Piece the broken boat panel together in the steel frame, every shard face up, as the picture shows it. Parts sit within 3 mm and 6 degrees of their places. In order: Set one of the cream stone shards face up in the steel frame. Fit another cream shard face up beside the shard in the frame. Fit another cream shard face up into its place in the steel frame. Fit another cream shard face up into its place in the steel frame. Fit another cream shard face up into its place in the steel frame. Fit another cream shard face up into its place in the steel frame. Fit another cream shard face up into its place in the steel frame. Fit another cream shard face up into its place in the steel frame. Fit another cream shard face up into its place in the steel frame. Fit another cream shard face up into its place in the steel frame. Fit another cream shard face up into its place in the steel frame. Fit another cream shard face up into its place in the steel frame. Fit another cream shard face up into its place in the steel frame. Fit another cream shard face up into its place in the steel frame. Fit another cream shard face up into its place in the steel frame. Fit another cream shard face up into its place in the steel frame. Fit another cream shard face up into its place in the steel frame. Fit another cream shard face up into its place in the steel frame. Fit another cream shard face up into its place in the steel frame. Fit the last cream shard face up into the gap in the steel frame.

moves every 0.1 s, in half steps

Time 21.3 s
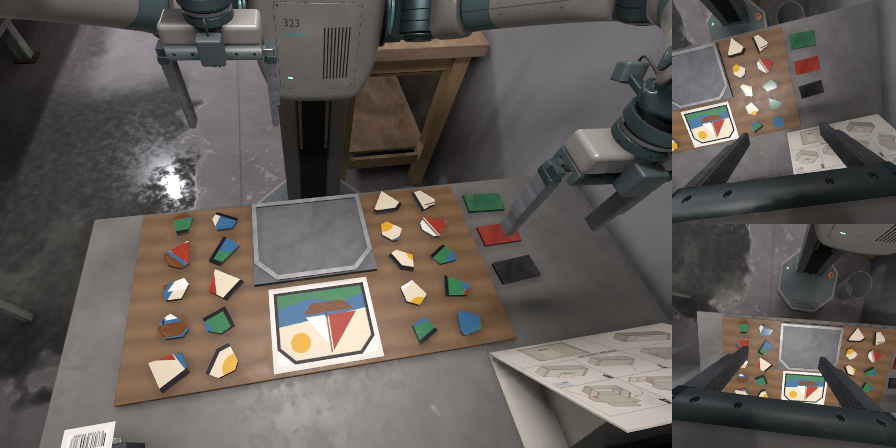C557 R456604369500600500599500511128e373551372 L583606324500600500599500511128e618552400

R498498502 L500498502
R498500502
Re500500496 Le498498494
Re500496494 L498500504e500494494
R500500502e498490492 Le502490494
Re498488490 Le504486494
Re498484490 L500500502e506482494
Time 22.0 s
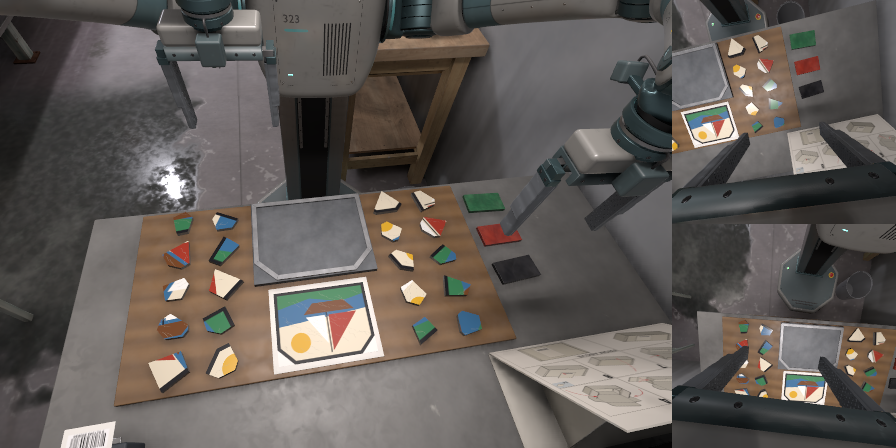C557 R456604369500600500599500511128e373550372 L583607324500600500599500511128e619550400

Re496480488 Le506476492
Re497478486 Le508472492
Re497476486 Le508470492
Re497476486 Le508470492
Re499476486 Le508470492
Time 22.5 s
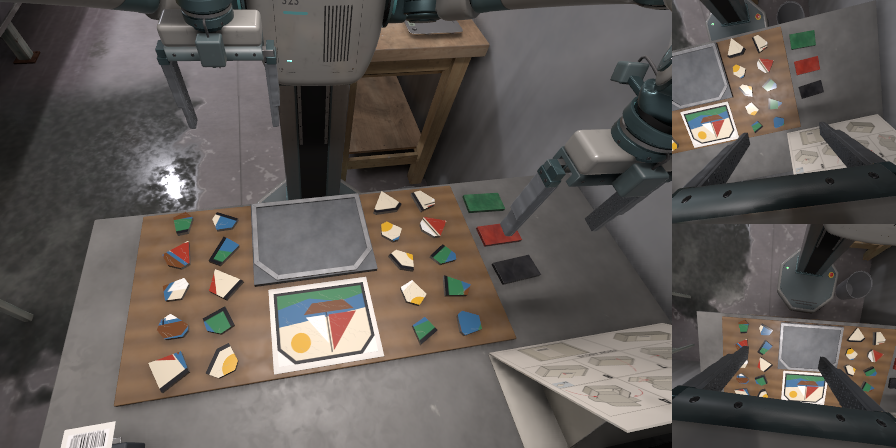C557 R456604369500600500599500511128e372545369 L583607324500600500599500511128e621545400

Re499476486 Le506470492
Re499476486 Le506470492
Re499476486 Le506470490
Re498476488 Le504470490
Re500480488 Le502474490
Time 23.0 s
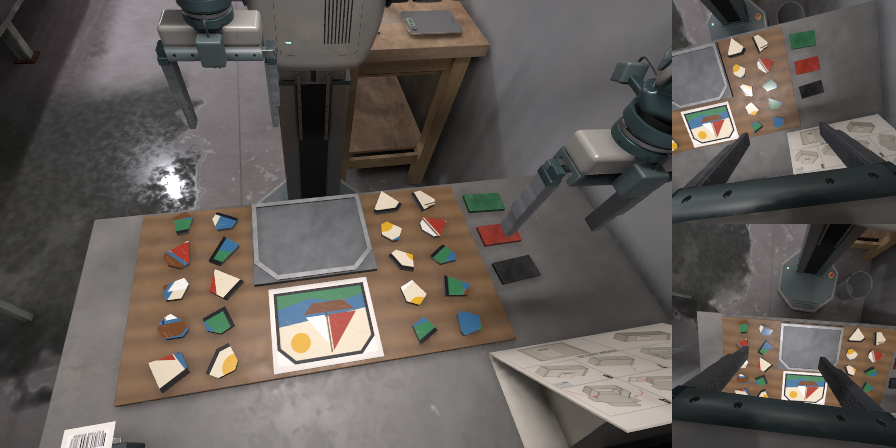C557 R456604369500600500599500511128e372539367 L583607324500600500599500511128e623538399

R498498504e500484490 L498498504e502480492
Re500488492 Le500484492
L498494502
L500496502
R500496502
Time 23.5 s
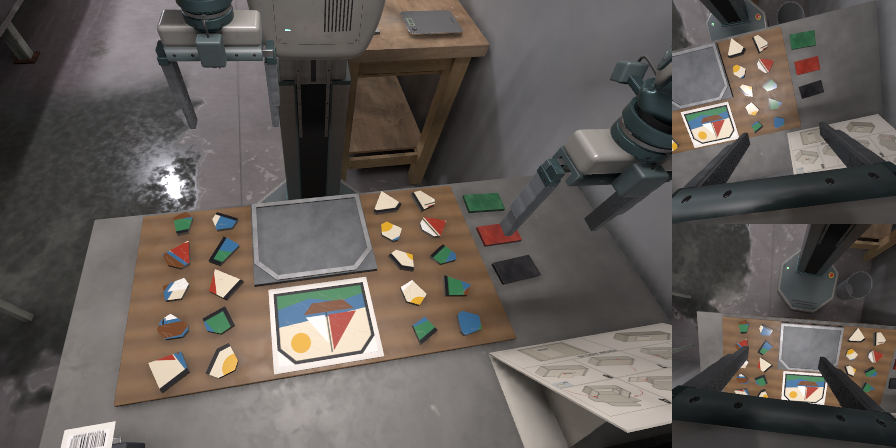C557 R456604369500600500599500511128e372537366 L583607324500600500599500511128e624535399

hold
R500496502
hold
hold
R492508502 L498506504500488500500
R484520501500498500460 L496518506500472500460
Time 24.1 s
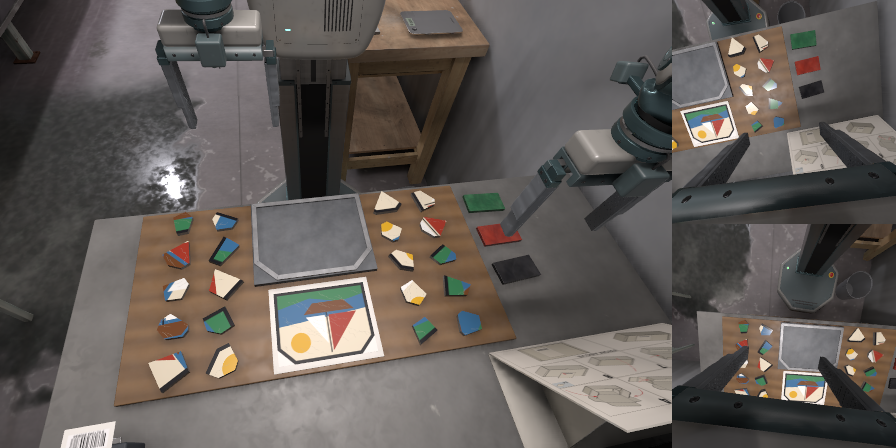C557 R456605369500600500599500511128e372537366 L583607324500600500599500514128e624535399

R470542501500494500460 L492540508500444500460
R456562498500492500460 L490560508498420500460e498512490
R444582498500488500463 L488578510500396500479e496516488
R434596497498488500500 L486590511500380500500e497520486
R430604497498486500500 L483598513500370500500e493522482
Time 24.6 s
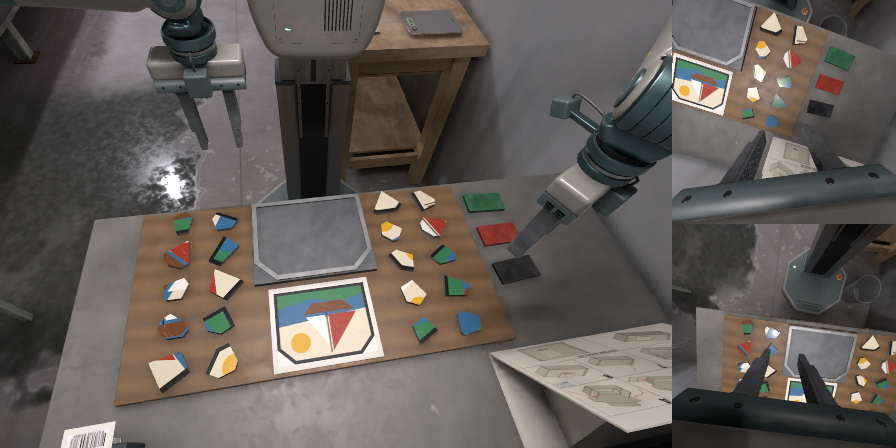C557 R447618368500600500598500518051e364546368 L581620325500600500574500567067e624537398

R428606497498486500500 L483600513500364500500
R428606495500486500500 L483600513498364500500
R428606497500486500500e436572549 L485600513498362500500
R428606495500486500500e442566552 L485602513500362500500
R428606497498486500500e446560554 L485602513500362500500e493552476
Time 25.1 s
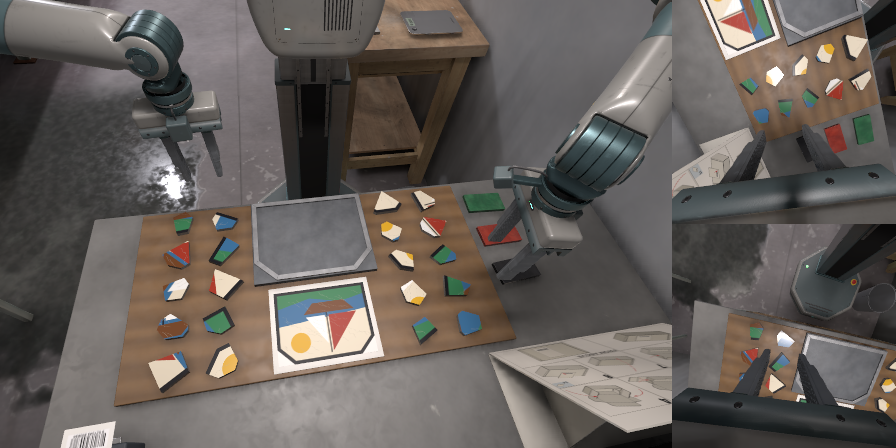C557 R433639367500600500596499527051e351561377 L578640327500600500492500600067e622542394

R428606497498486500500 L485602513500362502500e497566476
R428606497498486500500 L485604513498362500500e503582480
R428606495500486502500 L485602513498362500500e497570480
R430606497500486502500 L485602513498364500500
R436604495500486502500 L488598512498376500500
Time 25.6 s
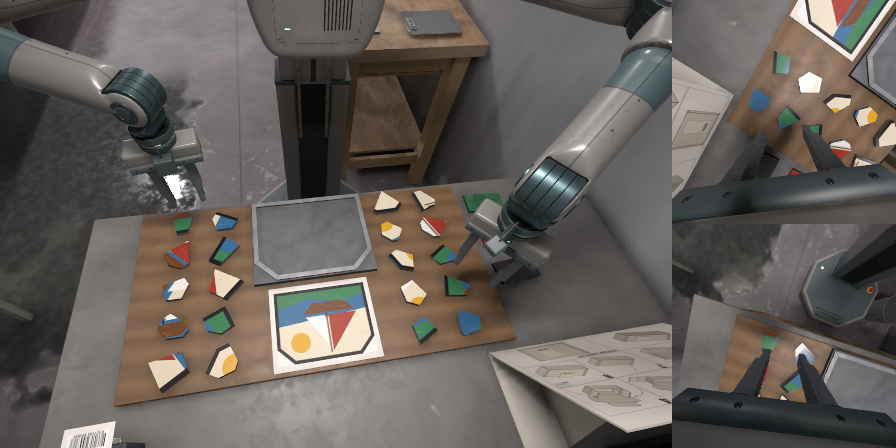C557 R420660365500600501593500536051e341571388 L575660329500600500417500555067e622554390

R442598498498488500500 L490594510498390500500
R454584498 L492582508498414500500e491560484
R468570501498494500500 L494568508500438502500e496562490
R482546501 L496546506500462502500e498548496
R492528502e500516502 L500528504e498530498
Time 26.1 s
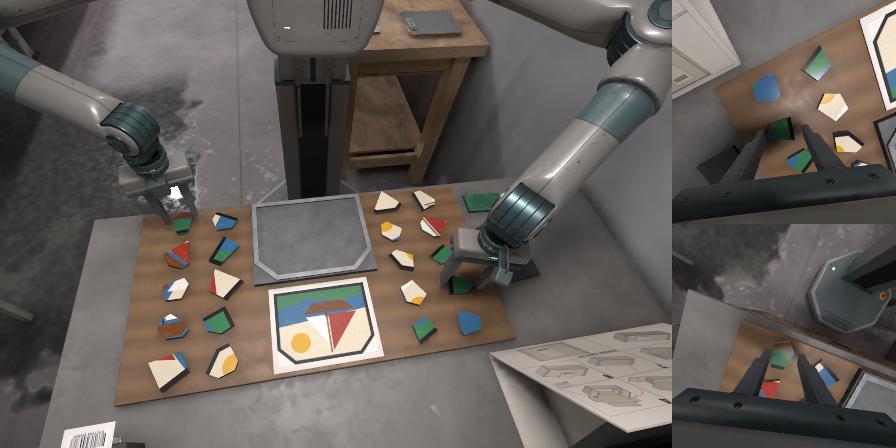C557 R412675365500600500591500541051e338577393 L573675330500600500400500509067e621565387

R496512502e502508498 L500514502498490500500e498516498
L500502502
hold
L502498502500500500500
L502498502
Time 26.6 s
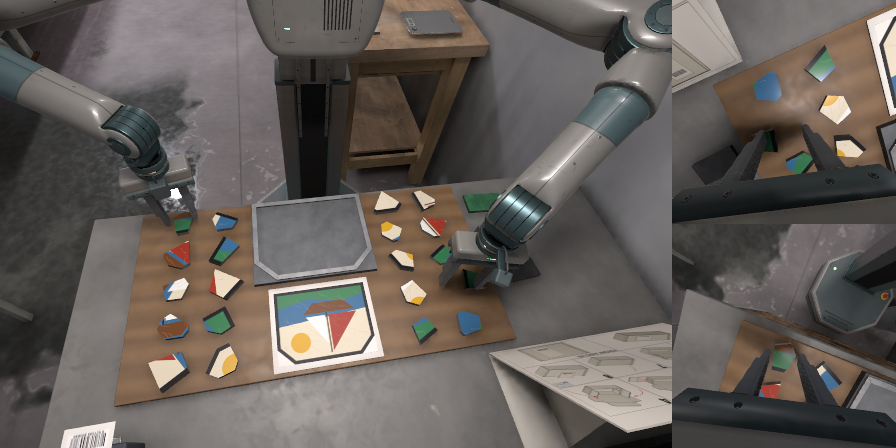C557 R412676365500600500591500541051e338578394 L573676330500600500400500506067e621566388

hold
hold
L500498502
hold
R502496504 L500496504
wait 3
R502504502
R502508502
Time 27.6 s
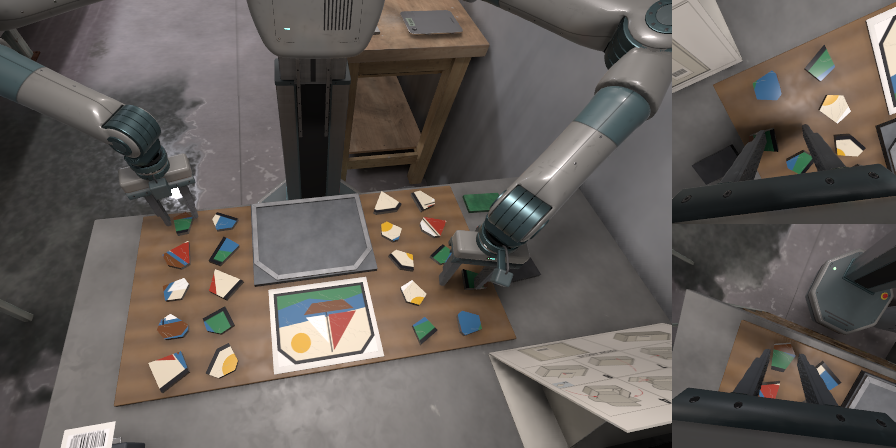C557 R412676365500600500591500541051e338578393 L573676330500600500400500506067e621566388

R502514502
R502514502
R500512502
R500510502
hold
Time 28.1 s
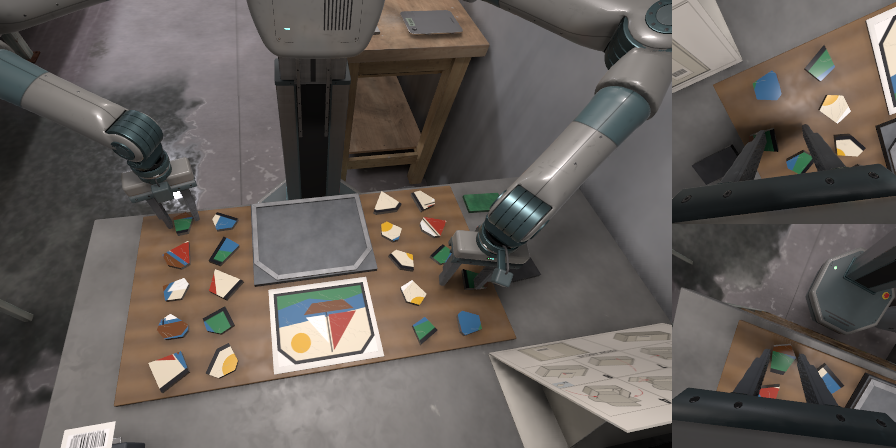C557 R412679365500600500591500541051e338579393 L573676330500600500400500506067e621566388

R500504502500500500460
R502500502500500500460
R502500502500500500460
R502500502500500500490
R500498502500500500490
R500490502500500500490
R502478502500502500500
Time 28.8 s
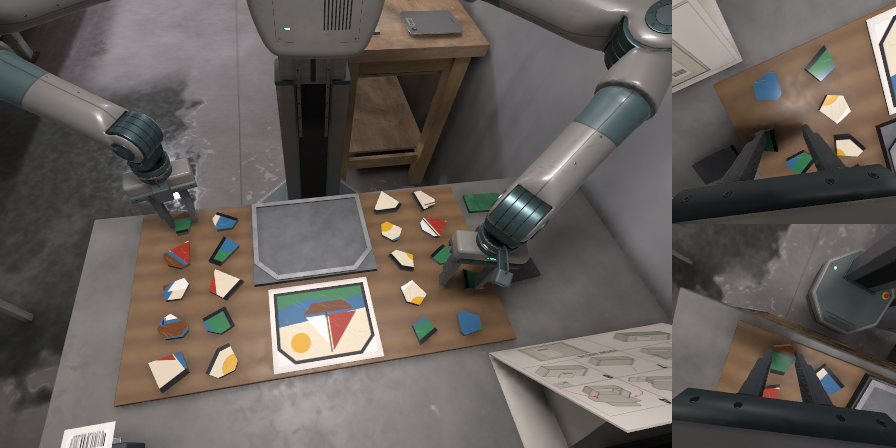C557 R412679365500600500591500541042e338580393 L573676330500600500400500506067e621566388

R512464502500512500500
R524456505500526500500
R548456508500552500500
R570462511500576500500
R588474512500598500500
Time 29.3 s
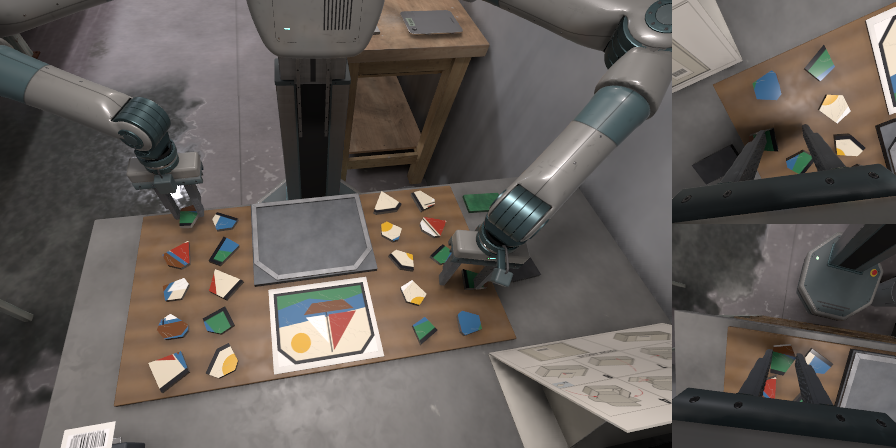C557 R419672366500600500599500513042e340579390 L573676330500600500400500506067e621566388

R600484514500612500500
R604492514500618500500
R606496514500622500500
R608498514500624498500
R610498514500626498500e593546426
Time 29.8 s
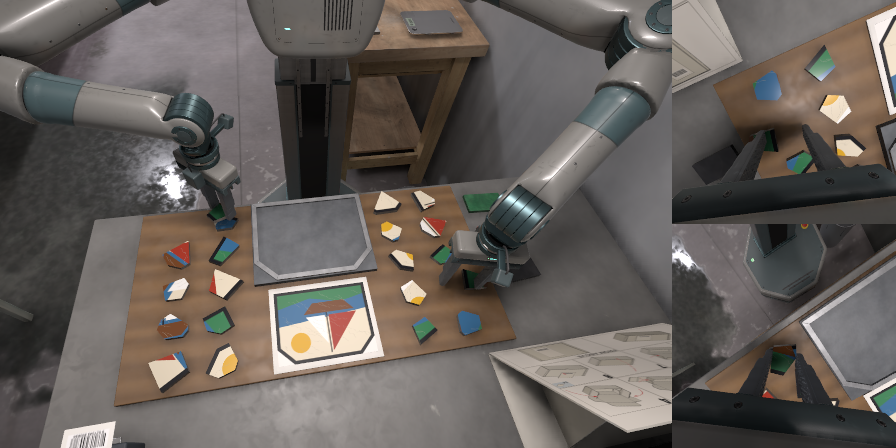C557 R439670368499600500579501439042e354586375 L573676330500600500400500506067e621566388

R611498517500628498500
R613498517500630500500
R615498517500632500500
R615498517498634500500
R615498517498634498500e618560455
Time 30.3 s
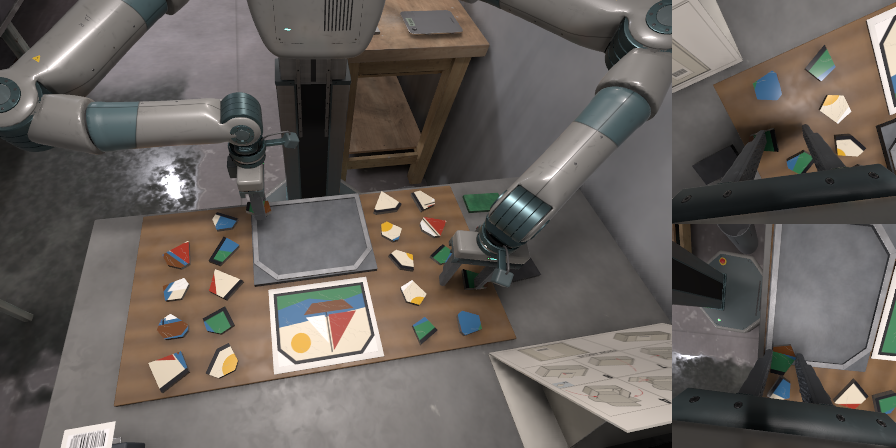C557 R461670371499600500505500400042e375597362 L574676330500600500400500506067e621566388

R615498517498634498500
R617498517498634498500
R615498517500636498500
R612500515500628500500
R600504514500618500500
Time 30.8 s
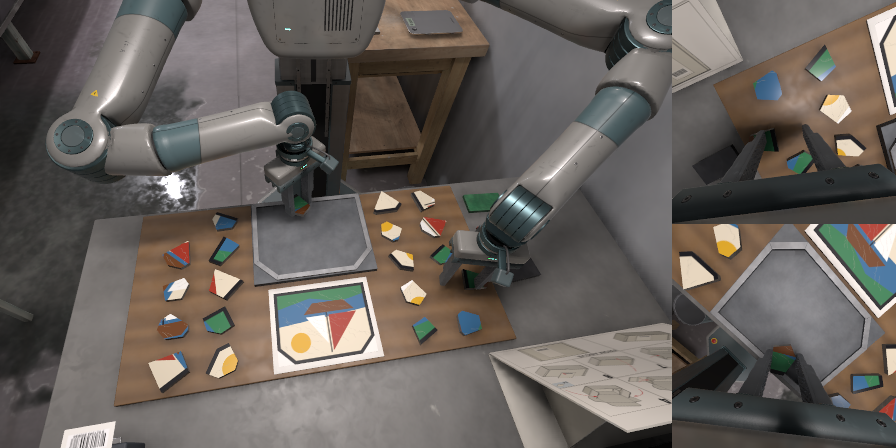C557 R483670373500600500426500433042e398609356 L574676330500600500400500506067e621566388

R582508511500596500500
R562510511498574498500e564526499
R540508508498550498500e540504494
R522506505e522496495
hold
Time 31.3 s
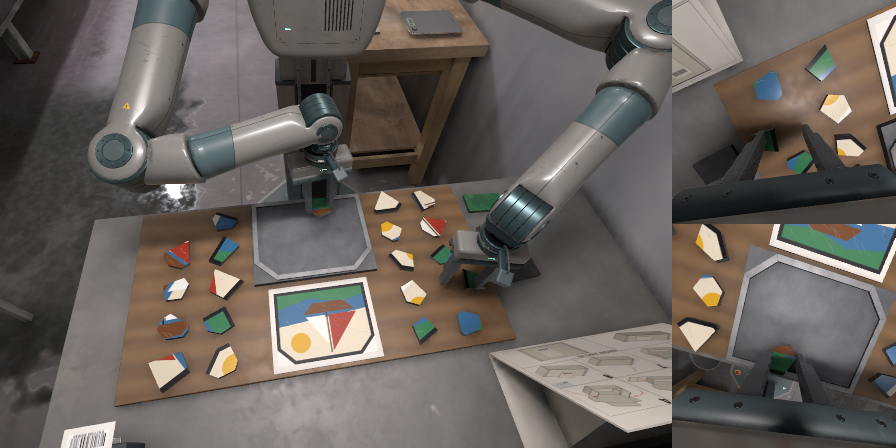C557 R494672375500600500405500468042e411615355 L574676330500600500400500506067e621566388

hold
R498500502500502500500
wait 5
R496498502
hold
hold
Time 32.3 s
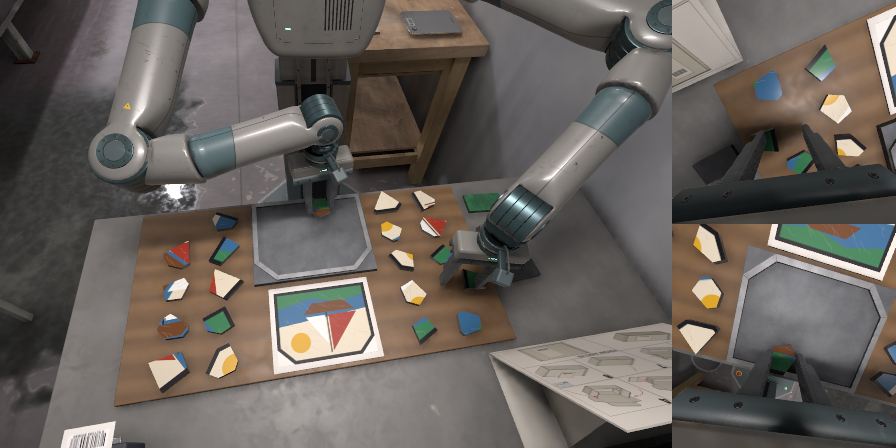C557 R494673375500600500405500470042e412615356 L574676330500600500400500506067e621566388

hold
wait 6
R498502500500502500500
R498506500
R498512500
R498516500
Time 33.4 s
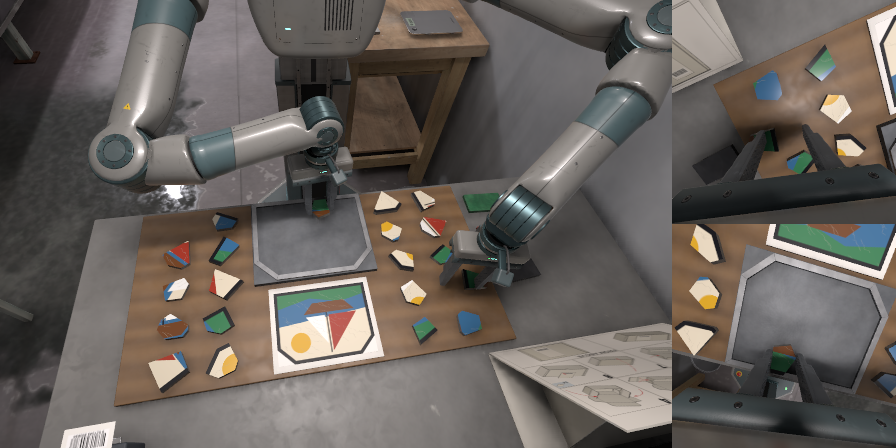C557 R493674374500600500404500470042e411615356 L574676330500600500400500506067e621566388

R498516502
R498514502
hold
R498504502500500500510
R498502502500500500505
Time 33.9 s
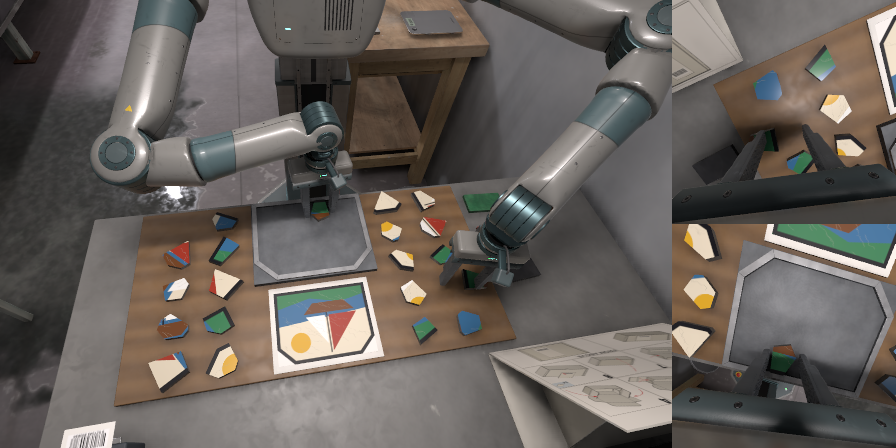C557 R493676374500600500404500471052e411616357 L574676330500600500400500506067e621566388

R498498502 L498494502
R498490502 L498482502
R498480502 L498468502
R490476498500490500500 L500470504
R480476493500474500505 L502478504
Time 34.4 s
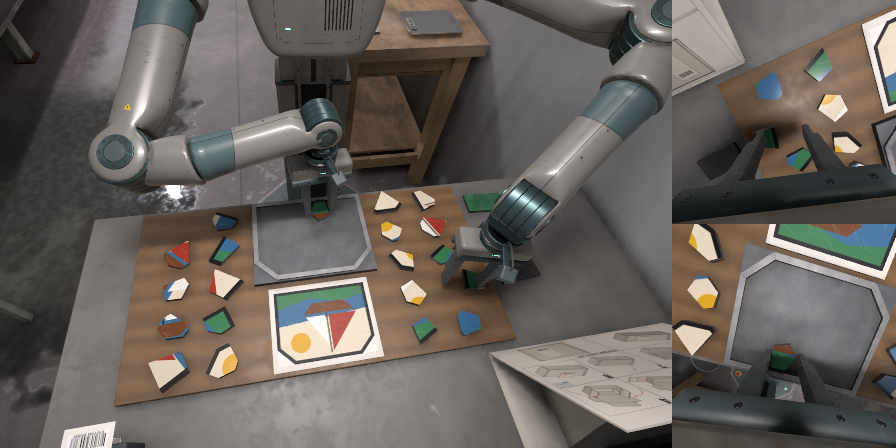C557 R493674374500600500405500468047e411615356 L574672330500600500400500506067e622564388

R459482484500448500500 L508490506
R441486476500422500500 L512496506
R423490467500398500500 L516498509500498500500
R413494462500382500500 L518498511
R408496458500372500500 L520498511500496500500
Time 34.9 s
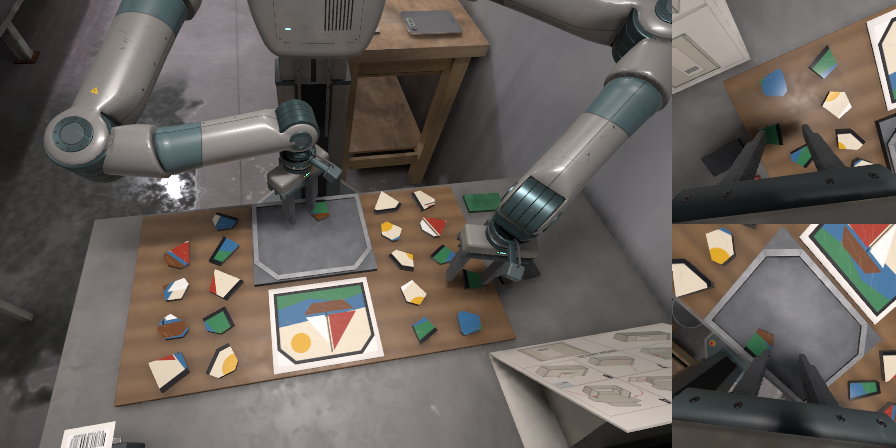C557 R481672368500600500438500422052e399607355 L577672331500600500400500506067e624564390

R406498456500368500500 L522496511
R404498456500366500500e401432518 L522498511
R404498456500368500500 L522498511500498500500
R404498456500368500500 L522498511
R406498458500370500500 L520498511500498500500
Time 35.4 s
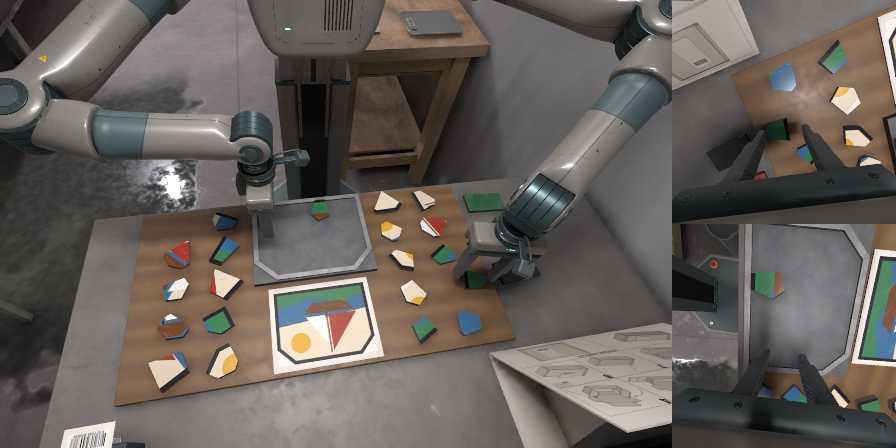C557 R463672359500600500521500402052e380595359 L581672333500600500400500504067e626564393

R406498458500372500500 L520498511
R408498458500374500500 L520498511500498498500
R414504460500380502500e439458532 L520502509
R423510465500392502500 L518510509500498500500
R437518473500412502500 L514518507500498500500
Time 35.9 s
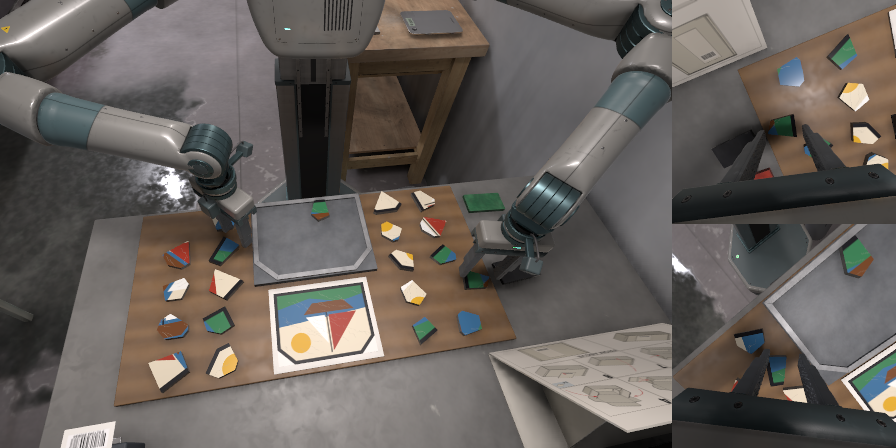C557 R446673352500600500584500446052e366586365 L585673335500600500400500503067e629565396

R453522480500434500500 L512522506
R470520489500458500500 L506520504
hold
R492506498500490500500
L500500502
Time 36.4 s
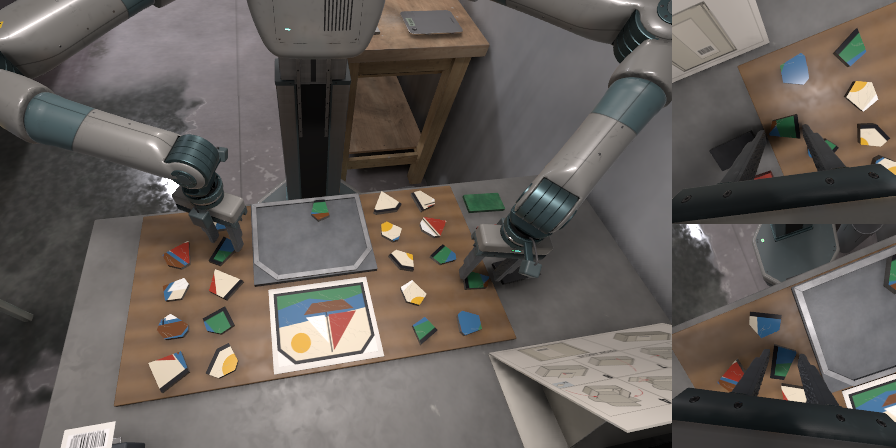C557 R441676349500600500595500468052e362585368 L586676335500600500400500502067e629567396

hold
hold
hold
L500498502
hold
R502498504
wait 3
L500504502498498500500
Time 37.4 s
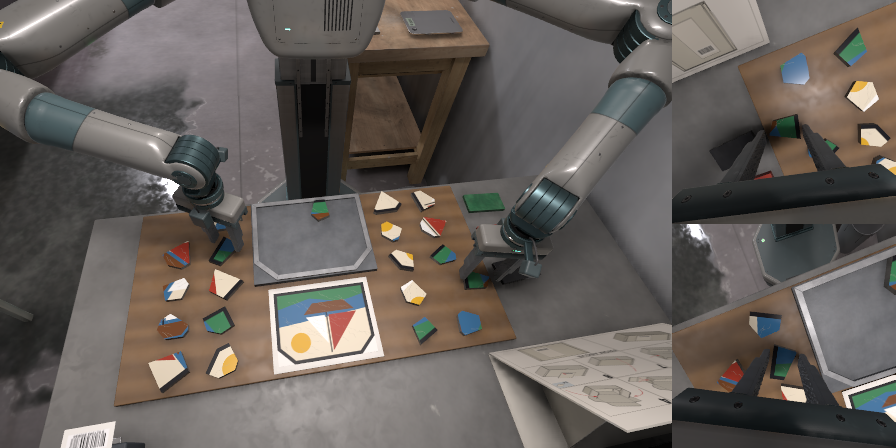C557 R442676349500600500595500468052e362585368 L586676335500600500400500502067e629567396

L498508502
L498514502
L498514502e492506492
L500512502e490506488
L500508502
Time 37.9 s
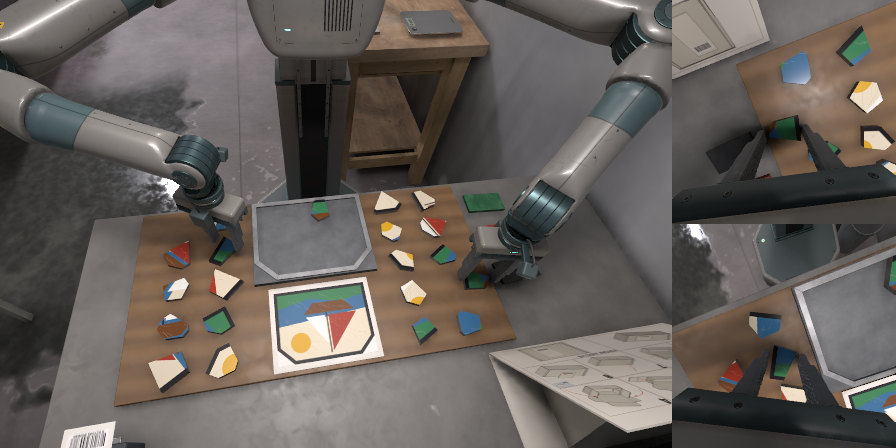C557 R442676349500600500595500468052e362586368 L586678335500600500400500501067e628568396

L500504502
R500500502 L500504502500500500460
L498502502500500500460
L498500502500500500460
L498500502500500500490
L498498502500500500490
L498490502500500500490
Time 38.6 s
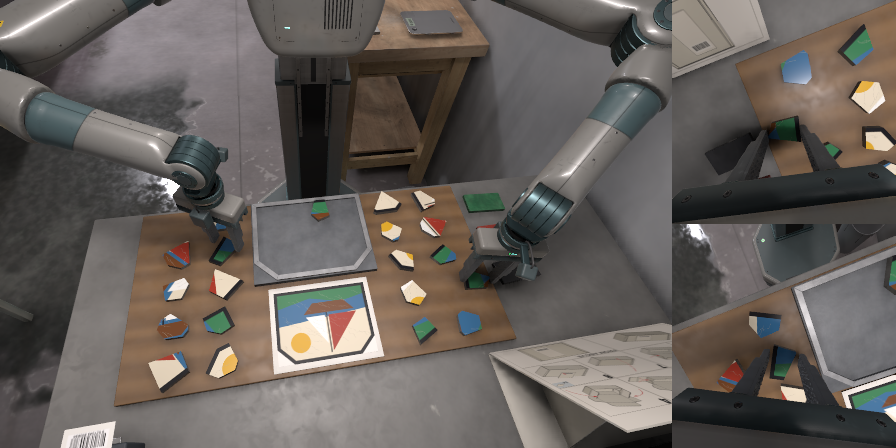C557 R442676349500600500595500468052e362585368 L586679335500600500400500501058e628568395

L496478504
L484464509500508500500
L465454521500516500500
L432456539500534500500
L398462556500550500500e477474477
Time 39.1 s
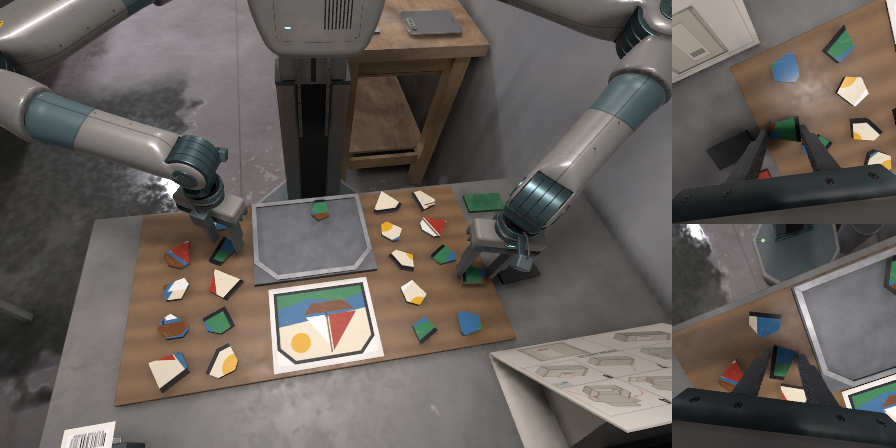C557 R442676349500600500595500468052e362585368 L582674337500600500400500509058e629565396

L367474575500564500500e463480462
L346484584500574500500e446486446
L336492591502580500500e435492435
L330496593502582500500e417496423
L330500595502582500500e401502416
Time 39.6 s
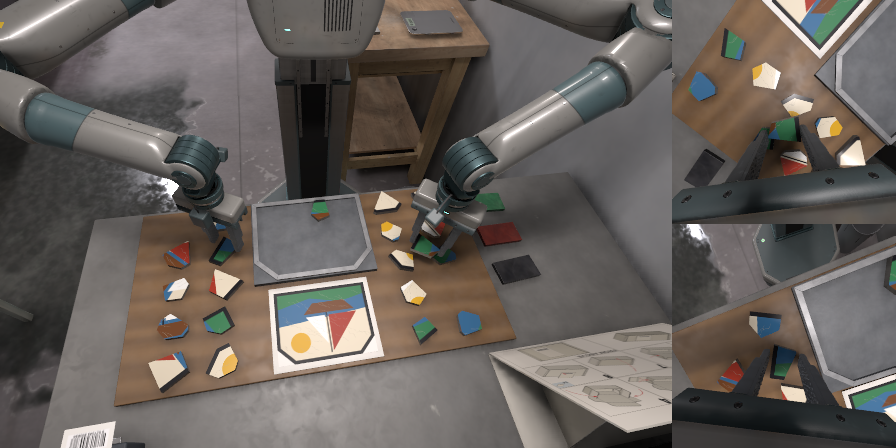C557 R442676349500600500595500468052e362586368 L553671352501600500415501553058e619561386

L328498595500582502500e385506413
L328500595500584502500e373510413
L330498595502582502500e357510414
L344502588502576502500e357514424
L365504579502566500500
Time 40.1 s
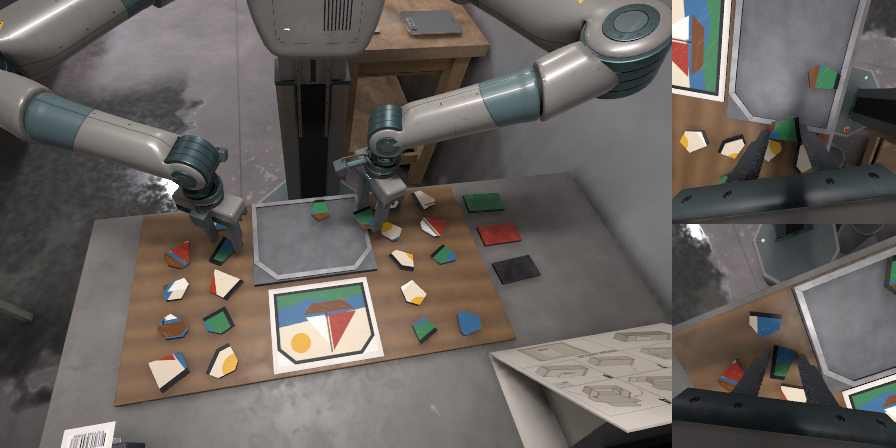C557 R441676349500600500595500468052e362585368 L520671369501600500456501590058e594562369

L395510562500552500500
L424510545500538502500
L455508528500522502500
L477504515500512502500
hold
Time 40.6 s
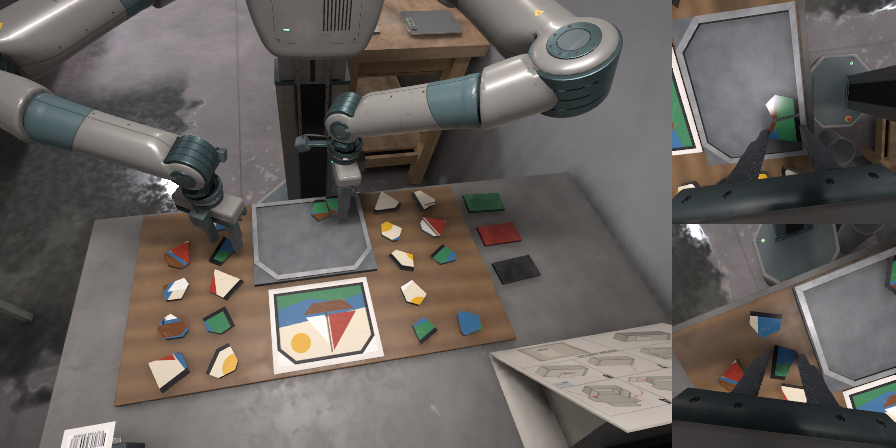C557 R441676349500600500595500468052e362585368 L505673377500600500480500598058e578565363

L498500504
hold
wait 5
L504500502
hold
hold
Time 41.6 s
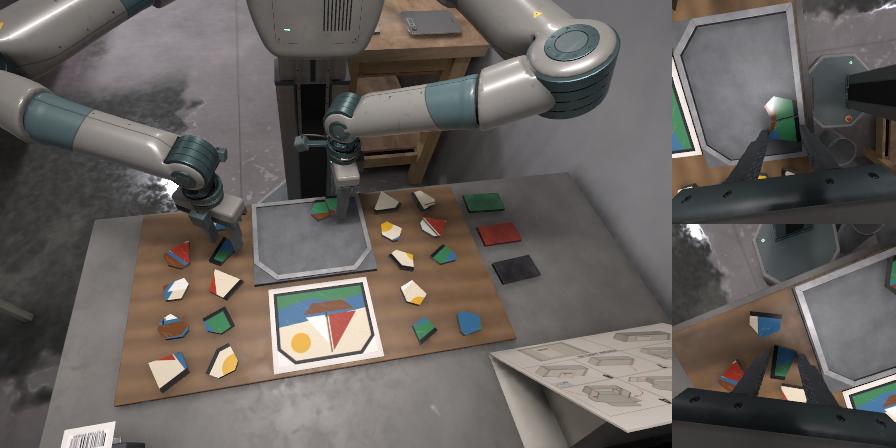C557 R441676349500600500595500468052e362585368 L505673377500600500481500598058e578566362

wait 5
R502502502 L502500504
R502508502 L502502504
R502512502 L502510504
R502512502 L502516504
R502510502 L502516502
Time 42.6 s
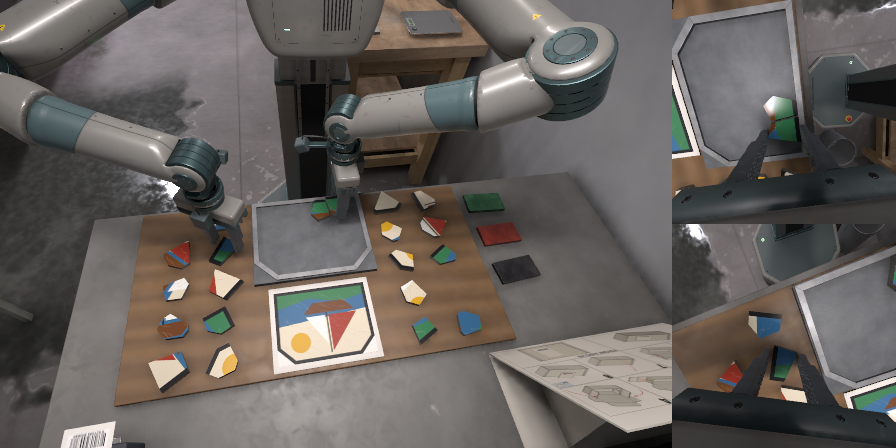C557 R441678349500600500595500468052e362586368 L505674378500600500481500598058e578567362

R502506502 L502514502
R502504502
R502500502498498500460 L502504504500500500510
R502500502498498500460 L500502504500500500505
R502498502500500500460
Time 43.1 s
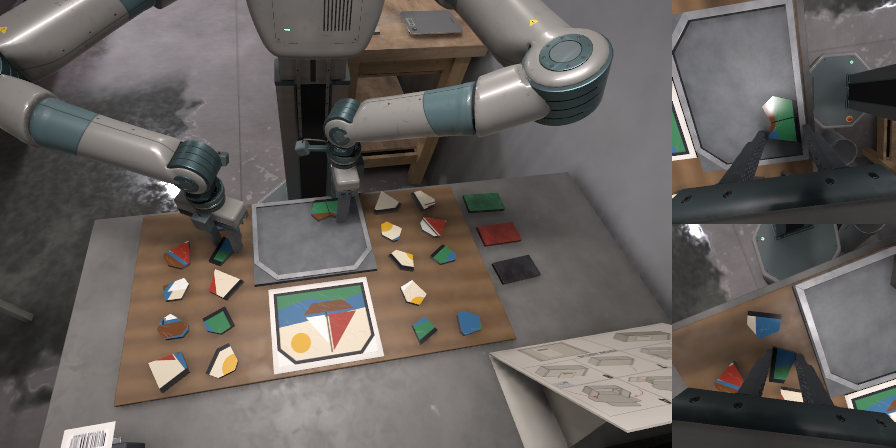C557 R442679349500600500595500469044e362587368 L505676378500600500481500598063e578569362

R502498502500500500490
R502496502500500502490 L502496502
R502488502500500502490 L502488502
R502478502 L504480500500502500500
R502466502500500500500 L510476488500508500500e510472504
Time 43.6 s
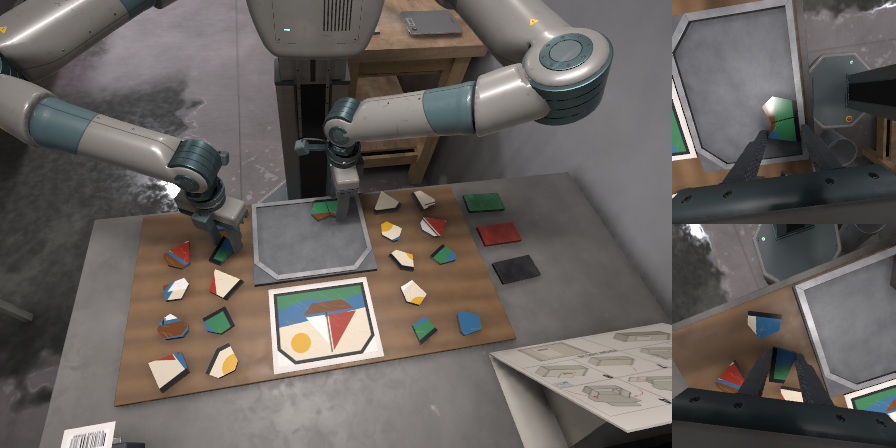C557 R442678349500600500595500469044e363587368 L505675378500600500481500598063e578568362

R502458504500502500500e498476498 L521478471500518500490e522464509
R512458506500512500500 L543482438500536500500e541460516
R528462511500528500500 L562484408500552500500e557458522
R553476518500554500500 L581490379500566500500e565460527
R577486527500578500500 L590494364500574500500e561468526
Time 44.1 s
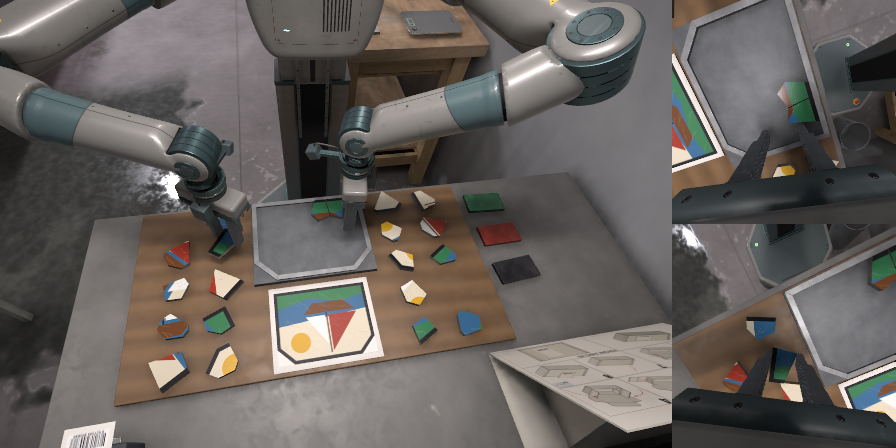C557 R445671350500600500590500457044e364584366 L513672366500600500505500600053e585561365

R597492534500598500500e576544459 L594496356500578500500e557478526
R609496538500612500500 L596498356498580500500e547494522
R614498541500620500500 L594498356498582500500
R618498541498626500500 L594496356498582500500e545532520
R620498543498628500500 L596496356498582500500e537546516
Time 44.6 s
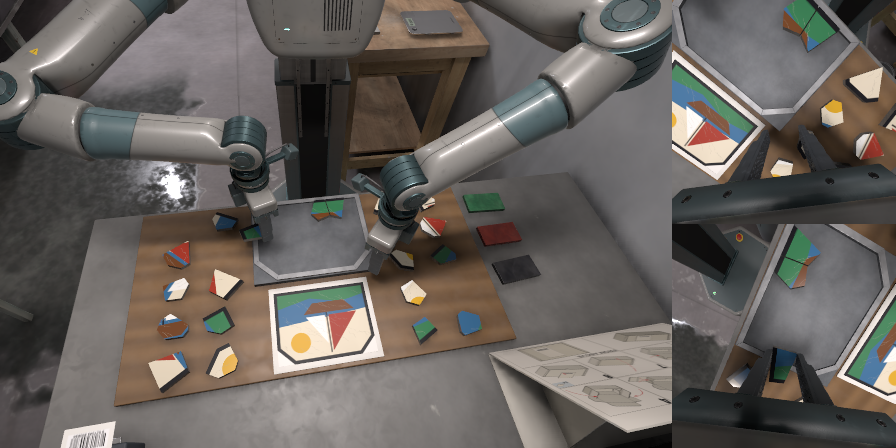C557 R464671357500600500540500408044e381593358 L531672337500600500554500584053e595559370

R622498545498630498500 L596498356500582500500
R624498545500632498500 L596502360498580500500
R624498545500636498500 L587508369498576500500
R626498545500638500500 L573514389498564500500
R628498545500640500500 L555520416498550498500
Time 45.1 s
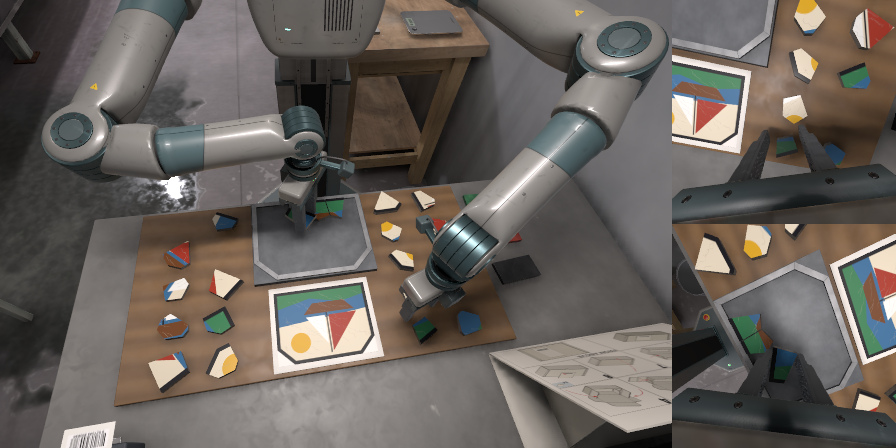C557 R488671365500600500455500411044e405605353 L548673311499600501588500547053e598568370

R624500545498634500500 L536520443498534498500
R612502543498622500500e622544505 L519516469498520498500
R595504536498602498500e602528506 L509508486
R571506527500578498500 L502504496498504500500
R547508518500554498500
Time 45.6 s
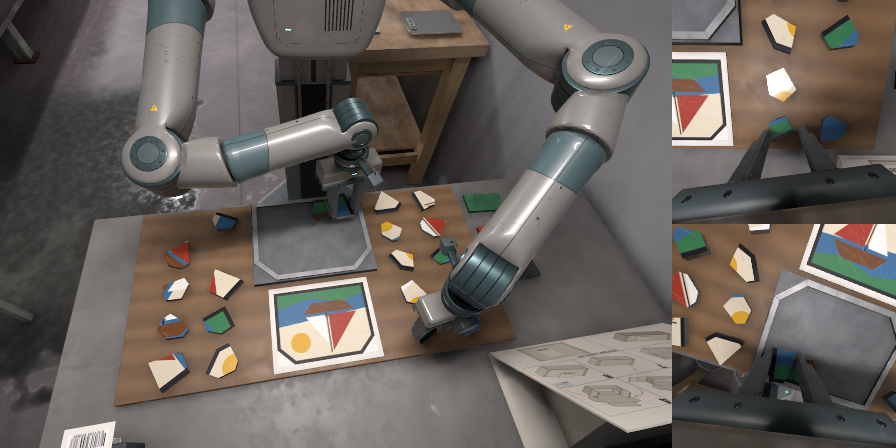C557 R509671372500600500405500468044e427613354 L554676303500600500594500533053e595573369

R526506511500532500500
R510502506500516500500
hold
R500498502
hold
L498496502
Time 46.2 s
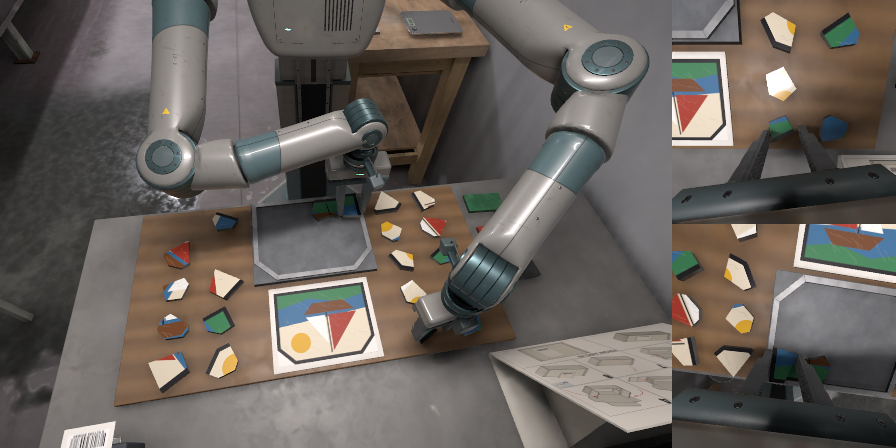C557 R513672373500600500402500482044e431615355 L554676303500600500594500533053e595573369

hold
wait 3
R496498502 L494496502
hold
hold
hold
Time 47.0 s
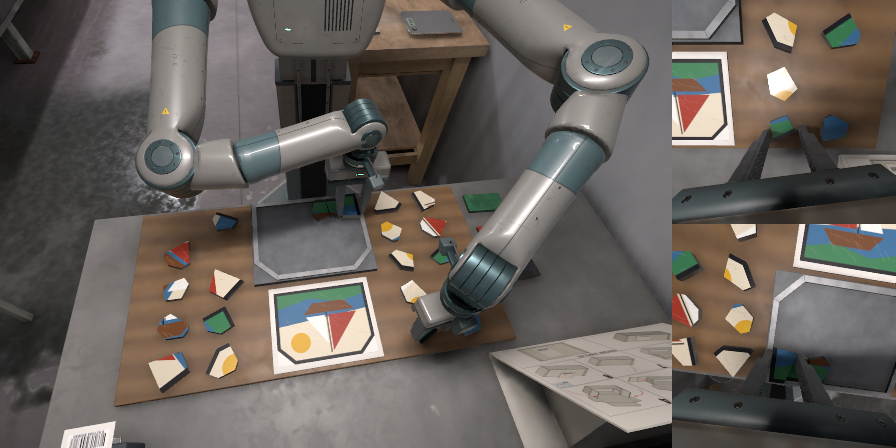C557 R513672373500600500402500482044e431615354 L553676303500600500594500533053e595573369

hold
R498500502500502500500 L498498504
R500502504500504500500 L498500504
R500506502 L498502504
R498508502 L498504502
L498504502500502500500
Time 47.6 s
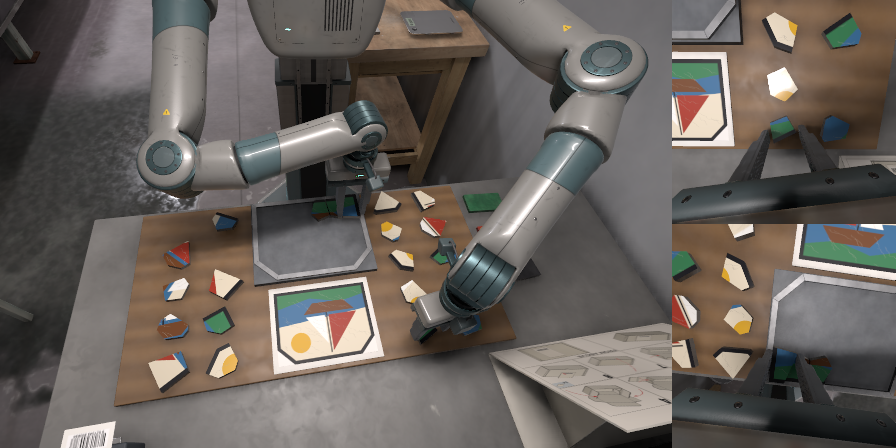C557 R513674373500600500401500483044e431616355 L553677303500600500594500533053e595573369

R496506502 L498504502
R496506502 L498504502
R498506504 L498506502
R498504504 L498508502
hold
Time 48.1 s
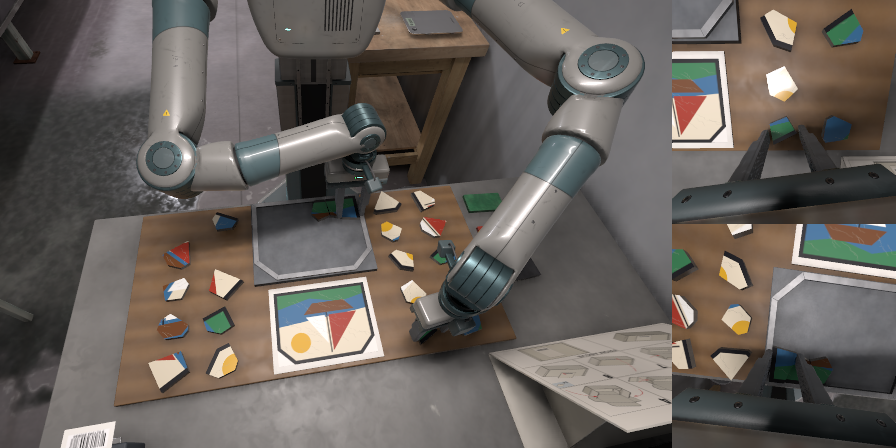C557 R512675373500600500401500483044e430617355 L553678303500600500595500532053e594574369

R500500504 L498504502
R500500504500500500510 L498502502500500500460
R500500504500500500504 L498500502500500500460
L498498504500500500460
R498498502
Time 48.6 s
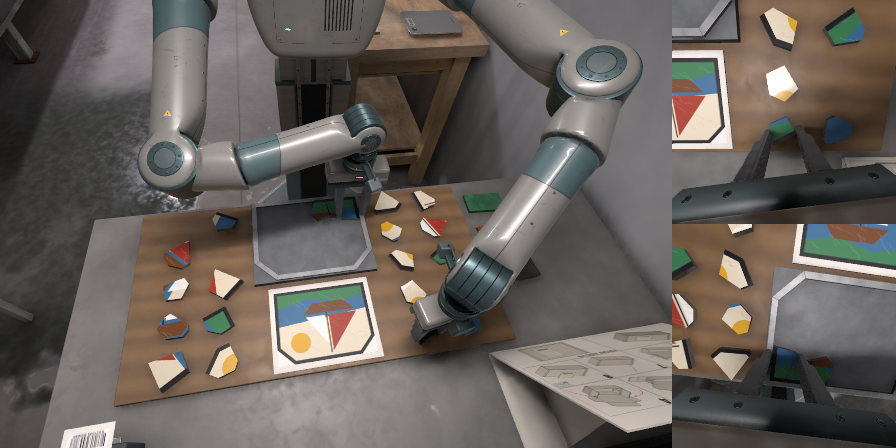C557 R513675374500600500401500483048e431617355 L553679303500600500595500532045e594575369

L498498504500500498460
L498498502500500498490
L498496502500500500490
R498488502 L498488502500500500490
R496480502 L500478502
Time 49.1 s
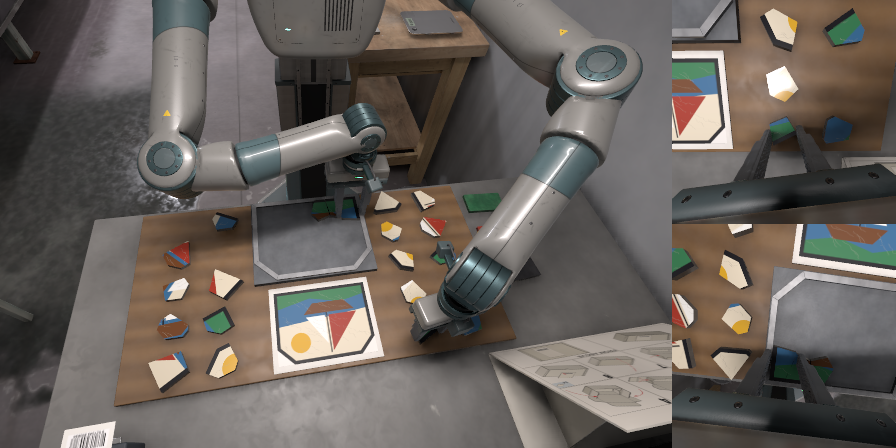C557 R512675374500600500401500483048e431617355 L553678303500600500595500532045e594575369

R482478497500490500500 L500464502
R462482490500478500515 L498456504500498500500
R429488477500456500500 L487456516500488500500
R395492468500436500500 L473462531500472500500e504470500
R364496458500418500500 L448476556500446500500e500468500
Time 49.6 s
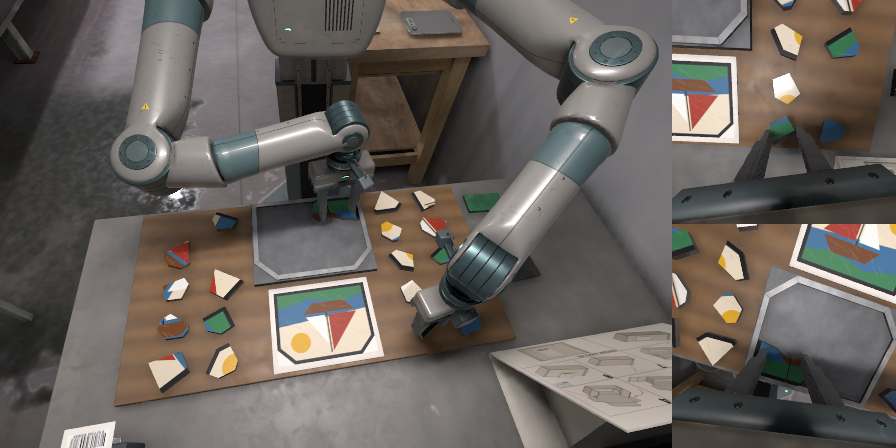C557 R502672370500600500408500461063e422613353 L551672305500600500592500540045e596570370

R346496452500408500500 L427484579500422500500e492464496
R346496452500406500500 L412494597500406500500
R354496456500410500500 L406494602500398500500
R364498458500414500500 L406498606502396500500
R368498459500418500500 L406498606502396502500
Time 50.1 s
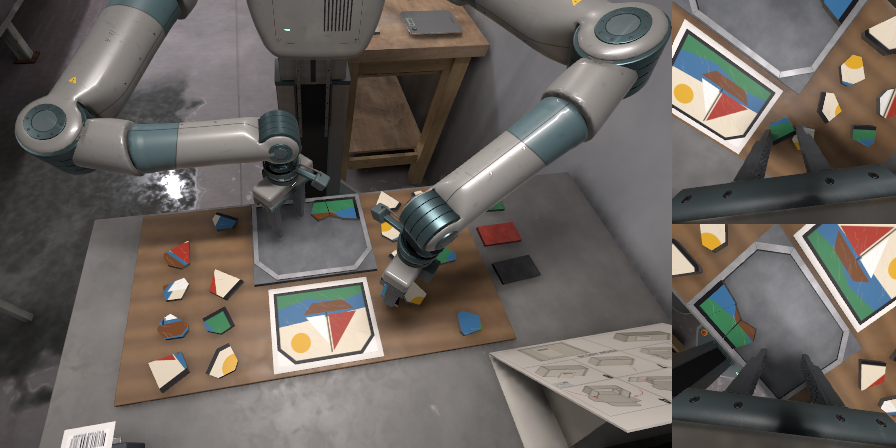C557 R474672361500600500446500416063e392602356 L534670323501600499552500586045e594563369

R370498459500418500500e376444543 L408500606502396502500
R370498459500418500500 L408498606500396502500
R370498459500418500500 L408498604500394500500
R369498461500418502500 L406498606500394500500e443492478
R370498459500418502500 L408498606502394500500e443510478
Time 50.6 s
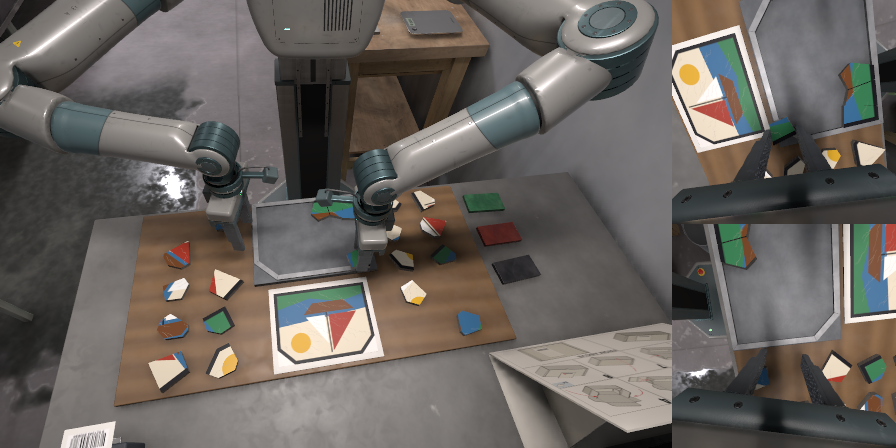C557 R448672352500600500498500400063e368592365 L516671342501600499485501599045e586560366

R370498459500418502500 L408498606500396502500e459550482
R373500461500420500500e415452563 L406500608500394502500e473600487
R381502461500424500500e428458559 L403500610500390502500e476646493
R389508465500430500500e440466554 L401498612500386502500e464674501
R407514470500440502500 L403500610500388502500e446660502
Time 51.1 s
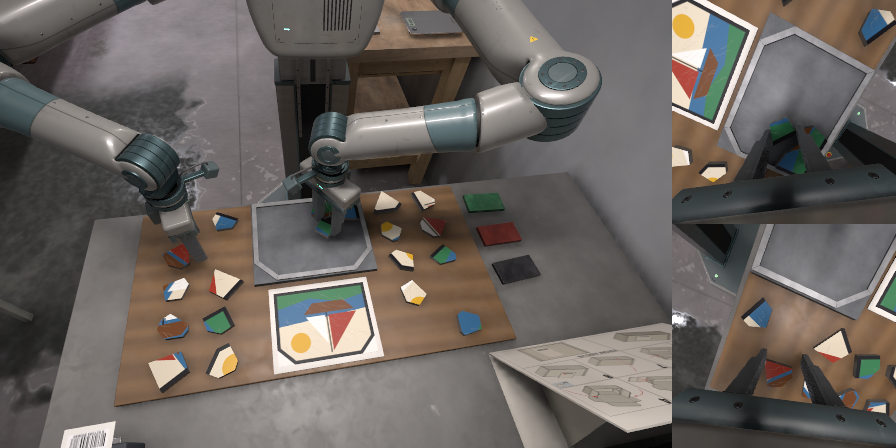C557 R425673344501600500547500412063e351584378 L497671363500600500424500565045e579577363

R425520477498452502500 L408502604500392500500e428630501
R451520486498468502500 L422506587500410500500e426588499
R472514493498482500500 L439508568500430500500
L462508547500454500500
R498502500500496500500 L481506527500474502500
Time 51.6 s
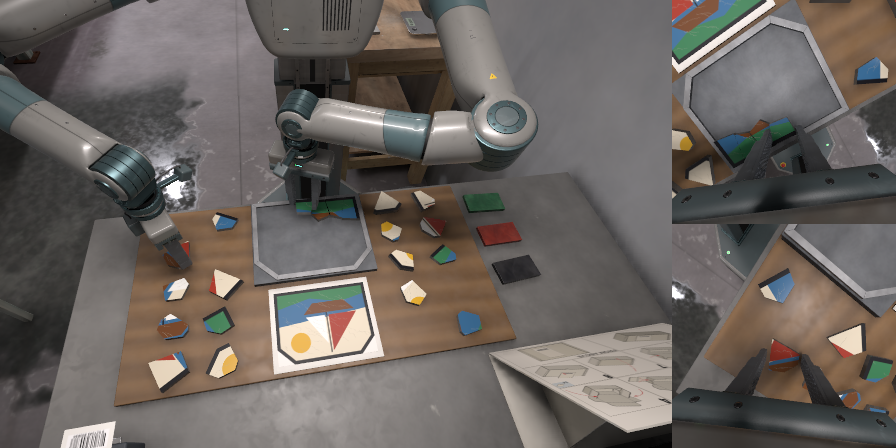C557 R416676341501600500562500422063e346583383 L483672377500600500402500519045e567596363

hold
hold
L500498504500498500500
hold
L500498502
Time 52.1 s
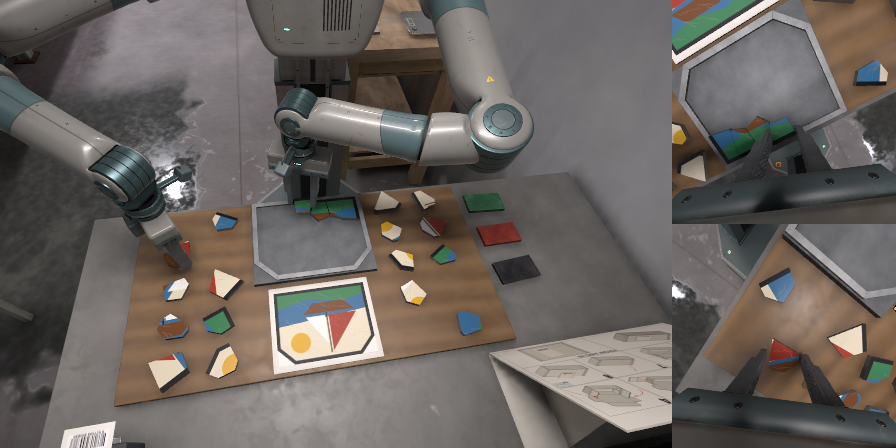C557 R416676341500600500563500422063e346583383 L483672378500600500401500515045e566597363

hold
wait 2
R504496502 L504498502
R506496502 L506500502
hold
hold
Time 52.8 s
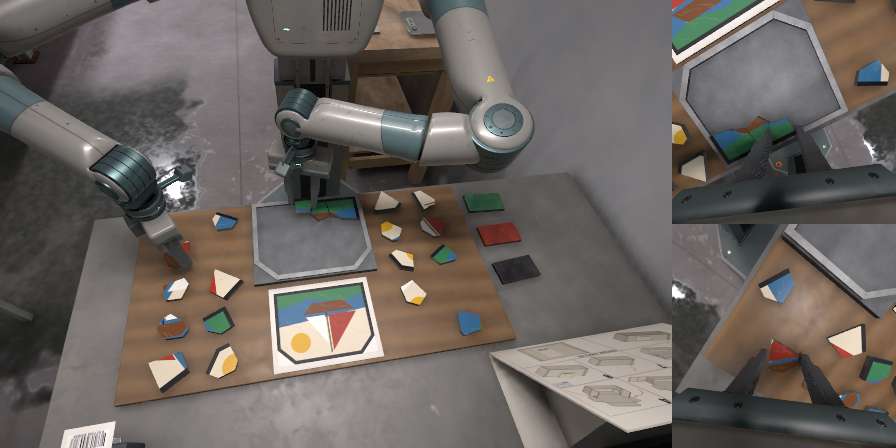C557 R417676341500600500563500422063e347583382 L483673378500600500401500515045e566597363

hold
hold
R502502502 L502500502
R502506502 L502502502
R502512502 L502508502
R502514502 L502514502
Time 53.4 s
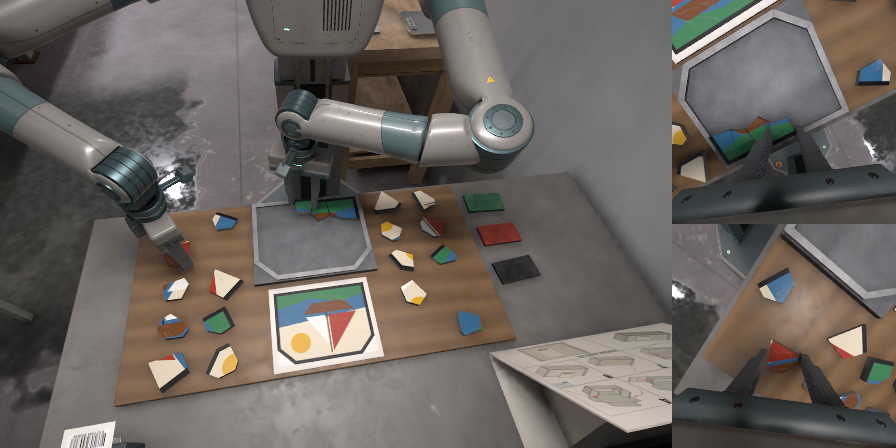C557 R417677341500600500563500422063e347584382 L483673378500600500401500515045e566597363

R502512502 L504512502498500500500
R502510502 L504508504
L504504504
R502502504500500500460 L504502504500500500510
R502498504500500500460 L502500502500500500504
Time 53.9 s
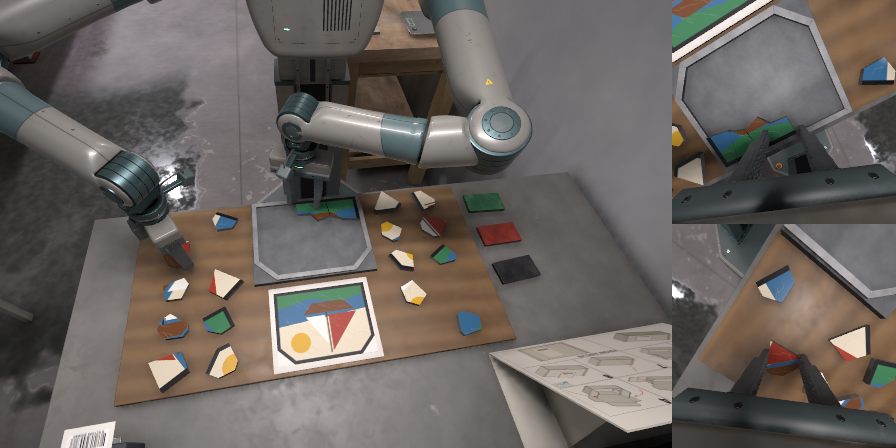C557 R417679341500600500563500422054e347585382 L484675379500600500401500515055e566599364

R502498502500500500460 L502500502
R502498502500500500490
R502496502500500500490 L502496502
R502488502500500500490 L502488502
R504478502500502500500 L504480502
R514464505498512500500 L514478501500502500500
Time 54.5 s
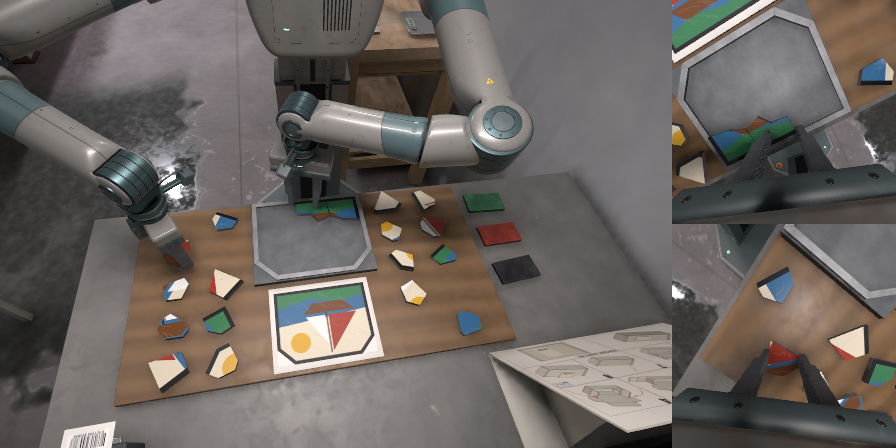C557 R417678341500600500562500422054e347584382 L484674378500600500401500515049e566598364

R532454509498526500500 L532482499500504500515
R563454517500550502500 L560488494500506500500
R593460526500572502500 L588492492500508500500
R615474531500592500500 L613496489500510500500
R629484533500606500500 L627498485500512500500e627472537
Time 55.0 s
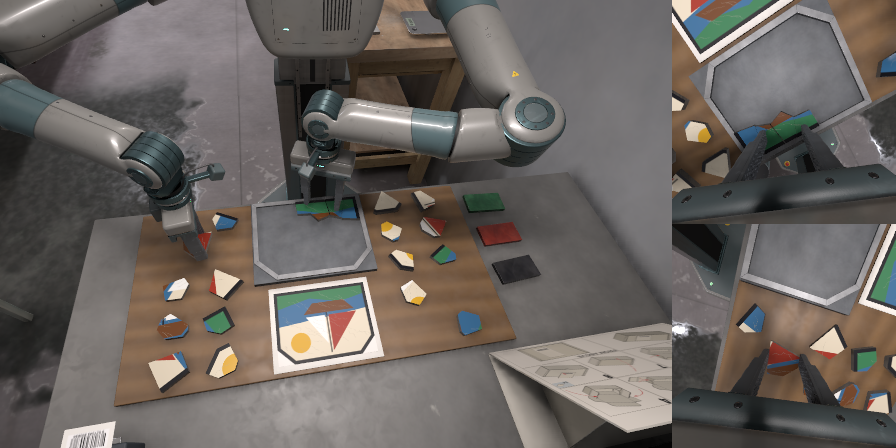C557 R431671345500600500527500404054e353584376 L497672377500600500402500520064e578595366

R637494538500614500500 L633498485500514500500e632466545
R643496538500618498500 L635498485500514500500
R645498540500620498500 L639498486500514500500
R645498540500620498500 L641498486500514500500
R647498540500622500500 L643498486500514500500
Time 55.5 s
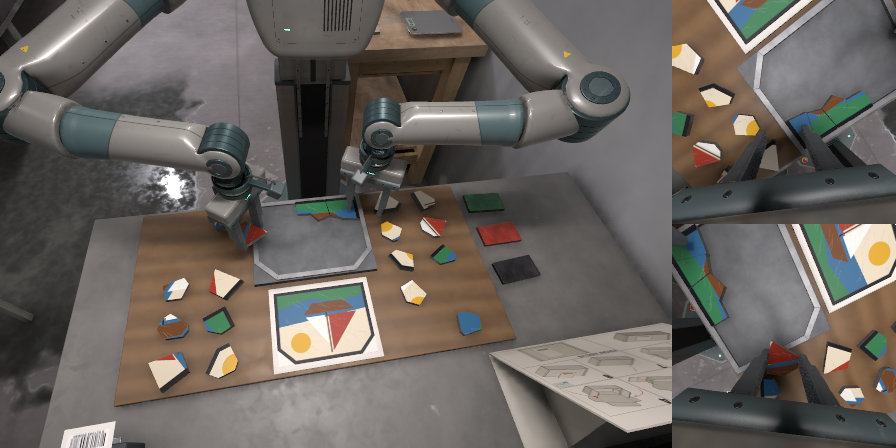C557 R458671352500600500451500413054e372593363 L524672373500600500404500529064e604590377

R649498540500624500500 L645498486500516500500e622462589
R651498540500626500500 L647498484500516498500
R651498540498626500500 L647498484500516498500
R643500538498620498500 L639502486500514498500
R629502535498610498500 L625508487500512500500
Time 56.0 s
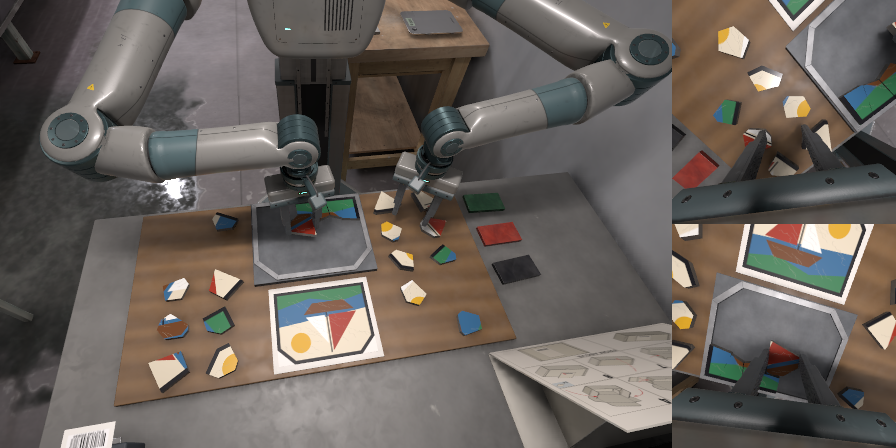C557 R487671359500600500403500476054e400605354 L551672370500600500408500539064e627583395

R605506530500590498500 L600516490500510500500
R577510523500568500500 L574522493
R549510516500544500500 L546520496500504498500e523496529
R526506509 L524514497
R510502504500512498500 L510506498
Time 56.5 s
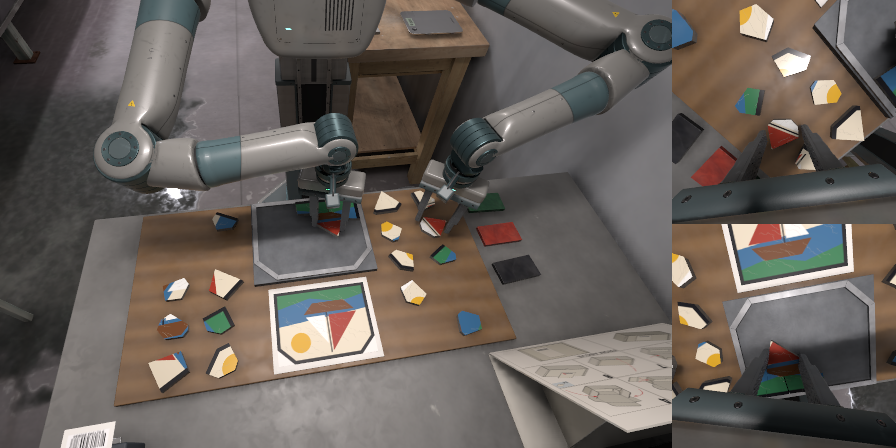C557 R500672363500600500401500514054e416612354 L564676369500600500410500543064e635582406

hold
hold
hold
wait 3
R494500502 L494498502
hold
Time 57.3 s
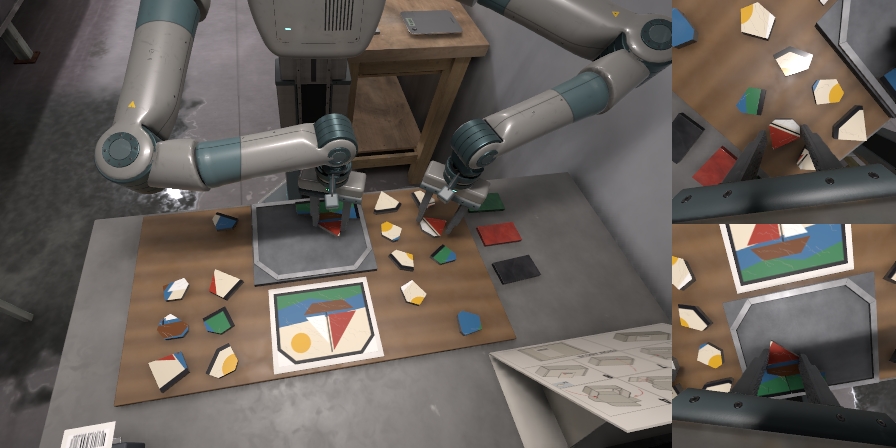C557 R500673363500600500401500516054e416613354 L564676369500600500409500542064e635582406

L494498502
hold
hold
hold
R498500502 L498502502500502500500
R498502502 L498506502
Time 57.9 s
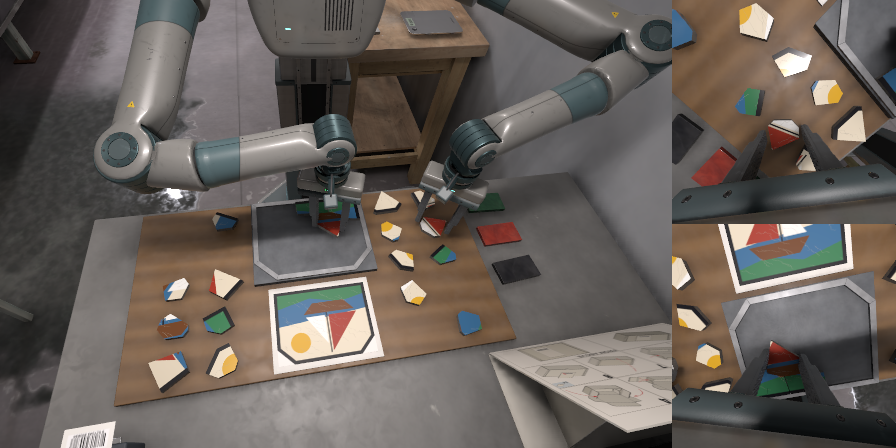C557 R500673363500600500401500516054e415613354 L564676369500600500410500543064e635582406

R498508502 L498510502
R498512502 L498514502
R496514502 L498512502
R496514504 L498508502
R498510504 L498504502
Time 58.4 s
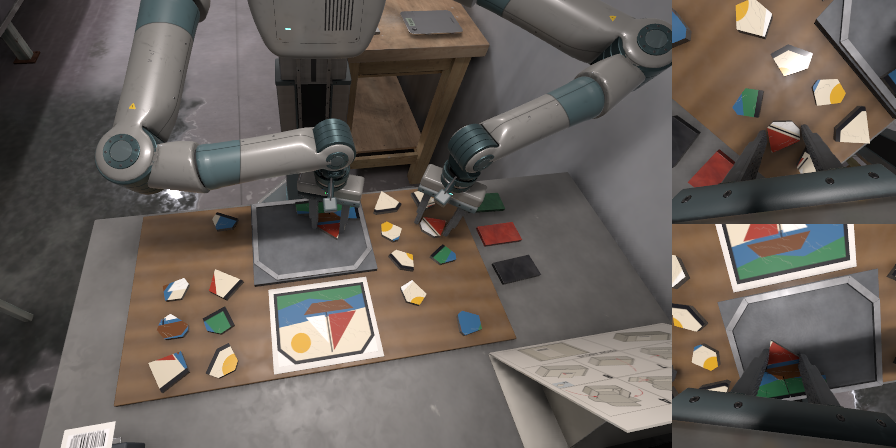C557 R499676363500600500401500516054e415614355 L564679369500600500410500543064e635583406

R498506504498500500510 L498502502498500500460
R498502502498500500505 L498500502498500500460
L498498502500500500460
L498498502500500500490
R498498502 L498498502500500500490
R498488502 L498490502500500500490
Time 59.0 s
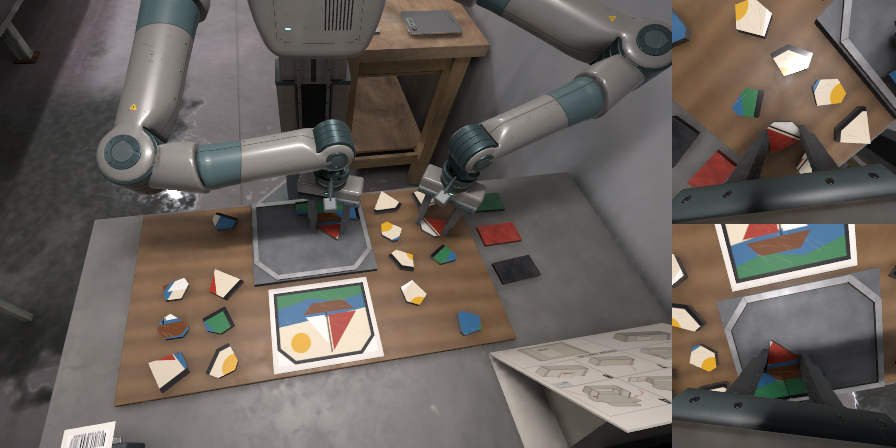C557 R499676363500600500401500516059e415615355 L564679369500600500410500543056e635584406

R496480500 L496478502
R486474491 L486464499500502500500
R471476479500500500508 L472456497500504500500
R442482456 L446456490500508500500
R415486434500498500500e416466503 L421462485500512500500e451488434
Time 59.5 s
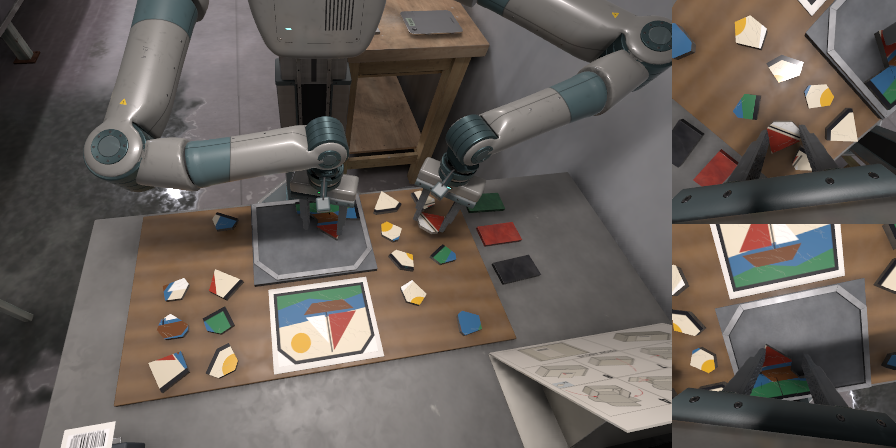C557 R495673359500600500401500515067e412612354 L560673368500600500411500546056e634581404

R387492415500496500500e392460510 L397474482500516500500e429496413
R372494401500496500500 L383484479500520498500e414502402
R362496394500496500500 L375492477500522500500e402510402
R360496392500496500500 L371496477500522500500e398512406
R358496390500494500500 L369496477500520502500e391514412
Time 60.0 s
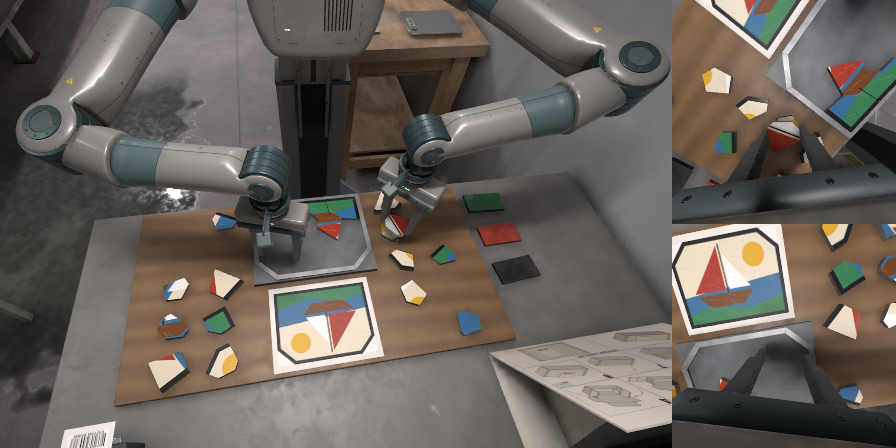C557 R470672339500600500401500513067e390605357 L537671363500600500418500557056e618582386

R358496390 L369498479498520502500e387514417
R356498390500496500500 L371498479498520500500e385512423
R358498390498496500500 L371498479498522500500e381510429
R358498390498496500500 L371498477500522500500e379508435
R360498392498494500500 L373498477500522502500
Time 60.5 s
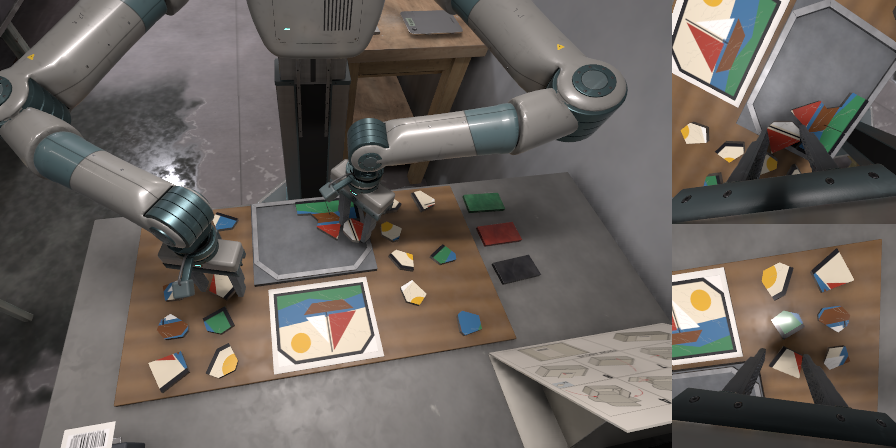C557 R443672317501600501400501509067e373598363 L512671358501600500426500568056e596584371

R372504401 L383500479500520502500
R387510411498496502500 L397504482498516502500
R413516432 L420508489498512502500
R438520451498498502500 L444510492498510500500
R465516473 L468508497
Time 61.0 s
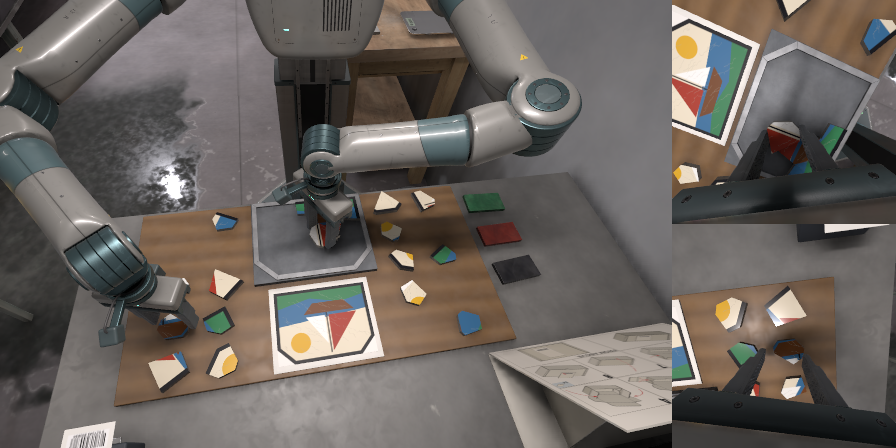C557 R424675302500600501400500507067e368596366 L495672355500600500433500575056e578586364

R483510487
R494504496
L500500502
hold
hold
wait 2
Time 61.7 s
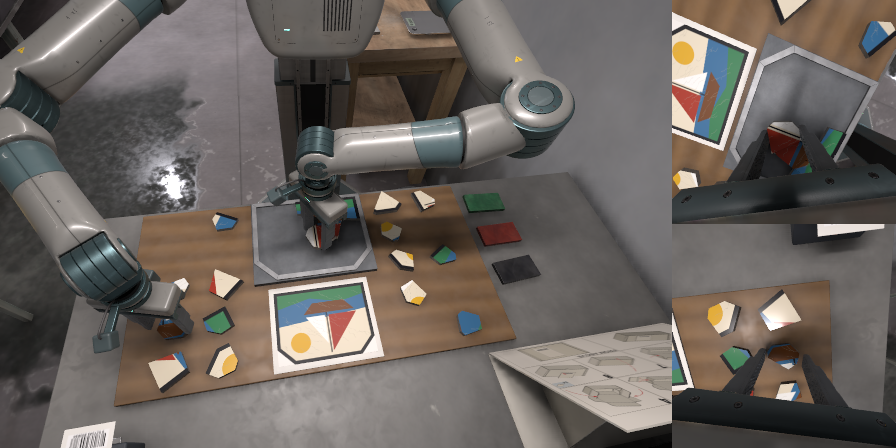C557 R423676301500600500400500507067e368597366 L493673354500600500434501575056e575586363

hold
R504496502 L504498502
R506496502 L506498502
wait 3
R502496504
hold
hold
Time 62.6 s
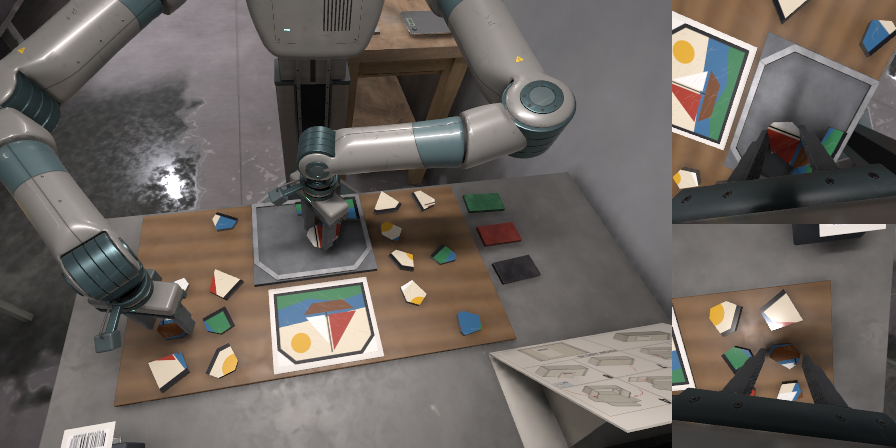C557 R423676301500600500400500507067e369597366 L494673354500600500434501575056e576586363

R502502502 L502500502
R500506502 L502502502
R500512502 L502508502
R502512502 L502512502
R502510502 L502514504
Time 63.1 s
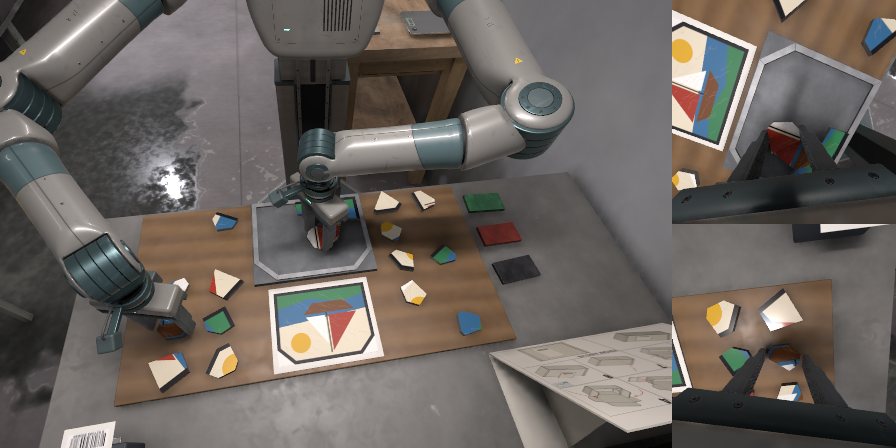C557 R423678301500600500400500507067e369597366 L494674354500600500434501575056e576587363

R502506502 L502514504
R502504504 L502510504
R502502504500500500460 L502506504500500502510
R502500504500500500460 L502502502500500500504
R502498502500500500490
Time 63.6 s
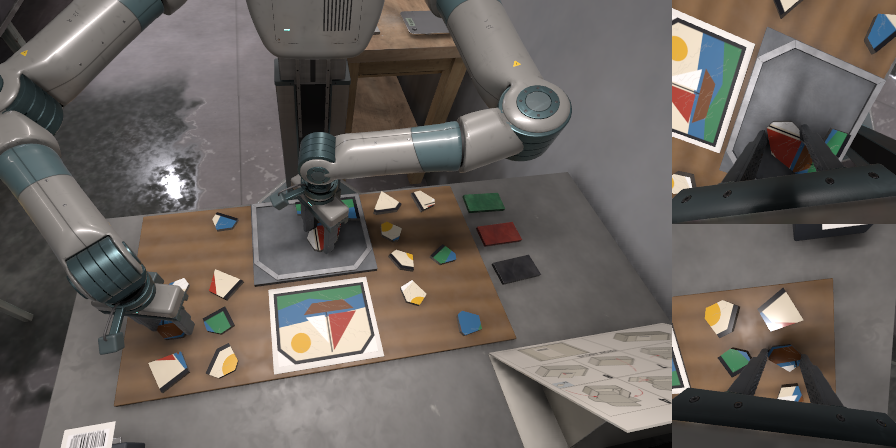C557 R423679301500600500400500507060e369598366 L494676355500600500434500575060e576589364

R502498502500500500490 L502498502500500500500
R502496502500500500490
R502488502 L502488502
R504478504500498500500 L502480500
R510464512500488500500 L508474496500494500500
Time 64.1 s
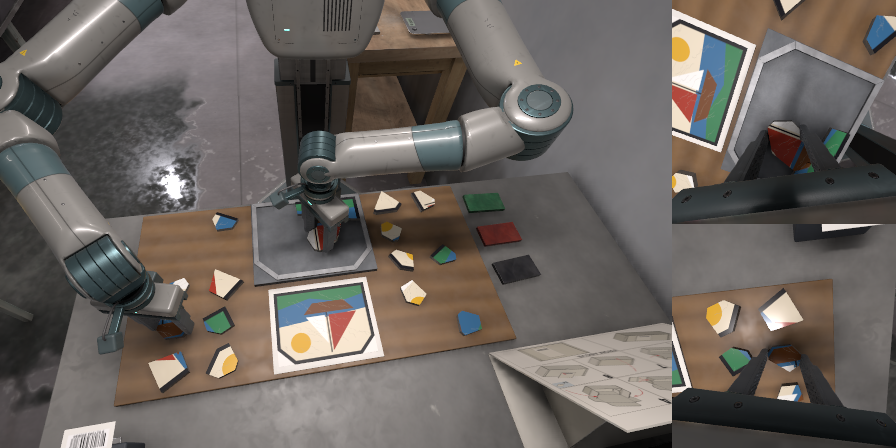C557 R423677301500600500400500506060e369598366 L494675354500600500434500575060e576588363

R521456523500472500500 L518476493500486500493
R540456544500444500500 L537482483500470500500
R561462565500416500500 L553486474500456500500
R579476583500392500500 L569492465500444500500e557494518
R592486596500374500500 L580494459500436500500e563494523
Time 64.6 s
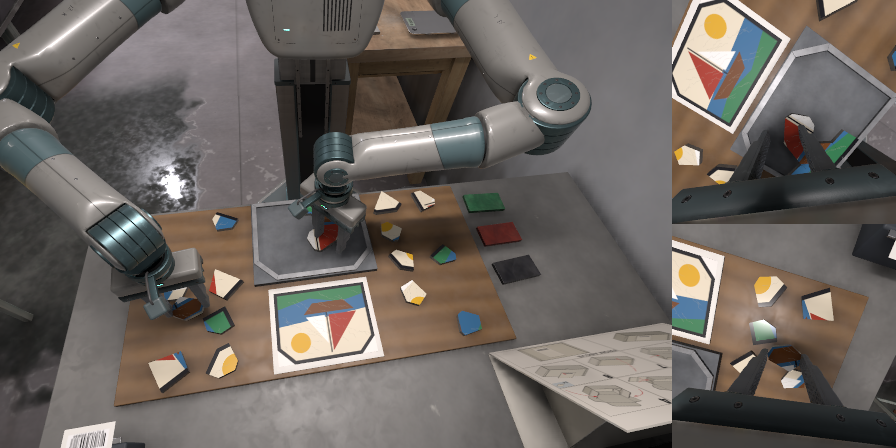C557 R433671311500600499408500461060e368595366 L502672350500600500418500557053e582586365

R598492602502366500500 L584496455500430500500
R600494606502362500500 L586498453500428500500
R600498606502360500500 L588500452500426500500
R600498608502358500500e543498472 L588500452500426500500
R600498608500358500500e551496468 L588498452498426500500
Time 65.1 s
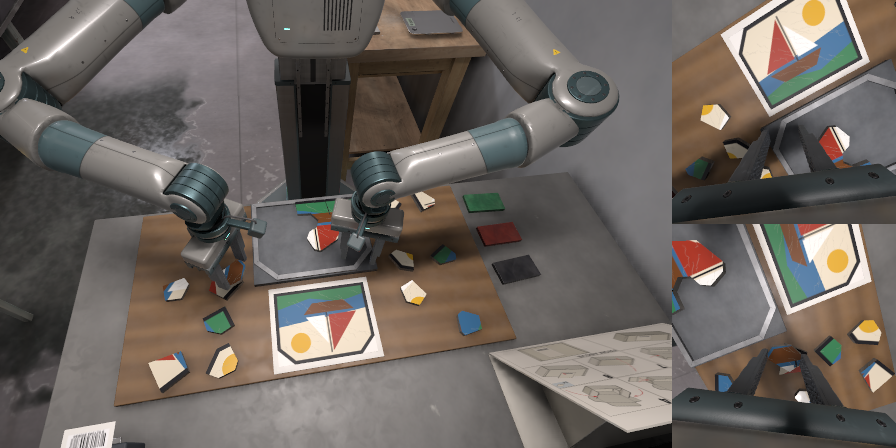C557 R451670331500600500476500403060e372594363 L518672340500600501401500512053e595586371

R602498608500358500500e559496464 L588498454498426500500
R602498606502360500500e566498463 L588498454498426500500
R602498606502360500500e576502461 L588498454500426500500
R600498606502360500500e586498459 L586498451500428500500
R598498606502360500500 L584498451500428500500
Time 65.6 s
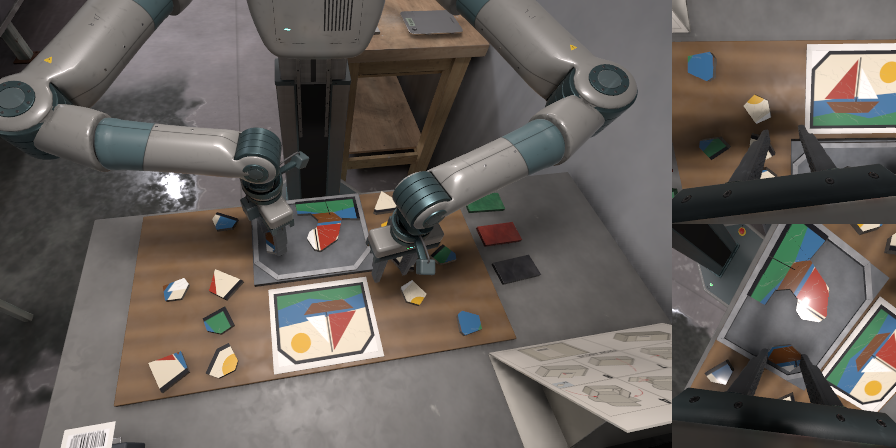C557 R471671351500600500565500424060e385594356 L535672331499600500407500464053e604586376

R590500598500370500500 L578504457500434498500
R579504587500386500500 L570512463500442498500
R559508568500412500500 L553518472498454498500
R542508550502436500500 L539522480498468500500
R525506531502462500500 L522518489498480500500
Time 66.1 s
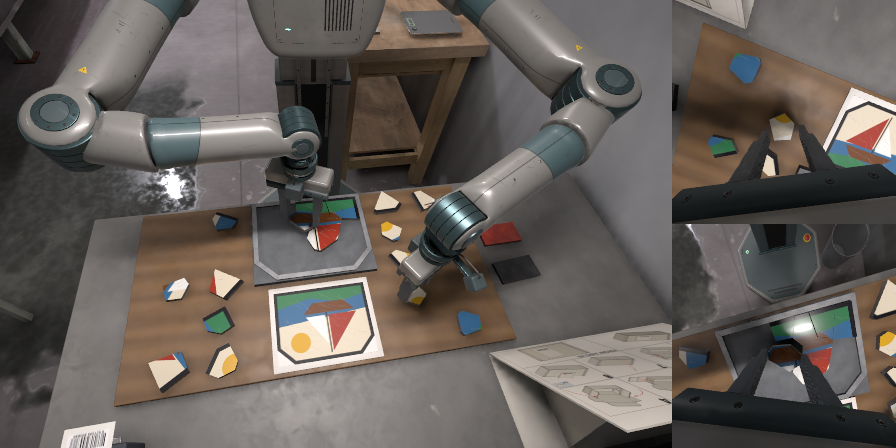C557 R484672365500600500598500480060e401594350 L547675324500600500424500435053e609588380

R513504517
R506500508500492498500 L504504498
L500500500
hold
hold
hold
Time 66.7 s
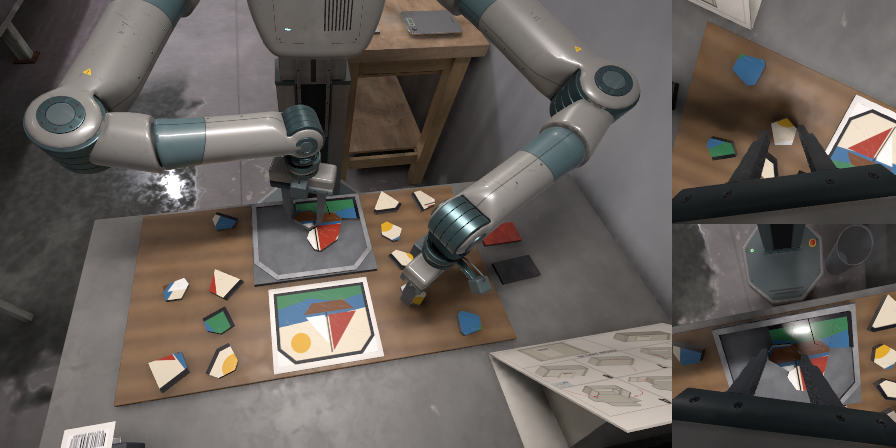C557 R485672366500600500599500485060e403594350 L548676324500600500426500433053e609589380

hold
R498500500 L496498502
R496500500
hold
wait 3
R498500502500498500500 L498502502500498500500
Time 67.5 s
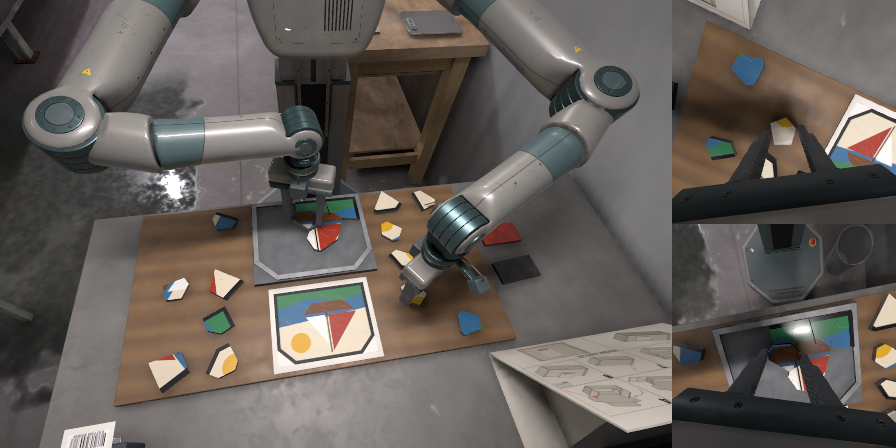C557 R485672366500600500599500485060e402594350 L548676324500600500426500433053e609589380

R498504502 L498506504
R498508502 L498512502
R498512502 L498514502
R500512502 L500512502
R502510504 L500508502
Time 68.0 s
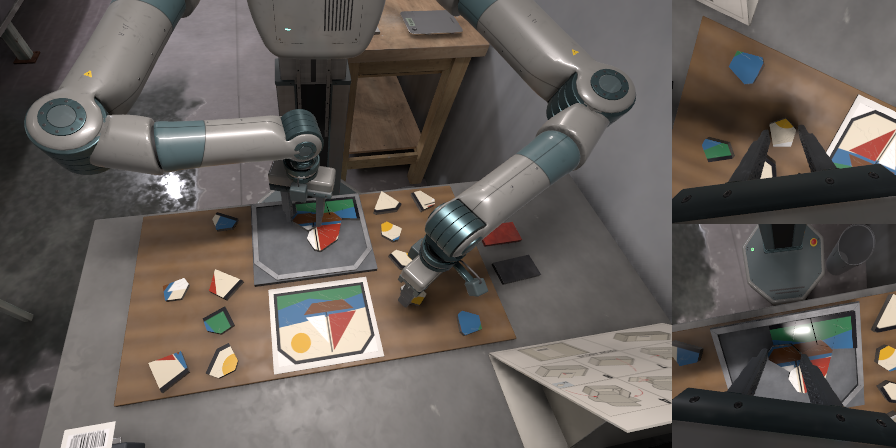C557 R485674366500600500599500486060e402596350 L547679324500600500427500432053e608590380

R502506504 L500504502
R500504504500498502510 L500502502500500500460
R500502502500498500504 L498500502500500500460
L498498502500500500460
R500498500500500500500 L498498502500500500490
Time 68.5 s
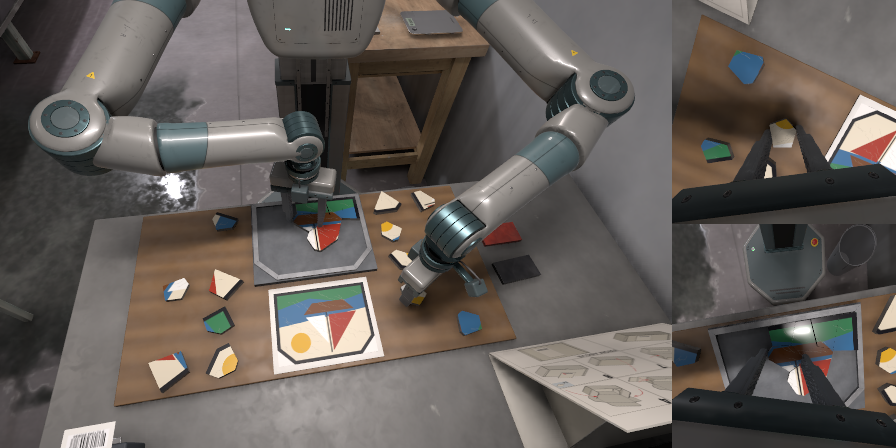C557 R485675366500600500599500487064e403596351 L547679324500600500427500432045e608591380

L498498502500500500490
R498488502 L498490502500500500490
R496480502500502500500 L496478504500502500500
R484478493498506500500 L486464507500510500500
R465482479500514500487 L467454515500524500500e489472486
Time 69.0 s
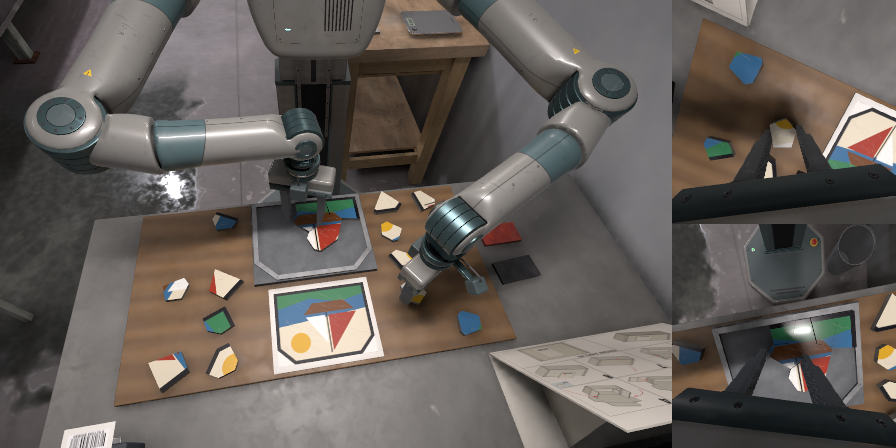C557 R484673366500600500599500485059e402595350 L547676324500600500425500434045e609590380

R432488455500528500500 L435456527500546500500
R399492434500542500500 L400462538500568498500
R367494413500554500500 L370474551500588498500
R348496400500562500500 L352484558500602498500
R336498391500568500500e359472566 L341492564500612500500
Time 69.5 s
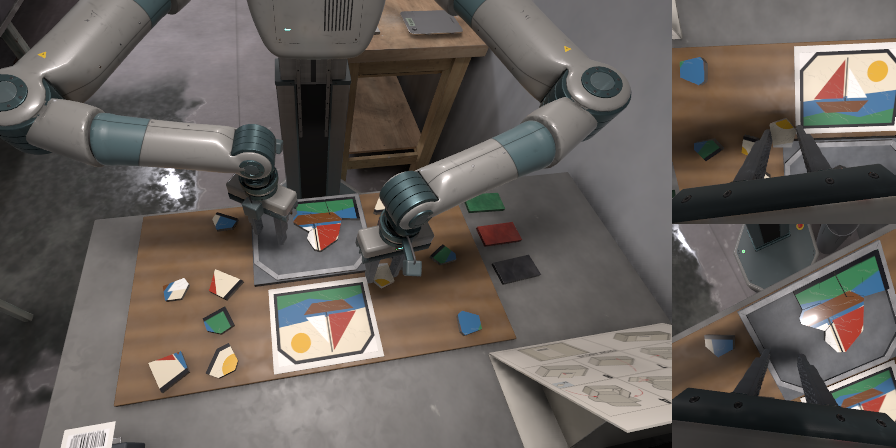C557 R463672351500600501590500456051e383592356 L526671332501600500402501478045e600586373

R334498389498570500500e373474569 L337496565500616502500
R332498389498570500500e389474568 L337498565502616502500
R334498389498568500500e407478562 L341498564502614502500
R346502398498564502500 L353502560500604500500
R366510410498556502500 L370506553500592502500
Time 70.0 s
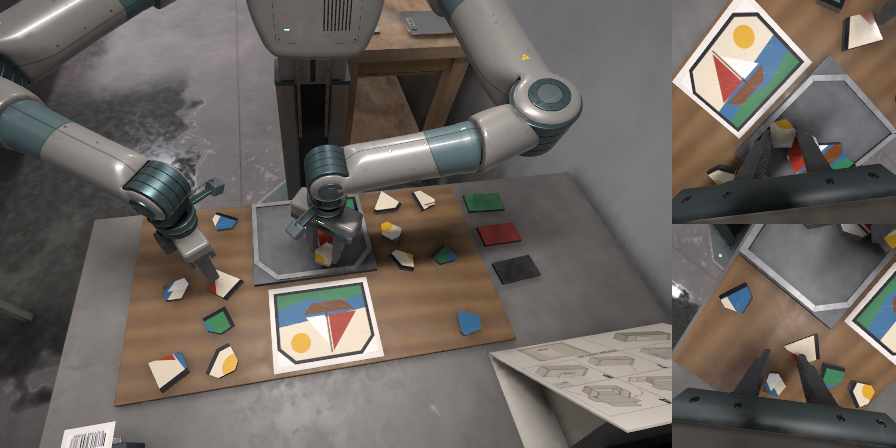C557 R432672329500600500561500421051e361587369 L495671343501600500414501551045e578586364

R397518432498544502500 L400508542500572502500
R426522451498532502500 L429510531500552502500
R457516470 L459508520500532502500
R479510485498510500500
L494502506500508500500
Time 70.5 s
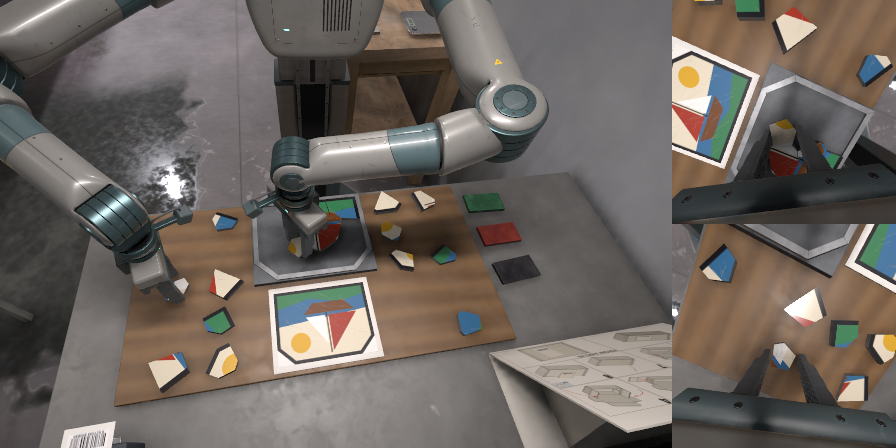C557 R420676321500600500546500411051e356587373 L483673348500600500433500574045e566587361

hold
hold
hold
R502498502
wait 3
R504498502
R506496502 L504496504
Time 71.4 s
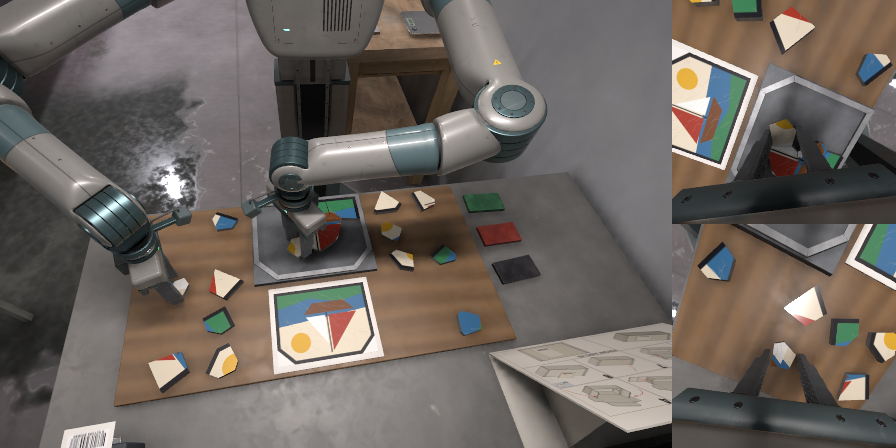C557 R420676321500600500546499411051e356588374 L483673348500600500433500575045e565588361

hold
hold
hold
hold
R500502502 L502502502
R500508504 L502504500500498500500
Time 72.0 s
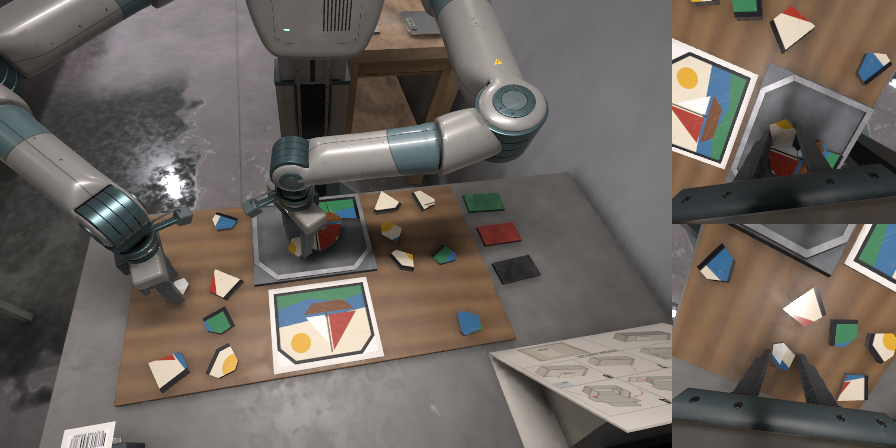C557 R420676321500600500546499411051e356588374 L483673348500600500433500574045e565587361

R500512504 L504510502
R502512504 L502512502
R502510502 L502514502
L502514502
R502504502 L502510502
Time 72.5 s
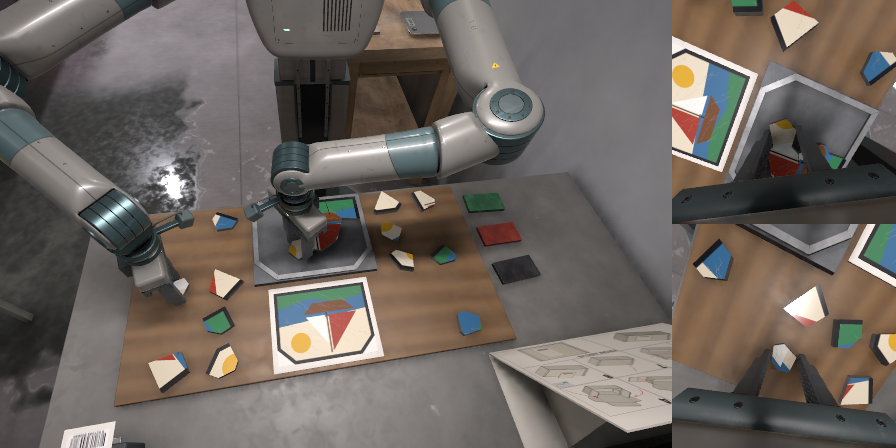C557 R420679321500600500546500411051e356589374 L483676348500600500433500574045e565589361

R502502502500500500460 L502506502498500500510
R502500502500500500460 L502502502500500500505
R502498502500500500460
R502498502500500500490
R502496502500500500490
R502488502500500500490 L502488502
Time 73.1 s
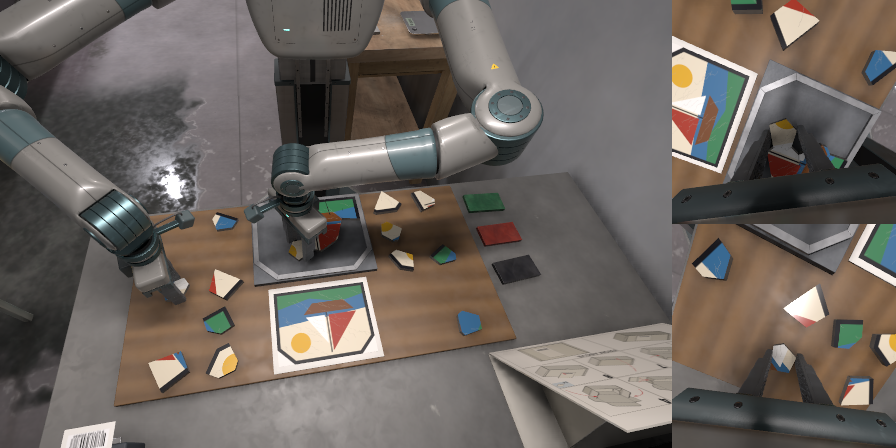C557 R420679321500600500546500411043e356589374 L483676348500600500433500574050e565590361

R504478502 L504480502498502500500e504484498
R512464508500504502500 L516474497498508500500e514476499
R523456515500510502500 L536476489500516500514
R547456530500522502500 L569480473500532500500
R568462541500532500500 L604486458500548500500
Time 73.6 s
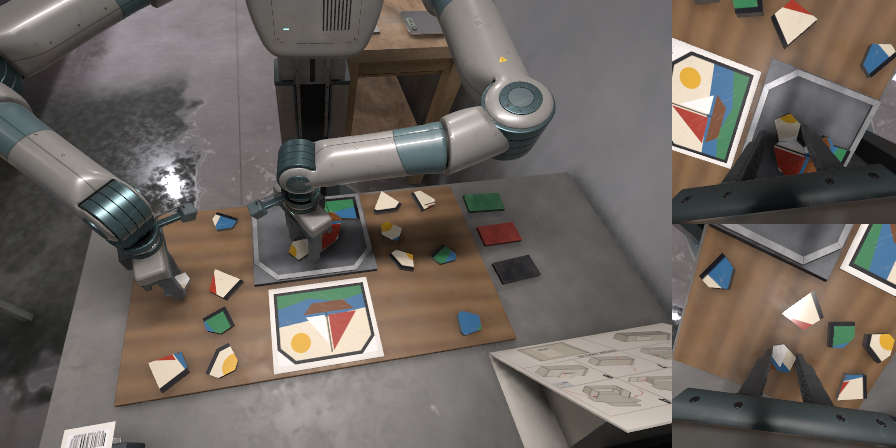C557 R422673322500600500542500409043e357587373 L488673346501600500438500579064e569586361

R590474554500540500500 L632490445500564500500
R602486560500546500500 L653494438500572500500
R607494566502550500500e554516460 L665496435500578500500
R611498569502554500500 L669498431500580500500
R611498569500554498500 L671498431500582500500
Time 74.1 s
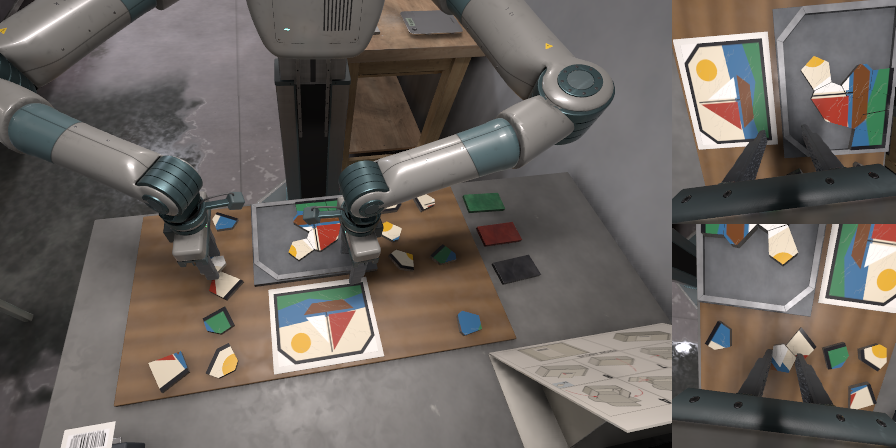C557 R441671333500600500513500401043e364589367 L515672334500600500480500598064e590581368

R611498569500554500500 L671498431500584500500
R611498569500554500500 L671498431500584500500
R613496569500554500500 L671498431500584500500e572484543
R613496569500554498500 L671498431500584500500
R611498567500554498500 L669498431500582500500
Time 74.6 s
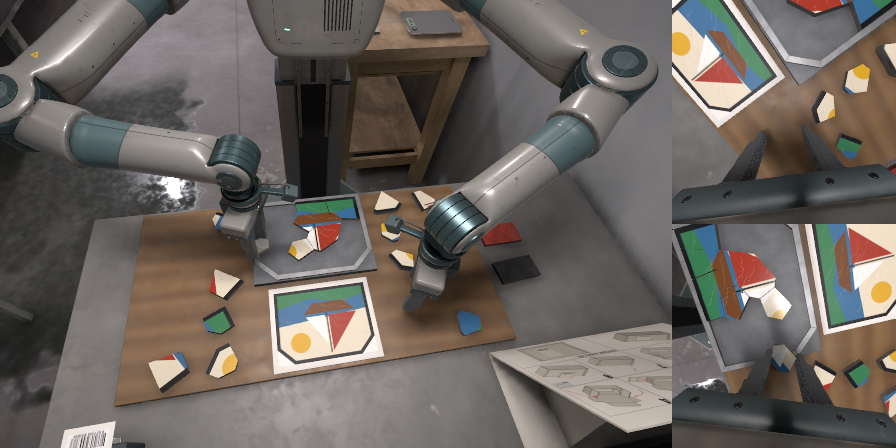C557 R462670346499600500477500403043e379595359 L548672321499600500534500594064e607578377

R602502562500550498500 L655504436498576498500
R590504554500544500500 L636510443498566498500
R568508545500534500500 L606518458498552498500
R549508532500524500500 L575520471498538498500
R529506519500514498500 L545518484498524498500
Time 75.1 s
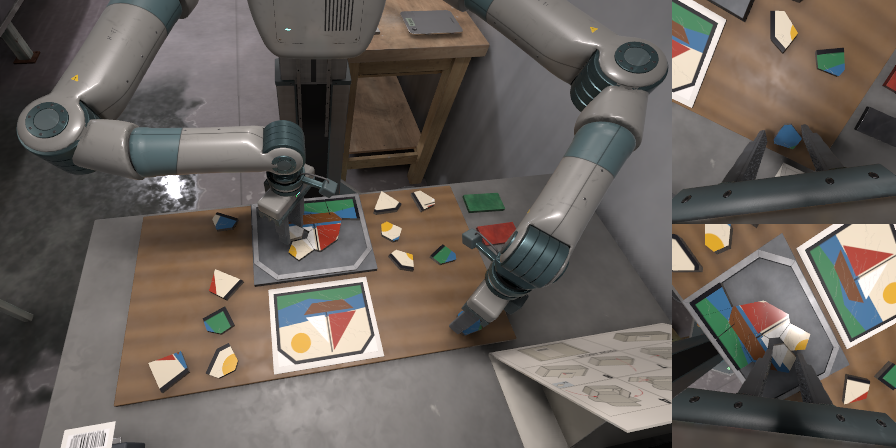C557 R479672356499600500451500413043e394601355 L574674310500600500570500572064e613580381

L522510493
R504502506
R500500504500502500500 L502500500500502500500
hold
hold
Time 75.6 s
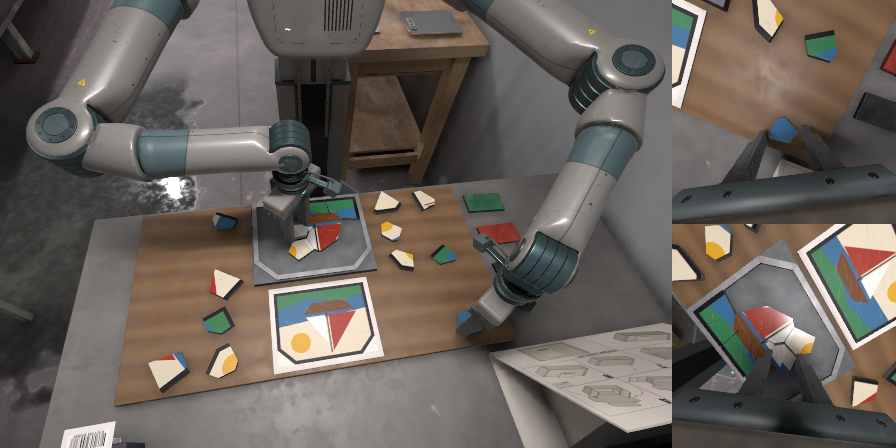C557 R481672357500600500448500414043e396603354 L577676309500600500574500568064e613581382

hold
hold
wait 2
R496498502 L494496502
hold
hold
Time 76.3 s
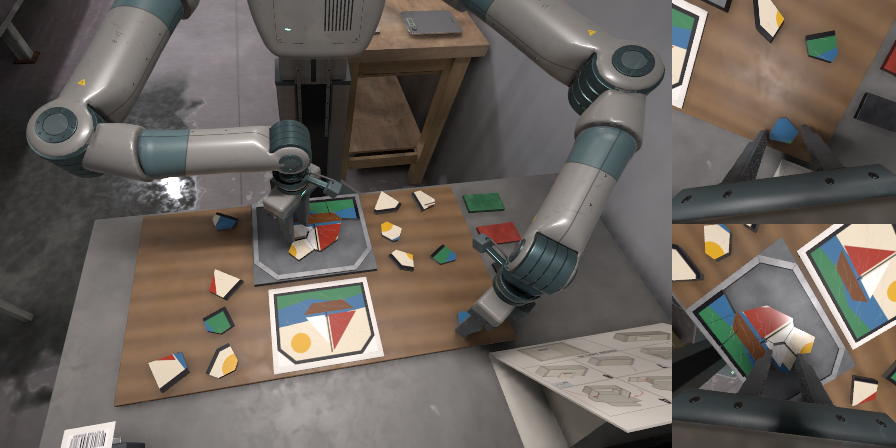C557 R481672357500600500448500414043e396603354 L576676309500600500574500568064e613581381

R496498502
hold
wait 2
R500502502 L500502502
R500504502e502496498 L500508502
R500510502 L498512502
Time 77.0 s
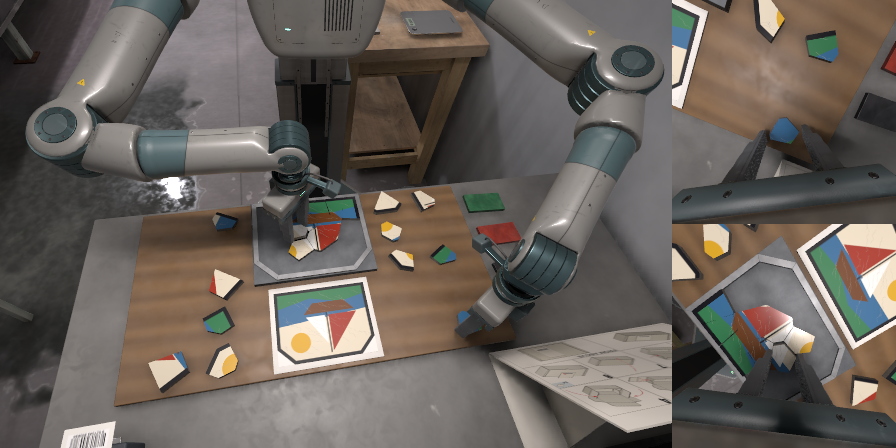C557 R481673357500600500448500414043e396603354 L576676309500600500574500568064e613581381

R500512502 L498512504
R500512502 L498510504
R500510502 L500508504
hold
R500502502500500500510 L500502502500500500460
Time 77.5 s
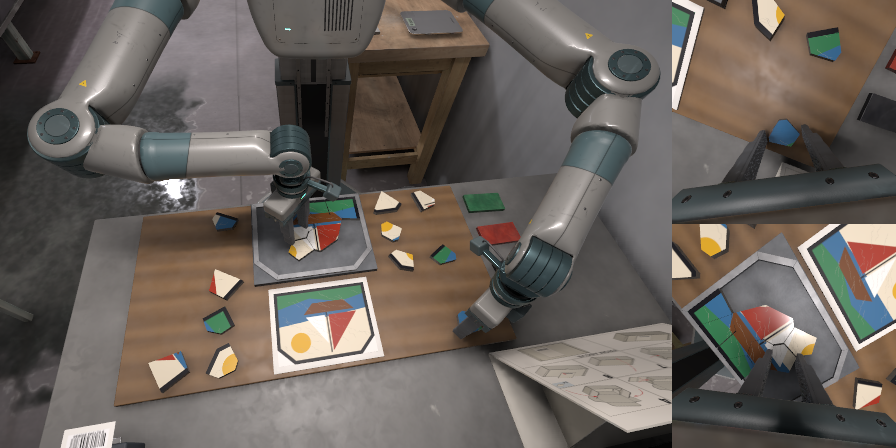C557 R481675357500600500448500414043e396603355 L576679309500600500574500568064e612582381

R500500502500500500504 L498498502500500500460
L498498502500500500490
L498498502500500500490
L498496502500500500490
R498490502 L498488502
R498480500 L496478504500498500500
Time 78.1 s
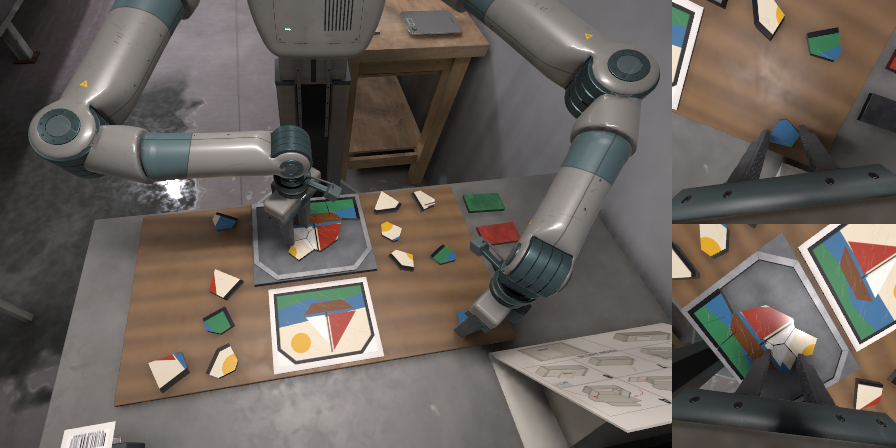C557 R481675357500600500448500414047e396603355 L576678309500600500574500568056e612582381

R490478492498502500500 L484464509498490500500
R481482477498504500518 L465456521498476500500
R464488454500506500500 L432456537500454500500
R447492432500510500500 L400462554500432500500
R433494413500512500500 L373476567502416500500e477484481
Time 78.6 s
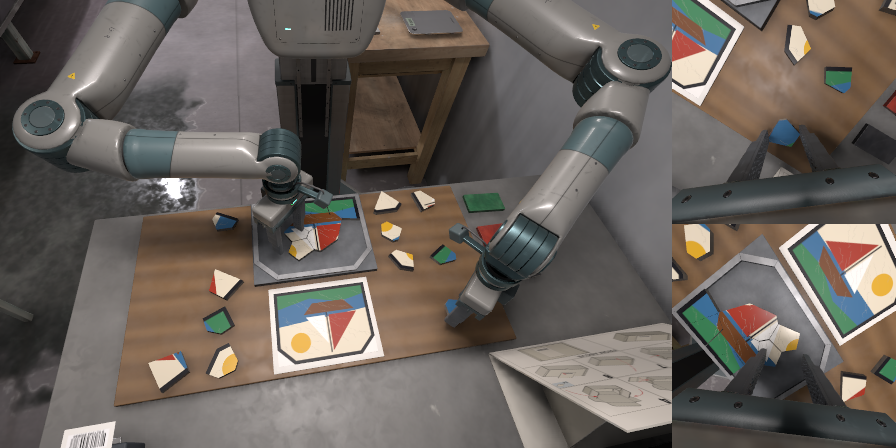C557 R476672350500600500445500416065e392600355 L566671314500600499554501584056e613578381

R426496403500514500500 L359486576502406500500
R424496399500514500500 L355492580502400500500
R422496399500514500500 L355496582500398500500
R422498397498516500500 L353498582500398502500
R422498395498516500500 L351498582500396502500
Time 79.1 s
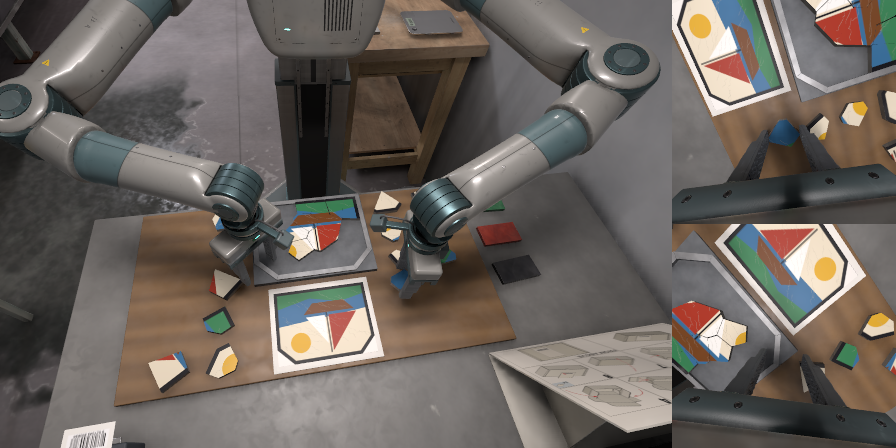C557 R461672330500600501437500422065e382597358 L538671329500600500492500600056e606578376

R420498393498516500500 L348498584500394502500
R418498391498516500500 L344498586500390500500e415562463
R416498389498516500500 L342498588500388500500e405576464
R416496389498516500500 L340498588500388502500
R417496387498516500500 L340498588500388502500
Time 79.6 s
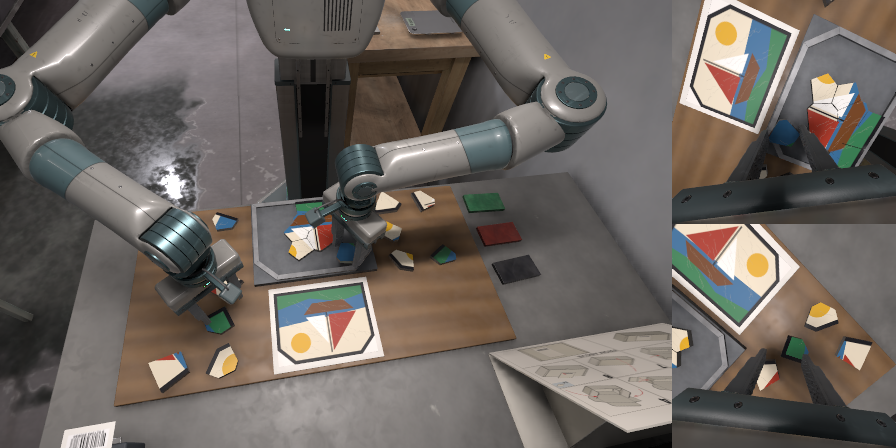C557 R446672308500600501429501429065e378594359 L507671345501600500428500569056e590587368

R415496386498516500500 L338498590500386502500
R415498386498516500500 L338498590500386500500
R422504395498516502500 L348500584500392500500
R432510407498514502500 L367504575500406500500
R447518428498510502500 L397506560500426502500
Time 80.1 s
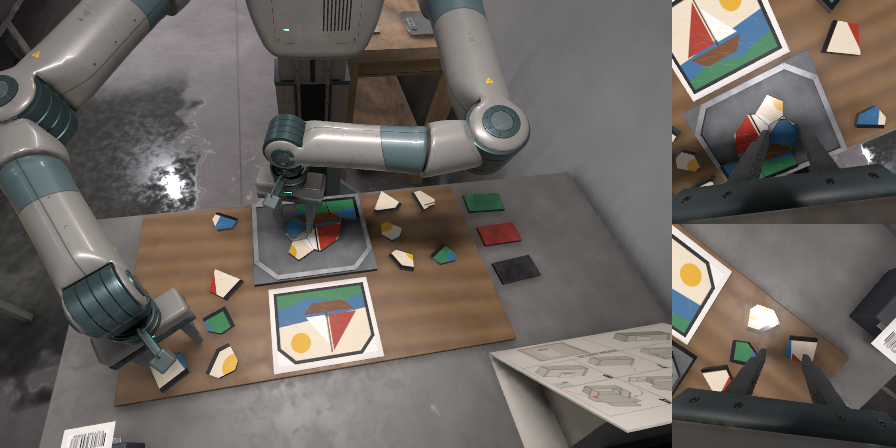C557 R430673287500600501422501437065e382593357 L478671360501600500400501506056e564598363

R464520449498508502500 L428508543500446502500
R479516471 L457506528500466502500
R491510486 L479504515
hold
R500502500
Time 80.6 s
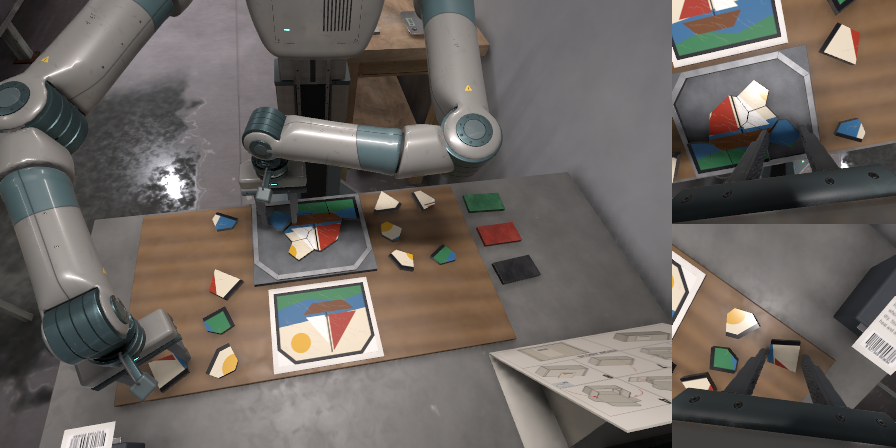C557 R426676281500600500421500439065e386594355 L470672364500600500401500487056e555602363

hold
hold
hold
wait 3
R504496504 L506498502
hold
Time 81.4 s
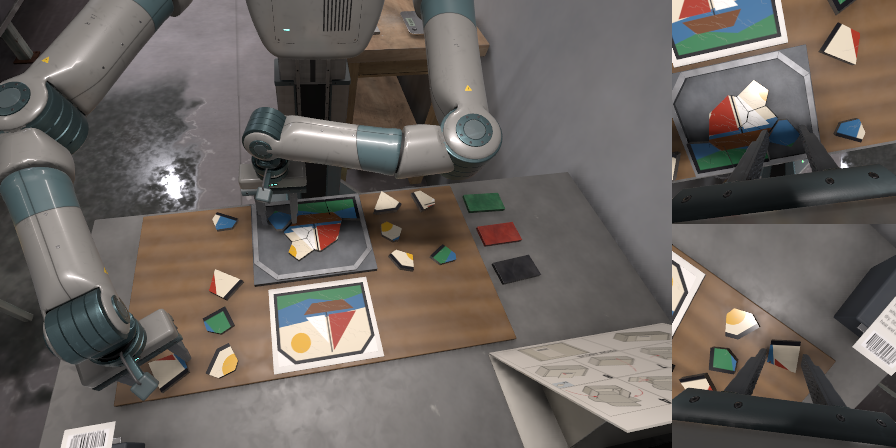C557 R426676281500600500421500439065e386594355 L471672364500600500401500487056e555602363

hold
hold
R502496502
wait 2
R502500502 L502502504498498500500
R504506502 L502504504
R502510502 L502510504
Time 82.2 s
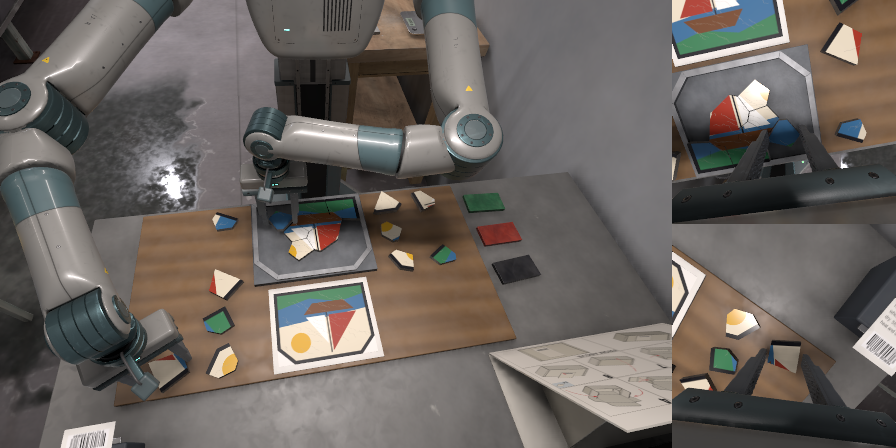C557 R427676281500600500421500439065e386594355 L471673364500600500401500486056e556602363

R502512504 L502512502
R502510504 L502512500
R502506504 L502508500
R502502502 L504504500
R502500502500500500460 L504502502500500500510
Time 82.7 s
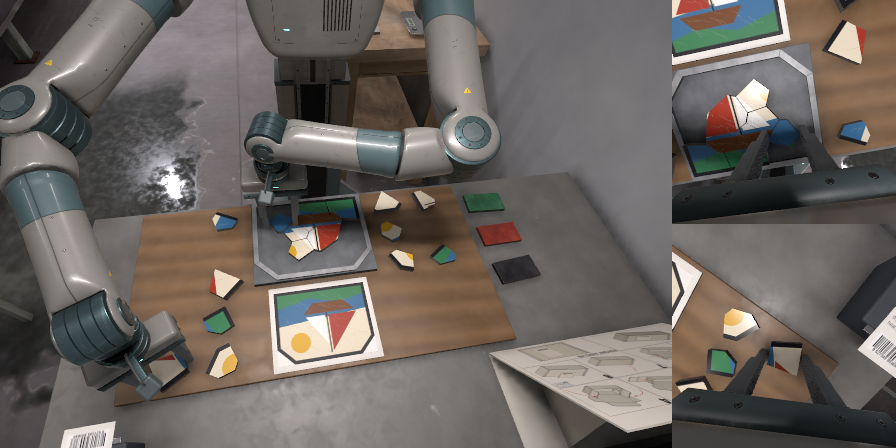C557 R427679281500600500421500439065e387595355 L471675364500600500401500486056e556604364

R502498502500500500460 L502500502500500500504
R502498502500500500460 L502500502
R502498502500500500490
R502496502500500500490 L502498502
R502488504500500500490 L502488502
R502478504 L504480502
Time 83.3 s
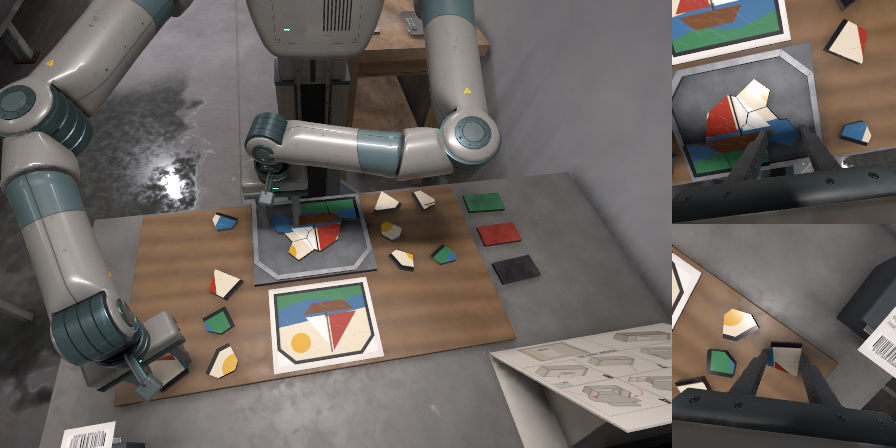C557 R427679281500600500421500439057e387595355 L471675364500600500401500486060e556604364

R502464502 L518478501500506500500
R504456504498498500500 L538482498500514500494
R513456515500496500500 L574488493500530500500
R531462529500490500500 L609492486500544500500e606468508
R558472554500482500500 L643494482500556500500
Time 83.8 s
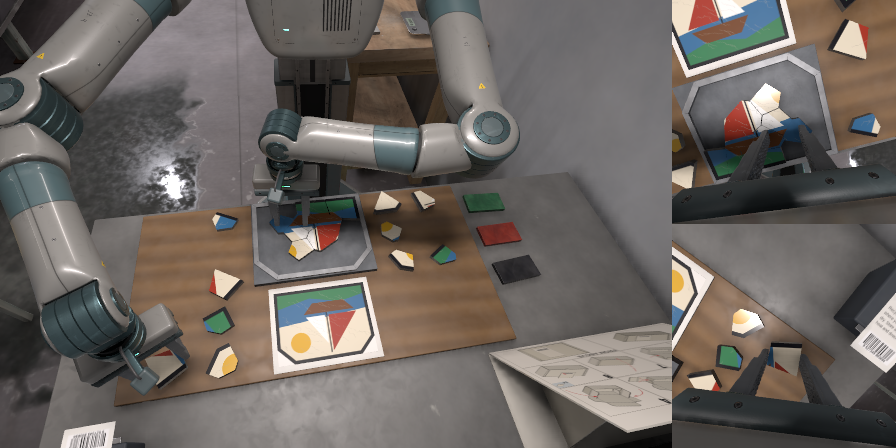C557 R428672283500600500422500438057e385592356 L480672363500600500400500498054e564600364

R585484579500472500500 L663496479500564500500
R610492605500464500500 L675496479502570500500
R625496619502458500500 L681498479502572500500
R633496627502456500500e520506493 L681496479500572500500
R637498632502454500500 L683498477500572500500
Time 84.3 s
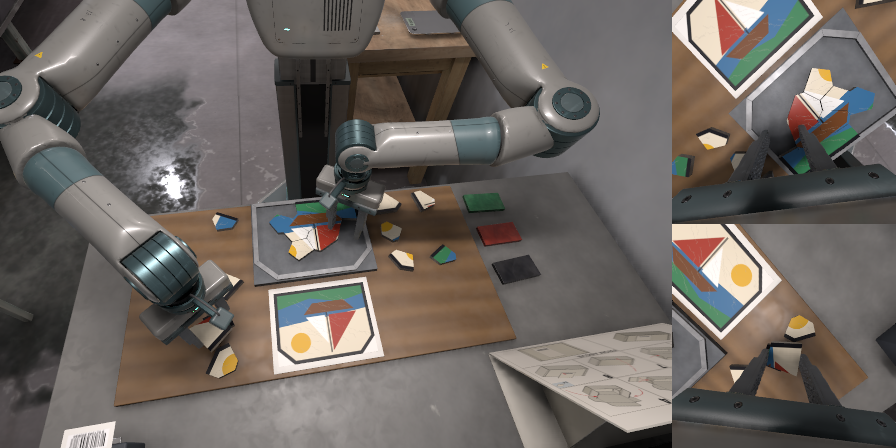C557 R448670301500600499438499422057e384593356 L512672358500600500409500542054e595593372

R639498634502454500500 L683498477500574500500e643450582
R641498634502454498500 L683498477500574498500
R641498634502454498500 L681498477500574498500
R641498634502454498500 L677498477500572498500
R639498634502454500500 L665504479500566500500
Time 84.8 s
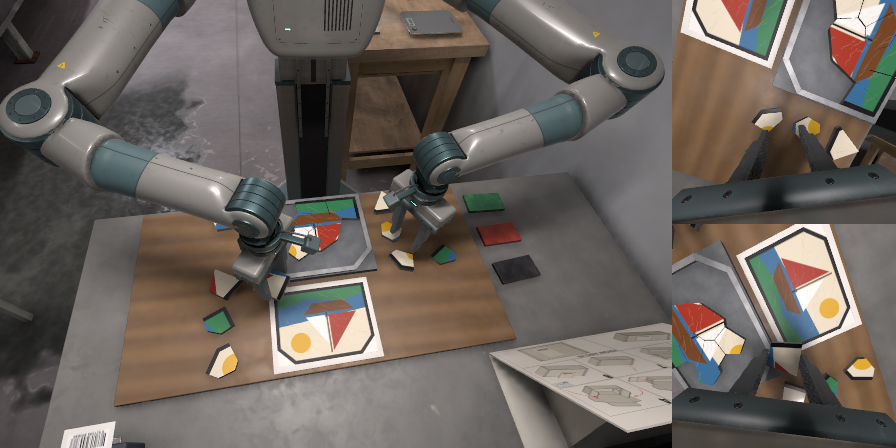C557 R475670326500600500464500407057e394595353 L547672354500600500439500580054e622584390

R639498634500454500500 L645512482500560500500
R639498634500452500500 L613518487500546500500
R635498632500454500500 L580522491498534498500e531494537
R623502621502458500500 L548518496498520498500
R608504606502462498500
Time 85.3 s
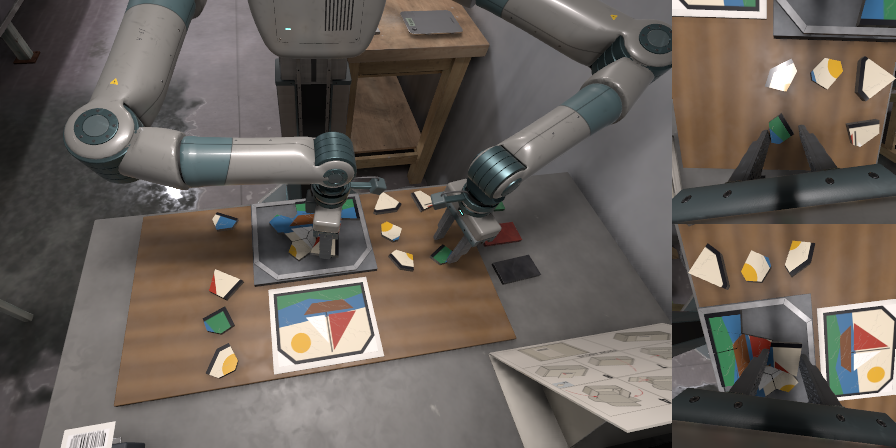C557 R501671351499600500495500400057e417599349 L569675351499600500466500594054e632582402

R583506581500472498500 L508504500500506498500
R560508560500480498500
R535506537500488498500
R517504521 L498498502500500500500
hold
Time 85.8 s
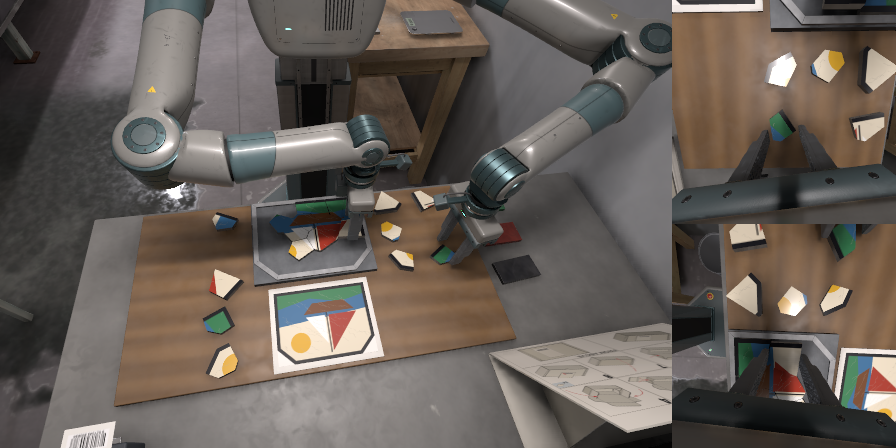C557 R513672362500600500509500400057e429601349 L571676351500600500468500595054e633582402

hold
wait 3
R496498502 L496498502
L494498502
hold
R496498502
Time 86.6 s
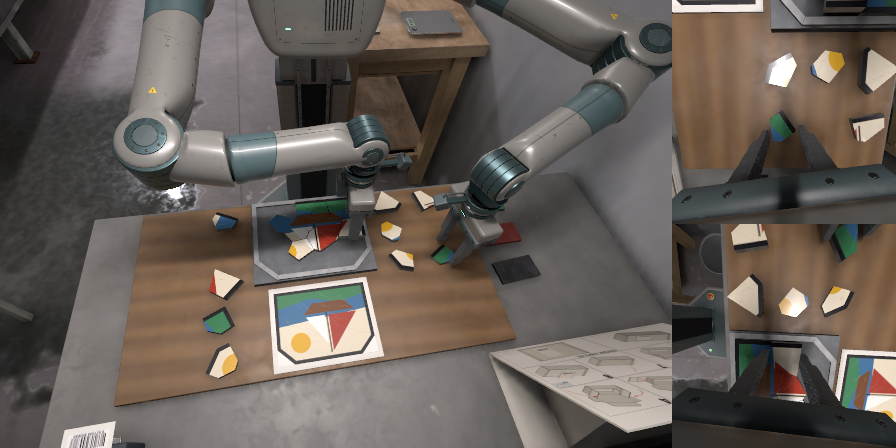C557 R513672363500600500509500400057e429601349 L570676351500600500468500595054e633582402

hold
hold
R496500502 L496502500
R496502500 L496506500
R496510500 L496510500
R498514500 L498510502
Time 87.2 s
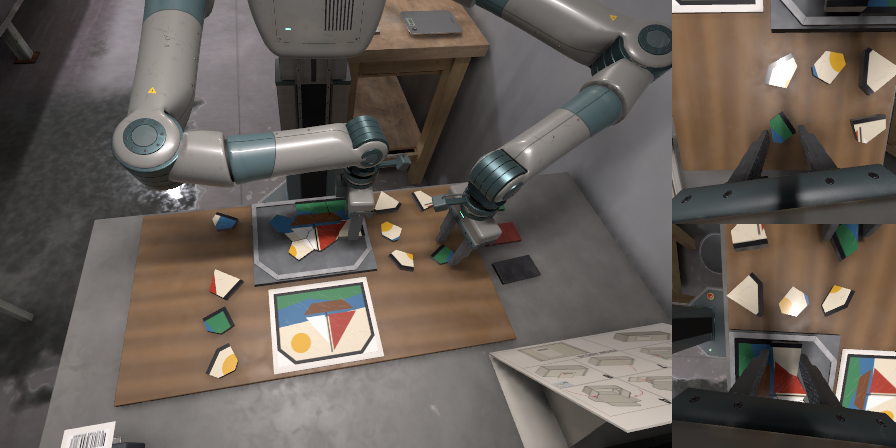C557 R513673363500600500509500400057e429602349 L570677350500600500468500595054e632582402

R498514504 L498508502
L498506502
L498504502
R498502504500498500510 L498502502500500500460
R498500502500498500505 L498500502500500500460
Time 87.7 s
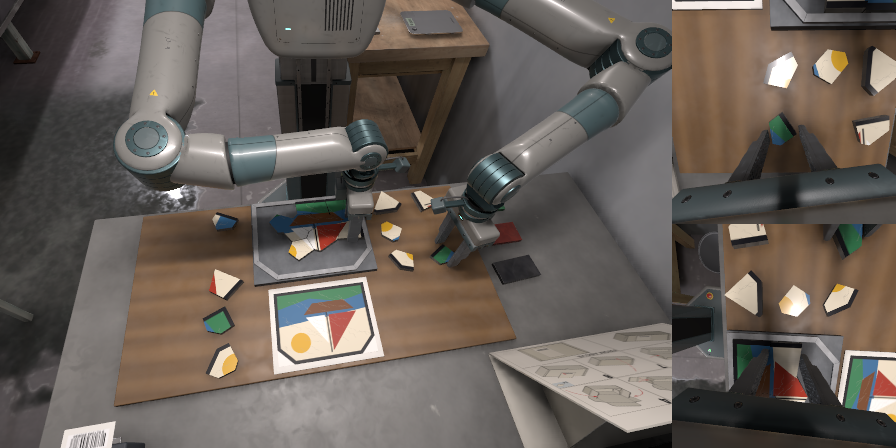C557 R513675363500600500509500400067e429603350 L570679350500600500468500595046e632583402

L498498502500500500460
L498498502500500500490
R498496502 L498496502500500500490
R498488502 L498488502500500500490
R496480502500502500500 L498478502
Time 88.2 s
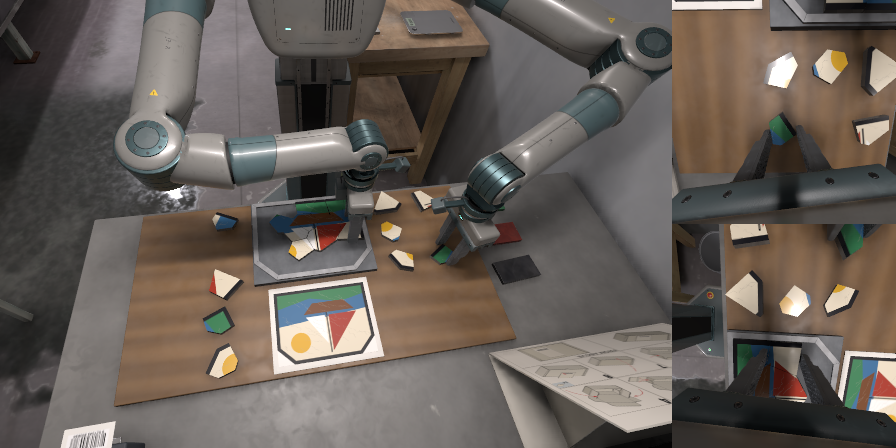C557 R513675363500600500510500400062e429603350 L570678350500600500468500595045e632583402

R482478493500504500500 L498466502
R463482482500508500496 L496458502
R427488463500514500500 L482458505500502500500
R392492446500520500500 L464462511500506498500
R359494426500526500500e359478510 L429474521500512498500
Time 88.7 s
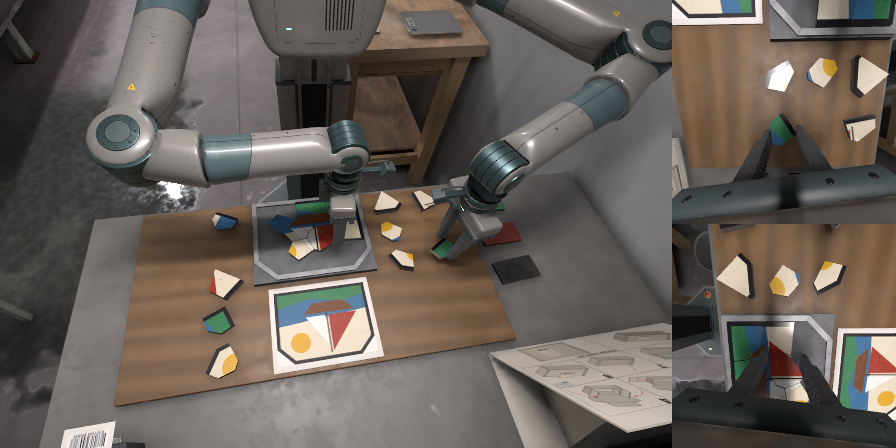C557 R502672357500600500502500400058e420601349 L567672351500600500470500595045e632580401

R337496415500530500500e343474520 L395484530500518498500
R328498409500532500500 L362494538500524500500
R322498407500532500500 L342498544500528500500e414514410
R322498407500532500500 L332498545500530502500e396516404
R324498409498532500500 L328498549500530502500
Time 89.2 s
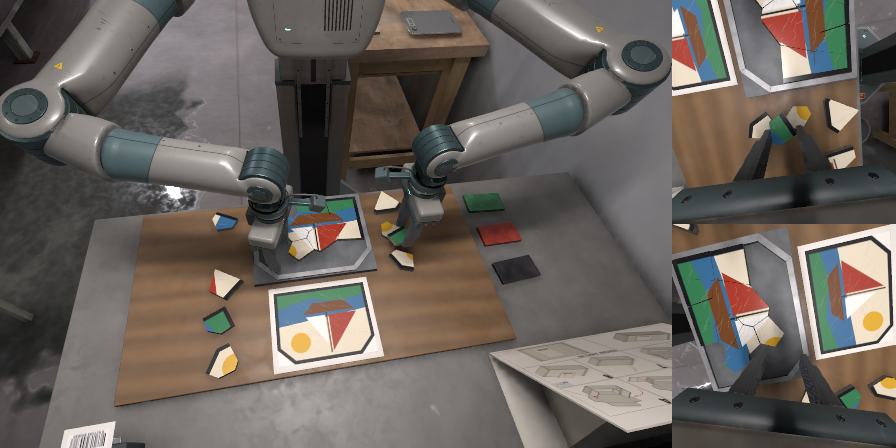C557 R469672339500600501481501402058e389596355 L540671358500600500486500599045e620582387

R335504415498530502500 L326498549500530502500
R355512426498526502500 L326498549500530500500
R388518443500520502500 L326498549500530500500
R420522459500516500500 L328498549500530500500e339520421
R453518476 L328498549500530502500e335520433
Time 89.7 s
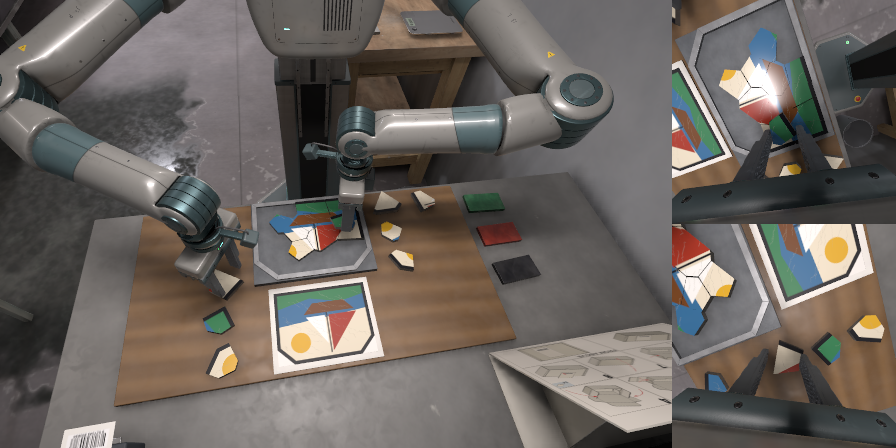C557 R445675326500600501466501406058e371594363 L507671366501600500506500600045e593587370

R475512487 L332498549500530502500e332514443
L344500546500528502500
R498500500 L362504540500524502500
L393506532500518502500
L425508525500514502500
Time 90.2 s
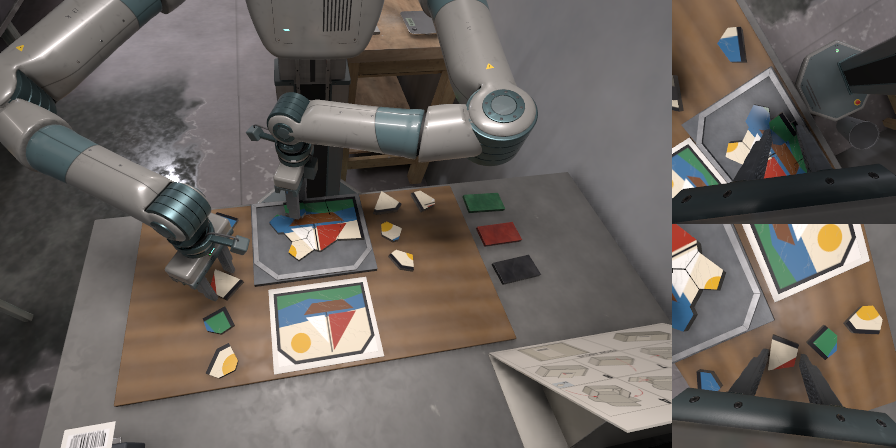C557 R443676324500600500465500406058e369594365 L479671374501600500522500598045e563590361

L455506516
L478504509
hold
hold
hold
hold
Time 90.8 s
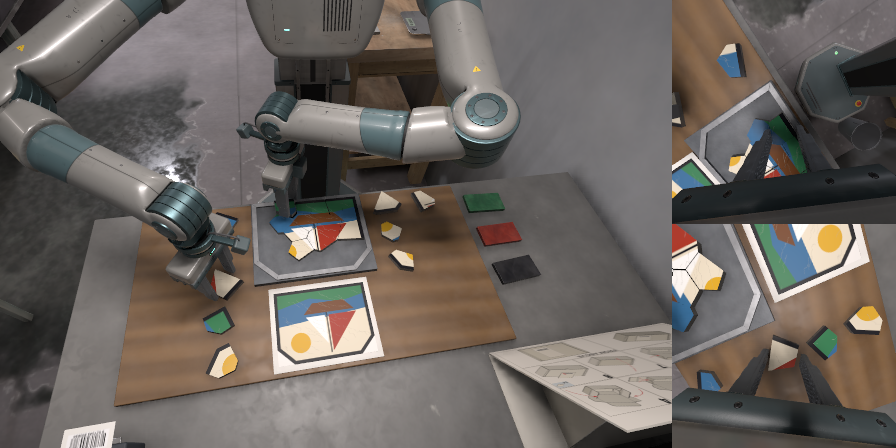C557 R443676324500600500465500406058e369594365 L475672375500600500525500597045e557591360

hold
hold
R504498502 L504498502
R506498502 L506500502
hold
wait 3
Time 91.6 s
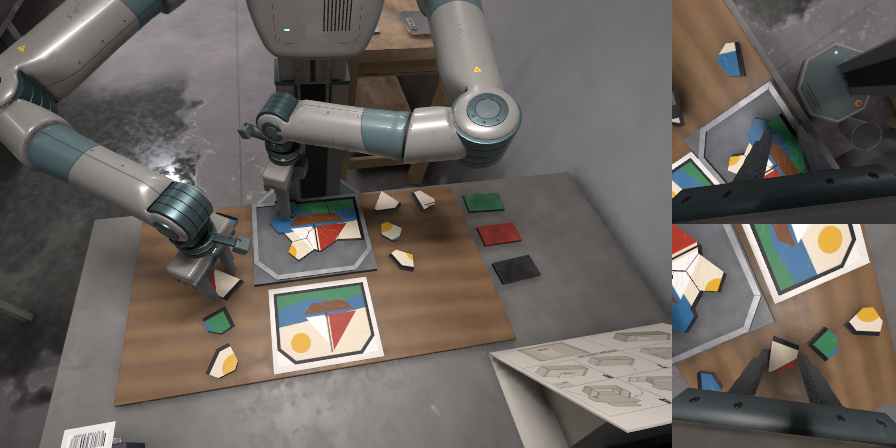C557 R444676324500600500465500406058e370594364 L475673375500600500525500597045e557591360

L502500504
R502500502 L500502504
L500504504
R502502504 L500506502
R502502504 L502506500
R502504504 L504506500
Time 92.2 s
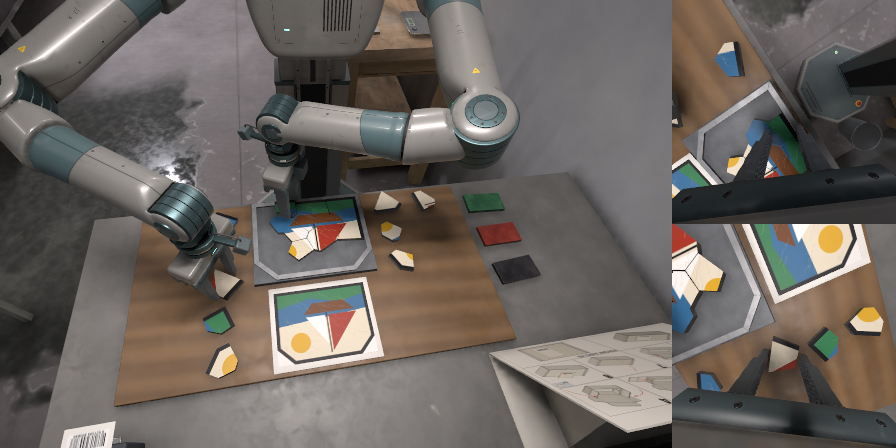C557 R444677325500600500465500406058e370594364 L475674375500600500525500597045e557592361

R500508502 L504506500
R500510502 L502506500
R502510502 L502504502
R502508502
hold
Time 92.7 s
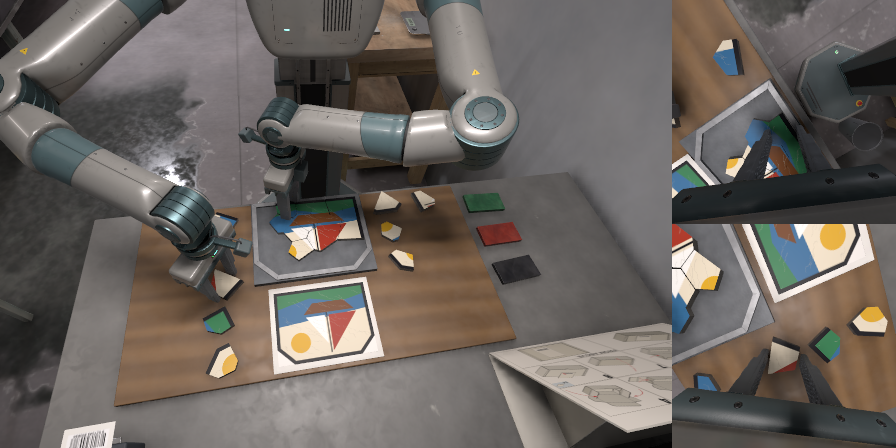C557 R444679325500600500465500406058e370596365 L475675375500600500525500597045e557593361

R502502502500500502460 L502498504500500500510
R502500502500500502460 L502498502500500500505
R502498502500500500490
R502498502500500500490
R502498502500500500490
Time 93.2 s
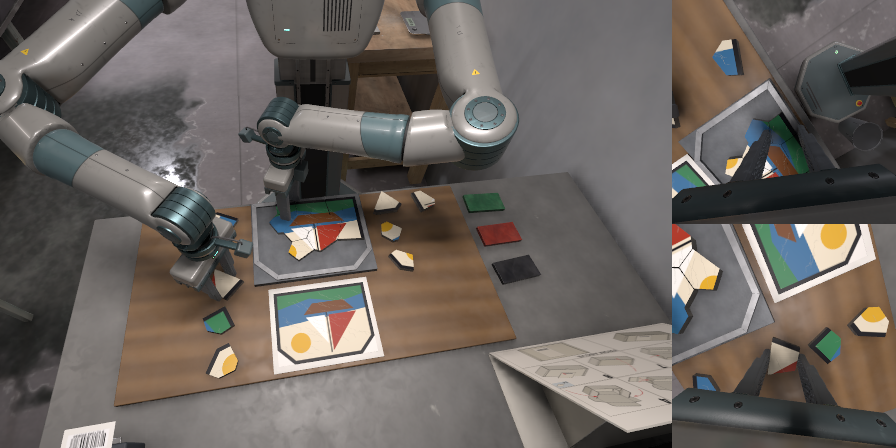C557 R444679325500600500465500406050e370596365 L475675375500600500525500597050e557593361

R502490502 L502490502
R504478504 L504480504
R512464506498504500500 L518478505500506500500
R528454511498510500500 L540482510500512500506
R551454518500520500500 L578488513500524500500
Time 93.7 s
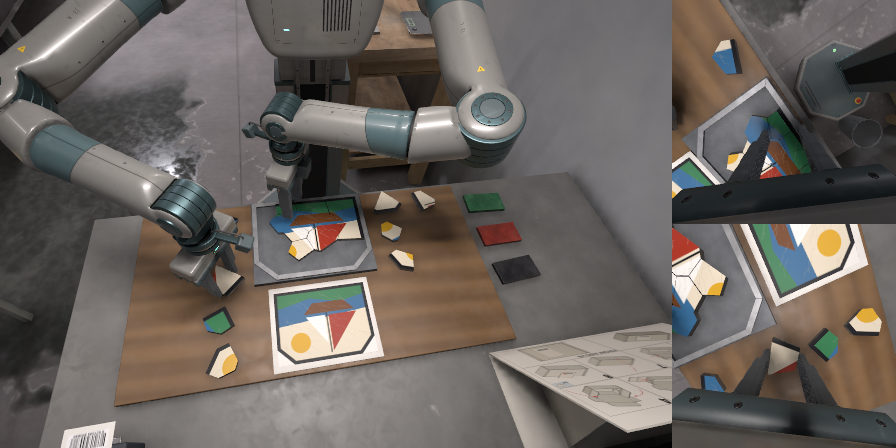C557 R446674325500600500462500407050e370594364 L478672375500600500528500596056e559591361

R577460525500530500500e549492468 L613494519500534500500
R601474532500538500500 L647496524500544500500
R617484539500544502500 L669496527500552500500
R624494541500546500500 L681498531500556500500e672458555
R628496543500548500500 L685498532500556500500
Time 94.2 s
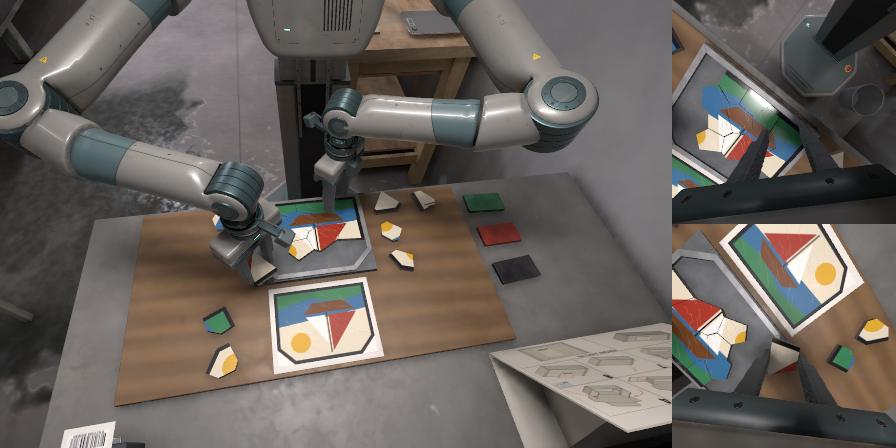C557 R465671331500600500439500420050e383595357 L507672380499600500556501583056e585586366

R628498543500548500500 L685498534500558498500
R628498543500548500500 L685498534500558498500
R628498543500550500500 L685498534500558498500e673452621
R626498541500548498500 L683498531502556498500e667450637
R615500539500546498500 L669504529502552498500e643458638
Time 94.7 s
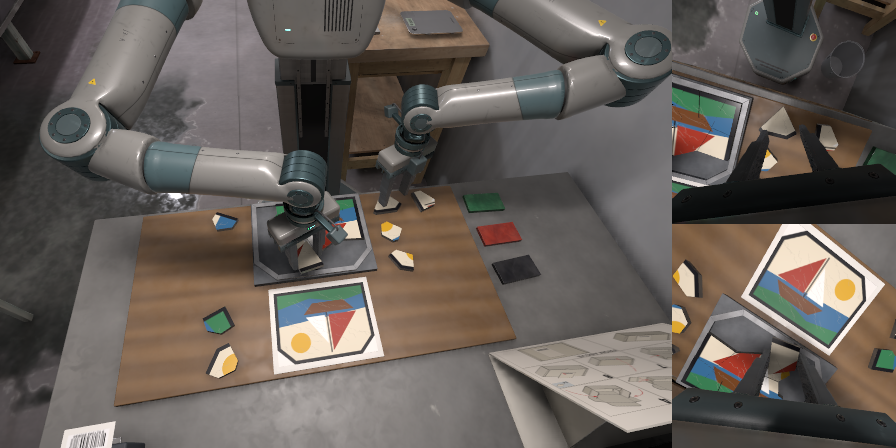C557 R490671339500600500417500444050e404600351 L543672385499600500583501556056e620577387

R601504534498540498500 L647510526502546498500e621466631
R577508527498530500500 L613518523500536498500e584480603
R555510520500522500500 L579522517500526498500e557496576
R531508513 L548518510500516498500e530498543
R514506507500508498500 L524512505500510498500e513502521
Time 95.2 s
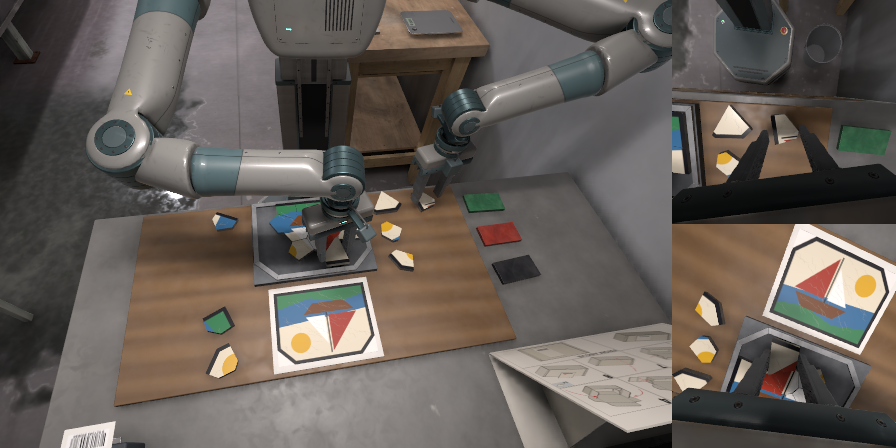C557 R503672344499600500409500460050e418604350 L562676389499600500593500537056e637574407

hold
hold
L500500502
hold
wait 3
R494498502 L494498502
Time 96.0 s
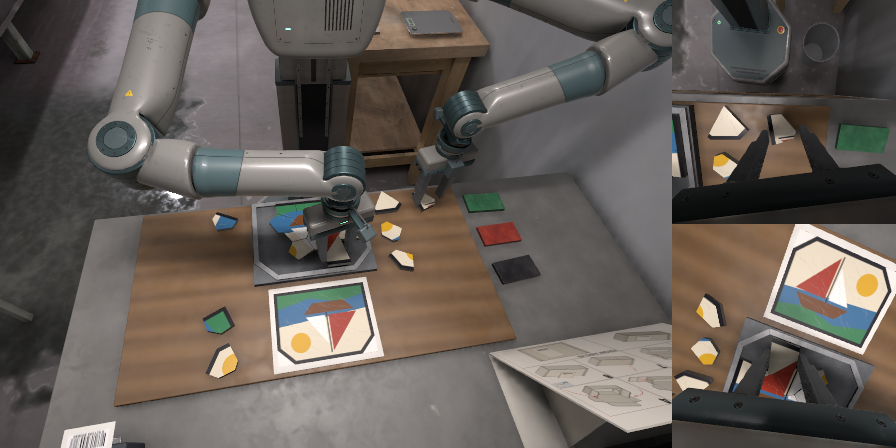C557 R504673344500600500408500461050e419605350 L563676389500600500593500536056e638574408

hold
L494498502
hold
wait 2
R498500502
R498502502 L498500502
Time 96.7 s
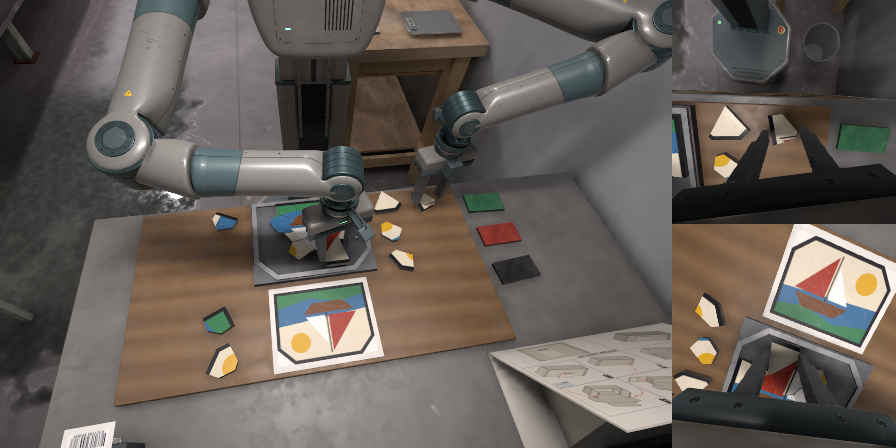C557 R503673344500600500408500461050e418605351 L563676389500600500593500536056e637574408

R498506502 L498502502
R498506502 L498504502
R498506504
R498506504 L498504502
R498506504 L498506502
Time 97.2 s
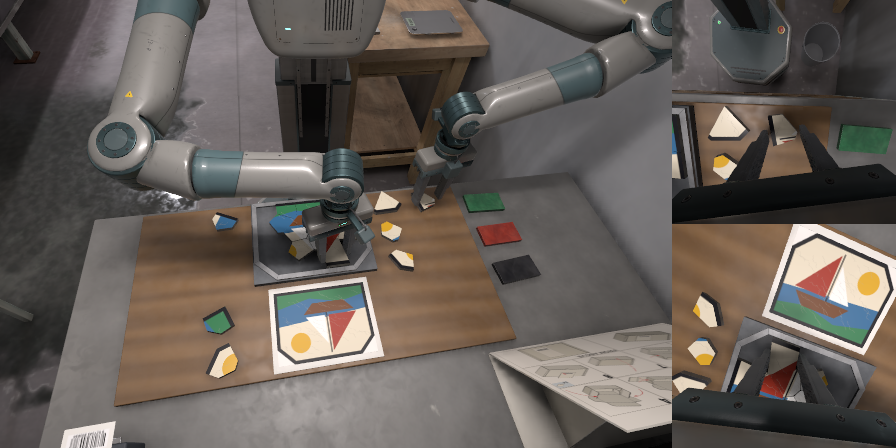C557 R503674344500600500408500461050e418605351 L563677389500600500593500536056e637574407

R498506504 L498508502
R498506502 L498508502
R498506500 L498506502
R498504500 L498504502
R498504502500500500510 L498502502500498500460
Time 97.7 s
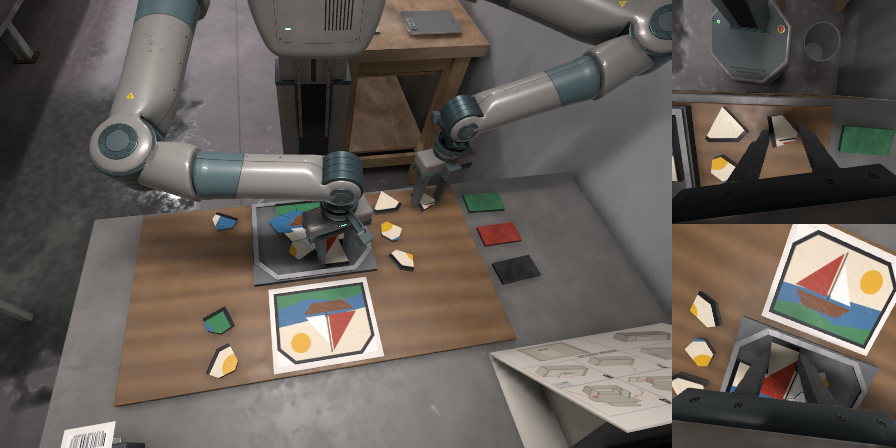C557 R503676344500600500408500461050e418606351 L563679389500600500593500536056e637575407

R498502502500500500505 L498500502500498500460
R498500502 L498500502500500500490
L498500502500500500490
R498496502 L498498502500500500490
R498488502 L498490502
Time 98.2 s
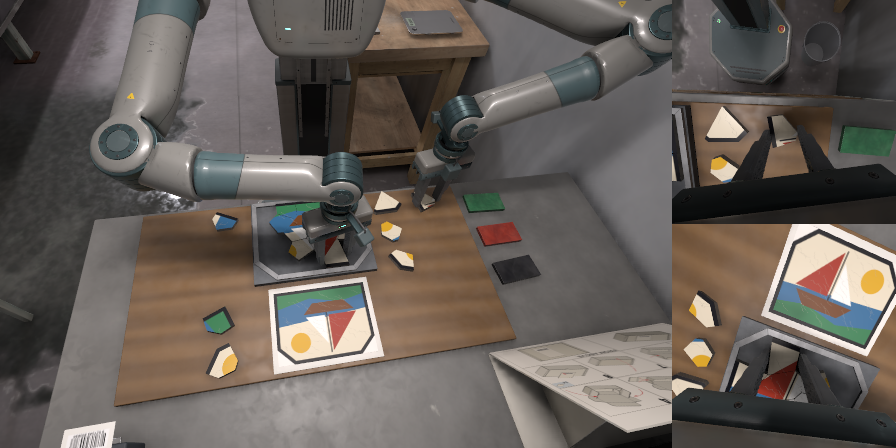C557 R503676344500600500408500460055e418606351 L563679389500600500593500536048e637575407

R496480500 L496480502
R486476493 L484466493500492500500
R471478485500498500504 L467458483500484500500
R445482470500496500500 L438456461500466500500
R422486455500494500500 L408462440500450500500e430490407
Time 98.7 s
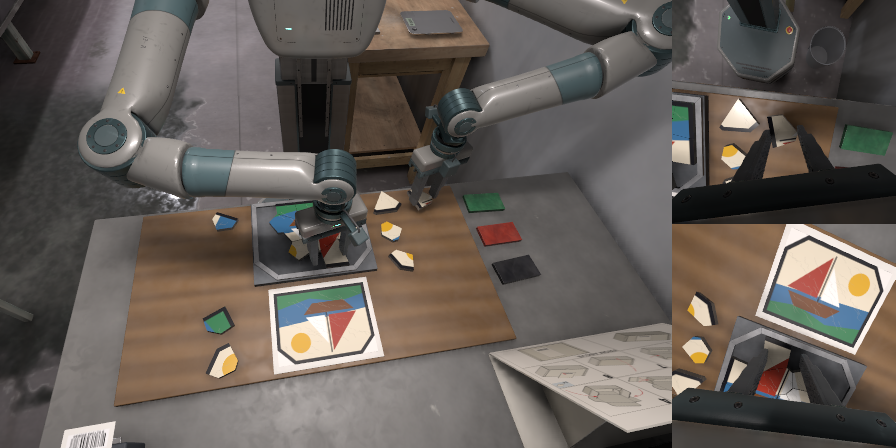C557 R499673341500600500409500459059e415604351 L557673385500600500589500546048e635573404

R398490440500494500500 L381474421500436500500e401504384
R385494431500492500500 L362486410500426500500e377512373
R377496425500492500500 L350494406498420500500e371524379
R375496425500492500500 L346496404498416500500e364526388
R373496423500492500500 L346496404498416502500e362528402
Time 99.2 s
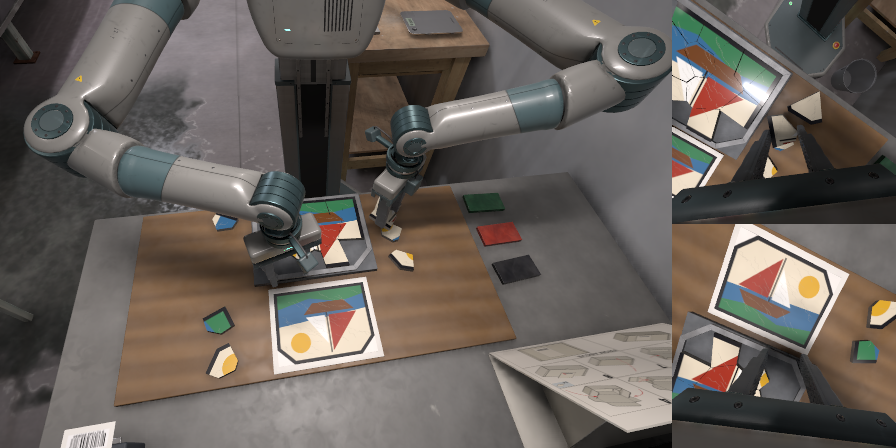C557 R477672327500600500411500455059e398600353 L531671367501600501556499583048e613575381

R371496423498492500500 L346496402498416502500e355528412
R371498423498492500500 L348498402498416502500e357528424
R373500425 L350498402498416502500e355528434
R385504429500494500500 L362500410498422502500
R398512438500494502500 L379502421498432502500
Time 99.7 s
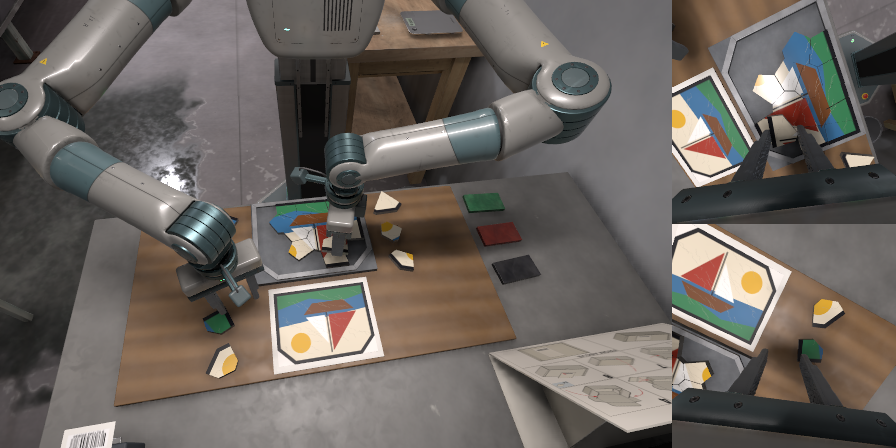C557 R453672312500600500413501451059e383596358 L503671348500600501504499600048e585580365

R422518453 L406506440498446502500
R445520468 L434510457498462500500
R467516483498498500500 L461508474498476500500
R482510491
R494504498
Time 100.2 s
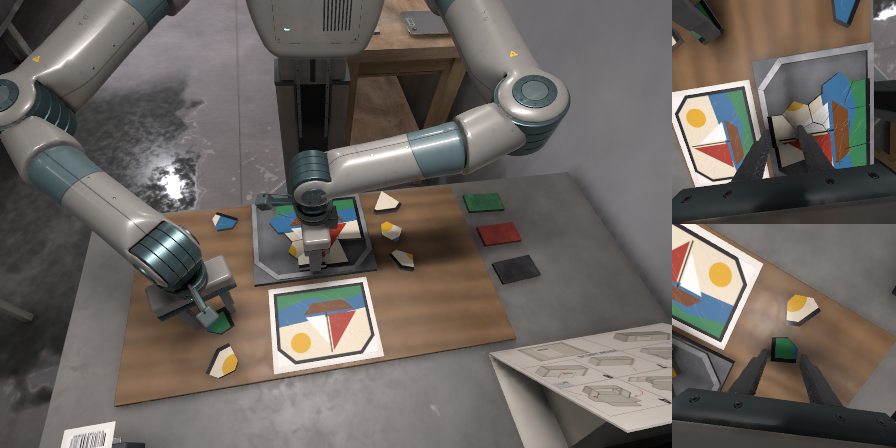C557 R443676306500600500414500449059e378596360 L492672341500600501482500598048e571583362

hold
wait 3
R504498502 L504498502
R506498502
hold
L504498502
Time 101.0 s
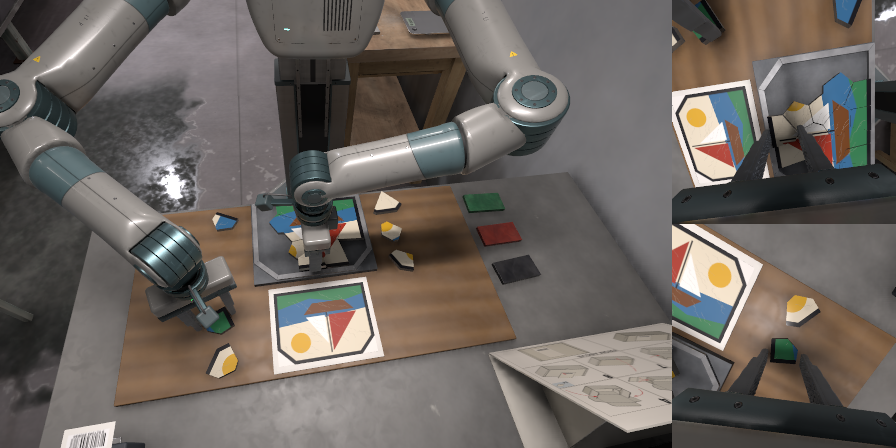C557 R444676306500600500414500449059e378597360 L492672341500600500482500598048e571584361

hold
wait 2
L502500504
R502500502 L502502504
L502504504
R502502504 L502506502
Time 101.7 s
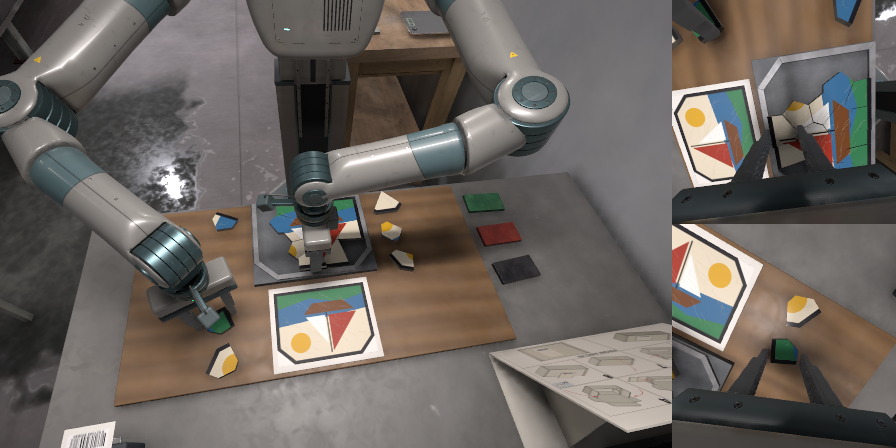C557 R444676306500600500414500449059e379597360 L492673341500600500482500598048e571584362

R502502504 L502506504
R502504504 L502506506
R502506502 L502506506
R502510502 L502506504
R502510502 L502504502
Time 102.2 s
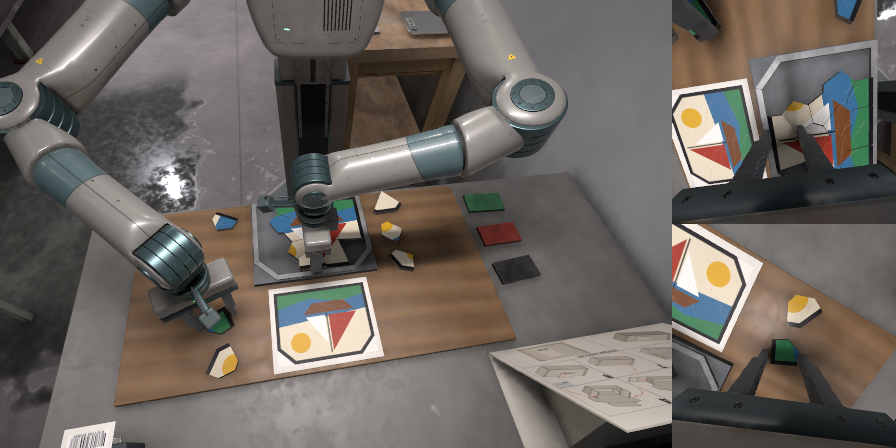C557 R444678306500600500414500449059e379597360 L492675341500600500482500598048e571585362

R500508502
R500504502
R500502502500500502460 L502500502498500500510
R502500502500500502460 L502500502498500500505
R502498502500500502490
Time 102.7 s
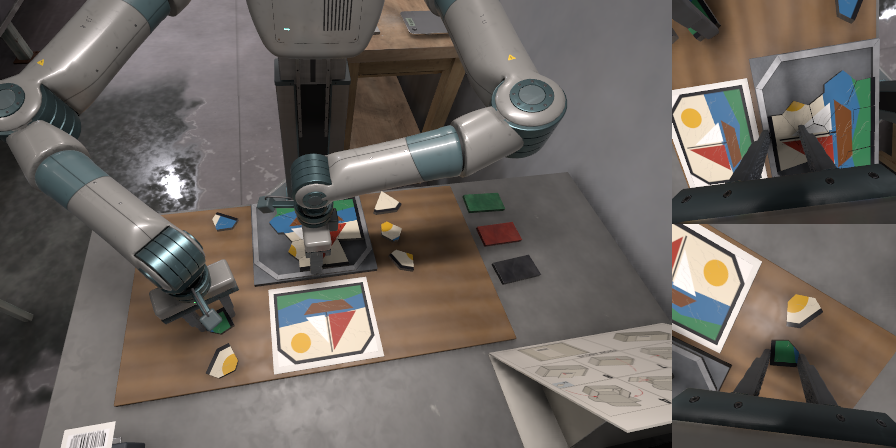C557 R444679306500600500414500449050e379598360 L492675341500600500482500598053e571585362

R502500504500500500490
R502498504500500500490 L502496502
R502490504 L502488502
R502478506500498500500 L504480502500502500500
R505464516500492500500 L512478506500510500500
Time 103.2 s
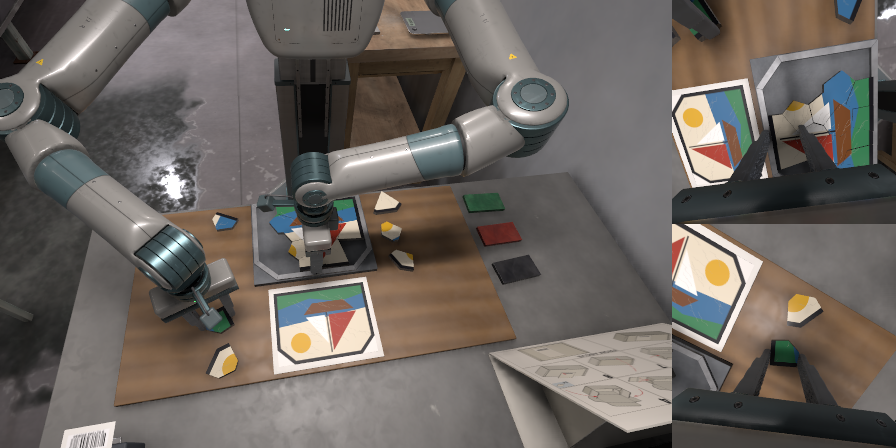C557 R444678306500600500414500449050e379598360 L492674341500600500482500598053e572585362

R509454534500482500500 L525482515500526500504
R517454567500466500500 L549488528500550500500
R526460599500450500500 L572492539500574500500
R533474629502436500500e471486513 L594494550500598500500
R538486650502426500500 L608496556502612500500
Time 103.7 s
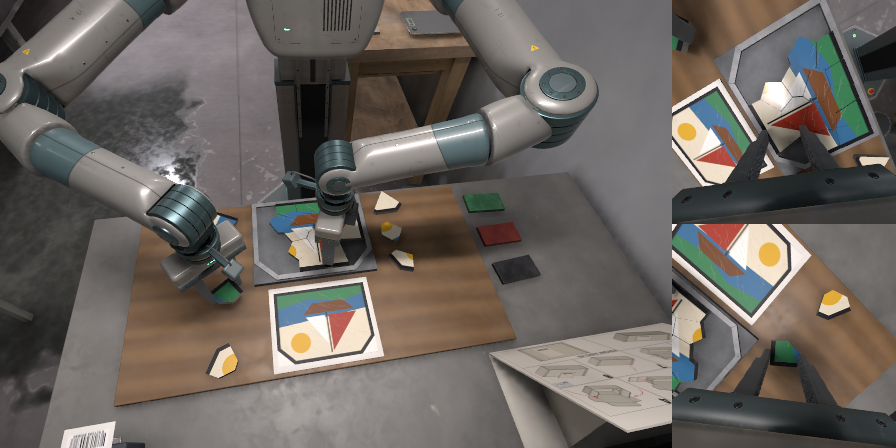C557 R448671321500600499432499427050e374594362 L503672347500600499524501597057e581581364

R539494662502420500500 L618498561502622500500e606468540
R541496666502416500500 L620498563502626500500
R541498668502416500500 L620498563500628500500
R539498666502416500500 L618500563500626500500
R536502656502422500500 L608506558502616498500
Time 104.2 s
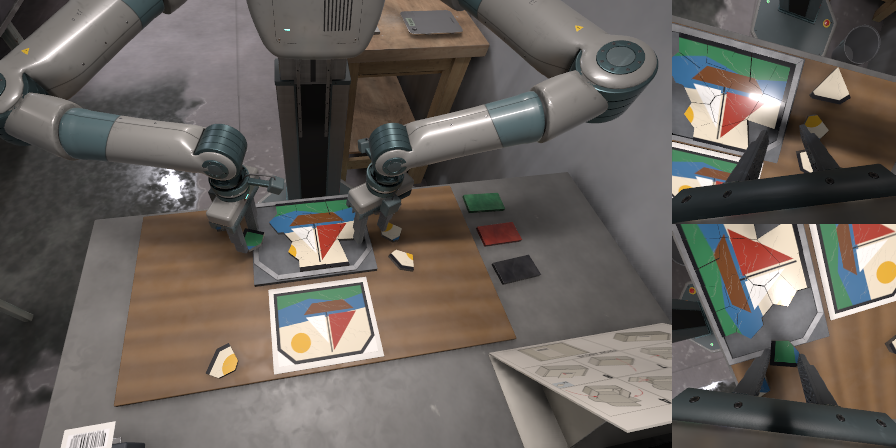C557 R455670352500600499480499402050e371595364 L526672358499600499588501548057e602576373

R532506637502432500500 L596512552502604498500e578482551
R526510607502448500500 L574518541502580498500e554486538
R519512577502462500500 L553522530500558498500
R510508546502476500500 L531518517500536500500
R505506526 L516512511
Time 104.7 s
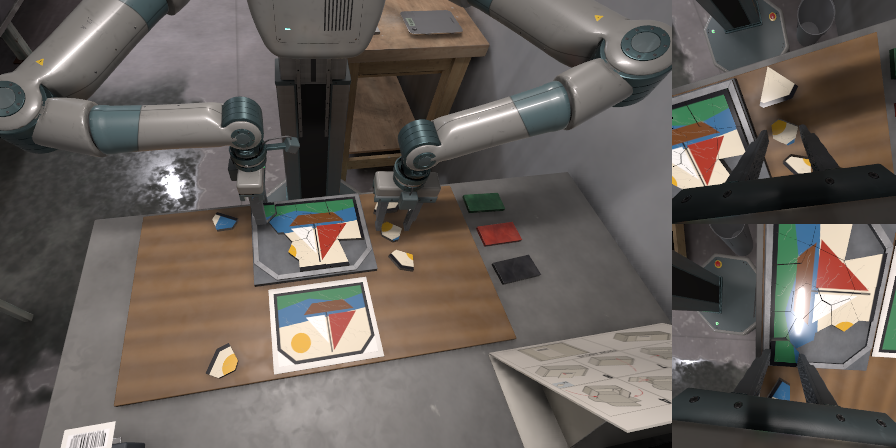C557 R459672370500600500511500401050e375599363 L538675365500600500600500503057e614573381

hold
L502502504
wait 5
R498498502 L498498500
hold
hold
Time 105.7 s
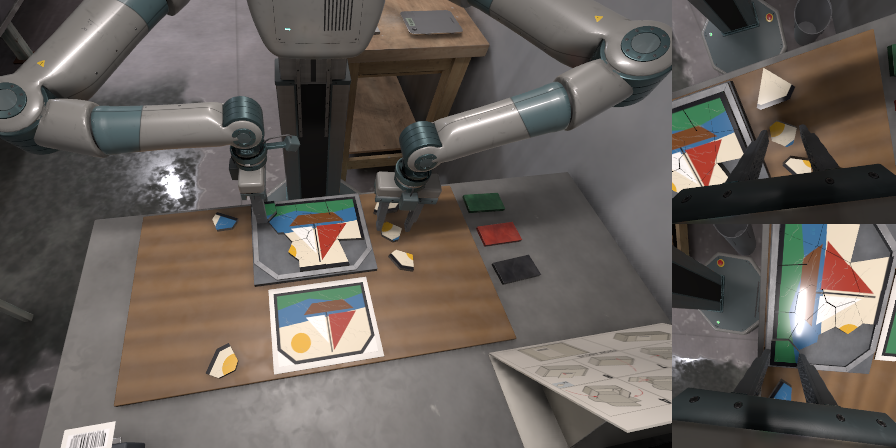C557 R459673371500600500512500401050e375599363 L539676365500600500600500502057e614574382

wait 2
R500500502
R500504502 L500500502
R500506502 L500502502
R500508502 L500504504
R502506500 L500504504500502500500
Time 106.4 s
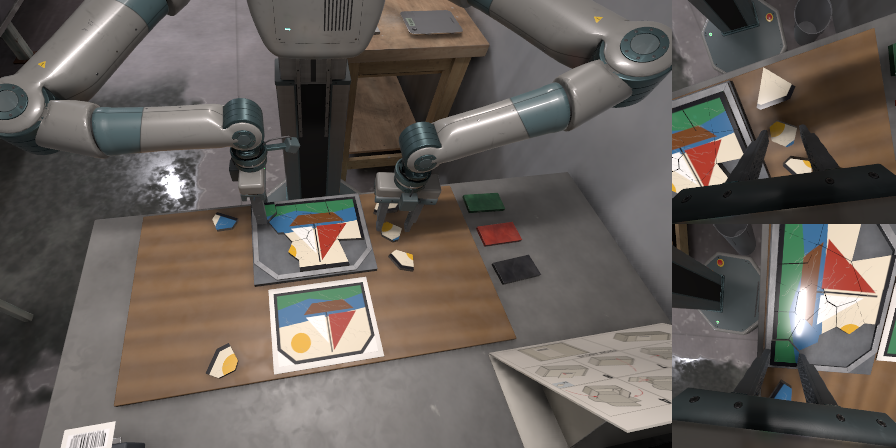C557 R459674371500600500512500401050e375600363 L539677365500600500600500502057e614574382

R502506500 L500504504
R502506500 L500506502
R502508502 L500508502
R500508502e504498498 L498510502
R500506502 L498508502
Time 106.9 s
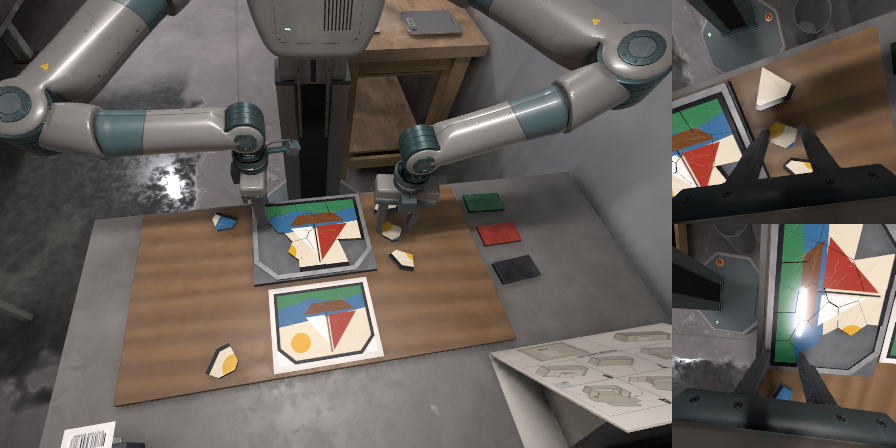C557 R459676371500600500512500401050e375601363 L539678365500600500600500501057e614575382

R498504502
R500502502500500500510 L500502502500500500460
R500502502500500500505 L500500502500500500460
L500500502500500500490
R500500502 L500500502500500500490
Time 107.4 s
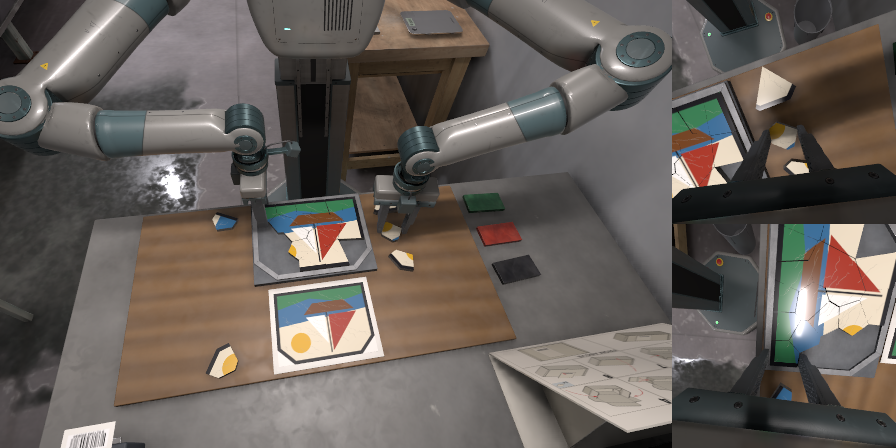C557 R459676371500600500512500401055e375600363 L538679365500600500600500501049e614576382

R500496502 L500498502500500500490
R500488502 L500490502
R500480500 L500480502500498500500
R498476490498508500500 L490466500500488500500
R497478474500518500503 L478458499500474500500
R494482448500536500500 L456458492500448498500
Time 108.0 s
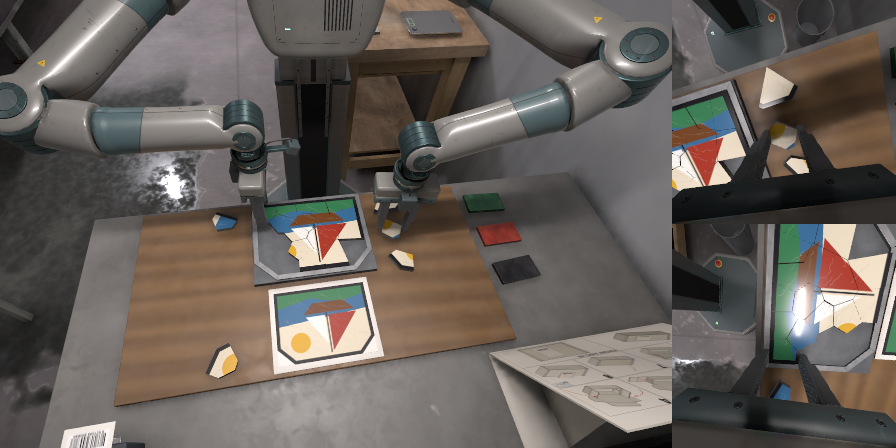C557 R459673369500600500509500400058e375599363 L537675365500600500600500506049e614574381

R491486420500554500500 L436464487500422498500
R488490395500570500500 L417476481500398500500e430510453
R487494377500580500500 L403486480498384500500e418522449
R485496369500586500500 L395494480498374500500e412530448
R485498365498588500500 L393496480498370502500e408536452
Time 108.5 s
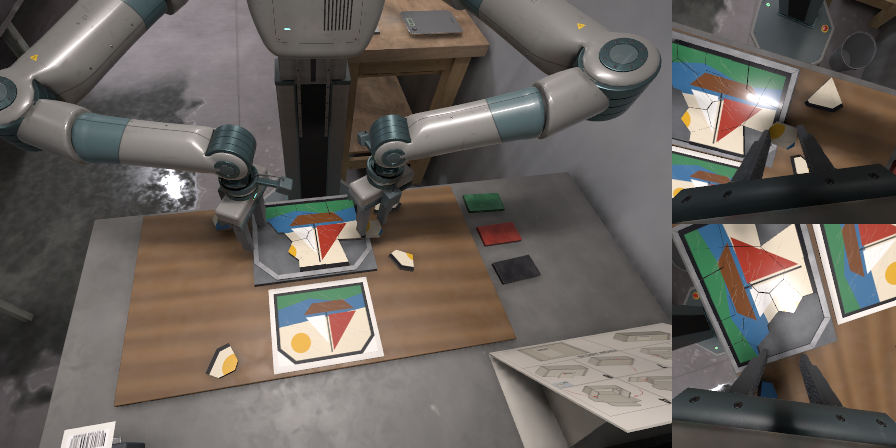C557 R457672350500600501466501406058e374597363 L522671361501600500577499564049e601576373

R486496363498588500500 L391498480498368502500
R486496363498590502500 L393498480498368502500
R488496363498590500500 L393498480500366502500
R487498365498590500500e541496478 L393498478500366502500
R488498363496590500500 L393498478500366502500
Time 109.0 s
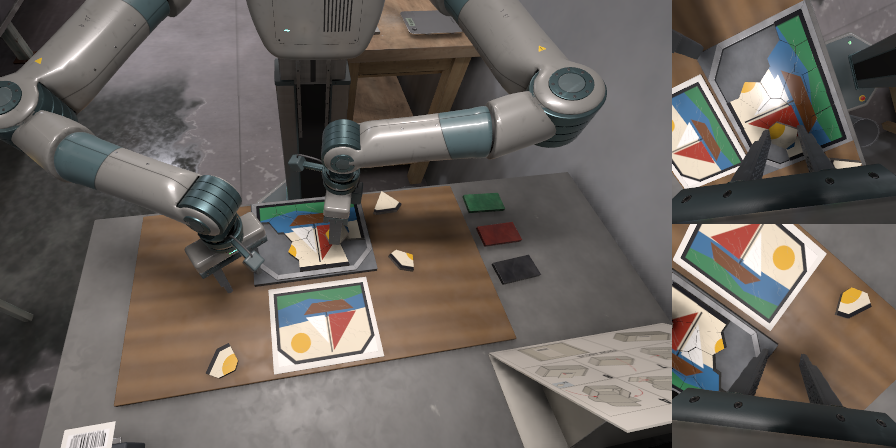C557 R455672323500600501418501442058e379597360 L502671357500600500499500600049e583583365

R488498363496588502500 L393498478498368500500
R488496363498590502500 L393498478498368500500
R487498365498588502500 L395498480498370500500
R489504377498582500500 L403500482498378500500
R490512392498572500500 L415502485498392502500e416524493
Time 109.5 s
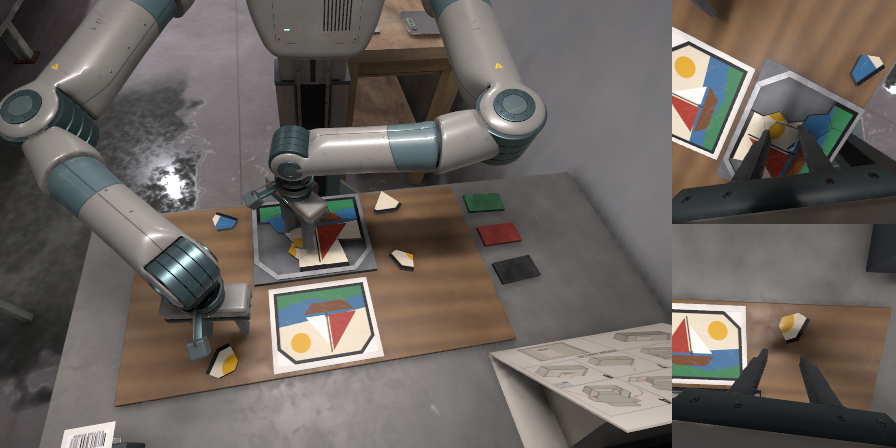C557 R452672296500600501400500498058e391597354 L481671352500600500423500564049e564590361

R493518418496556502500 L434506489498416502500
R496520440496540502500 L452508492498440502500
R499516466496524502500 L472506495500464502500
R501512482 L486504499500480500500
hold
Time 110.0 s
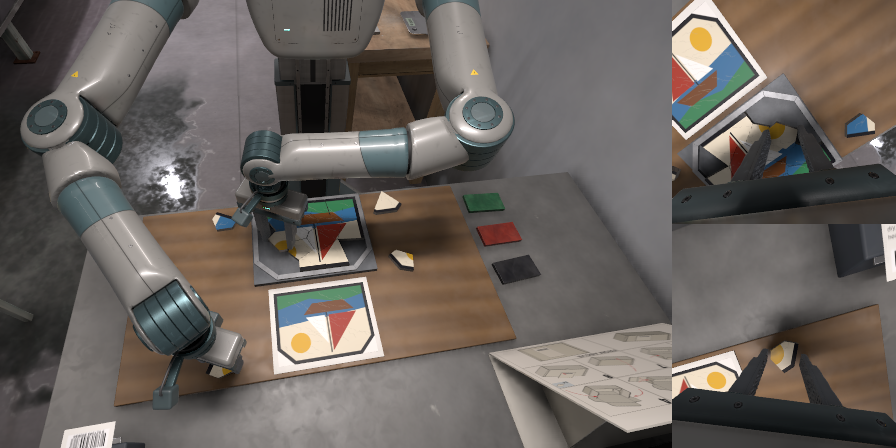C557 R451676284500600500403500525058e400598352 L471672350500600500404500528049e555593361

hold
hold
L502498502
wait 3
R502496504
R504496504 L504498502
hold
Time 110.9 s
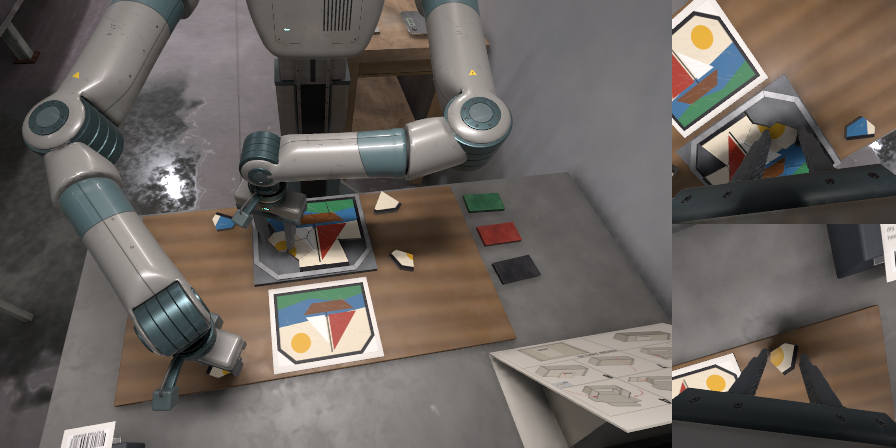C557 R451676284500600500403500525058e400598352 L471673350500600500404500526049e554593361

hold
hold
hold
R502502504
R502506504 L502502504500502500500
R502510504 L502506504
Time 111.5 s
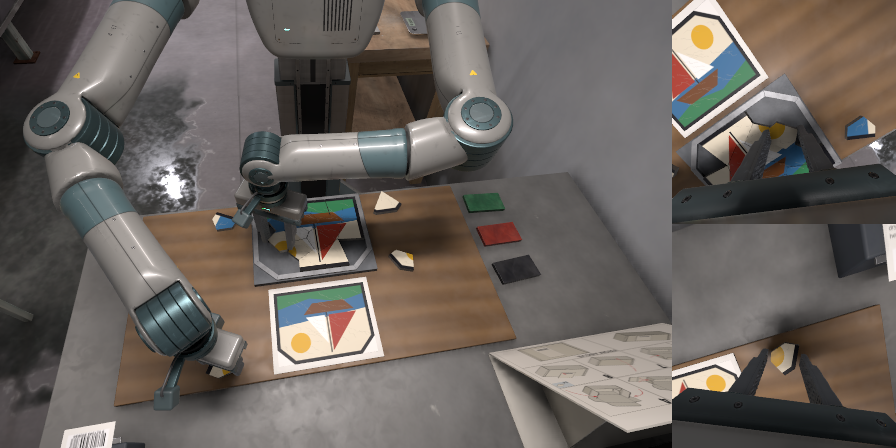C557 R451677284500600500403500525058e400598352 L471673350500600500404500527049e555593361

R502510502 L502512504
R500510502 L502512502
L504508502
R502504502 L504504502
R502500502500500500460 L504502502498500500510
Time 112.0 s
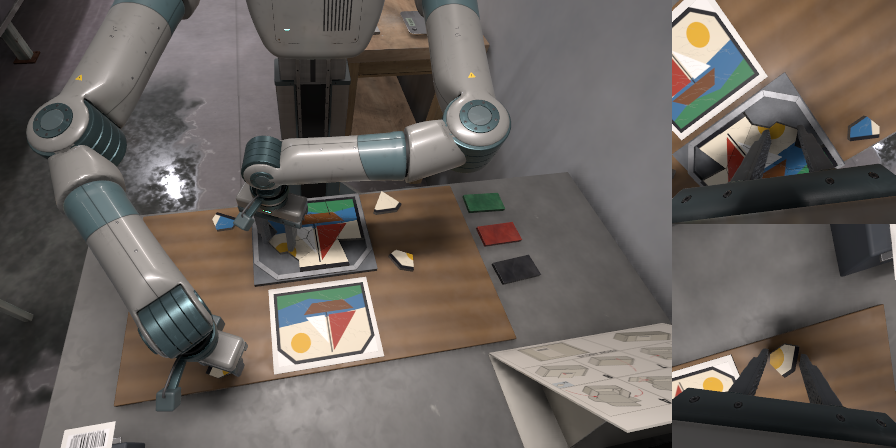C557 R451679284500600500403500525058e400599352 L472675350500600500404500527050e555594361

R502498502500500500460 L502500504500500500504
R502498502500500500460
R502498504500500500490
R502496504500500500490
R502488504500500500490 L502488502
R502478504500498500500 L504480502
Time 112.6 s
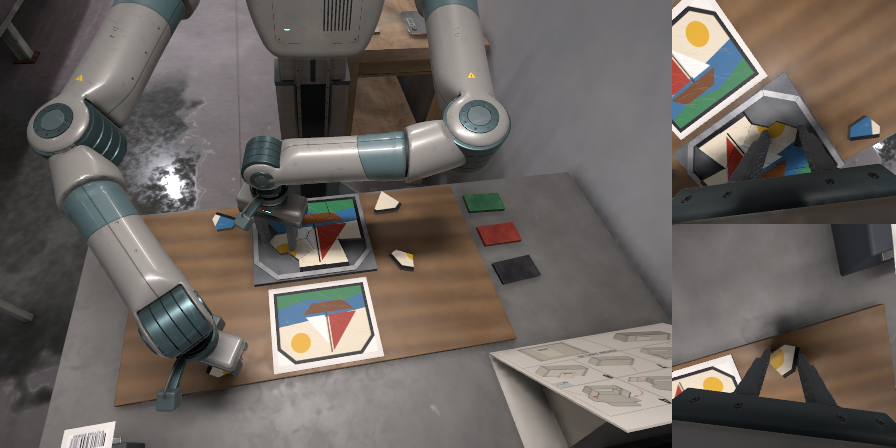C557 R451679284500600500403500525049e400599352 L472675350500600500404500527053e555594361

R506464512500490500500 L514478509498506500500
R513456527500476500500 L529482519498514500519
R524456549500452500500 L557488534500526500500
R535462571500428500500 L584492549500538500500
R544474592500406500500 L610494562500550500500
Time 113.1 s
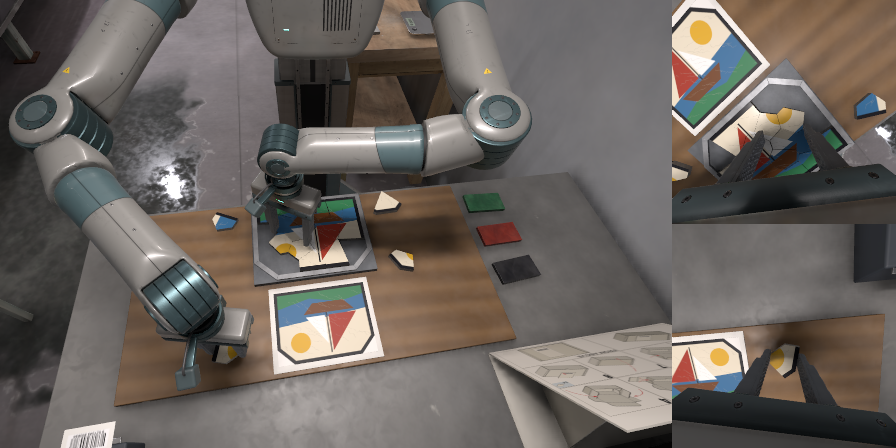C557 R455672291500600499400500499049e396596352 L480672355500600500409501540072e562592361

R552484606502390500500 L625496573500558500500
R553492614502382502500 L635498578502564500500
R555496618502378500500 L637498580502564500500
R555498618502378500500 L639498582502566500500e632476545
R555500618502376500500 L639500582502566500500e632474553
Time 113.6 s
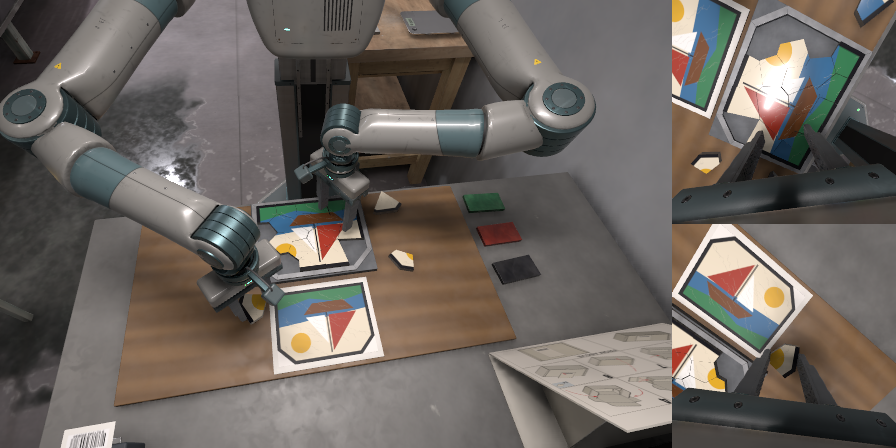C557 R465670312500600499430499429049e391596354 L506672369499600499433500574072e586589367

R557498618502376500500 L639498582502566498500e630472559
R557500616502378500500 L637500582502564498500e627474567
R552500608502388500500 L625504575500560498500e615478569
R544504596502402500500 L609512566500552498500e599484566
R533506575502424500500 L586518552500540498500
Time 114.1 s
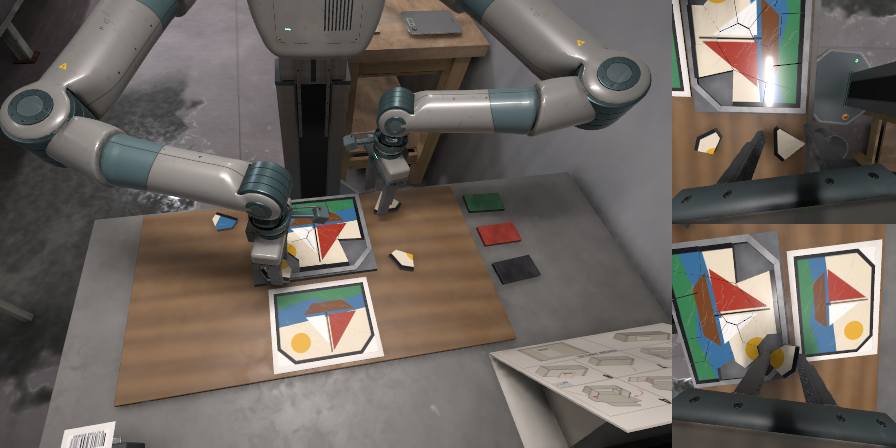C557 R475671333500600499498499400049e392595353 L530673383500600499468501595072e610585380

R524510555502444500500 L561522536502528500500
R513508533502466500500 L537520524502518500500
R507506518
hold
hold
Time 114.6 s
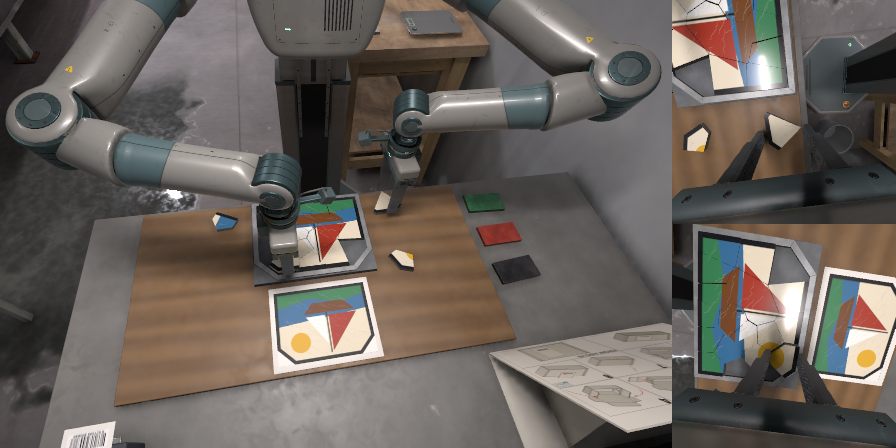C557 R477672338500600500518500402049e394596353 L536676387500600500478500598072e618585386

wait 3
R498498502 L498500502
L496500502
hold
R498498502
R498498502
hold
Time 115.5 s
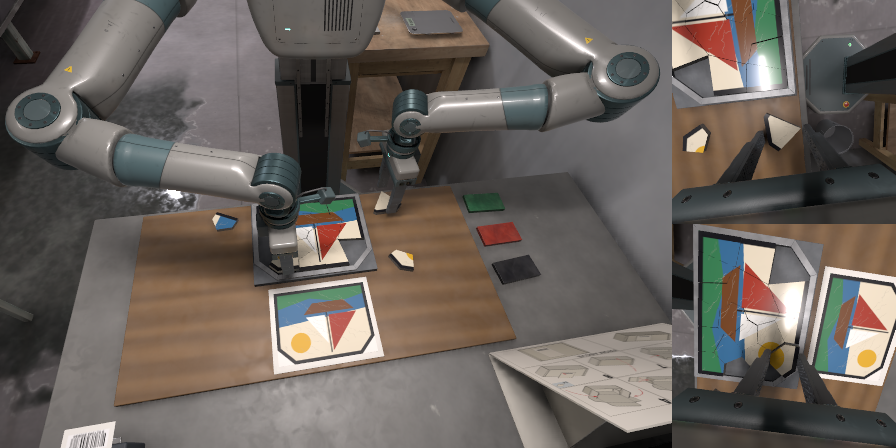C557 R477672338500600500518500402049e394596353 L536676387500600500478500598072e617585386

hold
R500500502498498500500 L500500502
R500502502 L500502502
R500506502
R500508502 L500504502
R500508502
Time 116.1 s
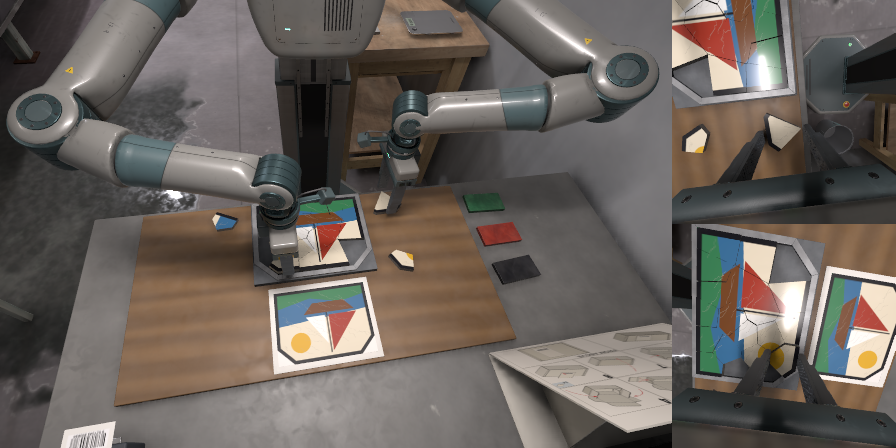C557 R477674338500600500519500402049e394597353 L536677387500600500478500598072e617586386

R500506504 L500504502
R500506504 L500506502
R500506504 L500508502
R500504502 L498508502
L498508502
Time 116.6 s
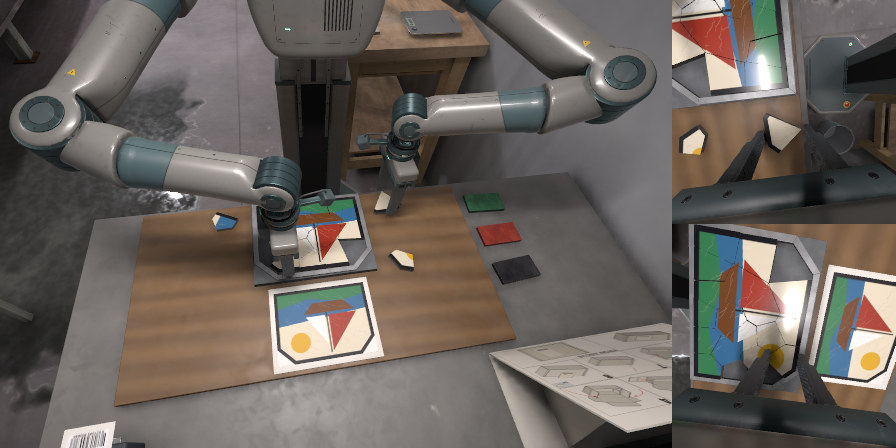C557 R477675339500600500519500402049e394598353 L536678387500600500478500598072e617587386

hold
R498500500500500500510 L500502502500500500460
R498498500500500500504 L500500502500500500460
L500500502500500500460
R500498502 L500500502500500500490
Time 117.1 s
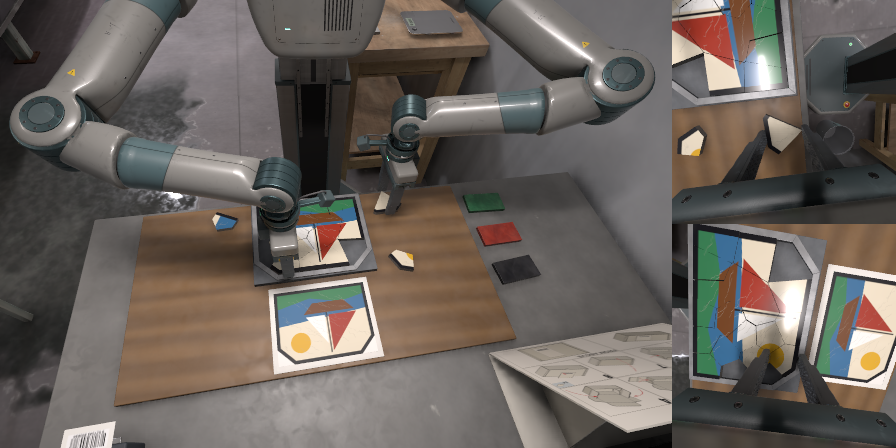C557 R477675338500600500519500402053e394598353 L536679387500600500478500598065e617587386

R500496502 L500498502500500500490
R500490502 L500490502500500500490
R498480504 L498480500
R488478510500504500500 L492466492498494500500
R471482519500508500500 L483456479498486500500
R445488536500518500500 L468456457500472498500
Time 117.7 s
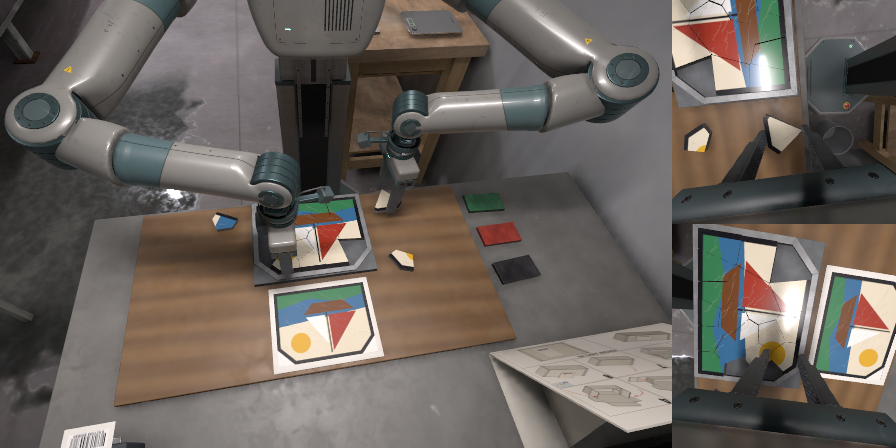C557 R476673339500600500517500401053e393596354 L535675386499600500476500597065e617585386

R418492553500526500500 L455464434500460498500e458478460
R395496568500534500500 L440476411500448498500e442488452
R379496577500538500500 L432486399500440500500e434496451
R370498585502540500500 L426492391498436500500e430504451
R370500587502542500500 L426496391498434502500e428510455
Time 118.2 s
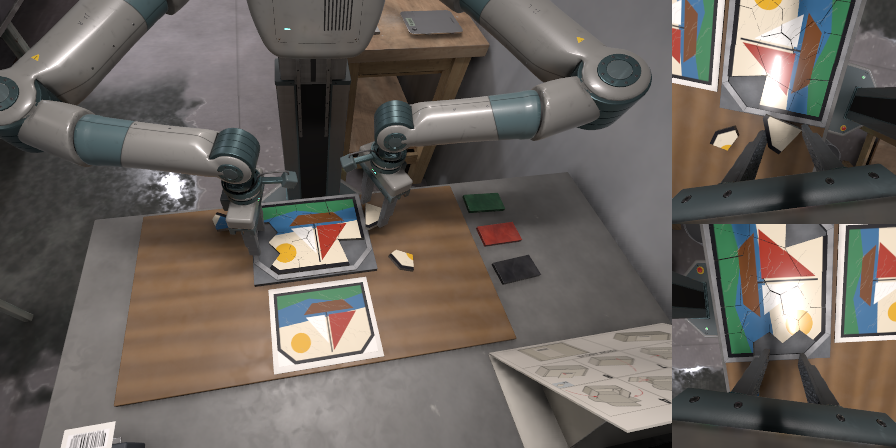C557 R457672351500600499496499400053e373596363 L525671370501600501445500584065e607583377

R379506581502540500500 L432500397498438502500e428514459
R395510572500536500500 L440502409498446502500e433514465
R418518557500526500500 L453506430498458500500
R442520540500520502500 L468506451498470500500
R465518525 L481508471498482500500
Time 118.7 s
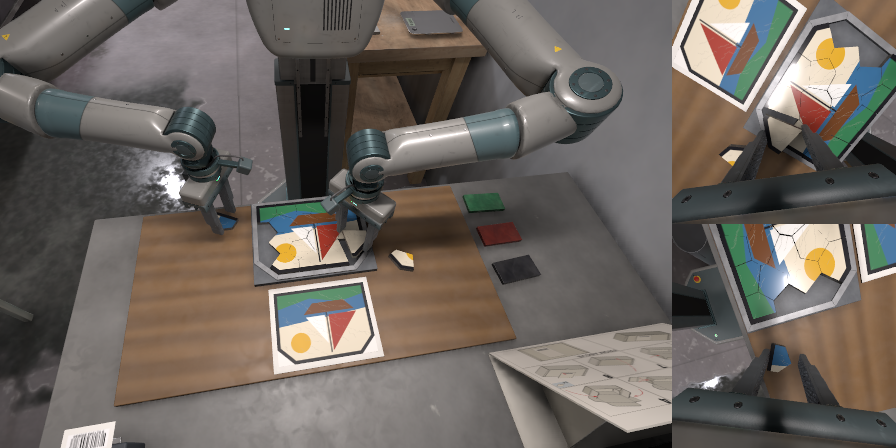C557 R437674363500600499474499403053e354596378 L514672353500600501420500560065e595585370

R483512513 L493504486
L498502494
hold
hold
hold
hold
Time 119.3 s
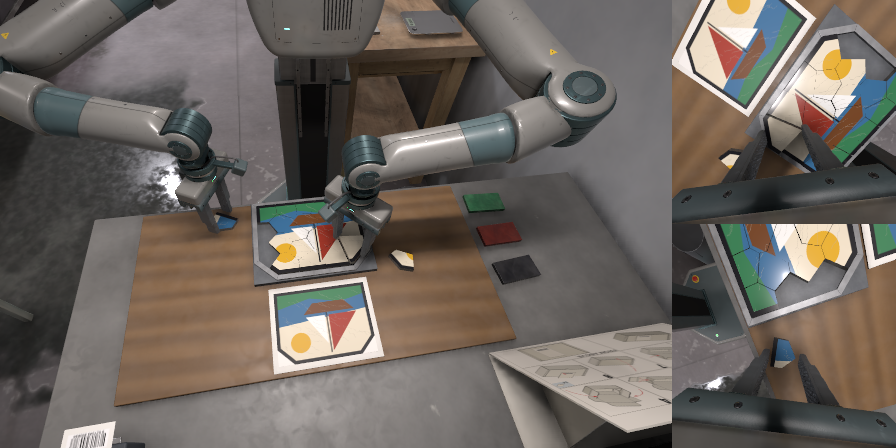C557 R435676365500600500472500404053e353596380 L513672350500600500418500557065e593586370

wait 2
L504498504
hold
L504498502500498500500
hold
R502498502
hold
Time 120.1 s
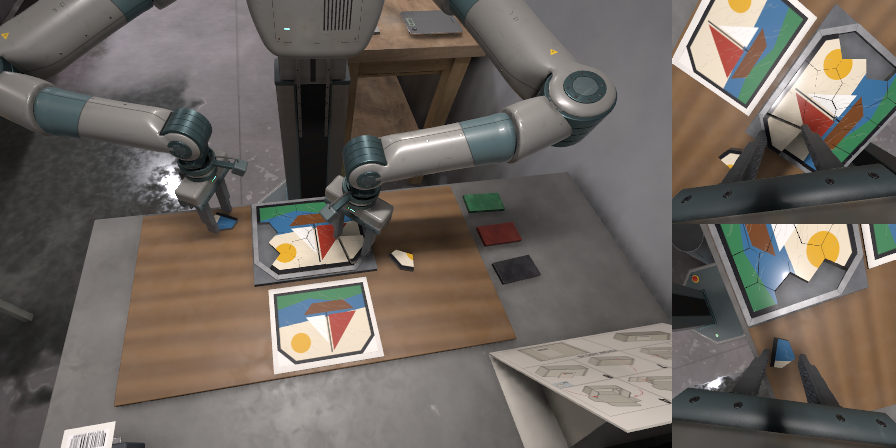C557 R435676365500600500472500404053e353596380 L513673350500600500417500556065e593586370

hold
R502500502 L500500502
L500502502500502500500
R502502502 L500506502
R502502502 L500506502
R502504502500502500500 L500506504
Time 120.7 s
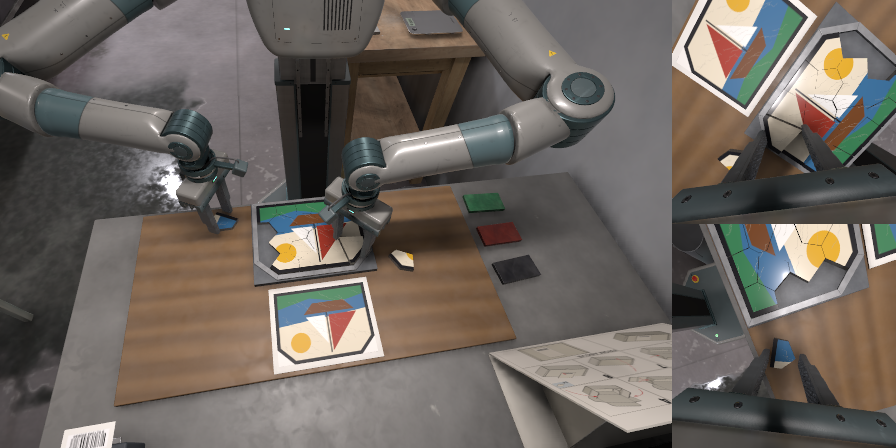C557 R435677365500600500472500404053e353597380 L513674350500600500418500557065e593586370

R502504502 L498506504
R502506502 L500506506
R502508504 L500506504
R502508504
R502508504 L502502502
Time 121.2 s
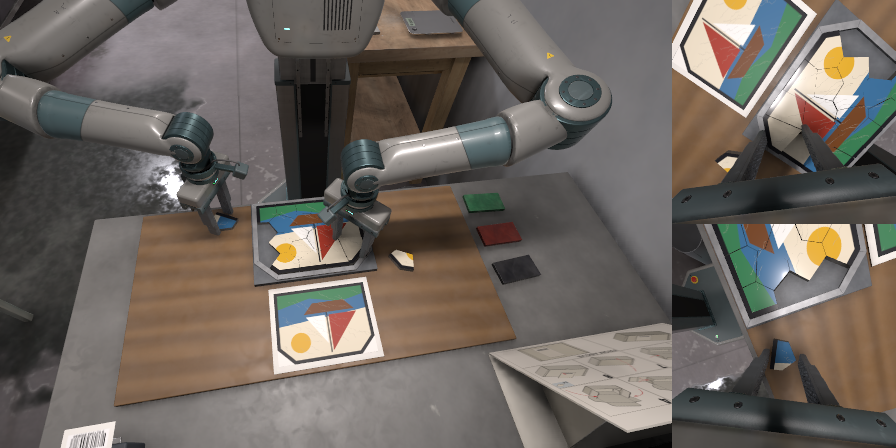C557 R435678365500600500471500404053e353598380 L512675351500600500418500557065e593587370

R502504502
R502502502500500500460 L502500502500500500510
R502500502500500500460 L502498502500500500505
R502498502500500500460
R502498502500500500490
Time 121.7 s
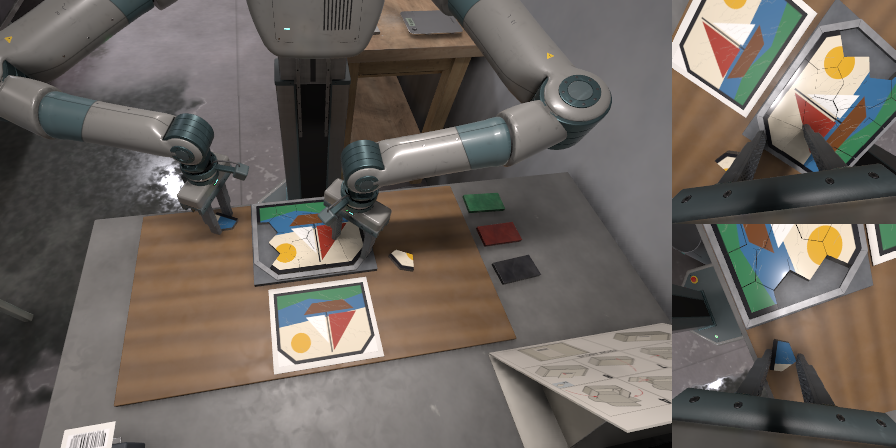C557 R435679365500600500471500404045e353598380 L513675351500600500418500557070e593588370

R502498502500500500490
R502490502500500500490 L502490502
R502478502500498500500 L502480502498498500500
R506466500500488500500 L508478500498492500500
R512456498500474500500e505472482 L514482501500484500485
R526458495500450500500e519472469 L528488497500470500500
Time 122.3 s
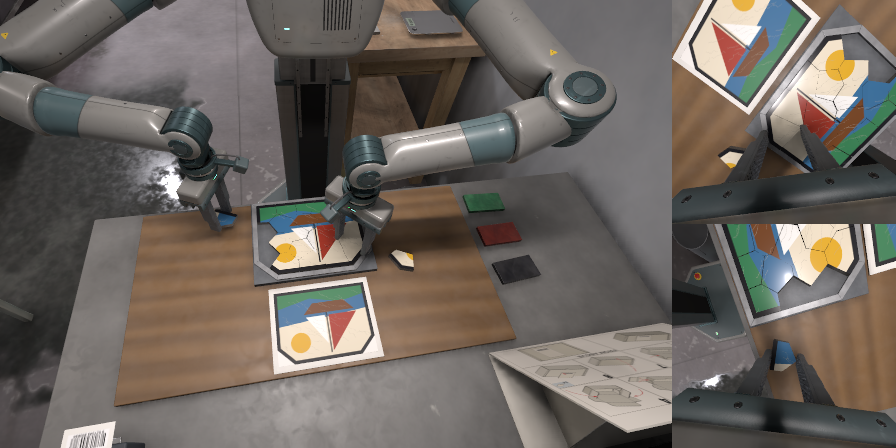C557 R436674364500600500478500402045e353596379 L513672351500600500415500553055e594586370

R538464492500426500500e532474459 L542492496500456500500
R551476488500404500500e544480452 L556496492500442500500
R557484486500390500500 L564498491500432500500
R559492486500382500500 L568498491500426500500
R561496486500378500500 L568498491498424500500
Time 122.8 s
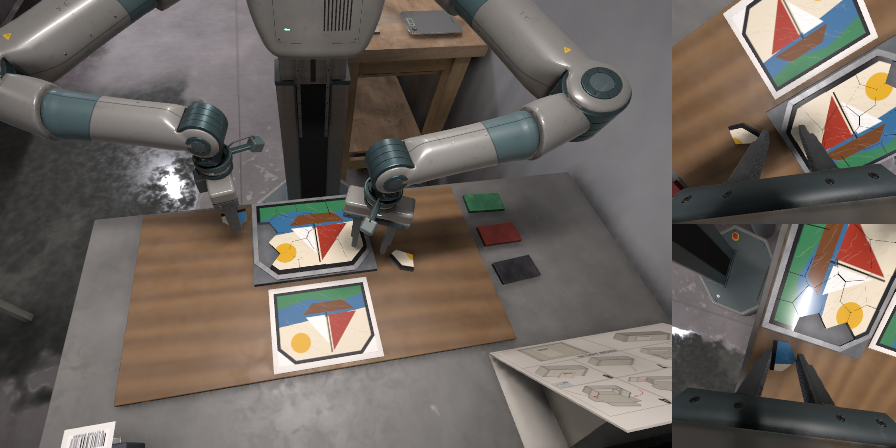C557 R445671362500600500543500410045e361592370 L524672349500600500401500515055e602587375

R561498486500374500500 L568498491498422500500e553500534
R561498486500374500500 L568498491500422500500
R561498486500374500500e564480453 L568498491500422500500
R561498484500376500500e564478455 L568500491500424500500
R555500486500386500500e558480460 L564506491500430500500
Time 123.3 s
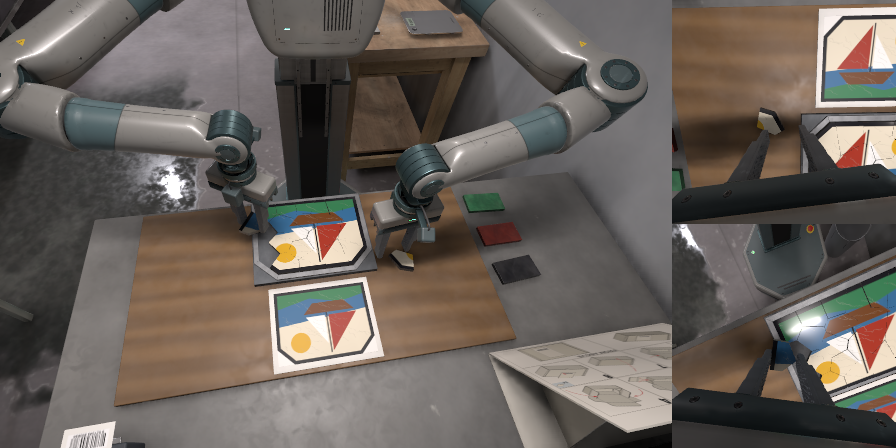C557 R457671359500600500596500471045e372589361 L537672346500600500407500464055e612587381

R549502488500400500500e553484466 L556512492500440500500
R536506491500422500500 L542518494500452500500
R526508493498442500500 L530520497498466500500
R514508497498464500500 L518518499498480500500
hold
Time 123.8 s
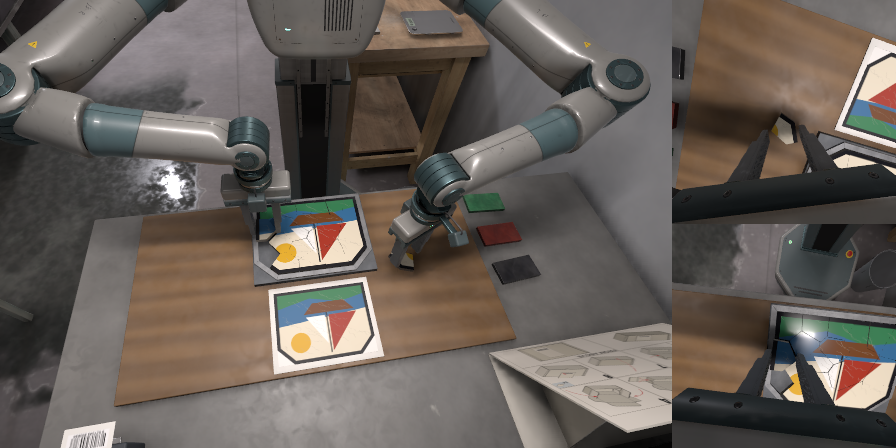C557 R463672357500600500599500516045e380587357 L545675345500600500420500440055e617589386

L504506502500496500500
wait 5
L498498502
hold
hold
R500500502 L498498500
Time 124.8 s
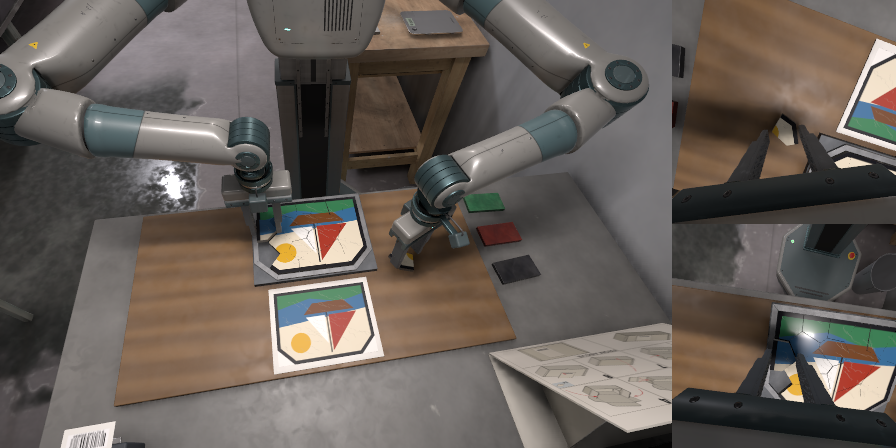C557 R463672357500600500598500518045e381587357 L545676345500600500420500439055e617590387

R500504504 L498500500
R500506504 L498502500
R500508504
R500506502 L500504502
R502506502 L500504502
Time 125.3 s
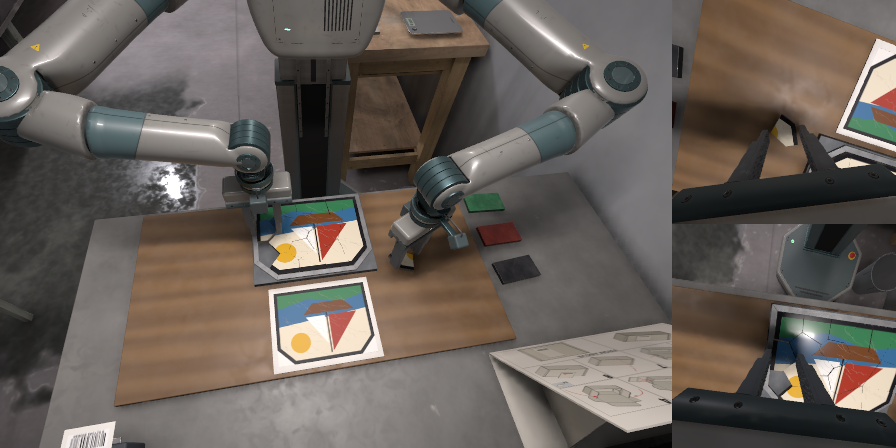C557 R463674357500600500598500518045e381588357 L545677345500600500420500439055e617590386

R502506502 L500506502
R502506502 L500508502
R500504502 L500508502
L498508502
R498500502
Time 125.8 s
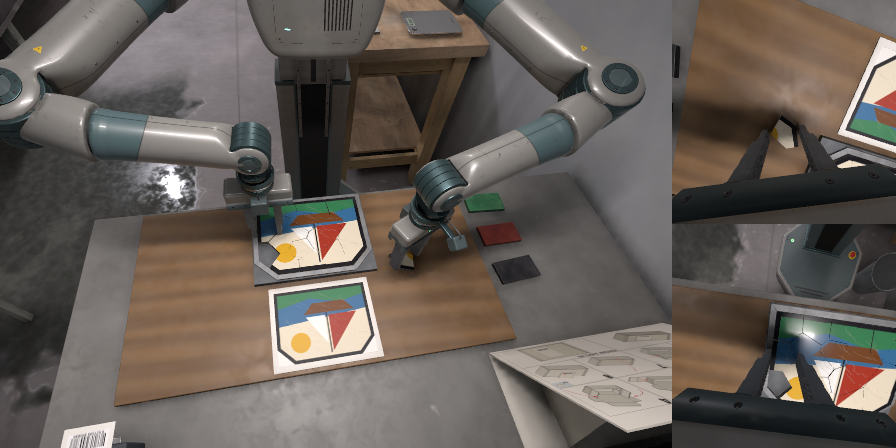C557 R464675357500600500598500518045e381589357 L545679345500600500420500439055e616591387

R498500502500500500510 L498502504500500500460
R498500502500500500504 L500500504500500498460
L500498504500500500460
L500498502500500500490
R500496502 L500498502500498500490
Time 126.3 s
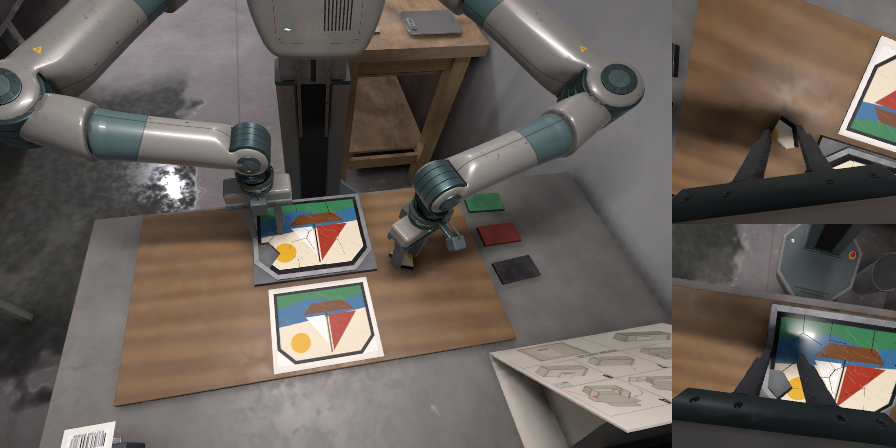C557 R463675357500600500598500518049e381589357 L544679345500600500420500439046e616592386

R500488502 L500490502500500500490
R498480502 L496478502
R488474500 L482464501500504500500
R472472497500500500540 L460458500500506500500
R444468492500500500540 L420458501500514500500
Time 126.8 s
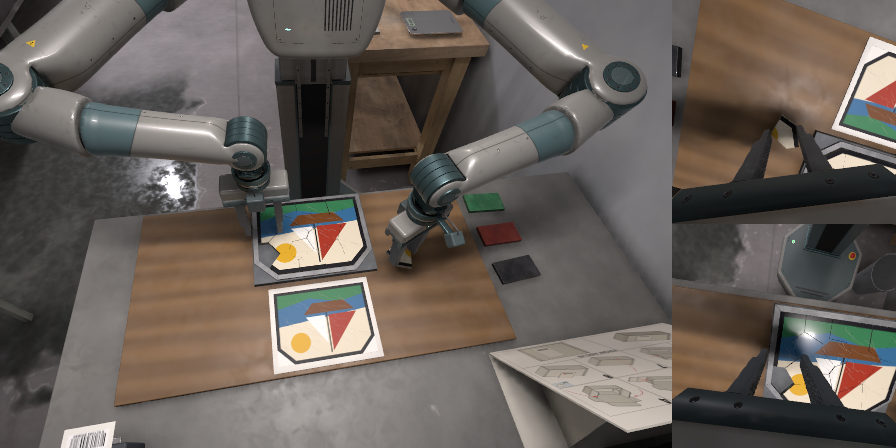C557 R461672357500600500598500518075e379587357 L542674345500600500419500441046e615590385

R418464489500500500540 L380464499500520500500e413490432
R393458484 L342474500500526500500e379496417
R377454481 L320486499500530498500
R367452481 L306492498498532500500
R365450479 L302496500498534500500
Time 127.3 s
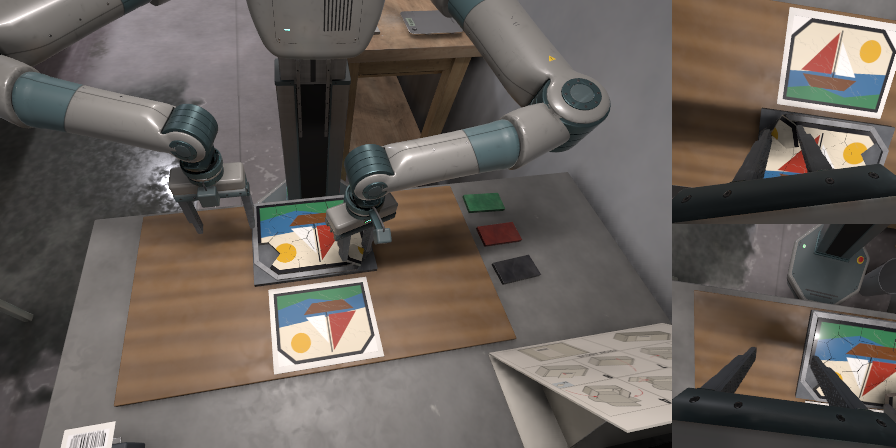C557 R440664353500600499598500518100e361580368 L510671344501600501410501456046e593589371

R365450479 L302496500498534502500
R367450479e408458592 L304498500498534502500
R377454479 L320500501498532502500
R393458484 L340504500498528502500
R418468487 L378506501500522502500e376502487
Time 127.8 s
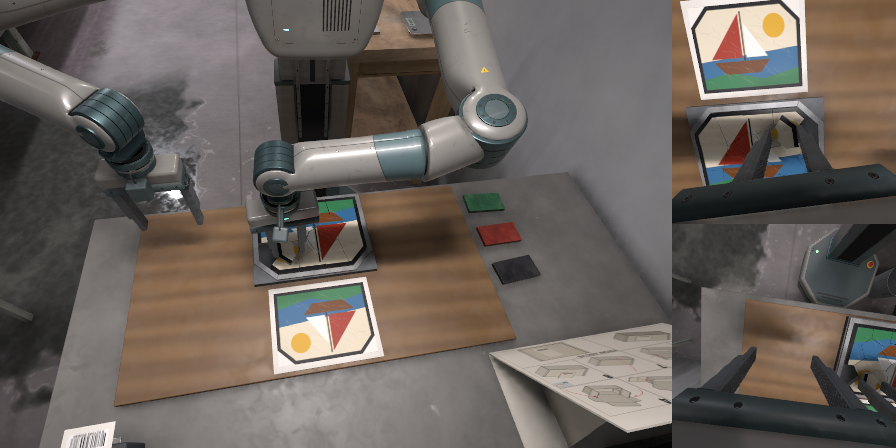C557 R416655348500600500598500518100e343573386 L475671343501600500403501476046e560592361

R442474492 L414508501500516502500e410502494
R466484497 L450506502
R484490499 L476504501
L490500502
hold
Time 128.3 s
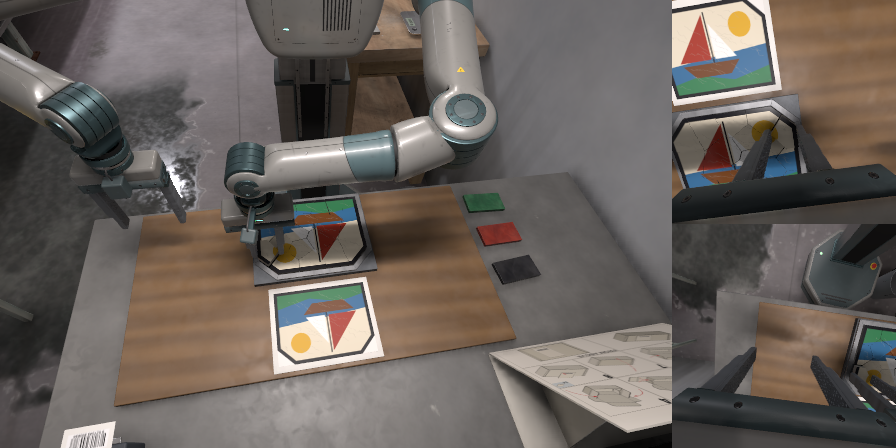C557 R410653347500600500598500518100e339571391 L466672343500600500402500482046e549592360

L500498502
R500498502
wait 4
R504496502 L504498502
L506498502
hold
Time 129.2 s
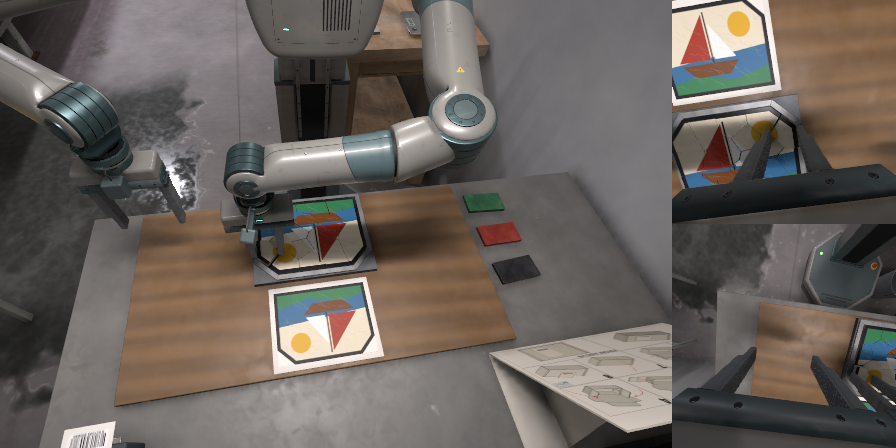C557 R410653347500600500598500518100e339571391 L466672343500600500402500482046e549592360

R504498502
hold
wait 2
L502500504
L502502504
L502504504
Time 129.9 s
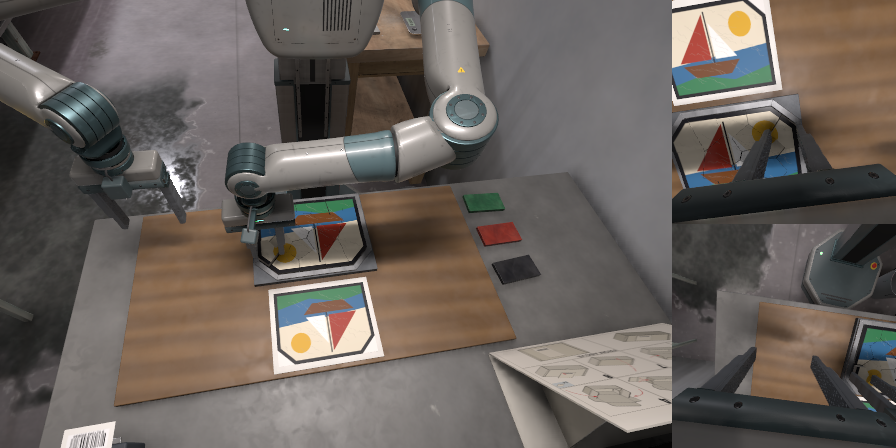C557 R410653347500600500598500518100e339571391 L466673343500600500402500482046e549592360

L502506504
L502506504
L504506504
L504506502
L504506502
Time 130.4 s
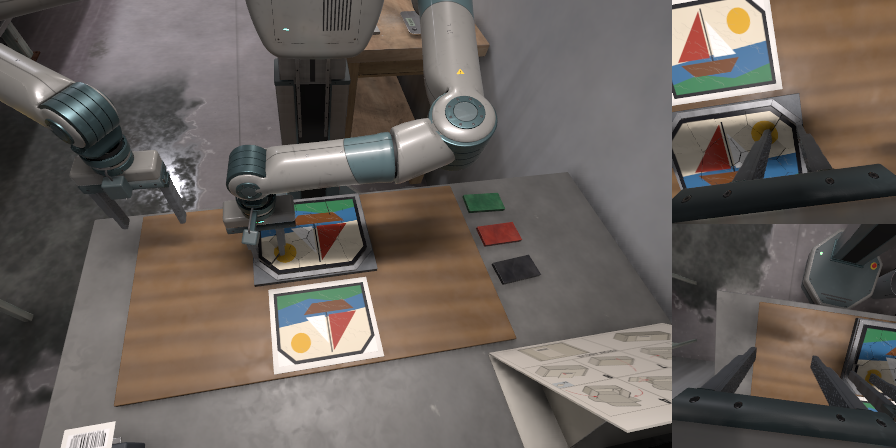C557 R410653347500600500598500518100e339571391 L467674343500600500402500482046e549593360

L502504502
hold
L500500502
L500498502500502500510
L500498502500502500504
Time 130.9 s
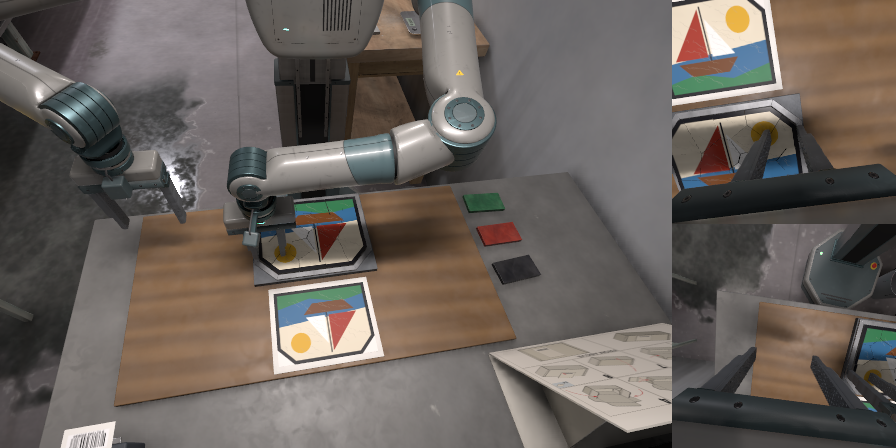C557 R410653347500600500598500518100e339571391 L466675343500600500402500482056e549594360

L502496502
L502488502
L502478502
L506466504
L510454510500500500540
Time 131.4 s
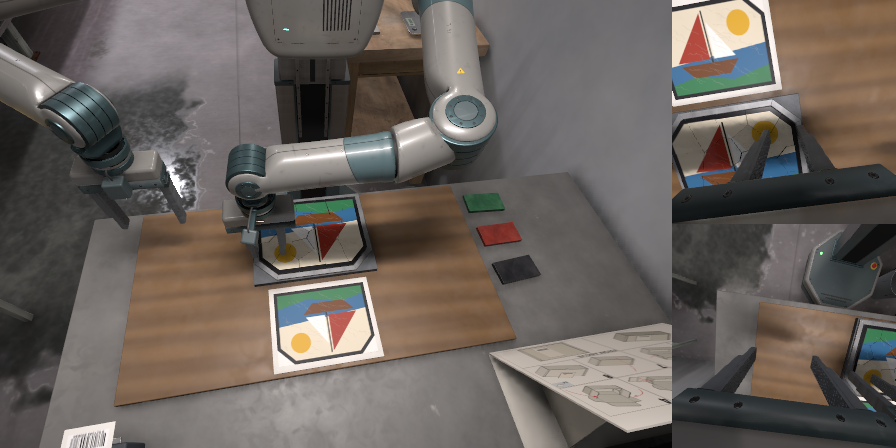C557 R410653347500600500598500518100e339571391 L466673343500600500402500482050e549592360

L517432517500500500540
L525408523500500500540
L531384529500500500521
L537372534
L537374534
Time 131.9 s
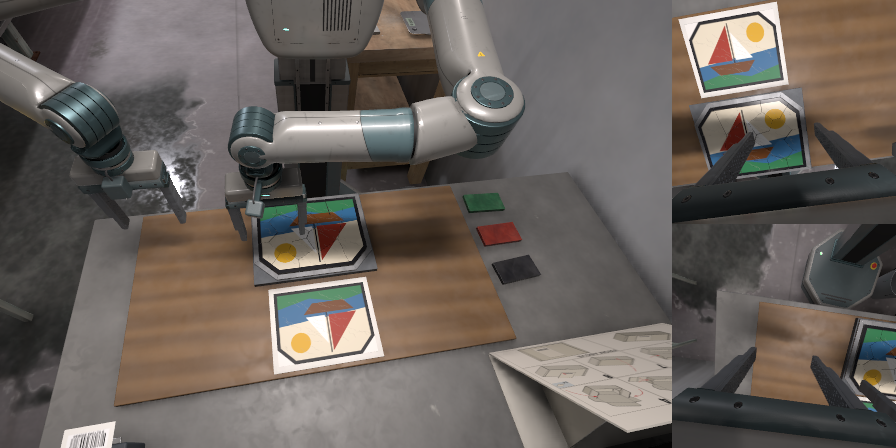C557 R410653347500600500598500518100e339571391 L471656347500600500402500482109e555583359

L533386531
L527410525
L519434519
L514460513
L508478506500500500500
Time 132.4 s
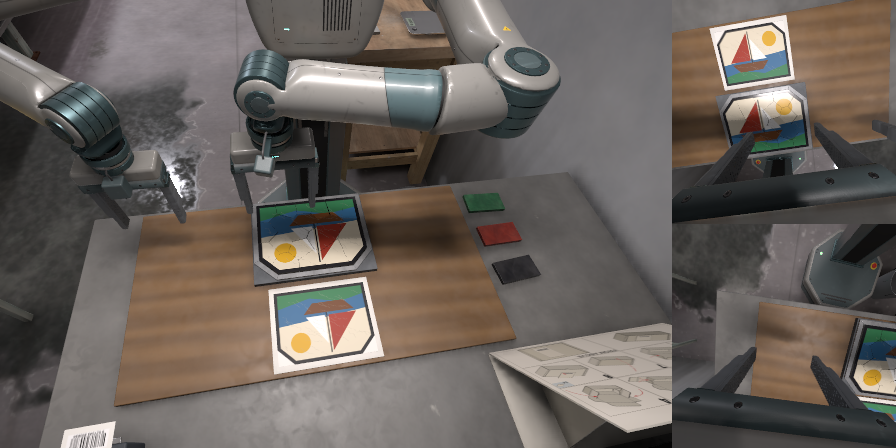C557 R410653347500600500598500518100e339571391 L475639351500600500402500482109e560573358

hold
hold
hold
hold
hold
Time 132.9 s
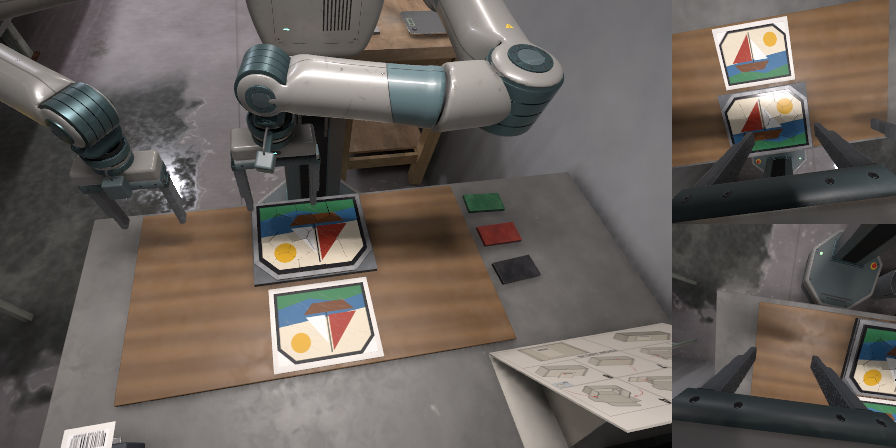C557 R410653347500600500598500518100e339571391 L476638352500600500402500482109e560572359

hold
hold
hold
hold
hold
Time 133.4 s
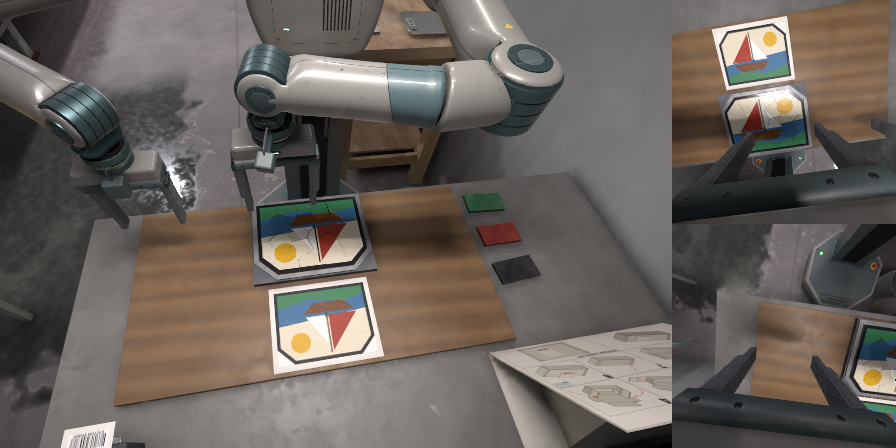C557 R410653347500600500598500518100e339571391 L476638352500600500402500482109e560572359

done
